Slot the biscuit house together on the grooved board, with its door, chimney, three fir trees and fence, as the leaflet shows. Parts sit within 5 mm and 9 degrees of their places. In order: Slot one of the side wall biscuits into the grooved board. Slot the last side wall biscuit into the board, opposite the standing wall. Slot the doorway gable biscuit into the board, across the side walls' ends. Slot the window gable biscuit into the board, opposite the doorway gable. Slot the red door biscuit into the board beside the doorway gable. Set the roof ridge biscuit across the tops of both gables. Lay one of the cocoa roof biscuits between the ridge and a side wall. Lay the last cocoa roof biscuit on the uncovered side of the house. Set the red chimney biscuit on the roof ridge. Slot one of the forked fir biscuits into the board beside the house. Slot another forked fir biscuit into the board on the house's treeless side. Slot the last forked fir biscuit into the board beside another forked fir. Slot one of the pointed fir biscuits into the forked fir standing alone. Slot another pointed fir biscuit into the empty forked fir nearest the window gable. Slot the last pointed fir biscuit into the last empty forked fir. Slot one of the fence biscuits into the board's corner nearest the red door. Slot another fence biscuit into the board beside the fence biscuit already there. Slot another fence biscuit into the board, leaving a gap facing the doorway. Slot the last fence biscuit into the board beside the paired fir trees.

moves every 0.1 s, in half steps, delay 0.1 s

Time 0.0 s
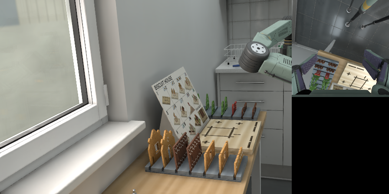C514 R661592650500600500494500400120e599555588

hold
B502502495
B505508483
B511516467
B516523452
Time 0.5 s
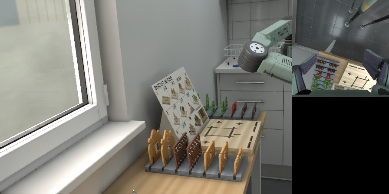C514 R662592650500600500491500400120e599555590

B520527441
B521528437
B521528438
B519526442
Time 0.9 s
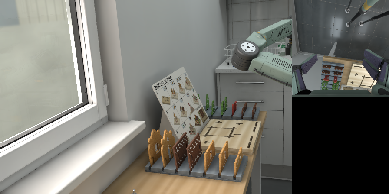C514 R668592651500600500473500404120e595555603

B516523451
B511516466
B506508481
hold
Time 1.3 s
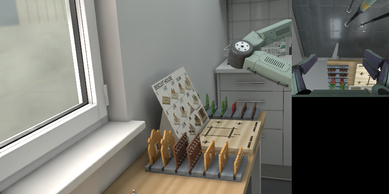C514 R672592651500600500461500408120e593555614

hold
hold
hold
hold
R489502489500500500460
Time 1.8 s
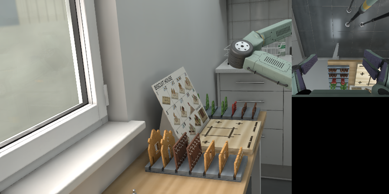C514 R672592652500600500460500408120e593555615

R473504475500498500460
R452506454500492500460
R432508434500482500460
R419510421500474500460
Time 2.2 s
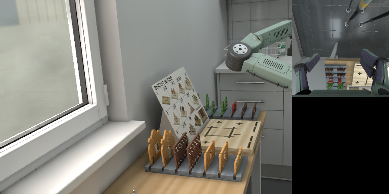C514 R667592646500600500463500407106e589558608

R410510413498470501460
R409510411497466500460
R409510411497464500460
R408510409498462501460
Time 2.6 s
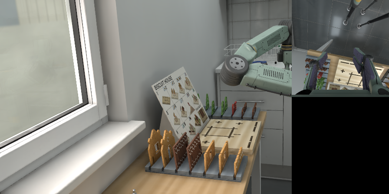C514 R648595628501600501484501401070e578567580

R409510411497460502465e507556346
R407510412497458502500e536534326
R407510412498456501500e566516310
R409510411498456501500e589506321
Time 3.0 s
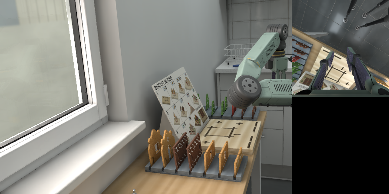C514 R627597608500600501514501401033e580580545

R406512408497454500500e610498332
R408512409498454501500e629476353
R408512410498456501500e640454377
R405512409498456501500e639438406
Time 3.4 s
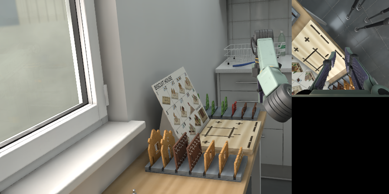C514 R608600589501600501546500411026e603580509

R406514411498456504500e628428437
R406516411498458504500e613418463
R405518409500460503500e579444482
R405522409500464503500e537488489
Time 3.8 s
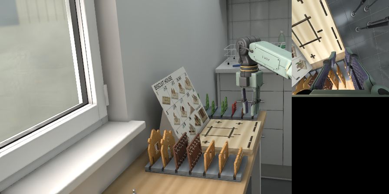C514 R585603567501600500575499434026e633563493

R407526412500466503500e511512491
R410532413498468501500
R418536419497474502500
R434534437498482504500
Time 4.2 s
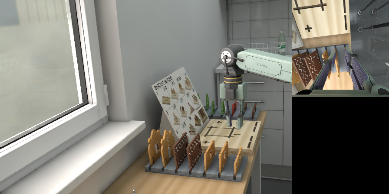C514 R568608551501600501587499452026e634566492

R453528458500490503500
R475524477
R491520492
R499512498
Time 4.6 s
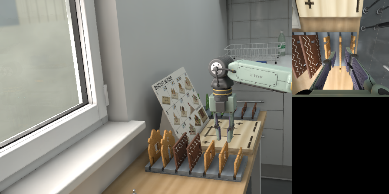C514 R558615541501600501591500460026e632570492

hold
hold
hold
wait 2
R500518500
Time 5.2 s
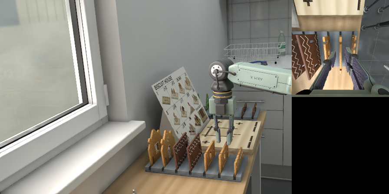C514 R558616540500600500591500460026e632570491

R499538498
R499546498
R502542499500500500474
R500526500
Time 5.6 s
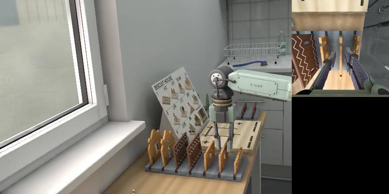C514 R557624540500600500591500459026e632573491

R500512500
hold
hold
hold
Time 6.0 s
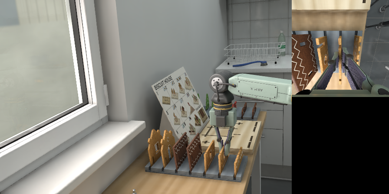C514 R557627540500600500591500460007e632575490

hold
hold
R500486500
R500468500
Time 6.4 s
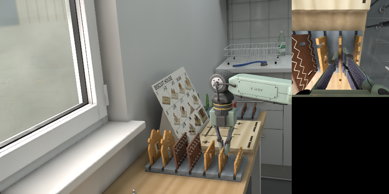C514 R558627540500600500591500460006e632575490

R500454500
R501446502500502500500
R507444515500512500500
R514448532499526498500
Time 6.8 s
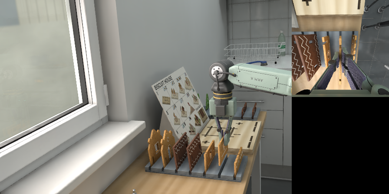C514 R558616541500600501591500458005e632571491

R520446555497544500500
R524444580500560500500
R522458594500568500500e462466529
R516478599502572499500e458460537
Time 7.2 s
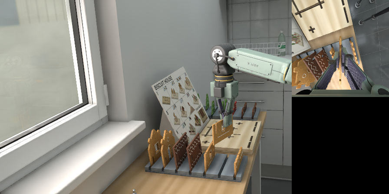C514 R562604555499600500569500428004e628566494

R512496601502572499500e446482539
R510510605500574500500
R509522604500574500500
R511532603502574499500
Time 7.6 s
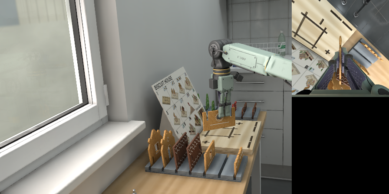C514 R565604577500600499520499402004e616561503

R513546599502570499500
R513554589500562500500
R509554571501550502500
R506544544501532502500
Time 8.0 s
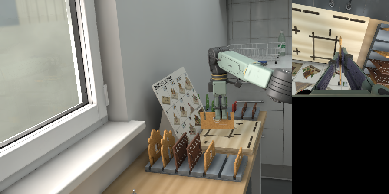C514 R568615598500600499470499405004e600568514

R502534519503514500500
R502526506
R500516500500500500500
hold
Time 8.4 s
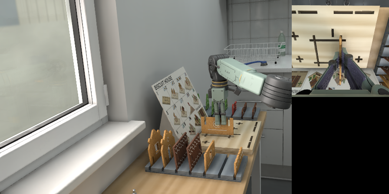C514 R568622602500600500460500408004e596573517

hold
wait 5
R500500497499500498500
R500504497
R499508498
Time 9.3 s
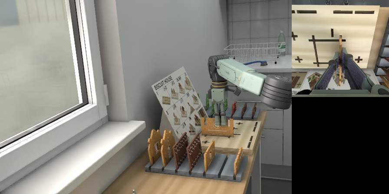C514 R568622602500600499460499408004e596573517

R500510500
R500510500
R500512500
R500512500
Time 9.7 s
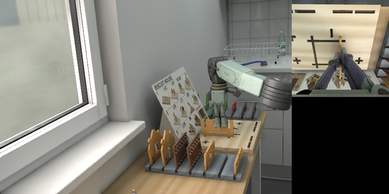C514 R568624602501600499460499408004e596574517

R500508500
hold
hold
R500500500500500500510
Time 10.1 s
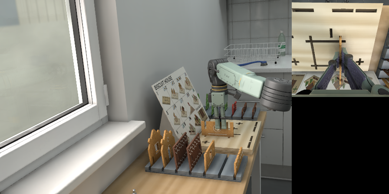C514 R568626602501600499460499408004e596574517

R500500500500500500507
hold
hold
R500498500500500500505
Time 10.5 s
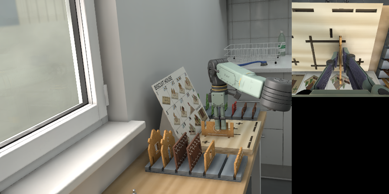C514 R568626602501600499460499408013e596574517

R500486500
R498474501
R498466501498498501500
R500462497500494500508
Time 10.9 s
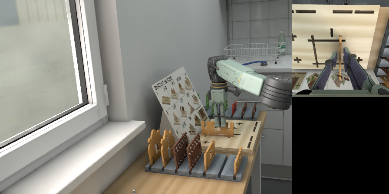C514 R568622602500600499460499408018e596573517

R494458482500482500500
R485456464500468500500
R476458440500452500500e540468467
R471460419500438500500
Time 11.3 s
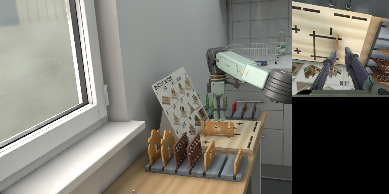C514 R566613596500600499477499403026e599568516

R466468410500432500500
R466480410500428500500
R466494413500430500500
R466502413500428500500
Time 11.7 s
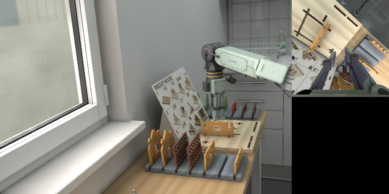C514 R559607577501600500530500405026e610563507

R466510413498430501500
R465518408498430501500
R467526412500436503500
R468530416498442501500
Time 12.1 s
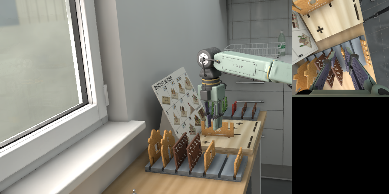C514 R551610557501600500574500433026e619562501

R474524434498452501500
R484516459498468501500
R493514480498484501500
R498514497500496500500
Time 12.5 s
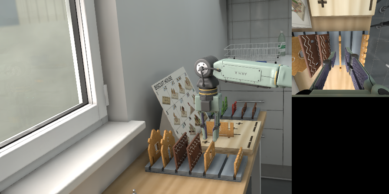C514 R546614545500600500591500459026e623564498

R500510500
R500504500500500500500
hold
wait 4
R501520502
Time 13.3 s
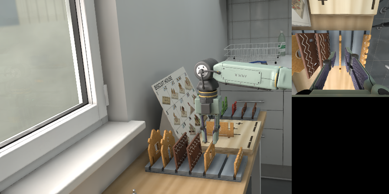C514 R546616545500600500592500460026e623565497

R501540504
R500548503
R500544503500500500474
R501528502
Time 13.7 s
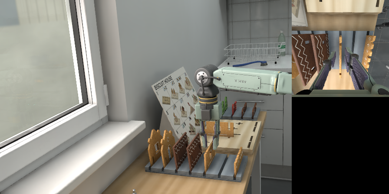C514 R546623545500600500592500460026e622568497

R500510500
hold
hold
R500502500
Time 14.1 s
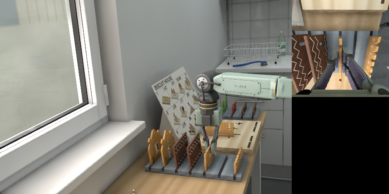C514 R546627545500600500592500460007e622570496

hold
hold
hold
R500488500
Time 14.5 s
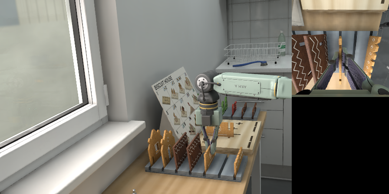C514 R546627545500600500592500460006e622570496

R500472500
R500458500
R500452500
R506460508500504500500
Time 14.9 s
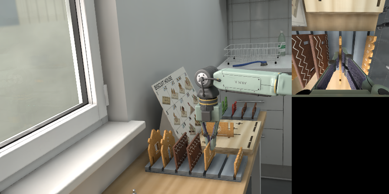C514 R546622545500600500592500460005e622568497

R510474520500510500500
R524472542500522500500e500480507
R540464568500532500500
R549460586500544500500
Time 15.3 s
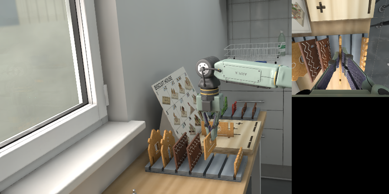C514 R549614550500600500588500452005e623563498

R549460596500554500500
R549464603500560500500
R546468603500560497500
R543474605500562497500
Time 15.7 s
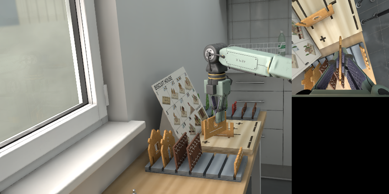C514 R560605571499600500563500423005e618559503

R542480607502564499500
R539488606500562500500e443492554
R537498608500562500500e440494564
R534516607502560499500e438506568
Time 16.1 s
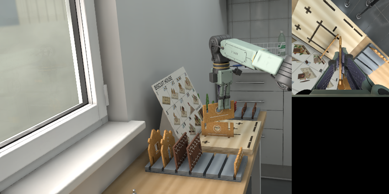C514 R569601594500600499521499402005e606558513

R530534601502554499500
R525552589502550499500
R520566575503544500500
R514564555503532500500
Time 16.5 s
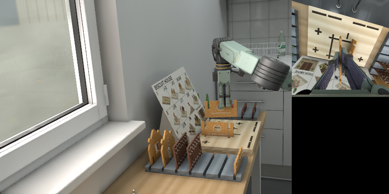C514 R576608616500600499478499403005e592560529

R508552534501522502500
R505540516
R501528504500504500500
R500514500
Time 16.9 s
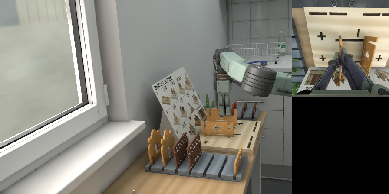C514 R578620625500600499460499408005e587567535

hold
hold
hold
hold
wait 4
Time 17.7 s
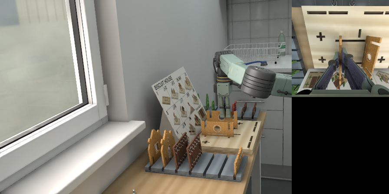C514 R578622625500600499460499408005e586568535

hold
R500502500
R500504500500498500500
R500506500
R500508500
R500510500
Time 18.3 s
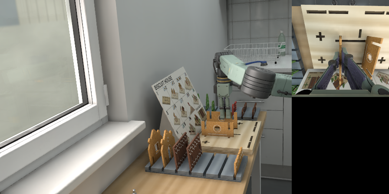C514 R578623625500600499461499408005e586568535

R500510500
R500510500
R500512500
R500510500
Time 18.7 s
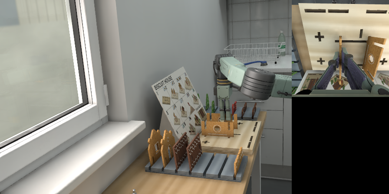C514 R578625625500600499461499408005e586569535

hold
hold
R500500500500500500510
R500500500500500500507
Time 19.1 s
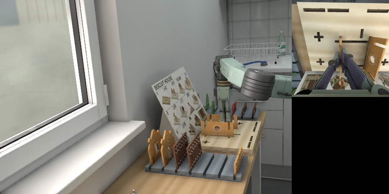C514 R578626625500600499461499408005e586570535

hold
hold
R500498500
R500486500
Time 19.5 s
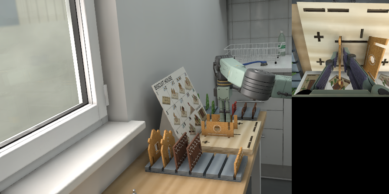C514 R578626625500600499461499408015e586570535

R500472500500500500505
R499462498500498500500
R494456495500494500513
R476454478500484500500
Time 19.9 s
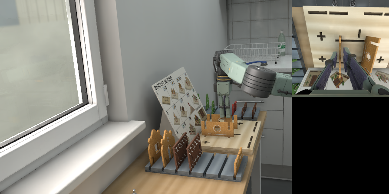C514 R578619624500600499462499408020e587567535

R455452459500472500500
R432454438500458500500
R420458425500450500500
R411464417500442500500
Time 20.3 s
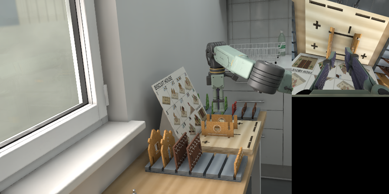C514 R567609614500600500486500401026e591563530

R411470417500440500500e530478470
R413476416498438501500
R414480417498438501500
R410484415498436501500
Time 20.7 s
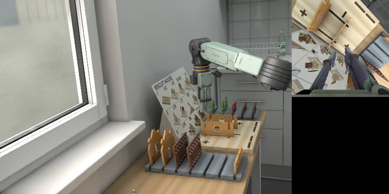C514 R545602593501600500537500407026e598558522

R411488417500438503500
R410492415500438503500
R408494417498440501500
R409500418498446501500
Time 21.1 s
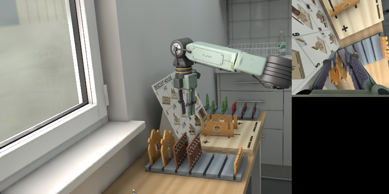C514 R528600577501600501571500430026e598558522

R415504422498452501500
R431508437500462503500
R455510461498474504500
R475514481497486502500
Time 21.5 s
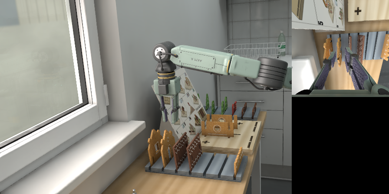C514 R512601562501600501590500457026e593559528

R492516496
R498512501
hold
hold
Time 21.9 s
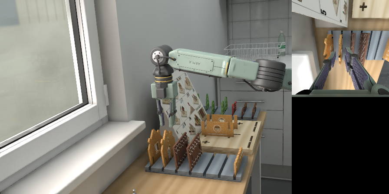C514 R510603560500600500592500460026e592561529

hold
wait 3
R502510499
R503524498
R505542496
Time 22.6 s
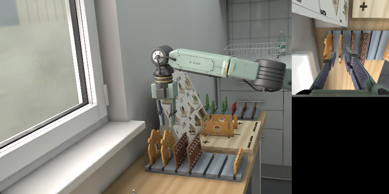C514 R510604560500600500592500460026e592561528

R508554497
R509548498
R506530498501500502474
R502516499
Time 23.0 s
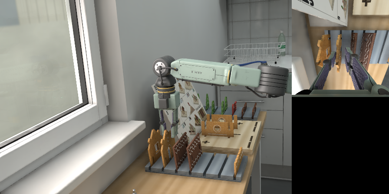C514 R511614559500600500592500460026e594565524

R500508500
hold
hold
hold
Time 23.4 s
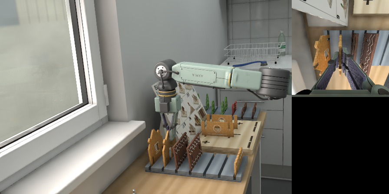C514 R512616559499600500592501460007e594566523

R500486500
R500470500
R500450500
R504438502
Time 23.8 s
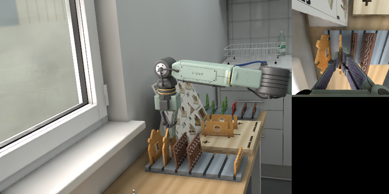C514 R512613559499600500592501460006e594565523

R515426513
R531420527
R550420539499500498500
R567426552
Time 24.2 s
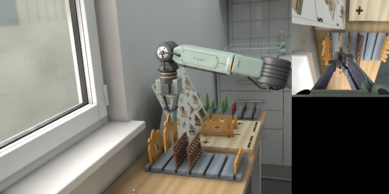C514 R515598562499600500592501460005e596558526

R582446561
R593466572e535464483
R603486578
R604500579e514502482
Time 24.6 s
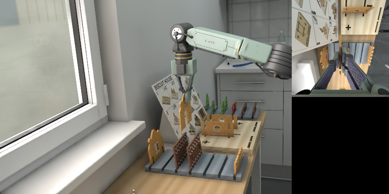C514 R532585575499600499592501460005e602548523

R603510578e502514486
R603516578
R605518581e498500504
R605518581e481514512
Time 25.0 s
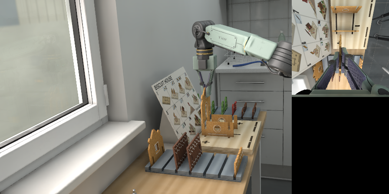C514 R555587593499600499592501460005e605548521

R599518576e479508519
R591516569e475508524
R567514552e470520523
R541514534e475520517
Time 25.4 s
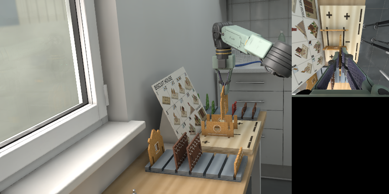C514 R577590609499600499592501460005e601549524

R519520515
R506522505
R500516500
R500506500
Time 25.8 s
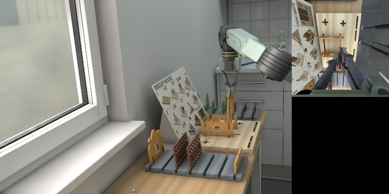C514 R582594613500600500592500460005e598552526

hold
hold
hold
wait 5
R500518500498500501500
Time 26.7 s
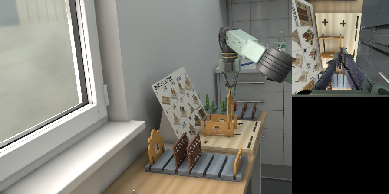C514 R582595613500600500592500460005e598552526

R500536500
R500542500500500503500
R500538500
R500524500
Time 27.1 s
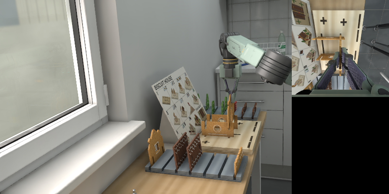C514 R582602613498600499592501460005e597554526

hold
hold
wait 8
R500502500500498500500
R500506500
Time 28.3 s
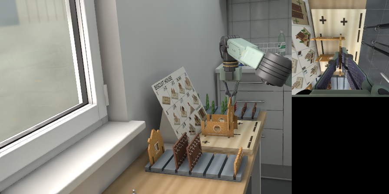C514 R582604613498600499592501460005e597556525

R500508500
R500510500
R500510500
R500510500
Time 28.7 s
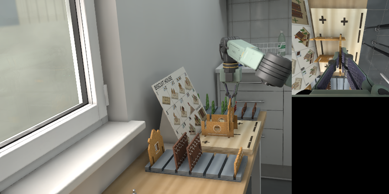C514 R582606614498600499592501461005e596556525

R500510500
R500510500
R500510500
R500510500
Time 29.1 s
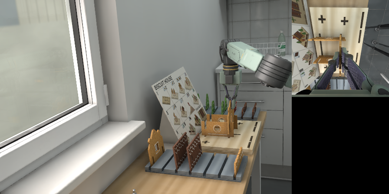C514 R582608614498600499592501461005e596557525

R500510500
R500510500
R500510500
R500510500
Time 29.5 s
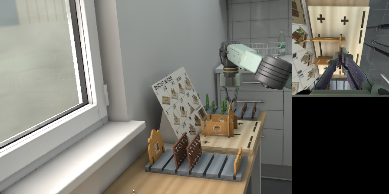C514 R582611614498600499592501461005e596558525

R502510499
R502510499
R500510500
R500510500
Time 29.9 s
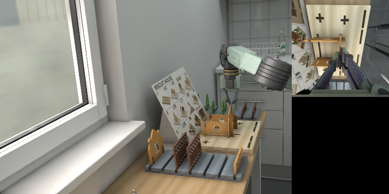C514 R582613613498600499592501461005e595559525

R500510500
R500506500
hold
hold
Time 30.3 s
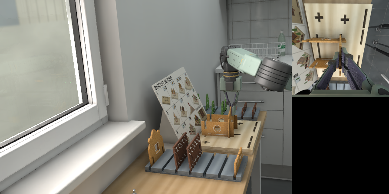C514 R582615613498600499592501461005e595560524

R500502500500500500510
R500502500500500500507
hold
hold
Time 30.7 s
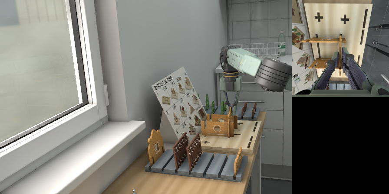C514 R582615613498600499592501461013e595560524

R500492500500500500505
R500480500
R500464500
R500448500
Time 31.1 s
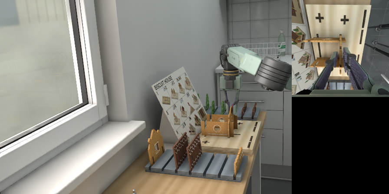C514 R582612613498600499592501461018e595559524

R494446495500500500508
R477456487
R452464471
R422470454
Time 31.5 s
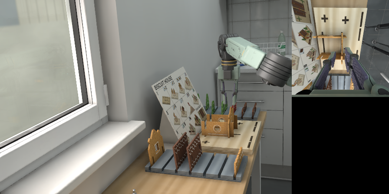C514 R579602611498600500592502461026e597556524

R402474442501500502500
R394480438
R393484436501500504500
R392488434
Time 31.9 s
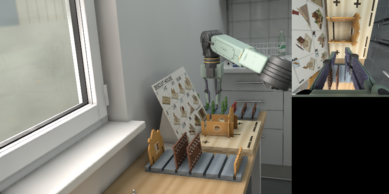C514 R558596599498600501592502461026e599558521

R388494430501500504500
R388500433501502504500
R389506434500502507500
R386512437
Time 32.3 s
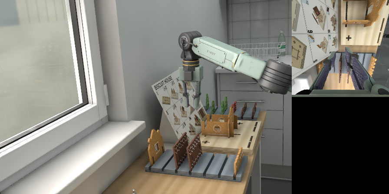C514 R534595584496600502592504460026e597561521

R386516444501500504500
R389524454501500504500
R402526464
R430520478
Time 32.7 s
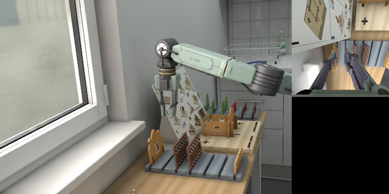C514 R510599572495600504592506460026e590564529

R456516489
R480516497
R493514500
R498508501
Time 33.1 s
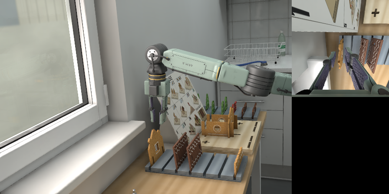C514 R502603570494600503591507460026e586566536

hold
hold
hold
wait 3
R502512499
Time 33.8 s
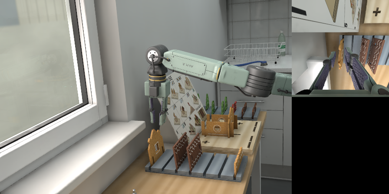C514 R502603570493600503591507460026e586567535

R506526498
R509546495
R509558495
R508552497
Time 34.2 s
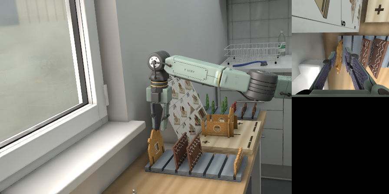C514 R503610569493600503591508460026e587570532

R506540495500500500474
R502520499
R502506499
hold
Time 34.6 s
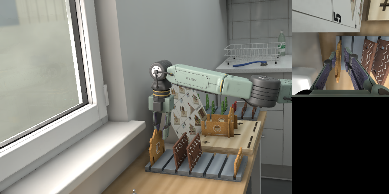C514 R504617569493600503591508460019e588574528

hold
hold
hold
hold
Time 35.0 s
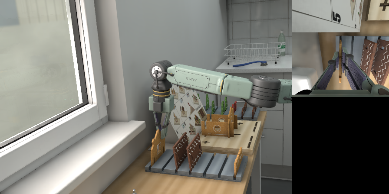C514 R504617569493600503591508460007e588574528

R500486500
R500472500
R500456500
R503448500
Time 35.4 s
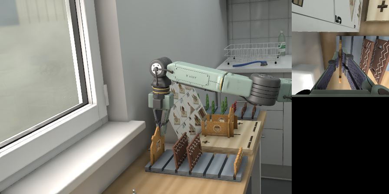C514 R504613569493600503591508460006e588573529

R510450497
R522452493
R542442493499500498500
R560428499
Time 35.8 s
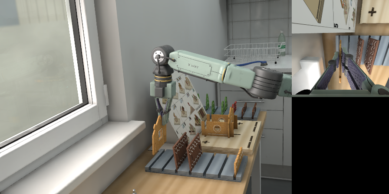C514 R507602568492600503591508460005e590567529

R571428516
R575442536499500496500
R578458561
R578472581499500496500
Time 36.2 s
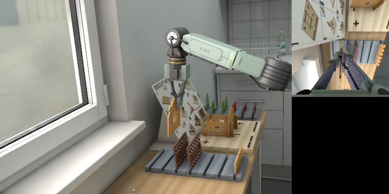C514 R523588573493600502592507460005e596559523

R579480596498500494500
R575490601
R574496607499500496500
R573502608501500494500
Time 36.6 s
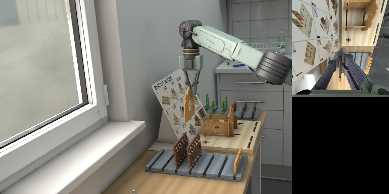C514 R540585594496600501592504460005e596555526

R569512609501500494500
R565520604499500496500
R558528599
R551532587500500497500
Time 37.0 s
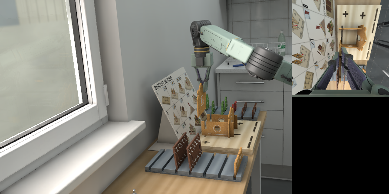C514 R555588617499600500592501460005e592552536

R534530560
R520526535
R509524515
R502522506
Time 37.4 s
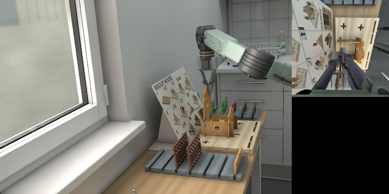C514 R561594628500600500592500460005e588553544

R500512500
hold
hold
R500500500
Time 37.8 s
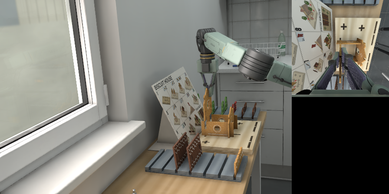C514 R562596628500600500592500460005e587554544

hold
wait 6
R498516501
R497534500502500499500
R499542498
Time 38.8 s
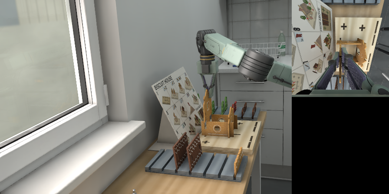C514 R561599629500600500592500460005e587555544

R499540498
R500524500
R500506500
hold
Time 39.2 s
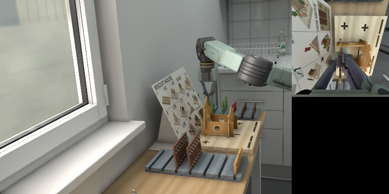C514 R561606628501600501592500460005e586559542

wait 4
R500500500498500501500
R500504500497500502500
R501508502
R501508502
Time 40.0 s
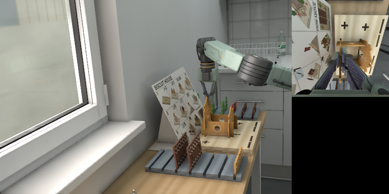C514 R561606628500600499592500460005e586558543

R500510500
R500510500
R500510500
R500510500
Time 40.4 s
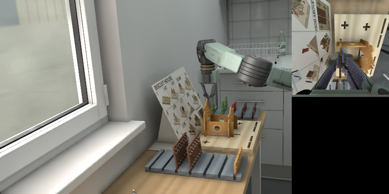C514 R561608629500600499592500460005e586559543

R500510500
R500510500
R500510500
R500510500
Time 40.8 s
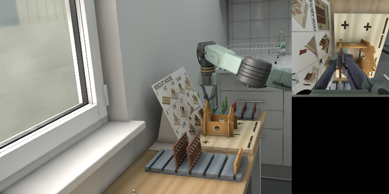C514 R561611629500600499592500460005e585560542

R500510500
R500510500
R500510500
R500510500
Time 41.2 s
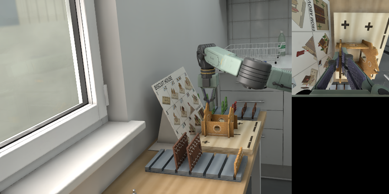C514 R561613629500600499592500460005e585561542

R500510500
R500510500
R500508500
R500508500
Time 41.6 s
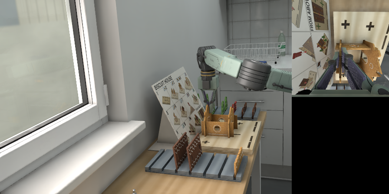C514 R561615629500600499592500460005e585562542

R500508500
hold
hold
R500500500
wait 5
R500500500500500500510
R500498500500500500507
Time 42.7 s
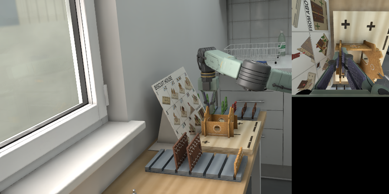C514 R561616629500600500592500460005e585563542

hold
R500500500
R500494500500500500505
R500480500
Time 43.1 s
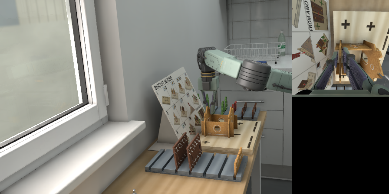C514 R561616629500600500592500460013e585563542

R500462500
R500446500
R504452505499500498508
R509472511
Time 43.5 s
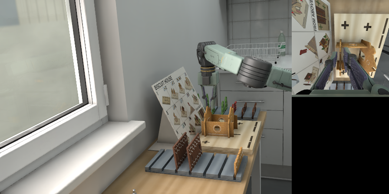C514 R561609629499600500592500460018e586560543

R522492529
R543500555
R562506581
R577512597
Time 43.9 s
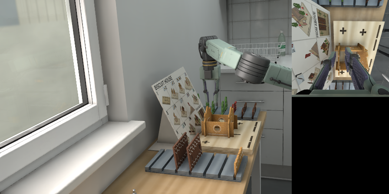C514 R566605635500600499592499461026e585557548

R582516603501500502500
R583518608e486508599
R579522603e484530603
R579532603e490530606
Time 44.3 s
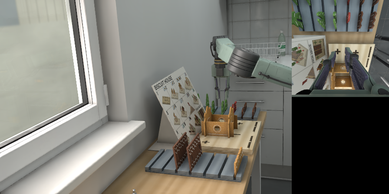C514 R584608657499600499592500461026e582556568

R567538587
R550536565
R530530540
R511524517
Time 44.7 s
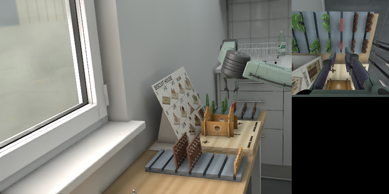C514 R599616677500600499592500460026e581560589

R504516505
hold
hold
hold
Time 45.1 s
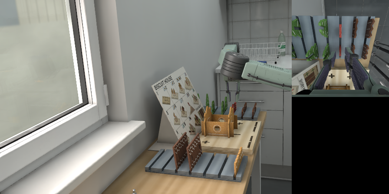C514 R600619679500600499592500461026e581562591

hold
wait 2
R497518500
R497536500
R499542498
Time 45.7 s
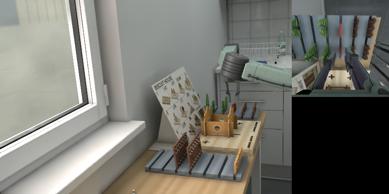C514 R600622679500600499592500461026e581563591

R502538499502502499474
R500524500
R498510501500500500500
R500502500
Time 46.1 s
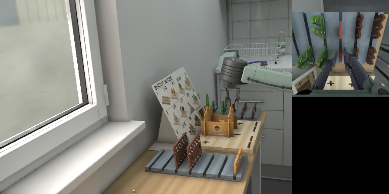C514 R600628679500600500592500460018e580567590

hold
hold
hold
hold
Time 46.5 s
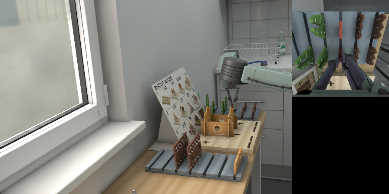C514 R600629679500600500592500460006e580567591

hold
R500486500
R499472498
R498468491500504500500
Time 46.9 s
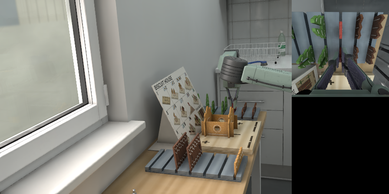C514 R600627679500600500592500460005e580566591

R499474478500512500500
R499478446500528500500
R501478413500542500500
R504476391500554500500
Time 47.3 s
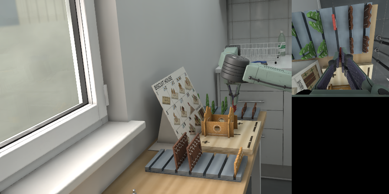C514 R600621670499600500585501447004e580564584

R509476380499564498500
R509480380497570500500
R505484382497572500500
R503488382497572500500e519526387
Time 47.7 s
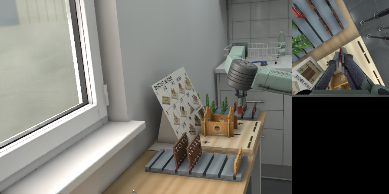C514 R601616645499600501550502413004e579565560

R495492385497572500500e533512386
R482498388497572500500e550500381
R467504392497568500500e556510386
R450516402497562500500e558514398
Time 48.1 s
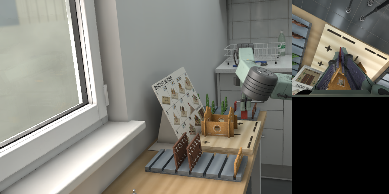C514 R599615620499600501498501400004e587569534

R439526414497554500500e553524414
R448528439497538500500e539516445
R462526464498524501500e527500469
R478522484498514501500e513494485
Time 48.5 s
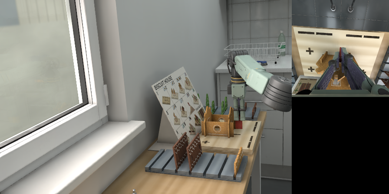C514 R588620603500600500464500407004e598574515

R494522495e505500494
R500514500
hold
R500500500
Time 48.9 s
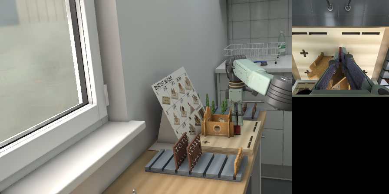C514 R586624602499600500460500408004e599573513

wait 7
R500502500502500499500
R500506500
R500508500
R500510500
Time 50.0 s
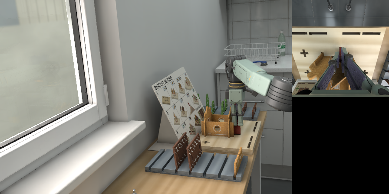C514 R586624602500600501460501408004e600574513

R500510500
R500512500
R500510500
R500508500
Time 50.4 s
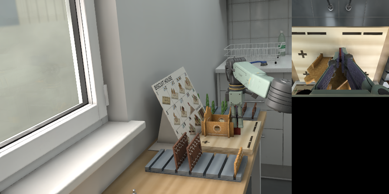C514 R586627602500600501460501408004e599575513

hold
hold
hold
R500500500501500502510
R500500500500500500507
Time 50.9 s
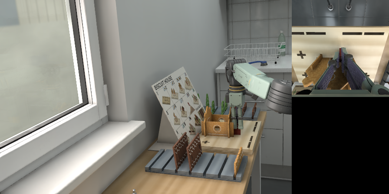C514 R586628602500600501460501408004e599576513

hold
R500500500500500500500
R500494500500500500505
R500480500
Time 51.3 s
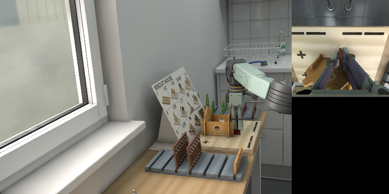C514 R586628602500600501460501408013e599576513

R499468498500498500500
R499460496500494500500
R495456476500484500508
R487456447500470500500
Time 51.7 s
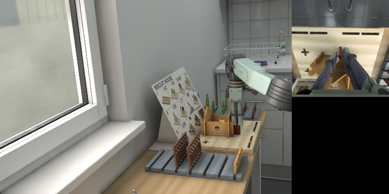C514 R586621602500600501462501408018e600573513

R480460422500454500500
R475468405500440500500
R474480401500434500500
R473488402499432498500
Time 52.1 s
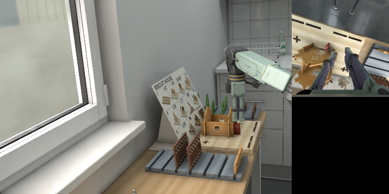C514 R582613586499600501494501400026e613569502

R473498402499432498500e574488461
R472506405497432500500
R472512405498430501500
R474520404500432500500
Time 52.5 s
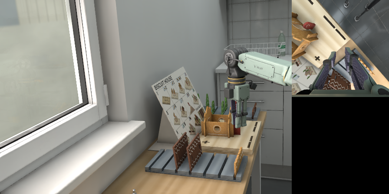C514 R576612565500600501545501411026e629568493

R476526403500436500500
R480528405497440500500
R486526420497450500500
R491518442498462501500
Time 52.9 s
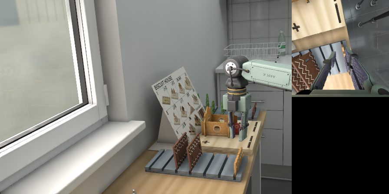C514 R571617543500600501582500443026e641570488

R494514469498476501500
R497516490
R499514498500498500500
hold
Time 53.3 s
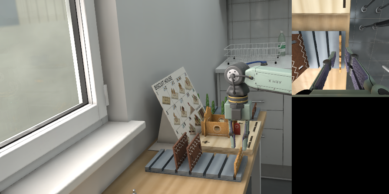C514 R569621535500600500592500460026e645571487

hold
hold
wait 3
R500520500
R500540500
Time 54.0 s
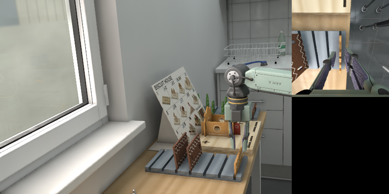C514 R569622535500600500592500460026e645571487

R500546500
R498542501500500500474
R500528500
R500512500
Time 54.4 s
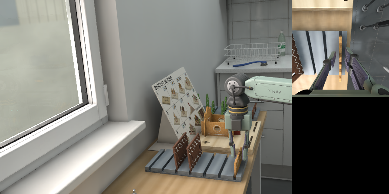C514 R569631535500600500592500460026e645576486

hold
R500500500
hold
hold
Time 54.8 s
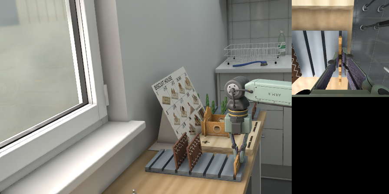C514 R569632535500600500592500460007e645577486

hold
hold
R500486500
R500470500
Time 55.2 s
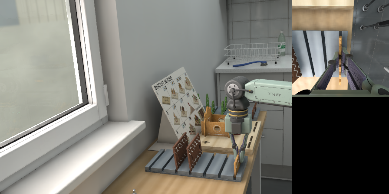C514 R569632535500600500592500460006e645577486

R500458500
R500452503
R500456513500494500500
R499462528500484500500
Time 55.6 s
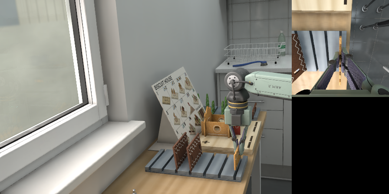C514 R569624535500600500592500460005e645573487

R498454557500468500500
R495444582500456500500
R494444600499446498500
R494450608502440499500e437446546
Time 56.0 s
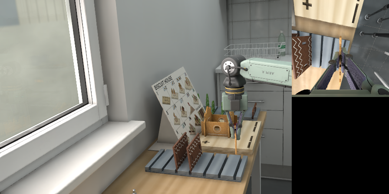C514 R569613547499600500598501482004e639563491

R493456609503434500500e433464547
R493460612503430500500e424482549
R492466615500430500500e419484555
R493472612500432500500e419488562
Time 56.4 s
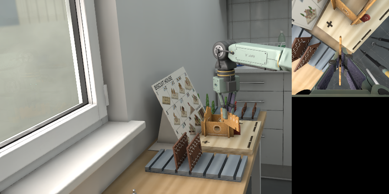C514 R567603571500600500595500530004e623554501

R491474613501432502500e420496567
R492476617501432502500e420498577
R492482615501440502500e429492582
R495486612503446500500e432502582
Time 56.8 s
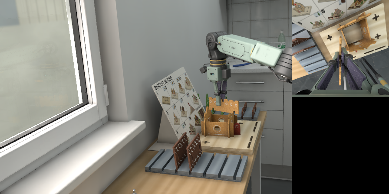C514 R565597596500600500568500573004e605552517

R499498587503458500500e452506565
R501512554501472502500e475502540
R501520524501484502500
R500524507
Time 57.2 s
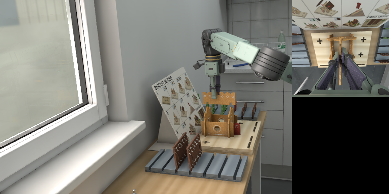C514 R565597616500600500541500591004e595552532

R500518500
hold
hold
hold
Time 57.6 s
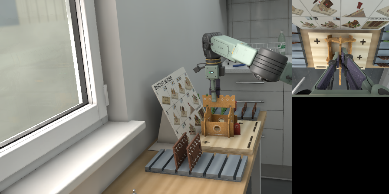C514 R565600617499600501539500592004e594553532

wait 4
R499502498
R499504498501500502500
R499508498
R500510500
R500510500
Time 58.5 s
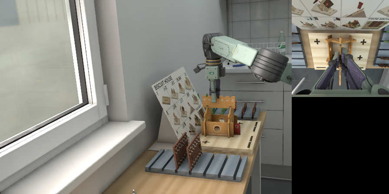C514 R565601616498600501539500592004e594554531

R500510500
R500510500
R500510500
R500510500
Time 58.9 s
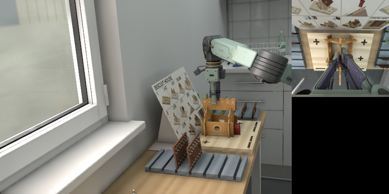C514 R565603616498600501539500592004e594554531

R500508500
hold
hold
hold
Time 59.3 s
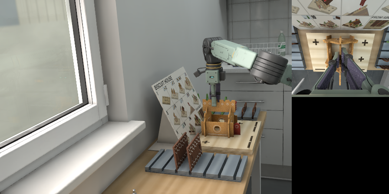C514 R565605616498600501539500592004e594555530

R500500500500500500510
R500502500500500500507
hold
R500500500
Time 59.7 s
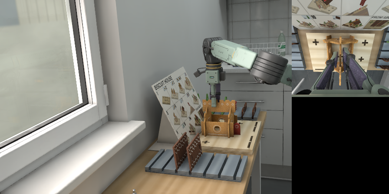C514 R565605616498600501539500592013e594555530

R500494500500500500505
R500484500
R500468500
R500450500
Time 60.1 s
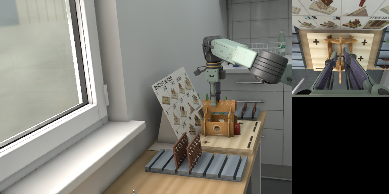C514 R565603616499600501539500592018e594555531

R502448499
R503462500
R500478500
hold
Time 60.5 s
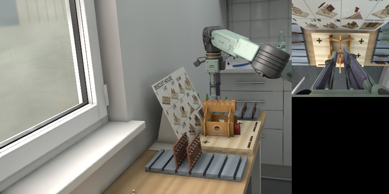C514 R565593616498600501539500592018e595550532

hold
R500500500
hold
B496499500
B485498500
B470496500
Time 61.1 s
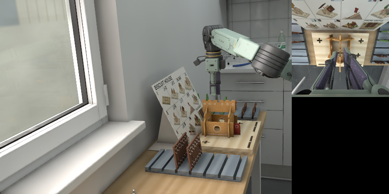C514 R566593616499600501539500592018e598550532

B456494500
B448492500
B446492499
B450493499
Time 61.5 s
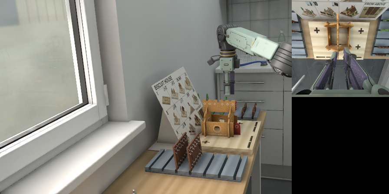C514 R582593612499600501539500592018e613550528

B459494500
B474496500
B490499500
hold
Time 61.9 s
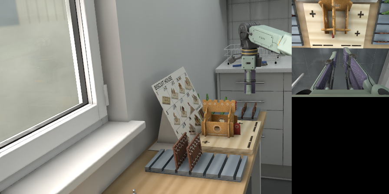C514 R601592607498600501539500592018e631550523

hold
hold
hold
hold
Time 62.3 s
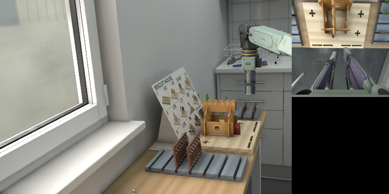C514 R600593607498600501539500592018e630550523

hold
R485504491501490504508
R467508480504476512500e503518480
R440512465505460519500e504528469
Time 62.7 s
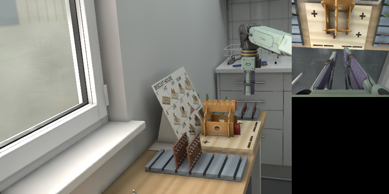C514 R598593606496600501534500594021e631550522

R417514451505444526500e514514466
R410516448503438530500e507514477
R409520451498434534500e498514491
R409526457494430535500e493498510
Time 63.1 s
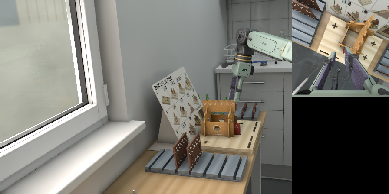C514 R581596596476597499493500600026e632554516

R409528461490430536500e478508527
R415530462484432532500e467514543
R415538459480432530500
R416544454476432528500
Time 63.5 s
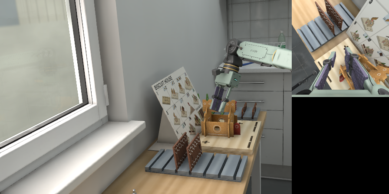C514 R561603587461588473444500583026e628557522

R421548447474434525500
R434550447476442521500e463520574
R449548451479454516500e471524560
R469534463487472510500
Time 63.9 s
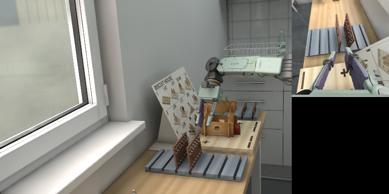C514 R545614575468574441413500549026e619559537

R487522477494488505500
R496510488497496502500
hold
hold
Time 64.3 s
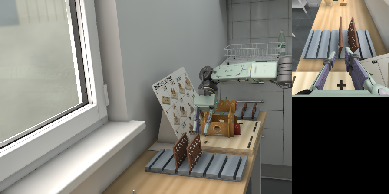C514 R542618571471570435408500540026e617563541

hold
hold
hold
R498500501
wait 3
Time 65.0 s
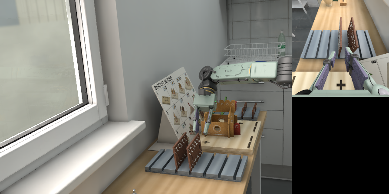C514 R542618571471570435408499540026e617563542

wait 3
R498508494
R497516487
R496526475
R494532466
R495528471502500499500
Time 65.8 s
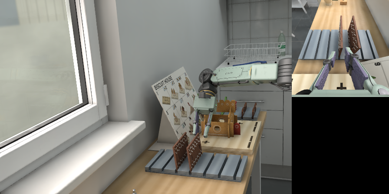C514 R542621568471570435408500540026e617564540

R497520482500500497474
R498510491
R499504496
hold
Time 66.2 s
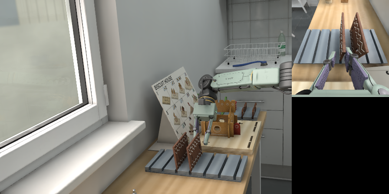C514 R541626564472571435408501540022e617566537

R499500498
hold
hold
hold
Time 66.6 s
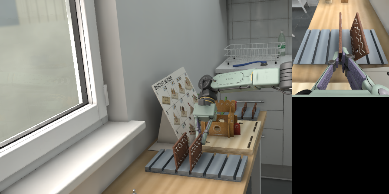C514 R541626563472571435408500540006e617566537

hold
R500486500
R500468500
R500446500
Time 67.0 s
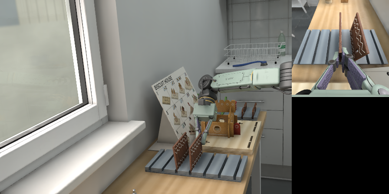C514 R541625563472571435408501540006e617566537

R501436502500500503500
R506440508501506504500
R512446516503514508500
R526430530507528512500
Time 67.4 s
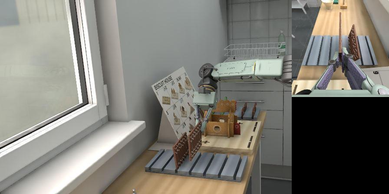C514 R541613564470571436409499542005e620559536

R541416547511540517500e545460437
R555418561516548521500e542494420
R561430572521554521500e538522415
R565440578524558522500e541526418
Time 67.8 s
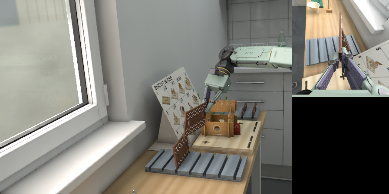C514 R550596574445570455426483565005e628553523

R572448583529560521500
R576460588532562516500
R573474588534562512500
R574488589535564509500
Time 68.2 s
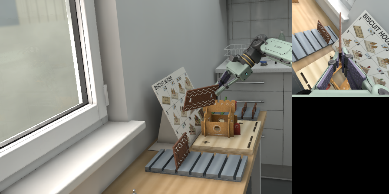C514 R565585592424565499464459584005e637560507

R577504587535562506500
R570530577533556500500
R564556570530554497500
R552580554529550495500
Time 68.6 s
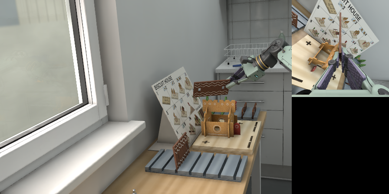C514 R582586610432556548504438578005e640580497

R541596539526544495500e538642481
R527584525518532494500
R517566512511520494500
R506544498
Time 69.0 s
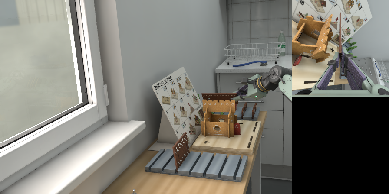C514 R591603619453547575524425562005e646608493

R497526490502502499500
R495512491
R498504497
hold
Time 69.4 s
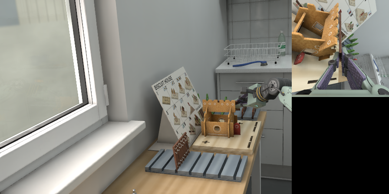C514 R591610618457546578525423559005e650614492

hold
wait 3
R500502497501500502500
R499504496
R498506494500502503500
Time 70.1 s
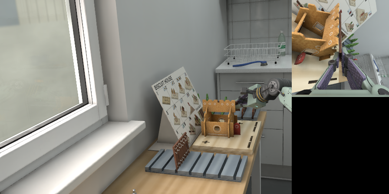C514 R591610618457545578526423559005e650614492

R498506494
R498508494500500500500
R498508494
R497508492
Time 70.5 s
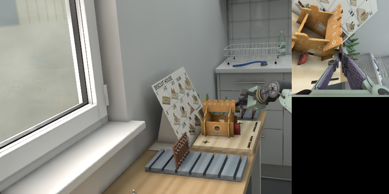C514 R590612616457545578527424559005e652615491

R497506492
R498506494
R498508494
hold
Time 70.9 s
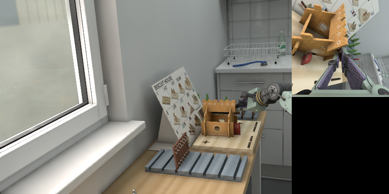C514 R590614615457545578527424559005e654616491

R499502498
hold
hold
hold
R501500502500500500510
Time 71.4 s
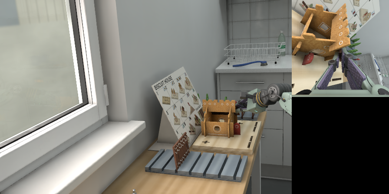C514 R589614614457545578526424559005e654617490

R501500502500500500507
hold
hold
R502496493500500500505
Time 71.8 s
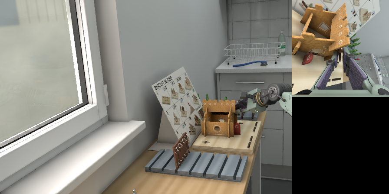C514 R590614615457545578526424559013e654617491

R509490483
R513486475500502500500
R517482469499504498500
R513480465490516493508e511476484
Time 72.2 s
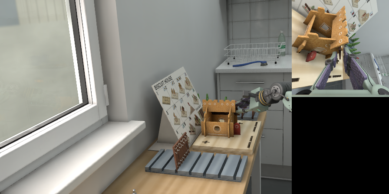C514 R592612610458545578527424559018e657616488

R507478457478534484500e480458497
R496476452470550478500e448440515
R483472452464558477500e423424534
R470472458463560481500
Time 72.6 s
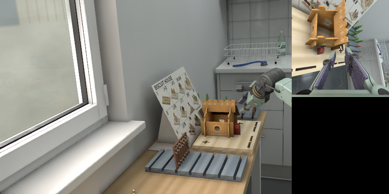C514 R592607601485562577535431563026e654608488

R459474463459564483500
R455480471456564486500
R452482477454562490500e411396607
R450486481454562495500e428372619
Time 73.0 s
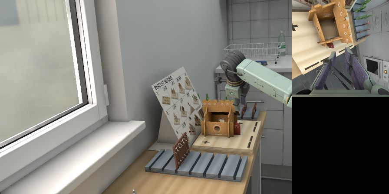C514 R582602592529584546560447559026e629583509

R445488484454560500500e447362632
R439490486456558501500e459388643
R441498492459554506500e471420639
R440504494459554509500e486424642
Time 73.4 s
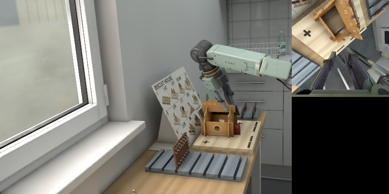C514 R571600589540591508580460545026e621563530

R431506493459554512500e496442645
R423506491458558517500e495476630
R415514492457562520500e499500604
R414522490458562525500e493512566
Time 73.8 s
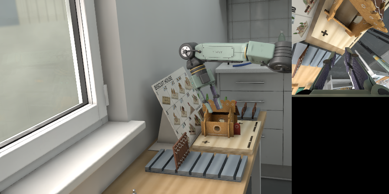C514 R556602588527590466596477516026e618553560

R412530484462560527500
R413540476465558527500
R426550463470552526500e496504462
R440554458476544524500e494512439
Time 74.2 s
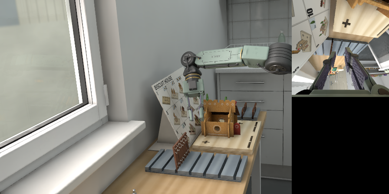C514 R538610583491579439597494477026e617556569

R460544465487528515500e495516448
R480528475495514509500e498510464
R492514486498506504500
hold
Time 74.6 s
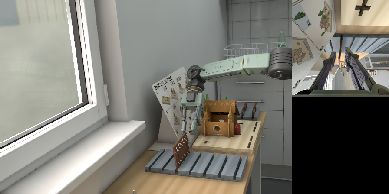C514 R531618576472571435592500461026e616558559

hold
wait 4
R498506494
R496514485
R493526475
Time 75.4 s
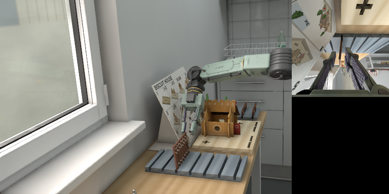C514 R531618576472571435592500460026e616559558

R493532468
R494528472
R497518482500500500474
R498510491
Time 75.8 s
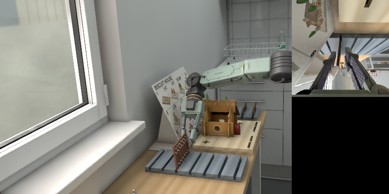C514 R529624570472571435592500461026e615561554

R499504496
R499502498
hold
hold
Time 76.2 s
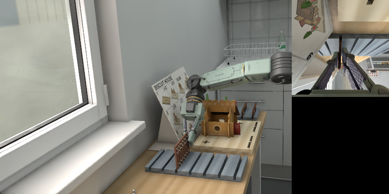C514 R529626568472571435592500460007e615562553

R500500500
hold
hold
R500484500
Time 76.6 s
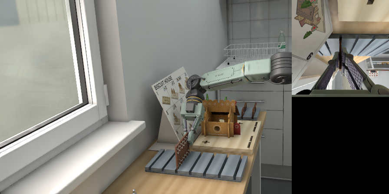C514 R529626568472571435592500461006e615562553

R500468500
R500448500e504492492
R502436499498502501500e506488488
R508442501496510495500
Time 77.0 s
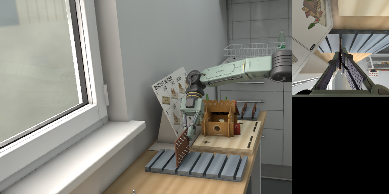C514 R529619569472571436592500460005e616560553

R522450509493522488500
R545454519488540481500e523464457
R566452527482554476500e528468438
R578456529475562474500e526484432
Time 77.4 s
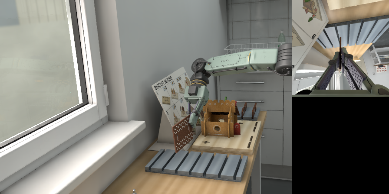C514 R534608571466570438583491444004e620553547

R582466531472564474500e525490438
R580480529469564479500e523496444
R582486531465566481500e523500447
R583494532463566485500e522500453
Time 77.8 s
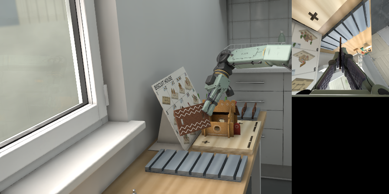C514 R552600577449565444544465418004e626550532

R582502535461566489500e518506458
R580512542461566495500e513508467
R577522547462566499500e505516474
R565536551465560504500e495524486
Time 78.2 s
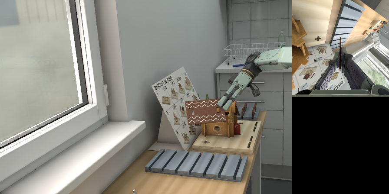C514 R570600585428556458499439421004e630550523

R553546552472550506500e488518504
R533542543484530505500
R516528528494512502500
R505516514500504500500
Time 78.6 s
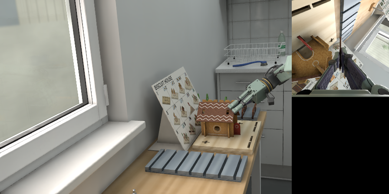C514 R581608595414545477476423440004e628553523

hold
hold
hold
hold
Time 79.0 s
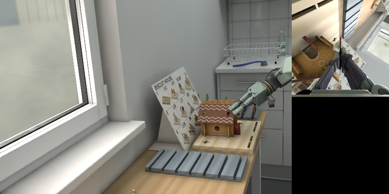C514 R582610597414545478475423441004e627554525

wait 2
R500500500
R501504502
R501506504500502500500
R502506506
R502506506
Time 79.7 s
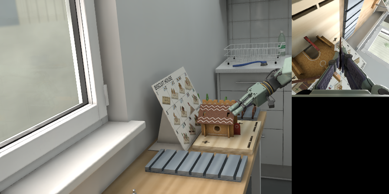C514 R582611598413545479474423441004e627554525

R503508508
R502508506
R504506505
R504506505
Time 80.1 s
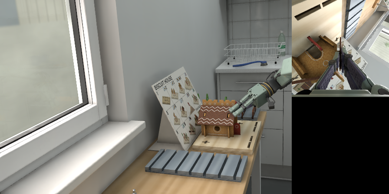C514 R583613599413545479474423441004e625555527

R502508506
R501506504
hold
hold
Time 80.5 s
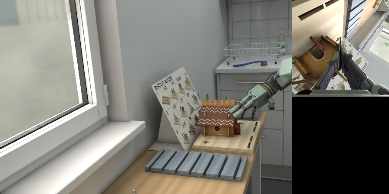C514 R583614600413545479474423441004e624556528

R500500500500500500510
R500500500500500500507
hold
hold
R503500500500500500505
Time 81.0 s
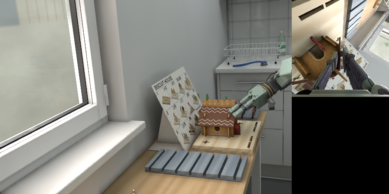C514 R583614600413545479474423441013e624556528

R512494503
R523486507
R533482510500496497500
R541480514504490495508e488502530
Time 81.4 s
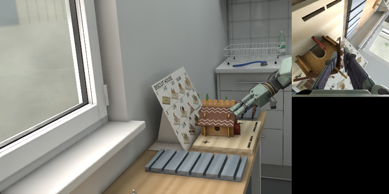C514 R586613601413546479474424441018e624555529

R549480531507478490500e474508561
R556482550511464481500e477482601
R556486573514452476500e490454631
R552490591519442475500e502452643
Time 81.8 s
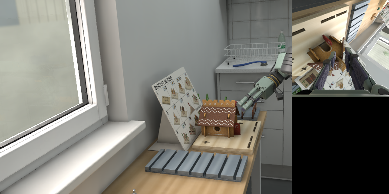C514 R596608607422554469478429433026e620554542

R544496600523438474500e505472630
R537500603528438474500e504496613
R527504600531438478500e500516591
R520506601534436482500e497530581
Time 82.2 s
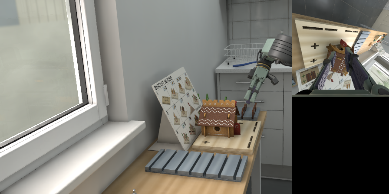C514 R606607628453573451500444417026e621547570

R511510600533438484500
R507512601536438488500
R503512602538438493500
R499514604538440496500
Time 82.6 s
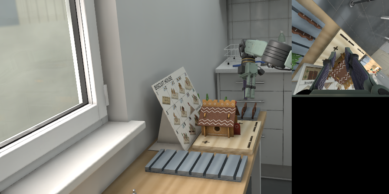C514 R610609650486589456536463414026e620555587

R495518605536440500500
R491522610536438505500
R487528611536442508500
R485534605532448508500
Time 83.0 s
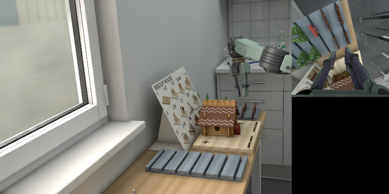C514 R609612674502598479573484433026e622561598

R486534587526458508500
R488530560519472508500
R490524530512484506500
R496520511
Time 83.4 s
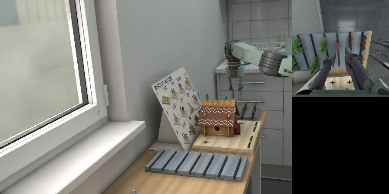C514 R607619692501600497590498457026e624566606

R496514501
R497504500501500502500
R500500500
hold
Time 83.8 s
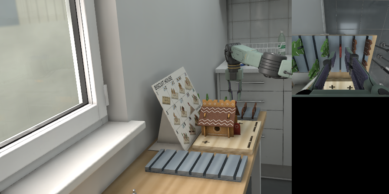C514 R606622694500600500592500460026e624567605

hold
hold
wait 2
R500516500
R499532498
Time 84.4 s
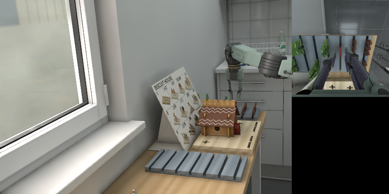C514 R607622694500600500592500460026e624567605

R499540498
R500536500500500500474
R500524500
R500510500
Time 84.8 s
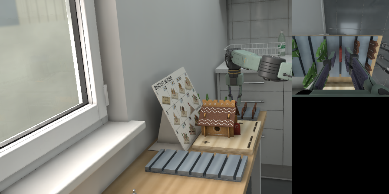C514 R607629694500600500592500460026e622570605

hold
hold
hold
hold
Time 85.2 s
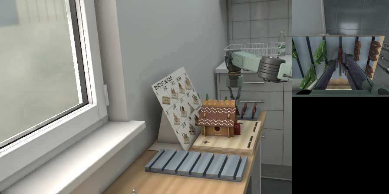C514 R607630694500600500592500460007e622571605

hold
R500486500
R499474498
R498470494
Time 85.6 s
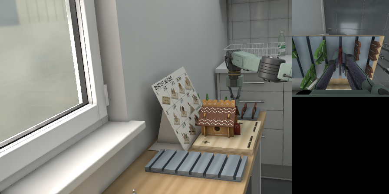C514 R607629694500600500592500460006e622571605

R495470486
R484460467
R474448447
R464436424
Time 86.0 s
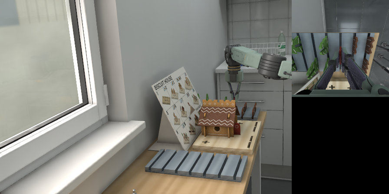C514 R605622690500600500592500460005e622567601

R458432409
R451434401
R452438398
R449442395
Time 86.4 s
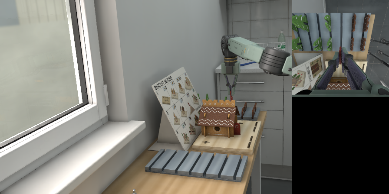C514 R596608671500600501592501460005e618559584

R448446393
R449450391
R449454391
R446458390
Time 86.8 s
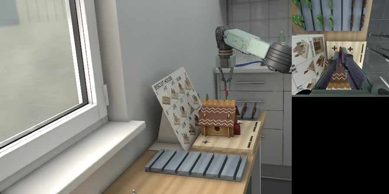C514 R585595648500600501592501460005e618553565

R445462389e515482431
R451470401
R460478415498500501500
R474498440
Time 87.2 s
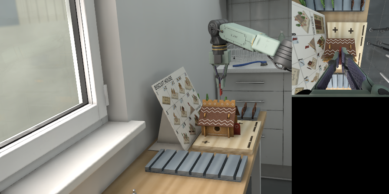C514 R573587624500600501592500460005e620550551

R485518464
R493530485
R498530497
R500518500
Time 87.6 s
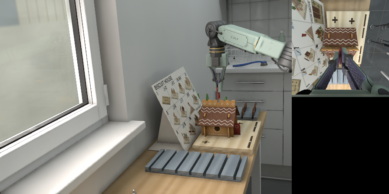C514 R569590615499600500592501460005e621551544

hold
hold
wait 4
R498502501
hold
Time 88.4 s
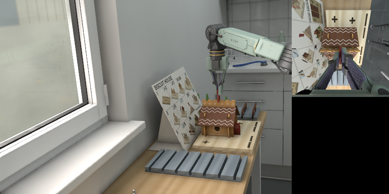C514 R569592615499600500592501460005e621552543

R498504501
R500508500
R500512500
R499512498
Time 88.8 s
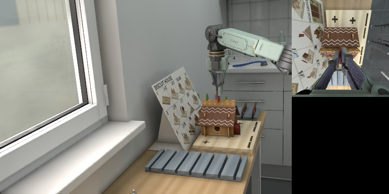C514 R569593615499600500592501460005e620553543

R499510498
R500510500
R500508500
R500504500
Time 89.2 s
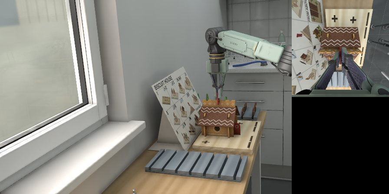C514 R569595615499600500592501460005e620554543

hold
hold
R500500500500500500510
R500500500500500500507
hold
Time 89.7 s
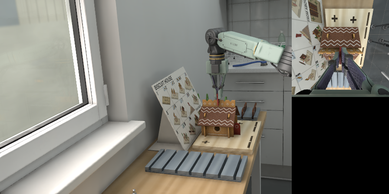C514 R569596615499600500592501460006e620554543

hold
R500494500500500500505
R500480500
R502470503
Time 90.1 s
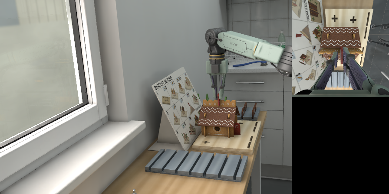C514 R569595615499600500592501460013e620554543

R505468506
R510476525500500500508
R519486554
R529500584
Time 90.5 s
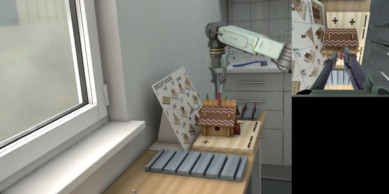C514 R570589617499600500592501460021e620551546

R535516607
R533530618
R531538622
R530544621
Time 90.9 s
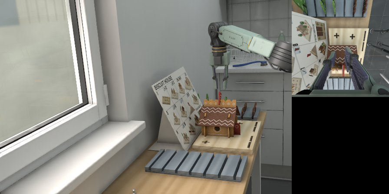C514 R577592639500600500592500460026e618552562

R529548619
R527554613
R527560608
R523558589
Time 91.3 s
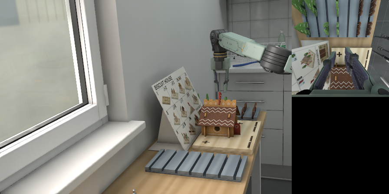C514 R583602665500600499592500460026e618558584

R516550566
R508536539
R503526518
R501516504
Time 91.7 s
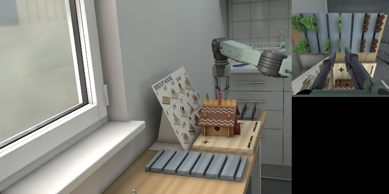C514 R587613680500600499592500460026e620564597

hold
hold
hold
hold
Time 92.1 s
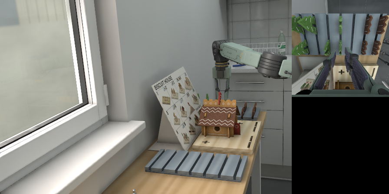C514 R587615681499600500592501460026e620565597

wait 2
R499520498
R499540498
R500548500
R500544500500500500474
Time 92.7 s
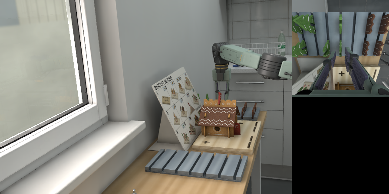C514 R587620681499600500592500460026e619567596

R500528500
R500512500
hold
hold
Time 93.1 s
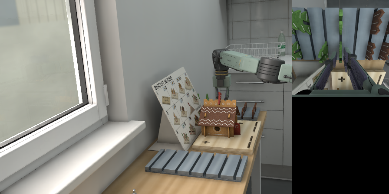C514 R587626681500600500592500460015e618570596

hold
hold
hold
R500484500
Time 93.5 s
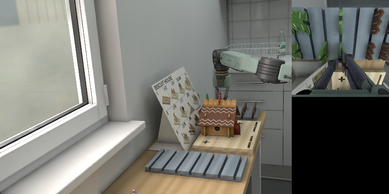C514 R587626681499600500592500460006e618570596

R500466497
R500442487
R501422472
R499410443
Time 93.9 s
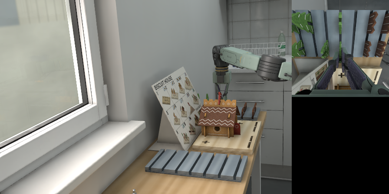C514 R587619680499600500592501460005e619567595

R497412414
R498420396
R498424386
R496428384
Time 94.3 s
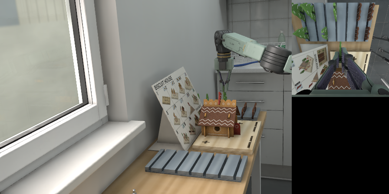C514 R587598660499600501592502460005e618554573

R495432382
R488442380
R480452376
R468470376e521486413
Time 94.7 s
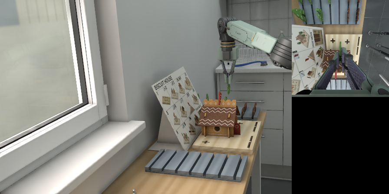C514 R586585637498600501592502460004e620548556

R457484372
R446498375
R439510378
R435522383
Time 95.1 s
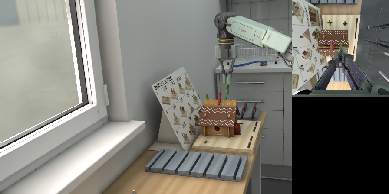C514 R577581610499600500592501460004e625548538

R432532389
R431546401
R431558417
R441568450
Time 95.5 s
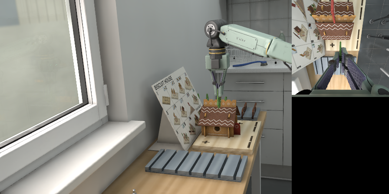C514 R562588586500600500592500460004e626554527

R451578479
R462590517
R473596544
R485582552
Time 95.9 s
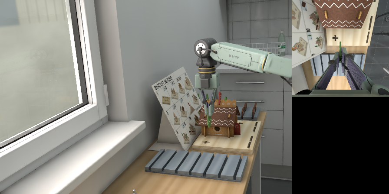C514 R551605580500600500592500460004e622563527

R493560546
R498542527
R500530510
R500516500
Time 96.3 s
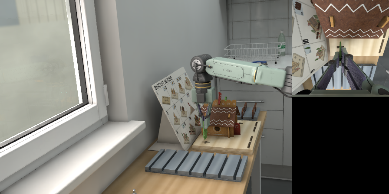C514 R549619589500600500592500460004e618570532

hold
hold
hold
hold
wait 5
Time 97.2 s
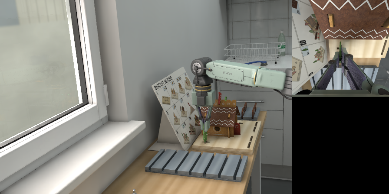C514 R549621589499600500592500460004e618571531

hold
R500502500499500498500
R500506500
R500510500
R500510500498500501500
R500510500
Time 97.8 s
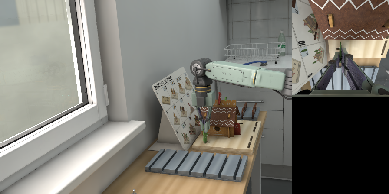C514 R549622589500600499592500460004e618571532

R500510500
R500512500
R500508500
R502504499
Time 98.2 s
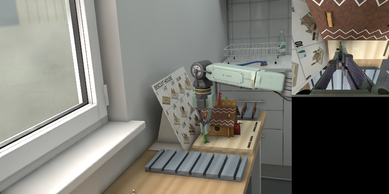C514 R549625589500600499592500460004e618572531

hold
R500500500
hold
R500500500500500500510
R500500500500500500507
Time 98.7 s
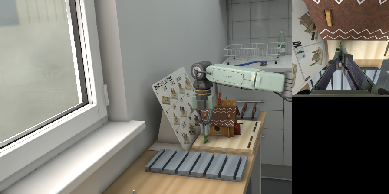C514 R549625589500600499592500460004e618572531

hold
hold
R500492500500500500505
R500478500
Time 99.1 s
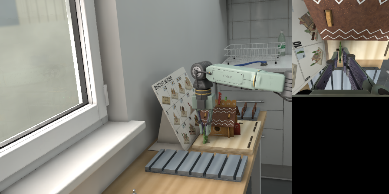C514 R549625589500600499592500460013e618572531

R501464502
R502458503
R506448511498500501508
R517432522494500502500
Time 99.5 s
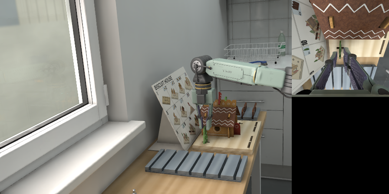C514 R549618589500600499592500460018e618569532

R531416540486500505500
R544404554477500510500
R557406564471500512500
R568420571468500514500
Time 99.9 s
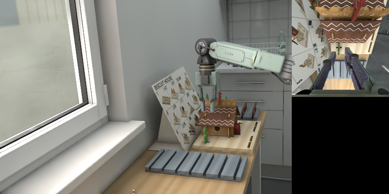C514 R555601597495599489592500460026e619558539

R565442581468500514500
R556466588471500512500
R542486581480500507500
R526498563488500504500
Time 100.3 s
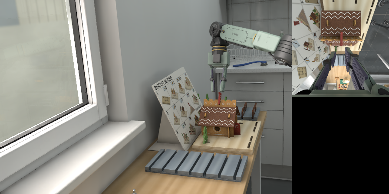C514 R569587615485593467592501460026e621546557

R514506537
R504514512498500501500
R498514497
hold
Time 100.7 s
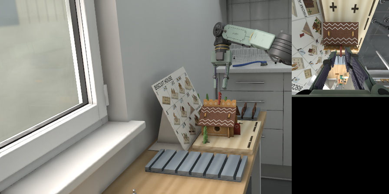C514 R573588624483591461592501460026e621546566

hold
hold
hold
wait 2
R500514493499498498500
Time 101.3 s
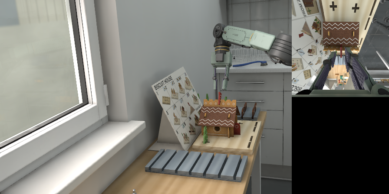C514 R573589623483591462592501460026e621546566

R497528487
R495534484499498498500
R495530486500498500474
R497520492
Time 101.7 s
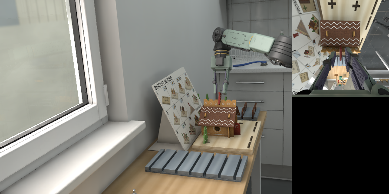C514 R572594621484590461592499461026e620548563

R499510496
hold
hold
hold
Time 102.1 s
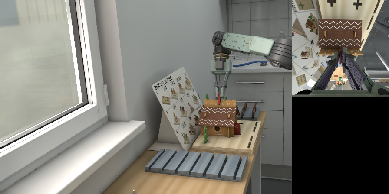C514 R572597620484590461592500461006e619549562

hold
hold
R499498498504500499500
R496496495512500496500
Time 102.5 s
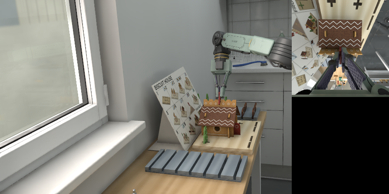C514 R572597620484590461592500461005e619549562

R497496492517500492500
R497498490518500491500
R497498492520502493500
R497498492520502493500
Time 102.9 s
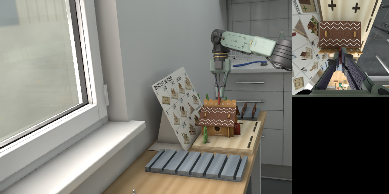C514 R571596618488595471592500461005e619550556

R495498491520500493500
R495498491521500491500
R495500491521500491500
R495500491520500493500
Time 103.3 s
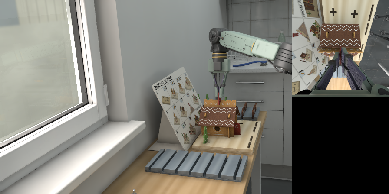C514 R570596616493599486592500460005e619553549

R497500492517500492500
R498500494514502495500
R499500496508502497500
R499502498503500498500
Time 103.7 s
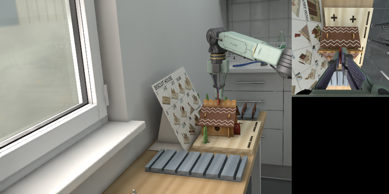C514 R570596615499600499592501460005e619556543

hold
R500500500
hold
hold
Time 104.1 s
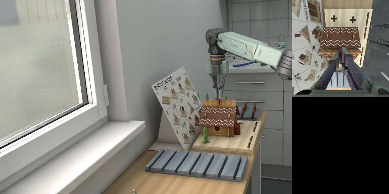C514 R569596615500600500592500460005e619557542

hold
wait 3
R500500500500500500510
R500500500500500500507
hold
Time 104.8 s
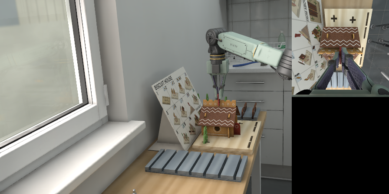C514 R569596615500600500592500460008e619557542

hold
R500494500500500500505
R500486500
R500472500
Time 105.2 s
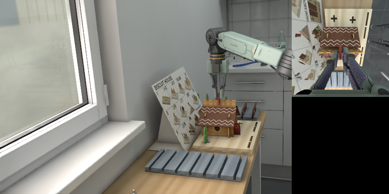C514 R569595614500600500592500460013e619557542

R501456502
R501454502
R500464500
R499482498
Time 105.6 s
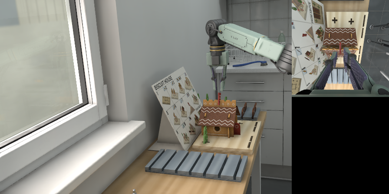C514 R570586615500600500592500460018e620553544

R500492500
hold
hold
hold
B504498500
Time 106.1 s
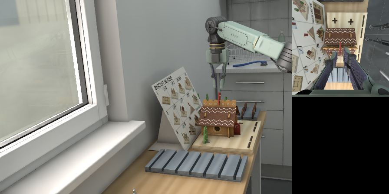C514 R570584615500600500592500460018e620552545

B512491500
B523482500
R498504504 B534473500
B541468500
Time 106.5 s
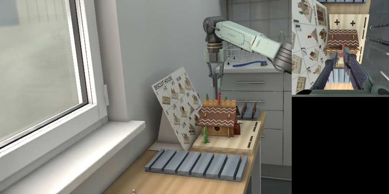C514 R567584620500600500592501460018e617552551

B543466500
B541468500
B537471500
B527478500
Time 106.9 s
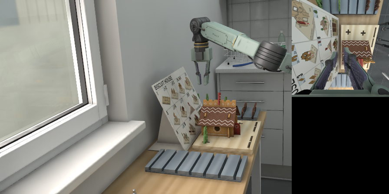C514 R555584640500600500592500460018e606552571

B516487500
hold
hold
hold
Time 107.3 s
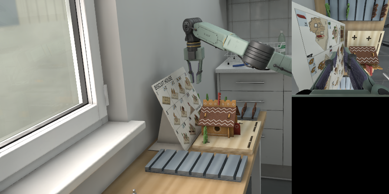C514 R550585650500600500592500460018e601552581

hold
hold
hold
R510498487498500501508
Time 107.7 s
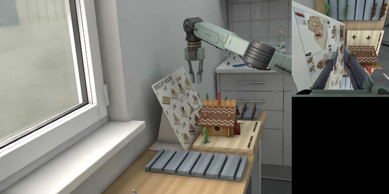C514 R551585649500600500592500460018e602552580

R524500469496500501500
R542500440484500505500
R559502416475500510500
R569502406469500512500
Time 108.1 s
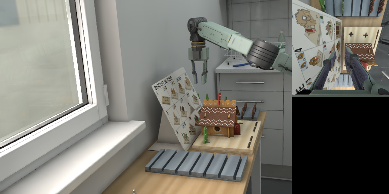C514 R556585642498600494592500460026e605550573

R568502407469500509500
R552502430476500506500
R533504454486500501500
R516508475
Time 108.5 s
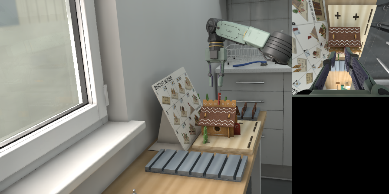C514 R570585624489596474592500460026e614544559

R503514488497498500500
hold
R500504500
hold
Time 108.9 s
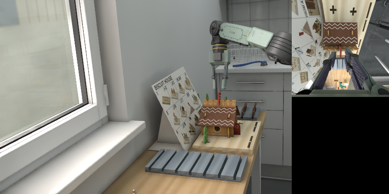C514 R571587620489595471592499461026e616544557

hold
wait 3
R502500499
hold
hold
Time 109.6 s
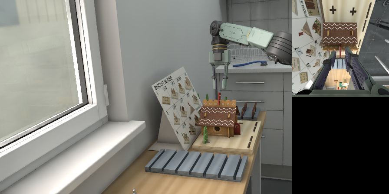C514 R572587620489595471592498461026e616544557

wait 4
R498516494503500500500
R497532490
R496540488503500500500
R495536491501500502474
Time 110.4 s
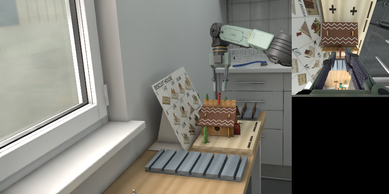C514 R571591619489595472592499461026e616545555

R498522494
R498510497
hold
hold
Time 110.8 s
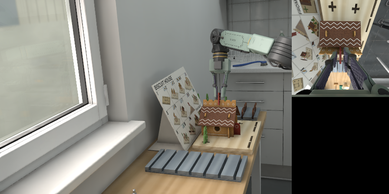C514 R571596617488595473592500461010e616548553

hold
hold
hold
R499498496509500495500
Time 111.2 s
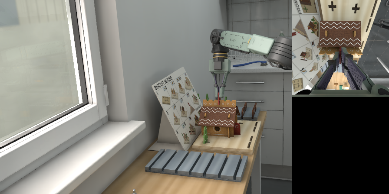C514 R571596617489596473592500461005e616548553

R497496492520500493500
R496496488525502490500
R496498488527502489500
R495500491525500490500
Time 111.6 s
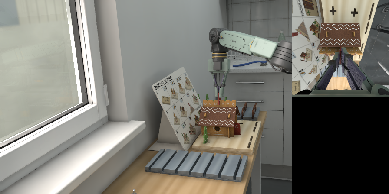C514 R570596616493599485592500460005e617552547

R497500492520500493500
R498500497511500494500
R500500500505500496500
hold
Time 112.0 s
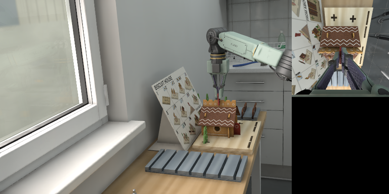C514 R569595614499600500592500460005e618558542

hold
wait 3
R499500498
R499500496503500500500
R499502496
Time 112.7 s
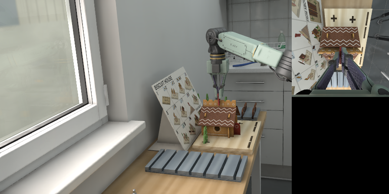C514 R569595614500600500592500460005e618558542

R499504498
R500506500
hold
R500498500
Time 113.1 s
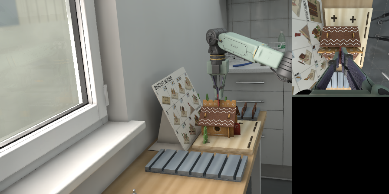C514 R569596614499600501592501460005e619559541

hold
hold
hold
hold
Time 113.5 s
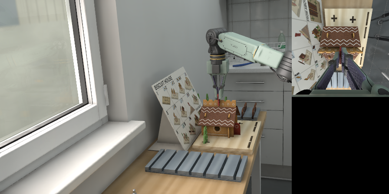C514 R569596614499600501592501460005e619559541

hold
R502500499
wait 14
R501502502
hold
hold
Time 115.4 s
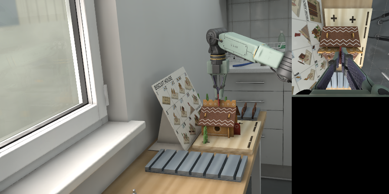C514 R570596614499600501592501460005e619559541

hold
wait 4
R500498500
R500496500
hold
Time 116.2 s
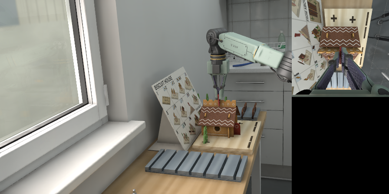C514 R570596614499600501592501460005e619559541

hold
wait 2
R498502501
hold
R500502500
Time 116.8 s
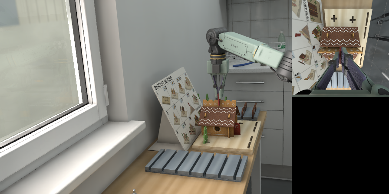C514 R569596614499600501592501460005e619559541

R502502499
hold
hold
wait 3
R500500500500500500512
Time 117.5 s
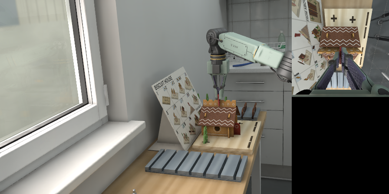C514 R570596614499600501592501460005e619559541

hold
hold
R500502500
hold
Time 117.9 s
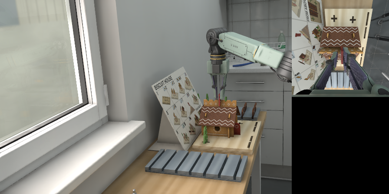C514 R570596614499600501592501460018e619559541

hold
hold
hold
hold
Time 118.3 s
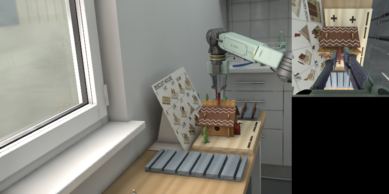C514 R570596614499600501592501460018e619559541

hold
hold
hold
hold
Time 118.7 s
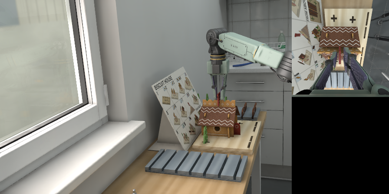C514 R570596614499600501592501460018e619559541

hold
hold
hold
R500486500
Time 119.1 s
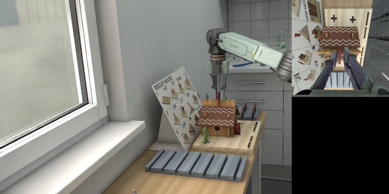C514 R570596614499600501592501460018e619559541

R500472500
R500460500
R501458502
R505472514
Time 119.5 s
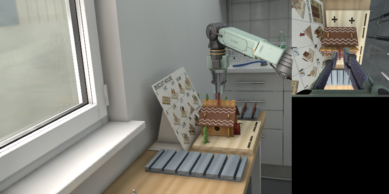C514 R570589614499600501592501460018e619556542

R509486531500500500508
R518498562
R528504592
R535512612
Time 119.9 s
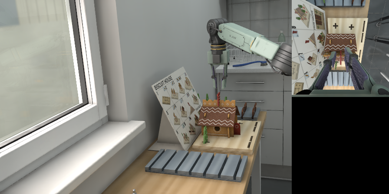C514 R573587624499600501592501460026e617553547

R537520620
R538526625
R540530623
R538532622500500500500e456514597
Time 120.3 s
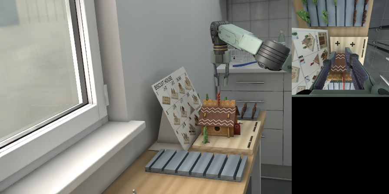C514 R581591651499600500592501460026e608550563

R537536620e456528600
R537542620
R536544619
R534550613
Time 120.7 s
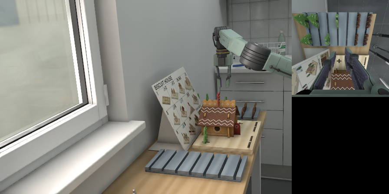C514 R589600677500600500592500460026e600553586

R532556607
R525552584
R517542558
R508532529
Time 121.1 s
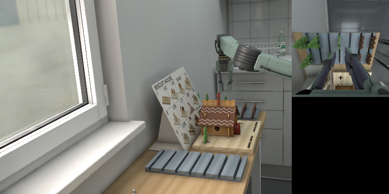C514 R596611698500600500592500460026e597557607

R503526510
R498514501
hold
hold
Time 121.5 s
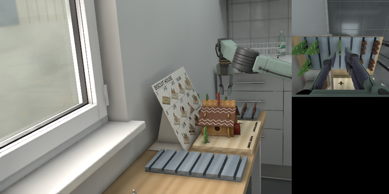C514 R596615700499600500592501460026e597560610

hold
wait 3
R500508500499500498500
R498520501
R498536501
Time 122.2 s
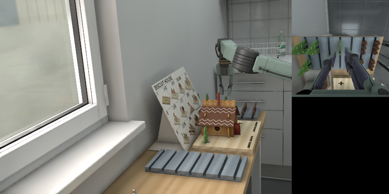C514 R596616700500600500592500460026e597560610

R500544500
R500538500
R500524500500500500474
R500514500
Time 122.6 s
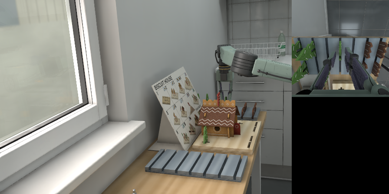C514 R596624700500600500592500460026e596564610

hold
R500502500
hold
hold
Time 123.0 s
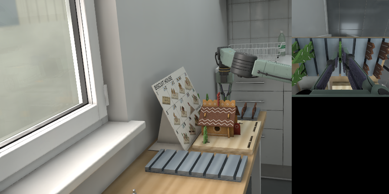C514 R596626700500600500592500460007e595565610

hold
hold
R500488500
R500476500
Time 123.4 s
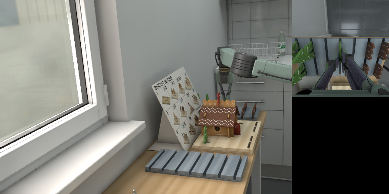C514 R596626700500600500592500460006e595565610

R499474498
R497478492
R489480473
R482476451
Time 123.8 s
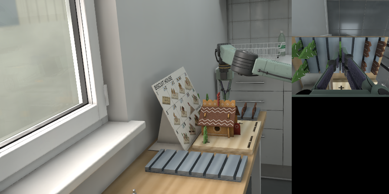C514 R596621700500600500592500460005e596563609

R470470425
R461466404500500500500
R457474395
R456488390
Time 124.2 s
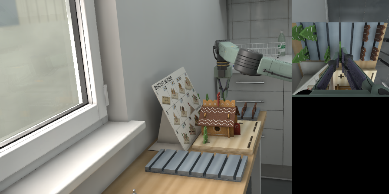C514 R590615684500600501592501460005e596560594

R455504389
R456516390
R460520402
R468520419
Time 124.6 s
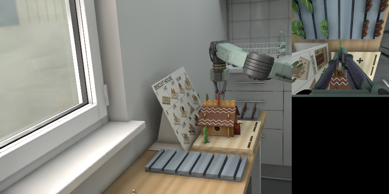C514 R580615660500600501592501460005e600562572

R479514450
R488512471
R496516488
R499520498
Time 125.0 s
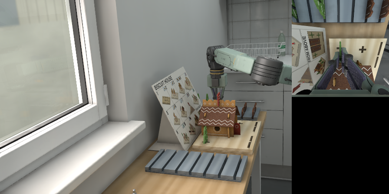C514 R575618648500600500592500460005e603564562

R501514502
R501504502
hold
hold
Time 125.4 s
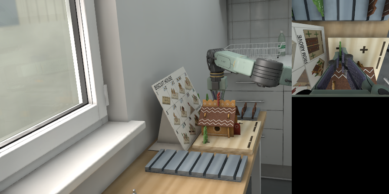C514 R575621647500600500592500460005e603565561

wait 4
R497502500502500499500
R497506500
R499508498
R502510499
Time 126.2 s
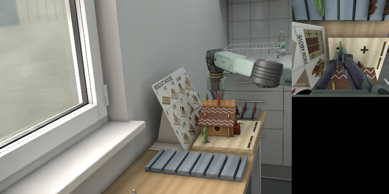C514 R574622647501600501592500460005e603566561

R500512500
R500512500
R500510500
R500508500
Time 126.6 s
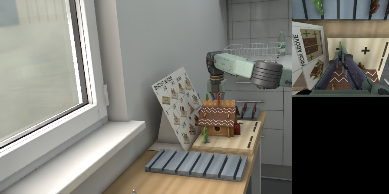C514 R574624647501600501592500460005e602567561

hold
hold
hold
R500498500500500500510
R500500500500500500507
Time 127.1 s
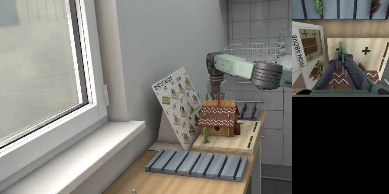C514 R574625647500600501592500460005e602568561

R500500500
hold
R500492500500500500505
R500480500
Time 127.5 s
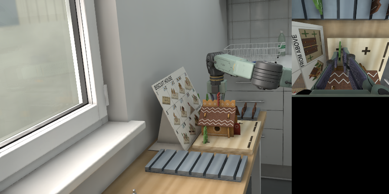C514 R574625647501600501592500460013e602568561

R500468500
R500460500
R502462516500500500513
R505472539
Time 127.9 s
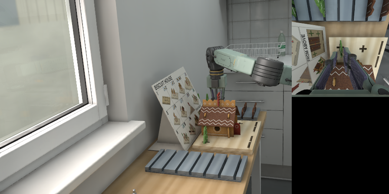C514 R574617647500600501592500460019e603565561

R504482570
R503486602
R503492619498500501500
R503498622
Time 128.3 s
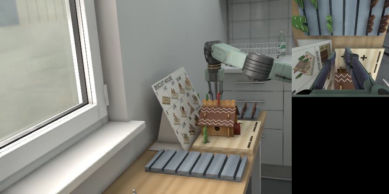C514 R575613665501600500592499460026e599562574

R503502602
R502500574
R500504543
R499512518
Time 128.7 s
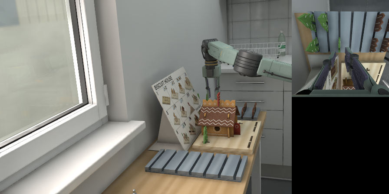C514 R576613684501600500592499460026e596561596

R498514504
hold
hold
hold
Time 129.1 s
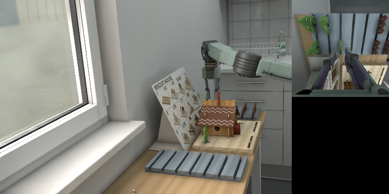C514 R576615686500600500592500460026e595562598

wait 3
R502510499
R503520500
R500534500
R500544500
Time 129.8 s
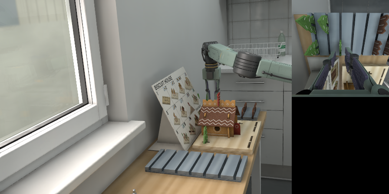C514 R576617686500600500592500460027e595563597

R500540500
R500528500500500500473
R500514500
R500506500
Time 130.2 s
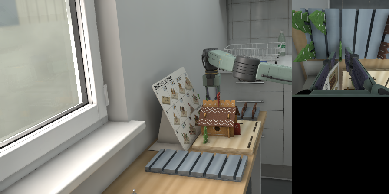C514 R576625686500600500592500460026e594567597

R500502500
hold
hold
hold
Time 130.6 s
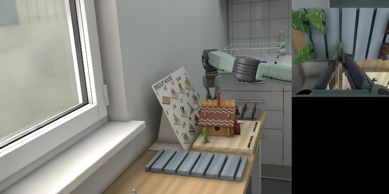C514 R576626686500600500592500460007e594567597

hold
R500486500
R500474500
R502472496
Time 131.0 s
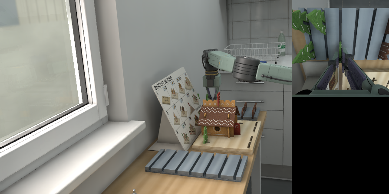C514 R576625686500600500592500460006e594567597

R506478488
R516480462
R528476438
R542476410
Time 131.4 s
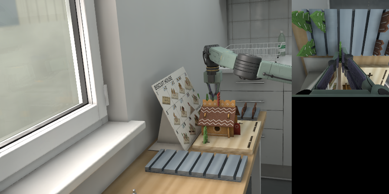C514 R578620682500600500592500460005e595564593

R552480394
R555488384
R552496384
R543506389499500498500
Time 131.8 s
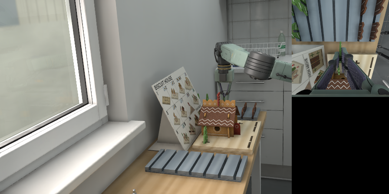C514 R588616660499600501592501460005e601560570

R534512400
R522514427
R511514456
R504518479
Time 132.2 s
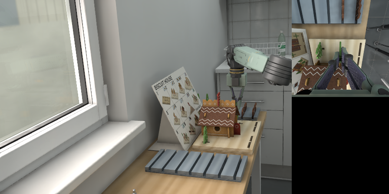C514 R596617639499600501592502460005e611563549

R501520494
R500514500
hold
hold
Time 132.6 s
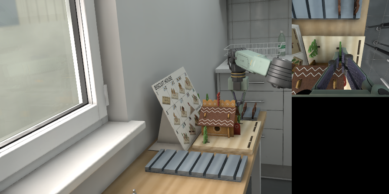C514 R596621636500600500592500460005e611564547

hold
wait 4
R499502498502500499500
R499506498
R499510498
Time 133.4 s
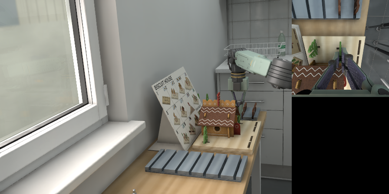C514 R596622636500600501592500460005e612565546

R500510500
R502510499
R502512499
R500512500
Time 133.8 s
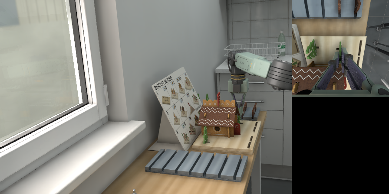C514 R596624636500600501592500460005e611566546

R500508500
hold
R500500500
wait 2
R500500500499500498510
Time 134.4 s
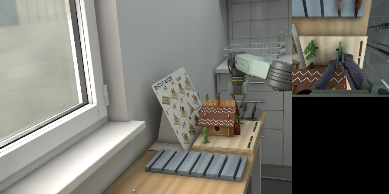C514 R596625636500600501592500460005e611567546

R500500500499500498507
R500500500500500500500
hold
R500492500500500500505
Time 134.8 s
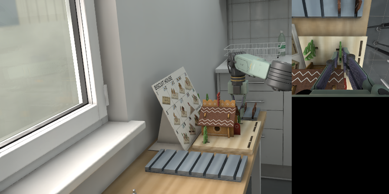C514 R596625636501600501592500460013e611567547

R500478500
R500464503
R498454504
R493456523500500500508
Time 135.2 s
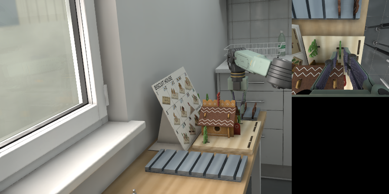C514 R596619636501600501592500460018e612565547

R485468552
R474480584
R463484612
R457488624
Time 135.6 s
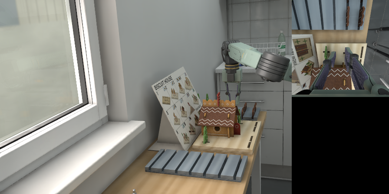C514 R592613650501600501592499460026e606560558

R455490631
R456492630
R456494633501500504500
R456496627
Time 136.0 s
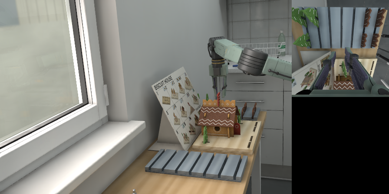C514 R582610678502600500592498460026e597559586

R458494629
R463496609
R472496582
R482502549
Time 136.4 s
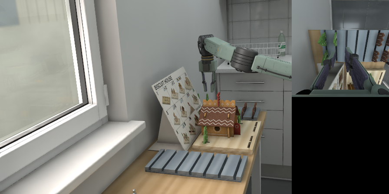C514 R574609704501600500592499460026e598561615

R490512523
R495516504
hold
R499502498
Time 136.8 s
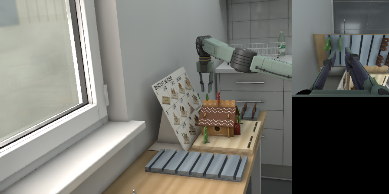C514 R572611708500600500592500460026e599562623

hold
hold
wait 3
R500512500
R500524500
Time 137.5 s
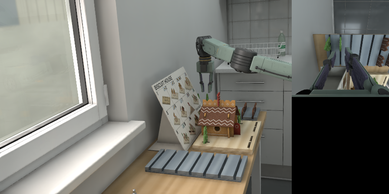C514 R572611708500600501592501460026e599562622

R500530500
R500528500500500500474
R500518500
R500508500
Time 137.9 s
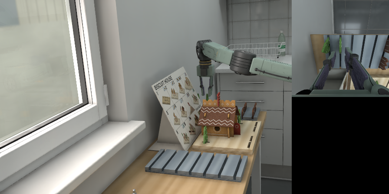C514 R572617708500600500592500460025e598565622

R500502500
hold
hold
R500488500
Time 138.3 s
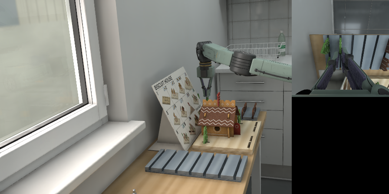C514 R572618708500600500592500460007e598565622

R500474500
R499466498
R498468494498504501500
R495462474498510501500
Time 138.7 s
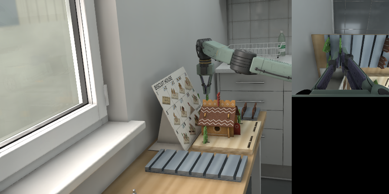C514 R572613708500600501592500460005e598563622

R491454452500516500500
R484444427500524497500
R479434407499532498500
R477434394499536498500
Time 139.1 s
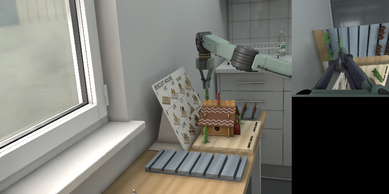C514 R570603698499600501586501449004e598559613

R475438388499540498500
R475444386499544498500
R476448387497546500500
R476450387497548500500
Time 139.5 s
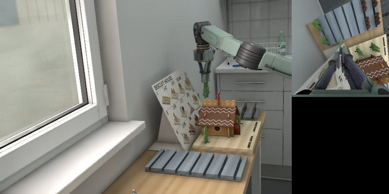C514 R565590674500600501567501426004e599554594

R474450384499550498500
R474452384499550498500
R474456384499550498500
R474464381499552498500
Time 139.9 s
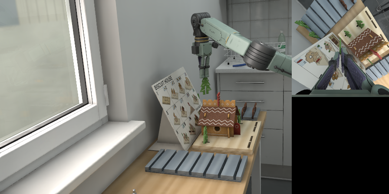C514 R559579649500600501536501407004e602552577

R473474380500550500500
R473490380498546501500e527502436
R474504381497544500500e531502436
R476526387497542500500e536502435
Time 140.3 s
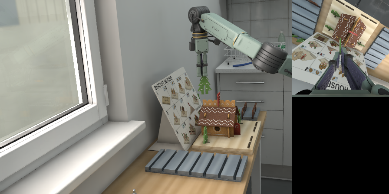C514 R553573623500600501499501400004e607553563

R478548393500540500500e534512433
R482564405500534500500
R484572417500528500500
R488562439498520501500
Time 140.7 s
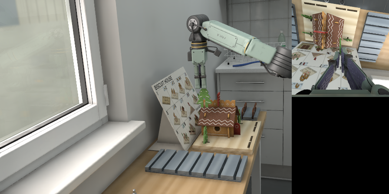C514 R549582599500600500469500405004e614557548

R492548461498514501500
R497534482e507508487
R498526494e507500492
R500514500500500500500e503496498
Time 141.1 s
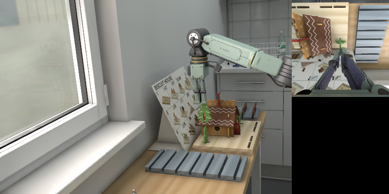C514 R547594590500600500459500409004e617563541

Re502498499
hold
hold
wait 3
R500518500499500498500
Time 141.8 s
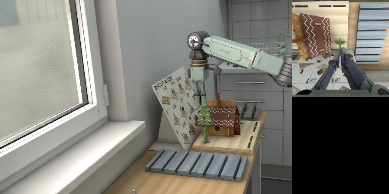C514 R547596590500600500459500409004e617563541

R500538500
R500546500
R500540500
R500524500
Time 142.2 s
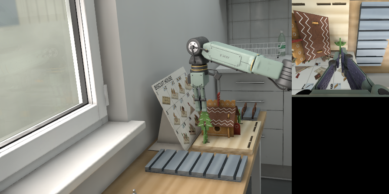C514 R547602590501600499459500409004e617566540

hold
hold
hold
hold
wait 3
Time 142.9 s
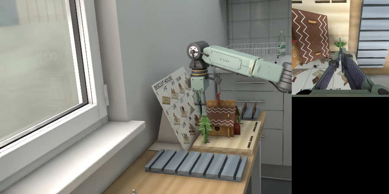C514 R547605590500600499459500409004e617567539

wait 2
R502502499
R502504499500504500500
R502506499
R500508500
R500510500
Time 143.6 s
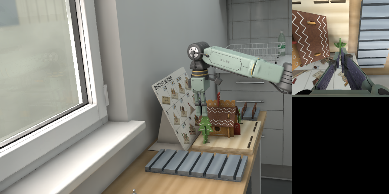C514 R547606590500600499457500410004e617568538

R500510500
R500512500
R500512500
R500510500500500503500
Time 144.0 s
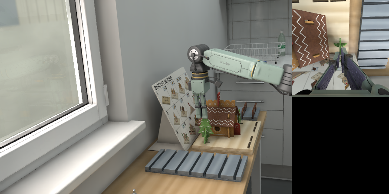C514 R547609589501600499457500410004e617569538

R500510500
R501510502501498502500
R500512500
R502510499
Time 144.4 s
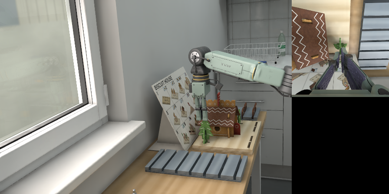C514 R547611590499600500458499409004e618570537

R502510499
R500512500
R500512500
R500512500
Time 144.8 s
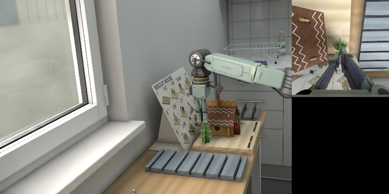C514 R547614589499600500458499409004e618572536

R500510500
R500500500
hold
hold
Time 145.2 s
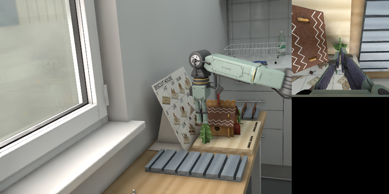C514 R547614590499600500458499409004e618572536

R500498500
hold
hold
R500498500
R500496500
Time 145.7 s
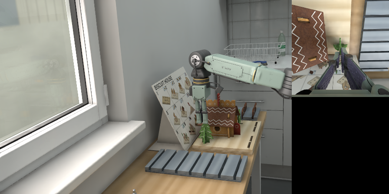C514 R547614590499600500458499409004e618572536

hold
hold
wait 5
R498500501498498501500
R498502501
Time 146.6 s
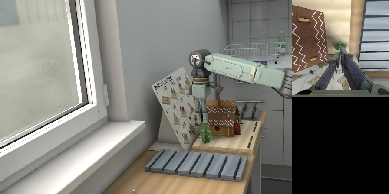C514 R547613590499600500458499409004e618572536

R498506501
R500510500
R501510502
R500500500
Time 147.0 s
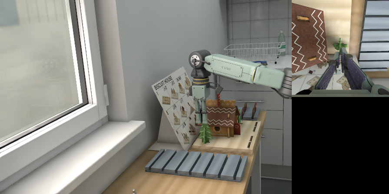C514 R547614590498600499459498409004e618572537

hold
hold
hold
hold
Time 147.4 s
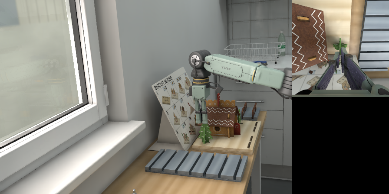C514 R547614590498600499459498409004e618572537

hold
R500496500
R500494500
hold
hold
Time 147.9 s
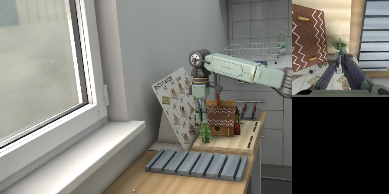C514 R547613590498600499459498409004e618571537

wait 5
R500500500500502497500
R500502500
R500506500
R500510500
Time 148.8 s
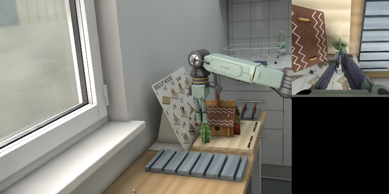C514 R547614590500600499458499409004e618572537

R500510500
R500510500
R500510500
R500508500
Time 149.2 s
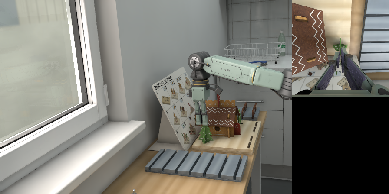C514 R547616590500600499458499409004e618573537

hold
hold
hold
R500500500500500500510
R500500500500500500507
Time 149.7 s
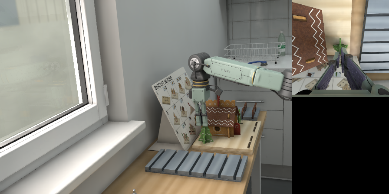C514 R547617590500600499458499409004e618573537

hold
hold
R500494500500500500505
R500482500
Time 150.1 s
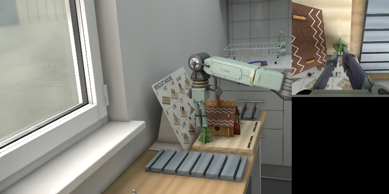C514 R547617590500600499458499409013e618573537

R502470506500498500500
R504464515500492500500
R506454534501482502508
R511438557503472500500
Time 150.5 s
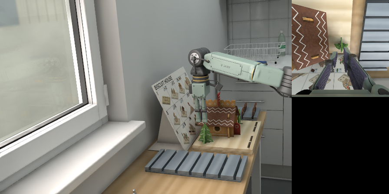C514 R547611591500600499461499408018e617570538

R515432579503464500500
R517436598503456500500
R522452607503452500500
R524468616504448502500
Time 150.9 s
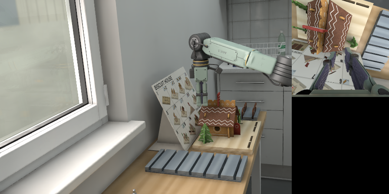C514 R550597608499600501486501401026e613561546

R526484622502444503500
R527500620502444503500
R527508620504444502500
R527510620504444502500
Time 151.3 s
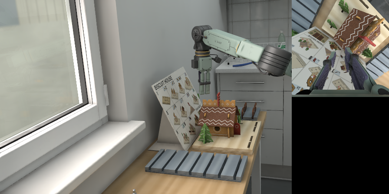C514 R556593634496600501527502404026e608554560

R527512623502444503500e471498583
R524516620501446504500e470506589
R516522622502448503500
R505526618504452505500
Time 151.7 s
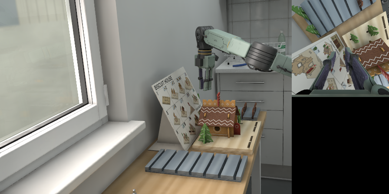C514 R562596660494600500564504423026e601553579

R487534611501454504500
R467544601501460504500
R458546583502468503500
R460538556502476503500
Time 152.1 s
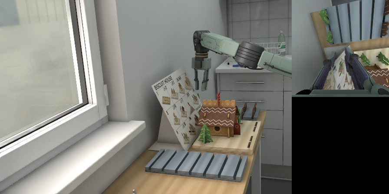C514 R560603685492600498586506449026e598555603

R470530533501486504500
R483524513500494503500
R491516502501498502500
hold
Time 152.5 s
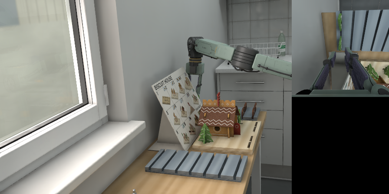C514 R554610694491600497591507460026e598560615

hold
hold
hold
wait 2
R502514499
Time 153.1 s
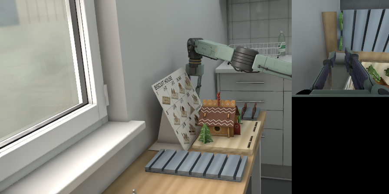C514 R553611694490600498591508460026e598560614

R503526498
R502530496
R500528497500500500481
R500518500
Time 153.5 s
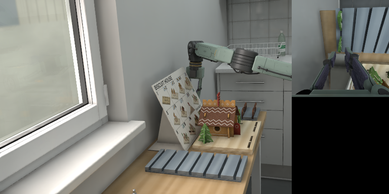C514 R554616693490600498591508460026e597562613

R500508500
hold
hold
hold
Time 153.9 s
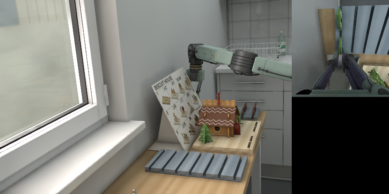C514 R554618693490599498591508460007e596563612

hold
R500500500500500500497
hold
hold
R500486500
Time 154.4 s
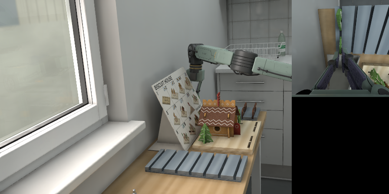C514 R554618693490600498591508460006e596563612

R502468499500502500500
R508450497500510500500
R517436489499520498500
R536424475498538497500
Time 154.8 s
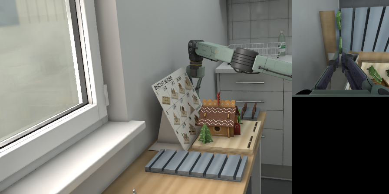C514 R554612693490600498590508457005e597560612

R553414461498556497500
R558422448498568497500
R554438438498574497500
R542458427496576498500
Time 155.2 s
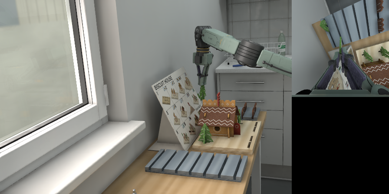C514 R564595685491600500568506426005e599552602

R530474421495576496500
R522486414495578496500
R514498413495578496500
R506512410496576498500
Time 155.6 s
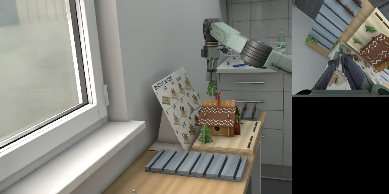C514 R572588666493600502509503400005e601553579

R501524413494568499500
R500526434494552499500
R498524458497538500500
R498522481499520498500
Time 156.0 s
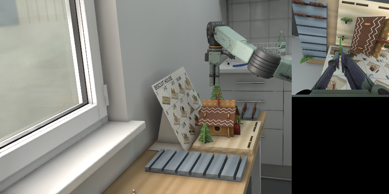C514 R573591651493600502467500406005e602559567

R499522496
R500514500
R500506500
hold
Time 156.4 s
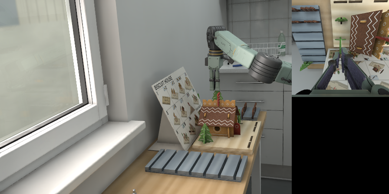C514 R572596648494600502458500409005e602562565

hold
hold
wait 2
R508518497
R514534495502500499500
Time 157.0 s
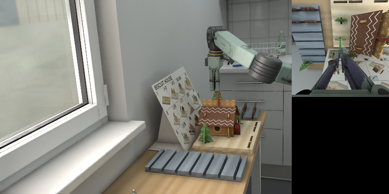C514 R572596648494600502459500409005e602562565

R509526495
R503512498
R500520500
R500532500
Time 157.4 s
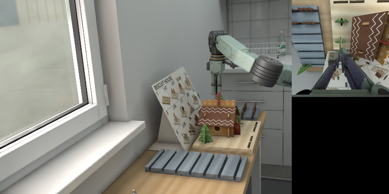C514 R574601647495600503459501409005e602565562

R500524500
R500508500
hold
hold
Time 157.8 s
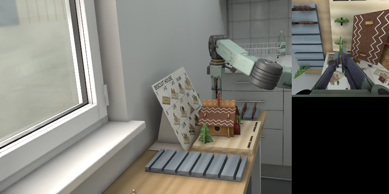C514 R574606648495600503459501409005e602567562

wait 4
R499502498502500499500
R499506498
R499510498
R500510500
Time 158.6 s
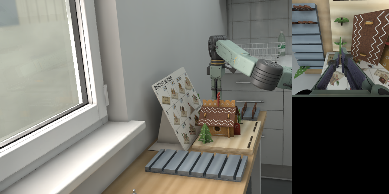C514 R574606647495600504459502409005e602568561

R500510500
R498510501
R497510502
R495510504
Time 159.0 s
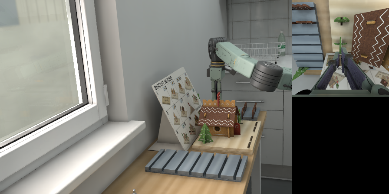C514 R574608647495600504459501409005e602569561

R494510502
R496510501
R497510502
R497510502
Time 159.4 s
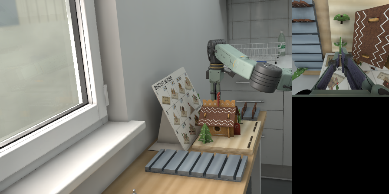C514 R573611648495600504459502409005e601570561

R497510500
R499510498
R500512500
R500512500
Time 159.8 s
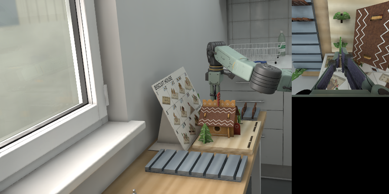C514 R572613648495600504459502409005e601571561

R500510500
R500510500
R500510500
R500510500
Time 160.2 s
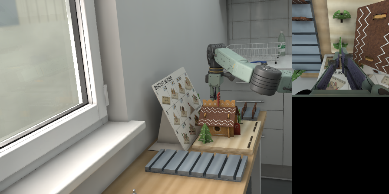C514 R572615648495600504459502409005e601573561

R500506500
hold
hold
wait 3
R500500500500500500507
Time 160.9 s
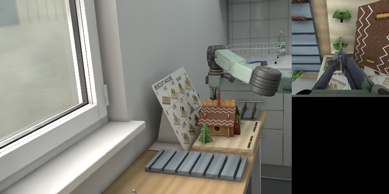C514 R572617648495600504459502409005e601573561

hold
hold
hold
R500494500500500500505
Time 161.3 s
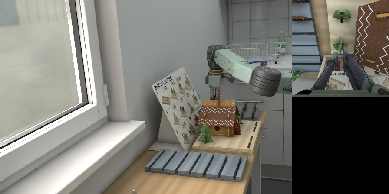C514 R572617648495600504459502409013e601573561

R502480499
R499466508500492500500
R495458526499480498500
R490458553499464498508
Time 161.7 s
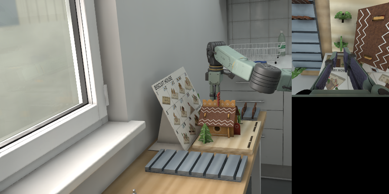C514 R572612649495600504463502407018e601571562

R485456582499446498500
R483460599499434498500
R484468603499430498500
R482476605502426499500
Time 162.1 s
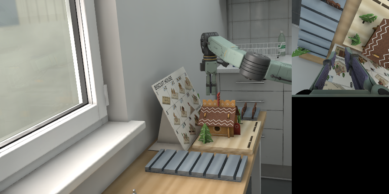C514 R569603667497600501504501400026e597562580

R481486603502424499500
R481498603502424499500
R481510606502426499500
R481526603500430500500
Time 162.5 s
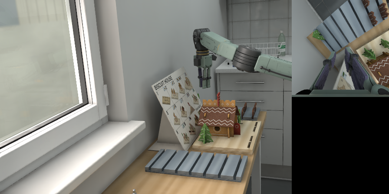C514 R565600690499600499557500418026e597558605

R481540600501434502500
R483542586503444500500
R486534564503458500500
R492524536501474502500
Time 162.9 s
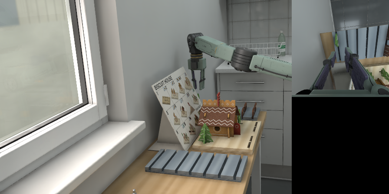C514 R561607710501600499588499452026e601563630

R495520514502488503500
R497516502501496502500
hold
hold
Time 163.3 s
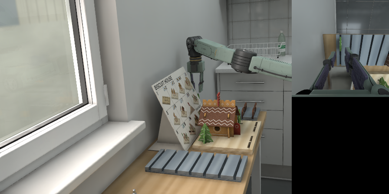C514 R560611713500600500592500460026e603565635

hold
hold
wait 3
R500514500
R500526500
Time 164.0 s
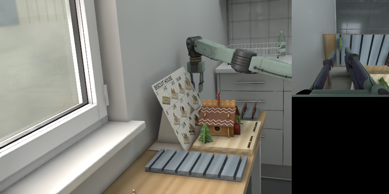C514 R561611713500600500592500460026e603565635

R499530498
R499526498501500502481
R500518500
R500508500
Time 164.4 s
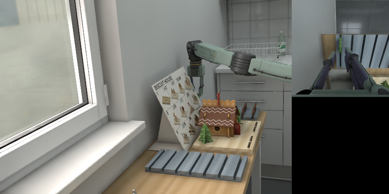C514 R560617713500600500592500460025e601568633

hold
hold
hold
R501488502
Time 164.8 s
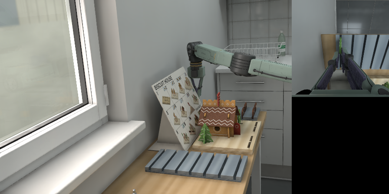C514 R560618713500600500592501460007e601568633

R500474500500500500497
R503462498500502500500
R507456490500508500500
R520452467500518500500
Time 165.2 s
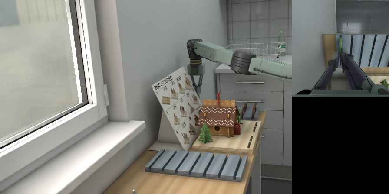C514 R561613713500600500591500459006e602566633

R535450440499530498500
R548452418499544498500
R554460406500552500500
R554468403499558498500
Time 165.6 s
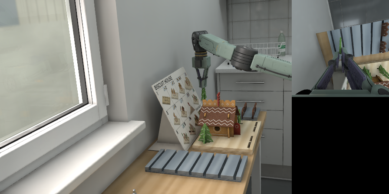C514 R568603701499600500580501440006e599559618

R553474401499564498500
R551480400498568497500
R547482401498566497500
R544482400498566497500
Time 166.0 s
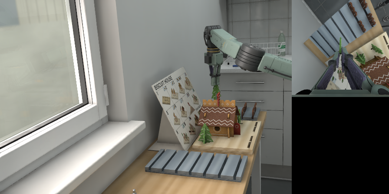C514 R579597680499600501544501410005e598556593

R541484400498566497500
R538488392499566498500
R534492390499560498500e535502398
R529496397498554497500e541498403
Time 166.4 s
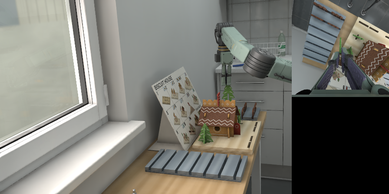C514 R588593658499600501496501400005e600560572

R521498413498544497500e540498421
R513502442499532498500e534490446
R508502468499522498500e521492471
R503512488499512498500
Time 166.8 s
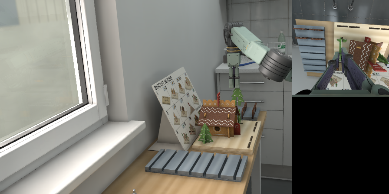C514 R593593639499600501463500407005e609558554

R500520497
R500514500499500498500
R500504500
hold
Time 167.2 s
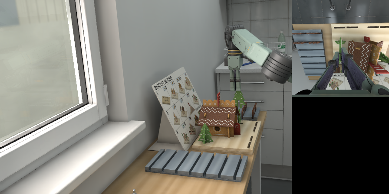C514 R594596637500600500459500409005e610560552

hold
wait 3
R500520500
R502538499501500502500
R502546499
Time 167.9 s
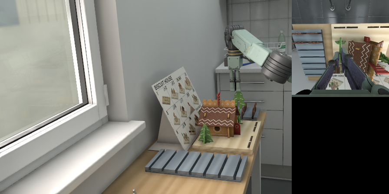C514 R594597637500600500459500409005e610560552

R502542499
R500526500
hold
hold
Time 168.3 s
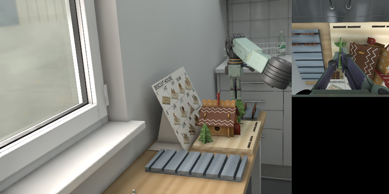C514 R594606637499600500459500409005e609565550

hold
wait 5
R500502500
R500506500
R500510500
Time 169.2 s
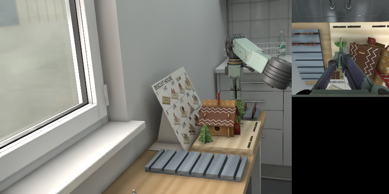C514 R594606637499600500459500409005e609565550

R500512500
R500512500
R500510500
R500510500
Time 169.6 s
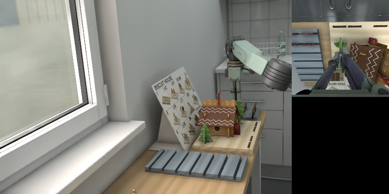C514 R594608637499600500459500409005e609566550

R500510500
R500510500
R500510500
R500512500
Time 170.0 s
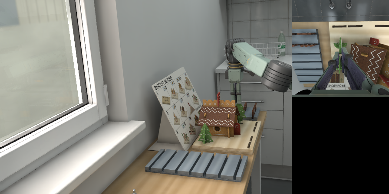C514 R594611637499600500459500409005e609567550

R500512500
R500512500
R500510500
R500510500
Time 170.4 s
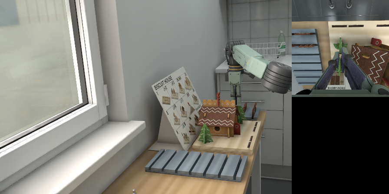C514 R594613637499600500459500409005e609569549

R500510500
R500510500
R500510500
R500512500
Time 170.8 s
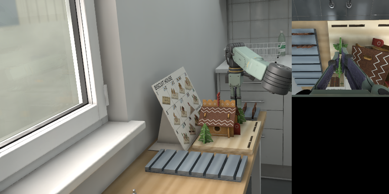C514 R594615637499600501459500409005e608570549

R500510500
hold
hold
hold
R500500500500500500507
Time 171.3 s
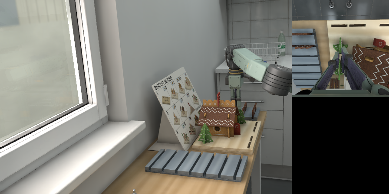C514 R594617637499600500459500409005e608571549

hold
hold
hold
R500492500500500500505
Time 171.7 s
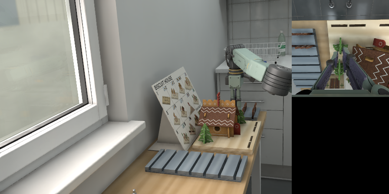C514 R594617637499600500459500409013e608571549

R500480500
R505468504500492500500
R513460510500478500500
R524456524500458500508
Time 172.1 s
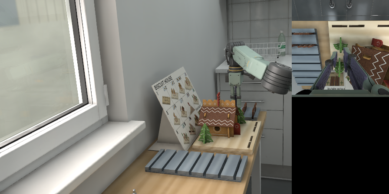C514 R594613638499600501461500408018e608568549

R538460539500440500500e504434535
R549468551500430500500
R554482554499426498500e489462549
R553496555500424497500e479488551
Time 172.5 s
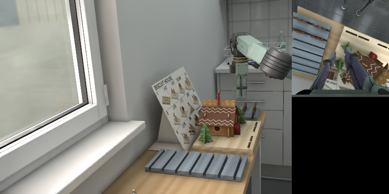C514 R602604646499600500502500400026e609555556

R549510553502424499500e474502555
R550524552500424500500e467518556
R548538549500424500500e468524553
R541554544502426499500e473524551
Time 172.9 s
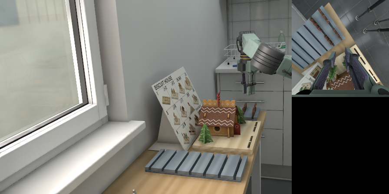C514 R614606657499600499555500417026e604555568

R535568536502430499500e479520539
R526568523503444500500e480534530
R511554511501468502500e481542515
R502534503502486499500
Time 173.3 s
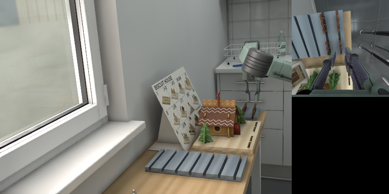C514 R621619665500600499589500454026e598560578

R500512500
R500502500500498500500
R500500500
hold
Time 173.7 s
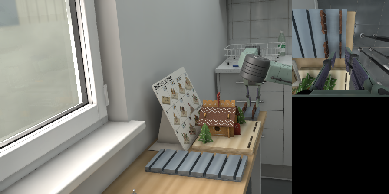C514 R622624666500600500592500460026e597564579

hold
hold
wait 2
R500518500
R500534500500502500500
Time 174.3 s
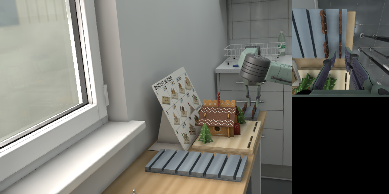C514 R622624666500600500592500460026e597564579

R500542500
R500538500500500500481
R500524500
R500510500
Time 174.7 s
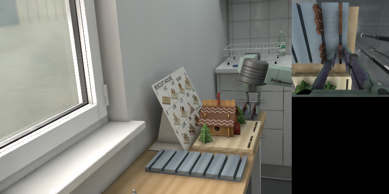C514 R622633666500600500592500460022e596567579

hold
hold
hold
R500486500
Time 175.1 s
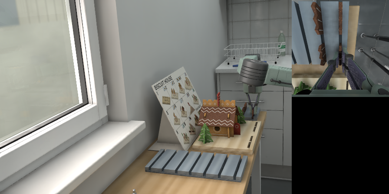C514 R622633666500600500592500460006e596568579

R500474500500500500497
R499474496
R495478486
R485478458
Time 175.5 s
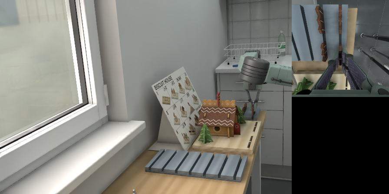C514 R621629665500600500592500460006e596566579

R475478428
R465480403
R460482387500500500500
R457484379
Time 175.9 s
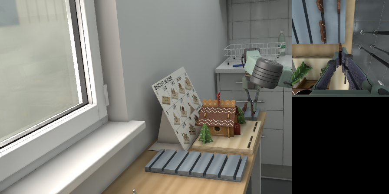C514 R614623644500600500592500460005e606568554

R456488375
R456494375
R456496377
R455498376e602502416
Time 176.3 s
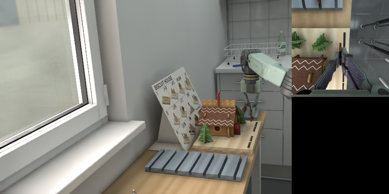C514 R606622621500600501592500460005e619573535

R455500373e603498428
R458502376e594502445
R455508376e591490458
R457514382e578494467
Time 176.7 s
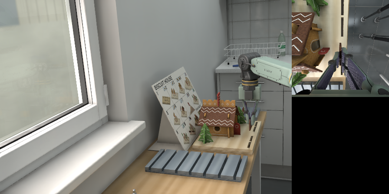C514 R596622593500600501592500460005e641575519

R462516395e556512477
R473516425e532518486
R482514453
R491516482
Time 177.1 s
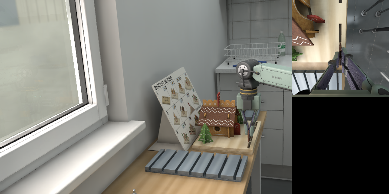C514 R589625573500600501592500460005e655577513

R496520495
R500514500
hold
R500500500
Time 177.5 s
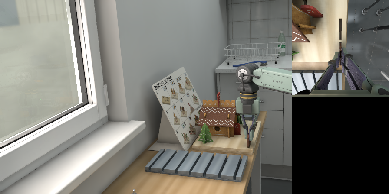C514 R589628572500600500592500460005e656579512

hold
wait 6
R502502499498498501500
R502506499
R500508500
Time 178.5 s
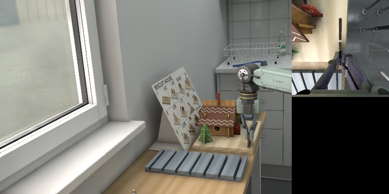C514 R589629572499600499592500461005e656579512

R500510500
R500510500501500502500
R500510500
R500512500
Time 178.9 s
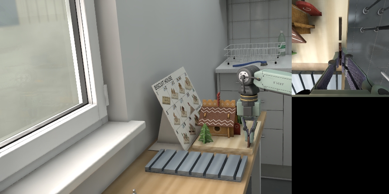C514 R589631572499600500592501461005e656580512

R500510500
hold
hold
hold
R500500500500500500507
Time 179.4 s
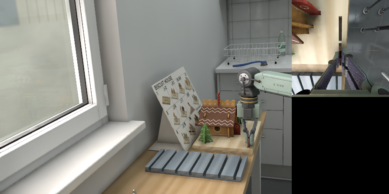C514 R589632572499600500592501461005e656581512

hold
hold
hold
R500492500500500500505
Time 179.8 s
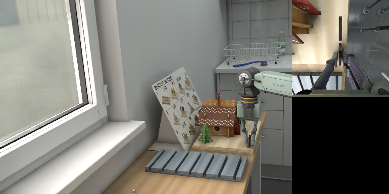C514 R589632572499600500592501461013e656581512

R500478500
R501468502
R503464508
R510470525500500500508
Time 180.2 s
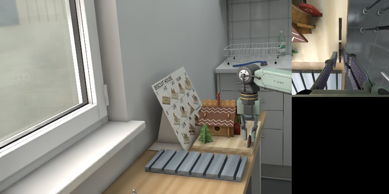C514 R589628572499600500592501461018e656579512

R522482554
R536490586
R545492611
R548492622
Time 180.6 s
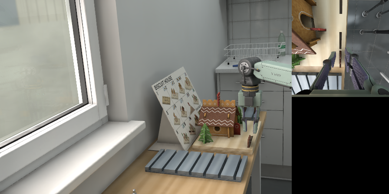C514 R594623583498600499592501461026e651574514

R550492623
R552492627
R551492625
R549494629
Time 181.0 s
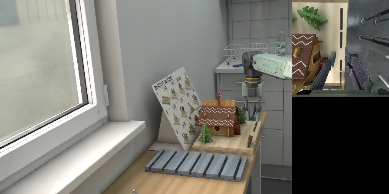C514 R605622610498600499592501461026e634566525

R545498627503500498500
R546500629e404494617
R543500628e411502630
R542502629502502499500e418512639
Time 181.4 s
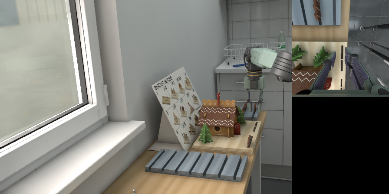C514 R615621638499600499592501461026e612559548

R540502631e431516647
R539504629
R539502626
R533500608
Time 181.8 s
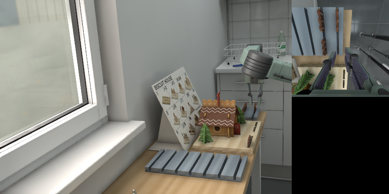C514 R624621666500600499592500460026e598560581

R524500580
R515506552
R506514524
R499514506
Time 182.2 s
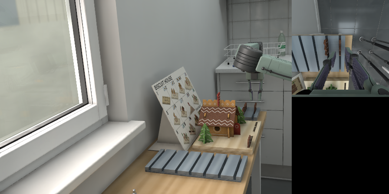C514 R630622685500600499592500460026e597558601

hold
R500502500
hold
hold
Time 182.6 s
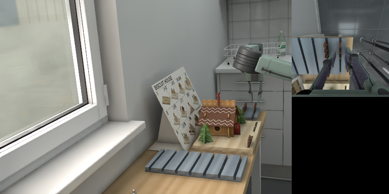C514 R630624685500600500592500460026e597559602

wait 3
R500518500
R500534500
R498540501
R500538500502500499481
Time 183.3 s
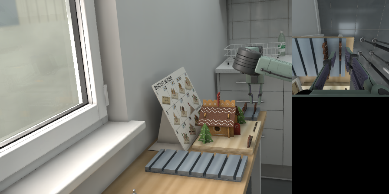C514 R630629686500600500592500460026e596562603

R500526500
R500512500
hold
hold
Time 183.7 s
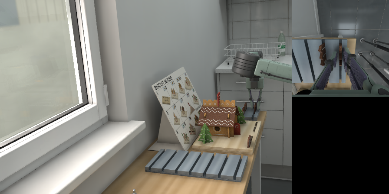C514 R630633686500600500592500460013e595563602

hold
hold
R500500500500500500497
hold
hold
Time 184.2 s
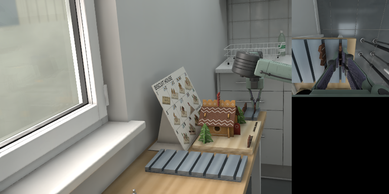C514 R630633686500600500592500460006e595563602

R500484500
R499470498
R497470492
R494472482
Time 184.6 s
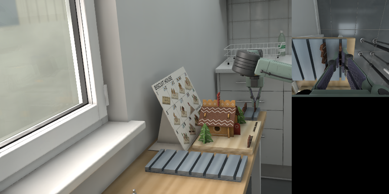C514 R630629685500600500592500460005e596561601

R483464452
R474454424
R464452401
R459454385
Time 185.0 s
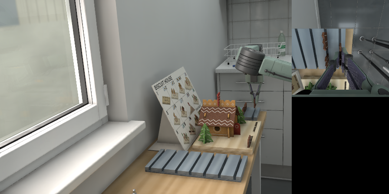C514 R626621673500600501592500460005e598559583

R456464375
R454472371e545528362
R454482371e554538370
R454492371
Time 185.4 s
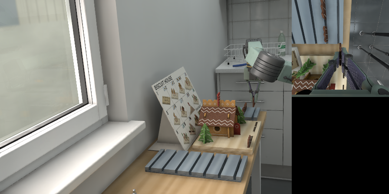C514 R617614649500600501592501460004e605562559

R454502371e586520383
R454510369e600514390
R457520372e601520405
R455530373e605514419
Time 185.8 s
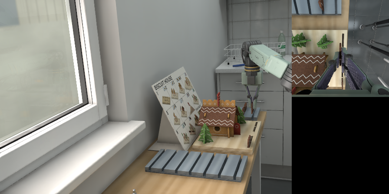C514 R607613621500600501592500460004e623568533

R457540379e594524435
R460546389
R469542418
R481532449
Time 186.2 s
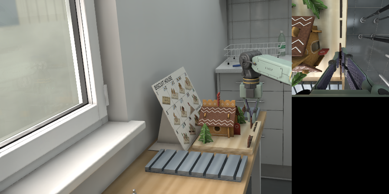C514 R598621595500600501592500460004e643575518

R490528475
R497524492
R500516500
hold
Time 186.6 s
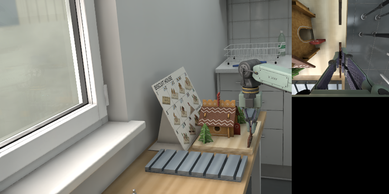C514 R596628588500600501592500460004e648580515

hold
hold
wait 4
R500502500500500503500
R502506499
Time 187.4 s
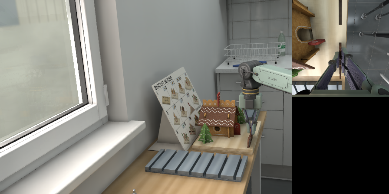C514 R596628588500600500592500460004e648580515

R502508499500500503500
R500510500
R500512500
R500510500
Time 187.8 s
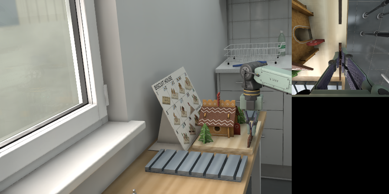C514 R596630588498600500592502460004e649581515

R498510501
R498508501
R500504500
hold
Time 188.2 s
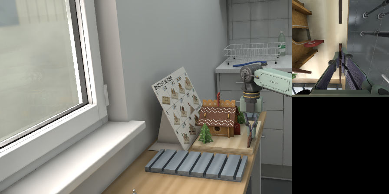C514 R596632588498600500592502460004e648582514

hold
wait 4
R500500500500500500507
hold
hold
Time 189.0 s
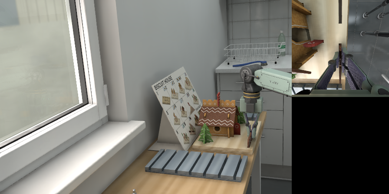C514 R596632588498600500592502460008e649582514

hold
R500492500500500500505
R500480500
R501472502
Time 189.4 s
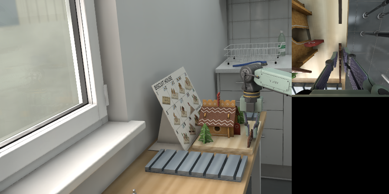C514 R596631588498600500592502460018e649582514

R502470503
R507472515500500500508
R517474538
R527478568
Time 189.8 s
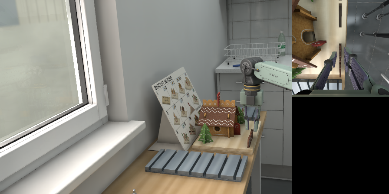C514 R597625590498600500592502460024e648578515

R535480597
R540486618500500497500
R542494627
R538498625
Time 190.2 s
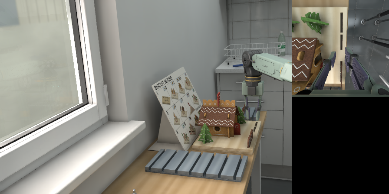C514 R605621612498600499592501460026e633570524

R535498630
R523496631502500499500
R510496631
R500500631e431486627
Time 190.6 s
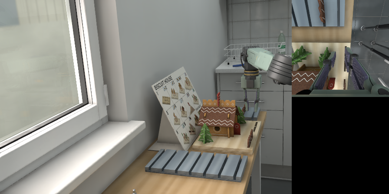C514 R611620641499600499592500460026e613561547

R494504626e435520626
R493506609e450526609
R494510583
R495512549
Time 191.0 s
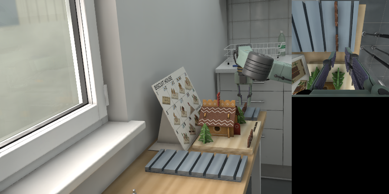C514 R611621666500600499592500460026e599562575

R496516521503500500500
R496514505
hold
hold
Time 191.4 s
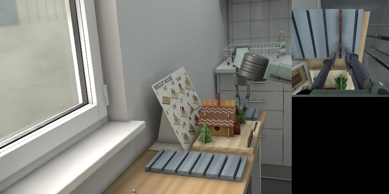C514 R610624671500600500592500460026e597563581

hold
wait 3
R500518500
R501534502
R501542502
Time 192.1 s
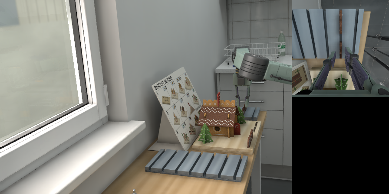C514 R610625671500600500592501460026e597564581

R500538500500500500481
R500524500
R500510500
hold
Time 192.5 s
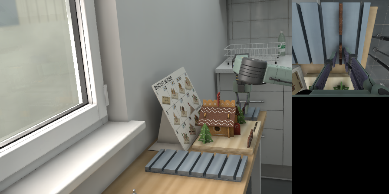C514 R610633671500600500592500460018e596567582

hold
hold
R500486500
R500472500500500500497
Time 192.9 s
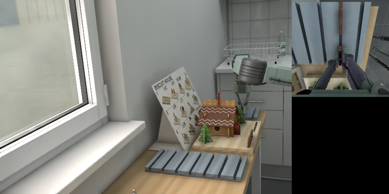C514 R610633671500600500592500460007e595567582

R500472493
R501478482
R501476456
R501470423
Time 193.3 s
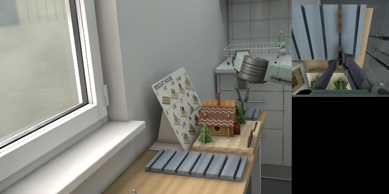C514 R610628669500600500592501460006e597565580

R501468393
R500474376
R496486367
R492500365
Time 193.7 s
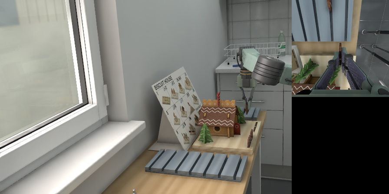C514 R610621648499600501592501460005e605564557

R488514373
R485524385
R488522419
R492518451
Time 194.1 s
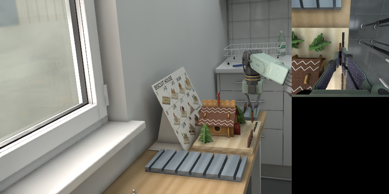C514 R608623621499600501592501460005e623572531

R496518478
R498520494
R500514500
hold
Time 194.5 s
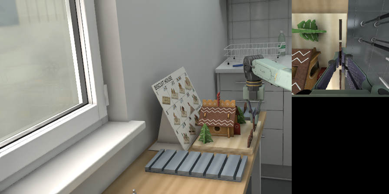C514 R607628614500600500592500460005e628576526

hold
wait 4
R500502500
R502502499499498498500
R502504499497498500500
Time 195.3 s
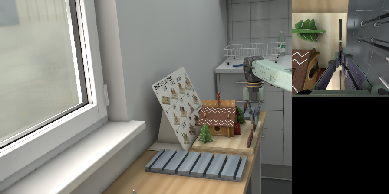C514 R607628614500600500592500460005e628576527

R500508500
R500510500
R500512500
R500512500
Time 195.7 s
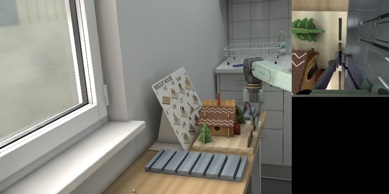C514 R607630614500600499592500461005e628576527

R500510500
R500508500
hold
hold
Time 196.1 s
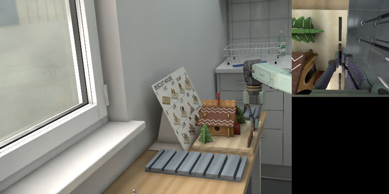C514 R607632614500600499592500461005e628577527

hold
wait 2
R500500500500500500507
hold
hold
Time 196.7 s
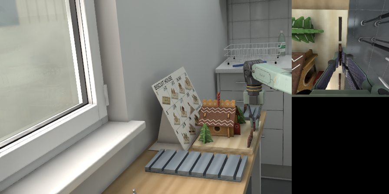C514 R607632614500600499592500461009e628577527

hold
R500492500500500500505
R500478500
R500468503
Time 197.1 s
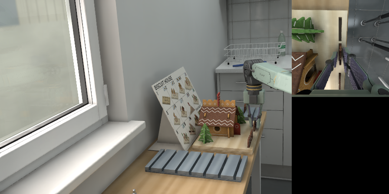C514 R607631614500600499592500461018e628577527

R500464507
R505464529500500500508
R511466560
R515468592
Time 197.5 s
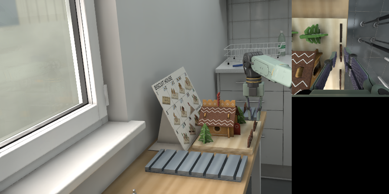C514 R608623618500600499592500461024e626572529

R518470618
R519474632
R520482634503500500500
R521492638
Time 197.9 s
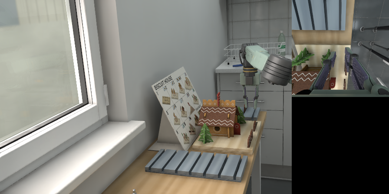C514 R612617644500600498592500461026e609562551

R521502638
R521512635e459504640
R519520632503502500500e461538636
R514524613e475538618
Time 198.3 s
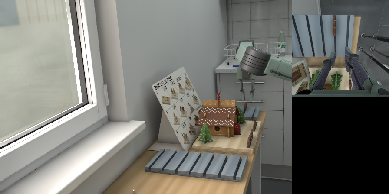C514 R616618674500600499592500461026e598558583

R513522589
R508520552
R501520522
R498516504
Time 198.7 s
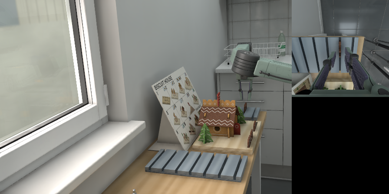C514 R619622691500600499592500460026e595563603

R499508498
hold
hold
hold
hold
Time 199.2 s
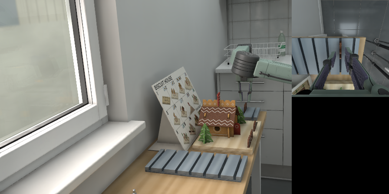C514 R619624691500600500592500460026e595564603

hold
R500518500
R500536500
R500542500
R499538498500500500481
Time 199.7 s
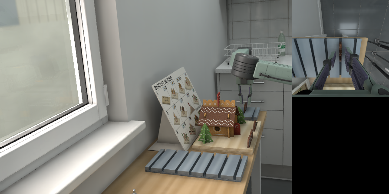C514 R619629691500600500592500460026e594566603

R500524500
R500512500
hold
hold
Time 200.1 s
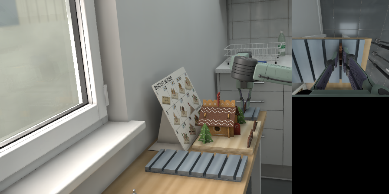C514 R619633691500600500592500460008e594568604

hold
hold
R500500500500500500497
hold
hold
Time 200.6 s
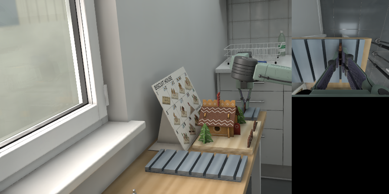C514 R619633690500600500592500460006e594568604

R500484500
R499470498
R500464490
R499468476
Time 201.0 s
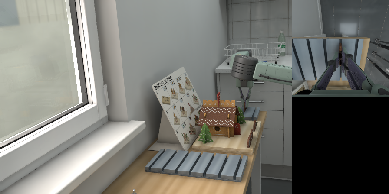C514 R619630690500600500592500460006e594567603

R496478445
R491488413
R490492386
R489492372
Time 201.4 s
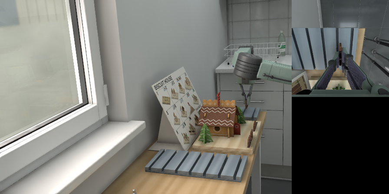C514 R618625679499600500592501460005e595564591

R488494363
R488496363
R490498369
R490500386
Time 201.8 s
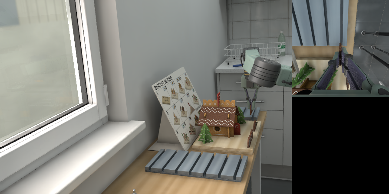C514 R615623650499600501592501460005e603566560

R493506412e551532415
R494512444e534526449
R498522474
R498526491
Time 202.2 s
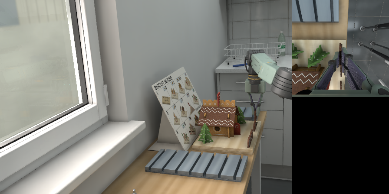C514 R614625631499600501592501460005e614573540

R499518498
R500506500
hold
hold
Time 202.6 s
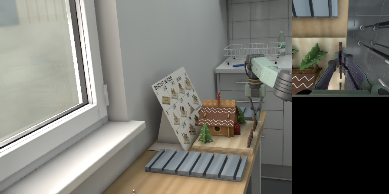C514 R614628629500600500592500460005e615574539

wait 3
R500500500499498498500
R500502500
R500504500
R500508500
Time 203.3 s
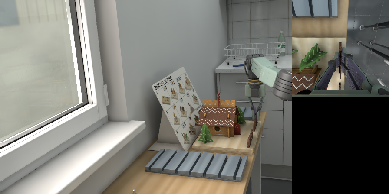C514 R614628629500600499592499461005e614574540

R500510500
R500510500
R500512500
R500512500
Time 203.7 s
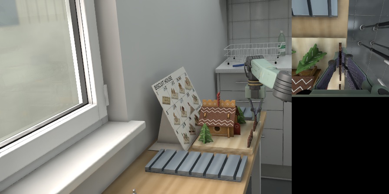C514 R614630629500600499592499461005e614575540

R500508500
hold
hold
hold
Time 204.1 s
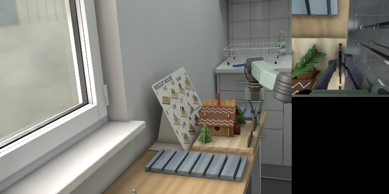C514 R614632629500600499592499461005e614576540

R500500500500500500507
hold
hold
hold
R500494500500500500505
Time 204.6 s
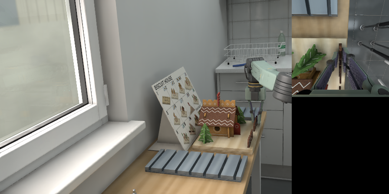C514 R614632629500600500592499461013e614576539

R500482500
R500472500
R500466500
R508458497500500500522
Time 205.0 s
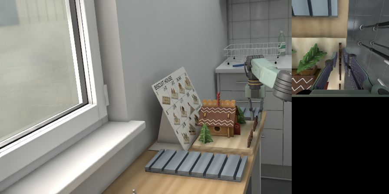C514 R614629629500600500592500461018e615574540

R520448490
R535440483
R545432480
R544438481
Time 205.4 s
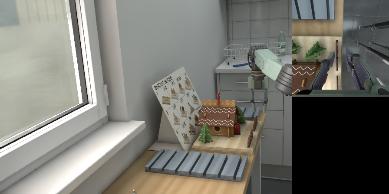C514 R618618627500600500592500461037e617569538

R533456487
R518476494
hold
hold
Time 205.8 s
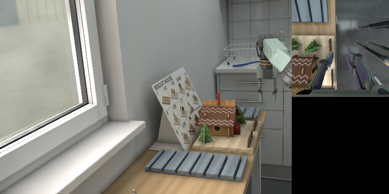C514 R625607625500600500592500461040e621564536

hold
hold
hold
hold
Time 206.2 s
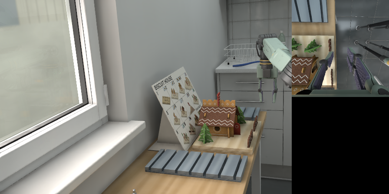C514 R625607625500600500592500461040e621564536

hold
hold
hold
hold
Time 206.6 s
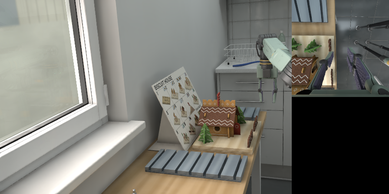C514 R625607625500600500592500461040e621564536

hold
hold
hold
hold
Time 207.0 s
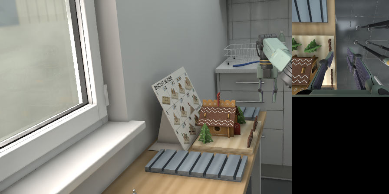C514 R625607625500600500592500461040e621564536

done
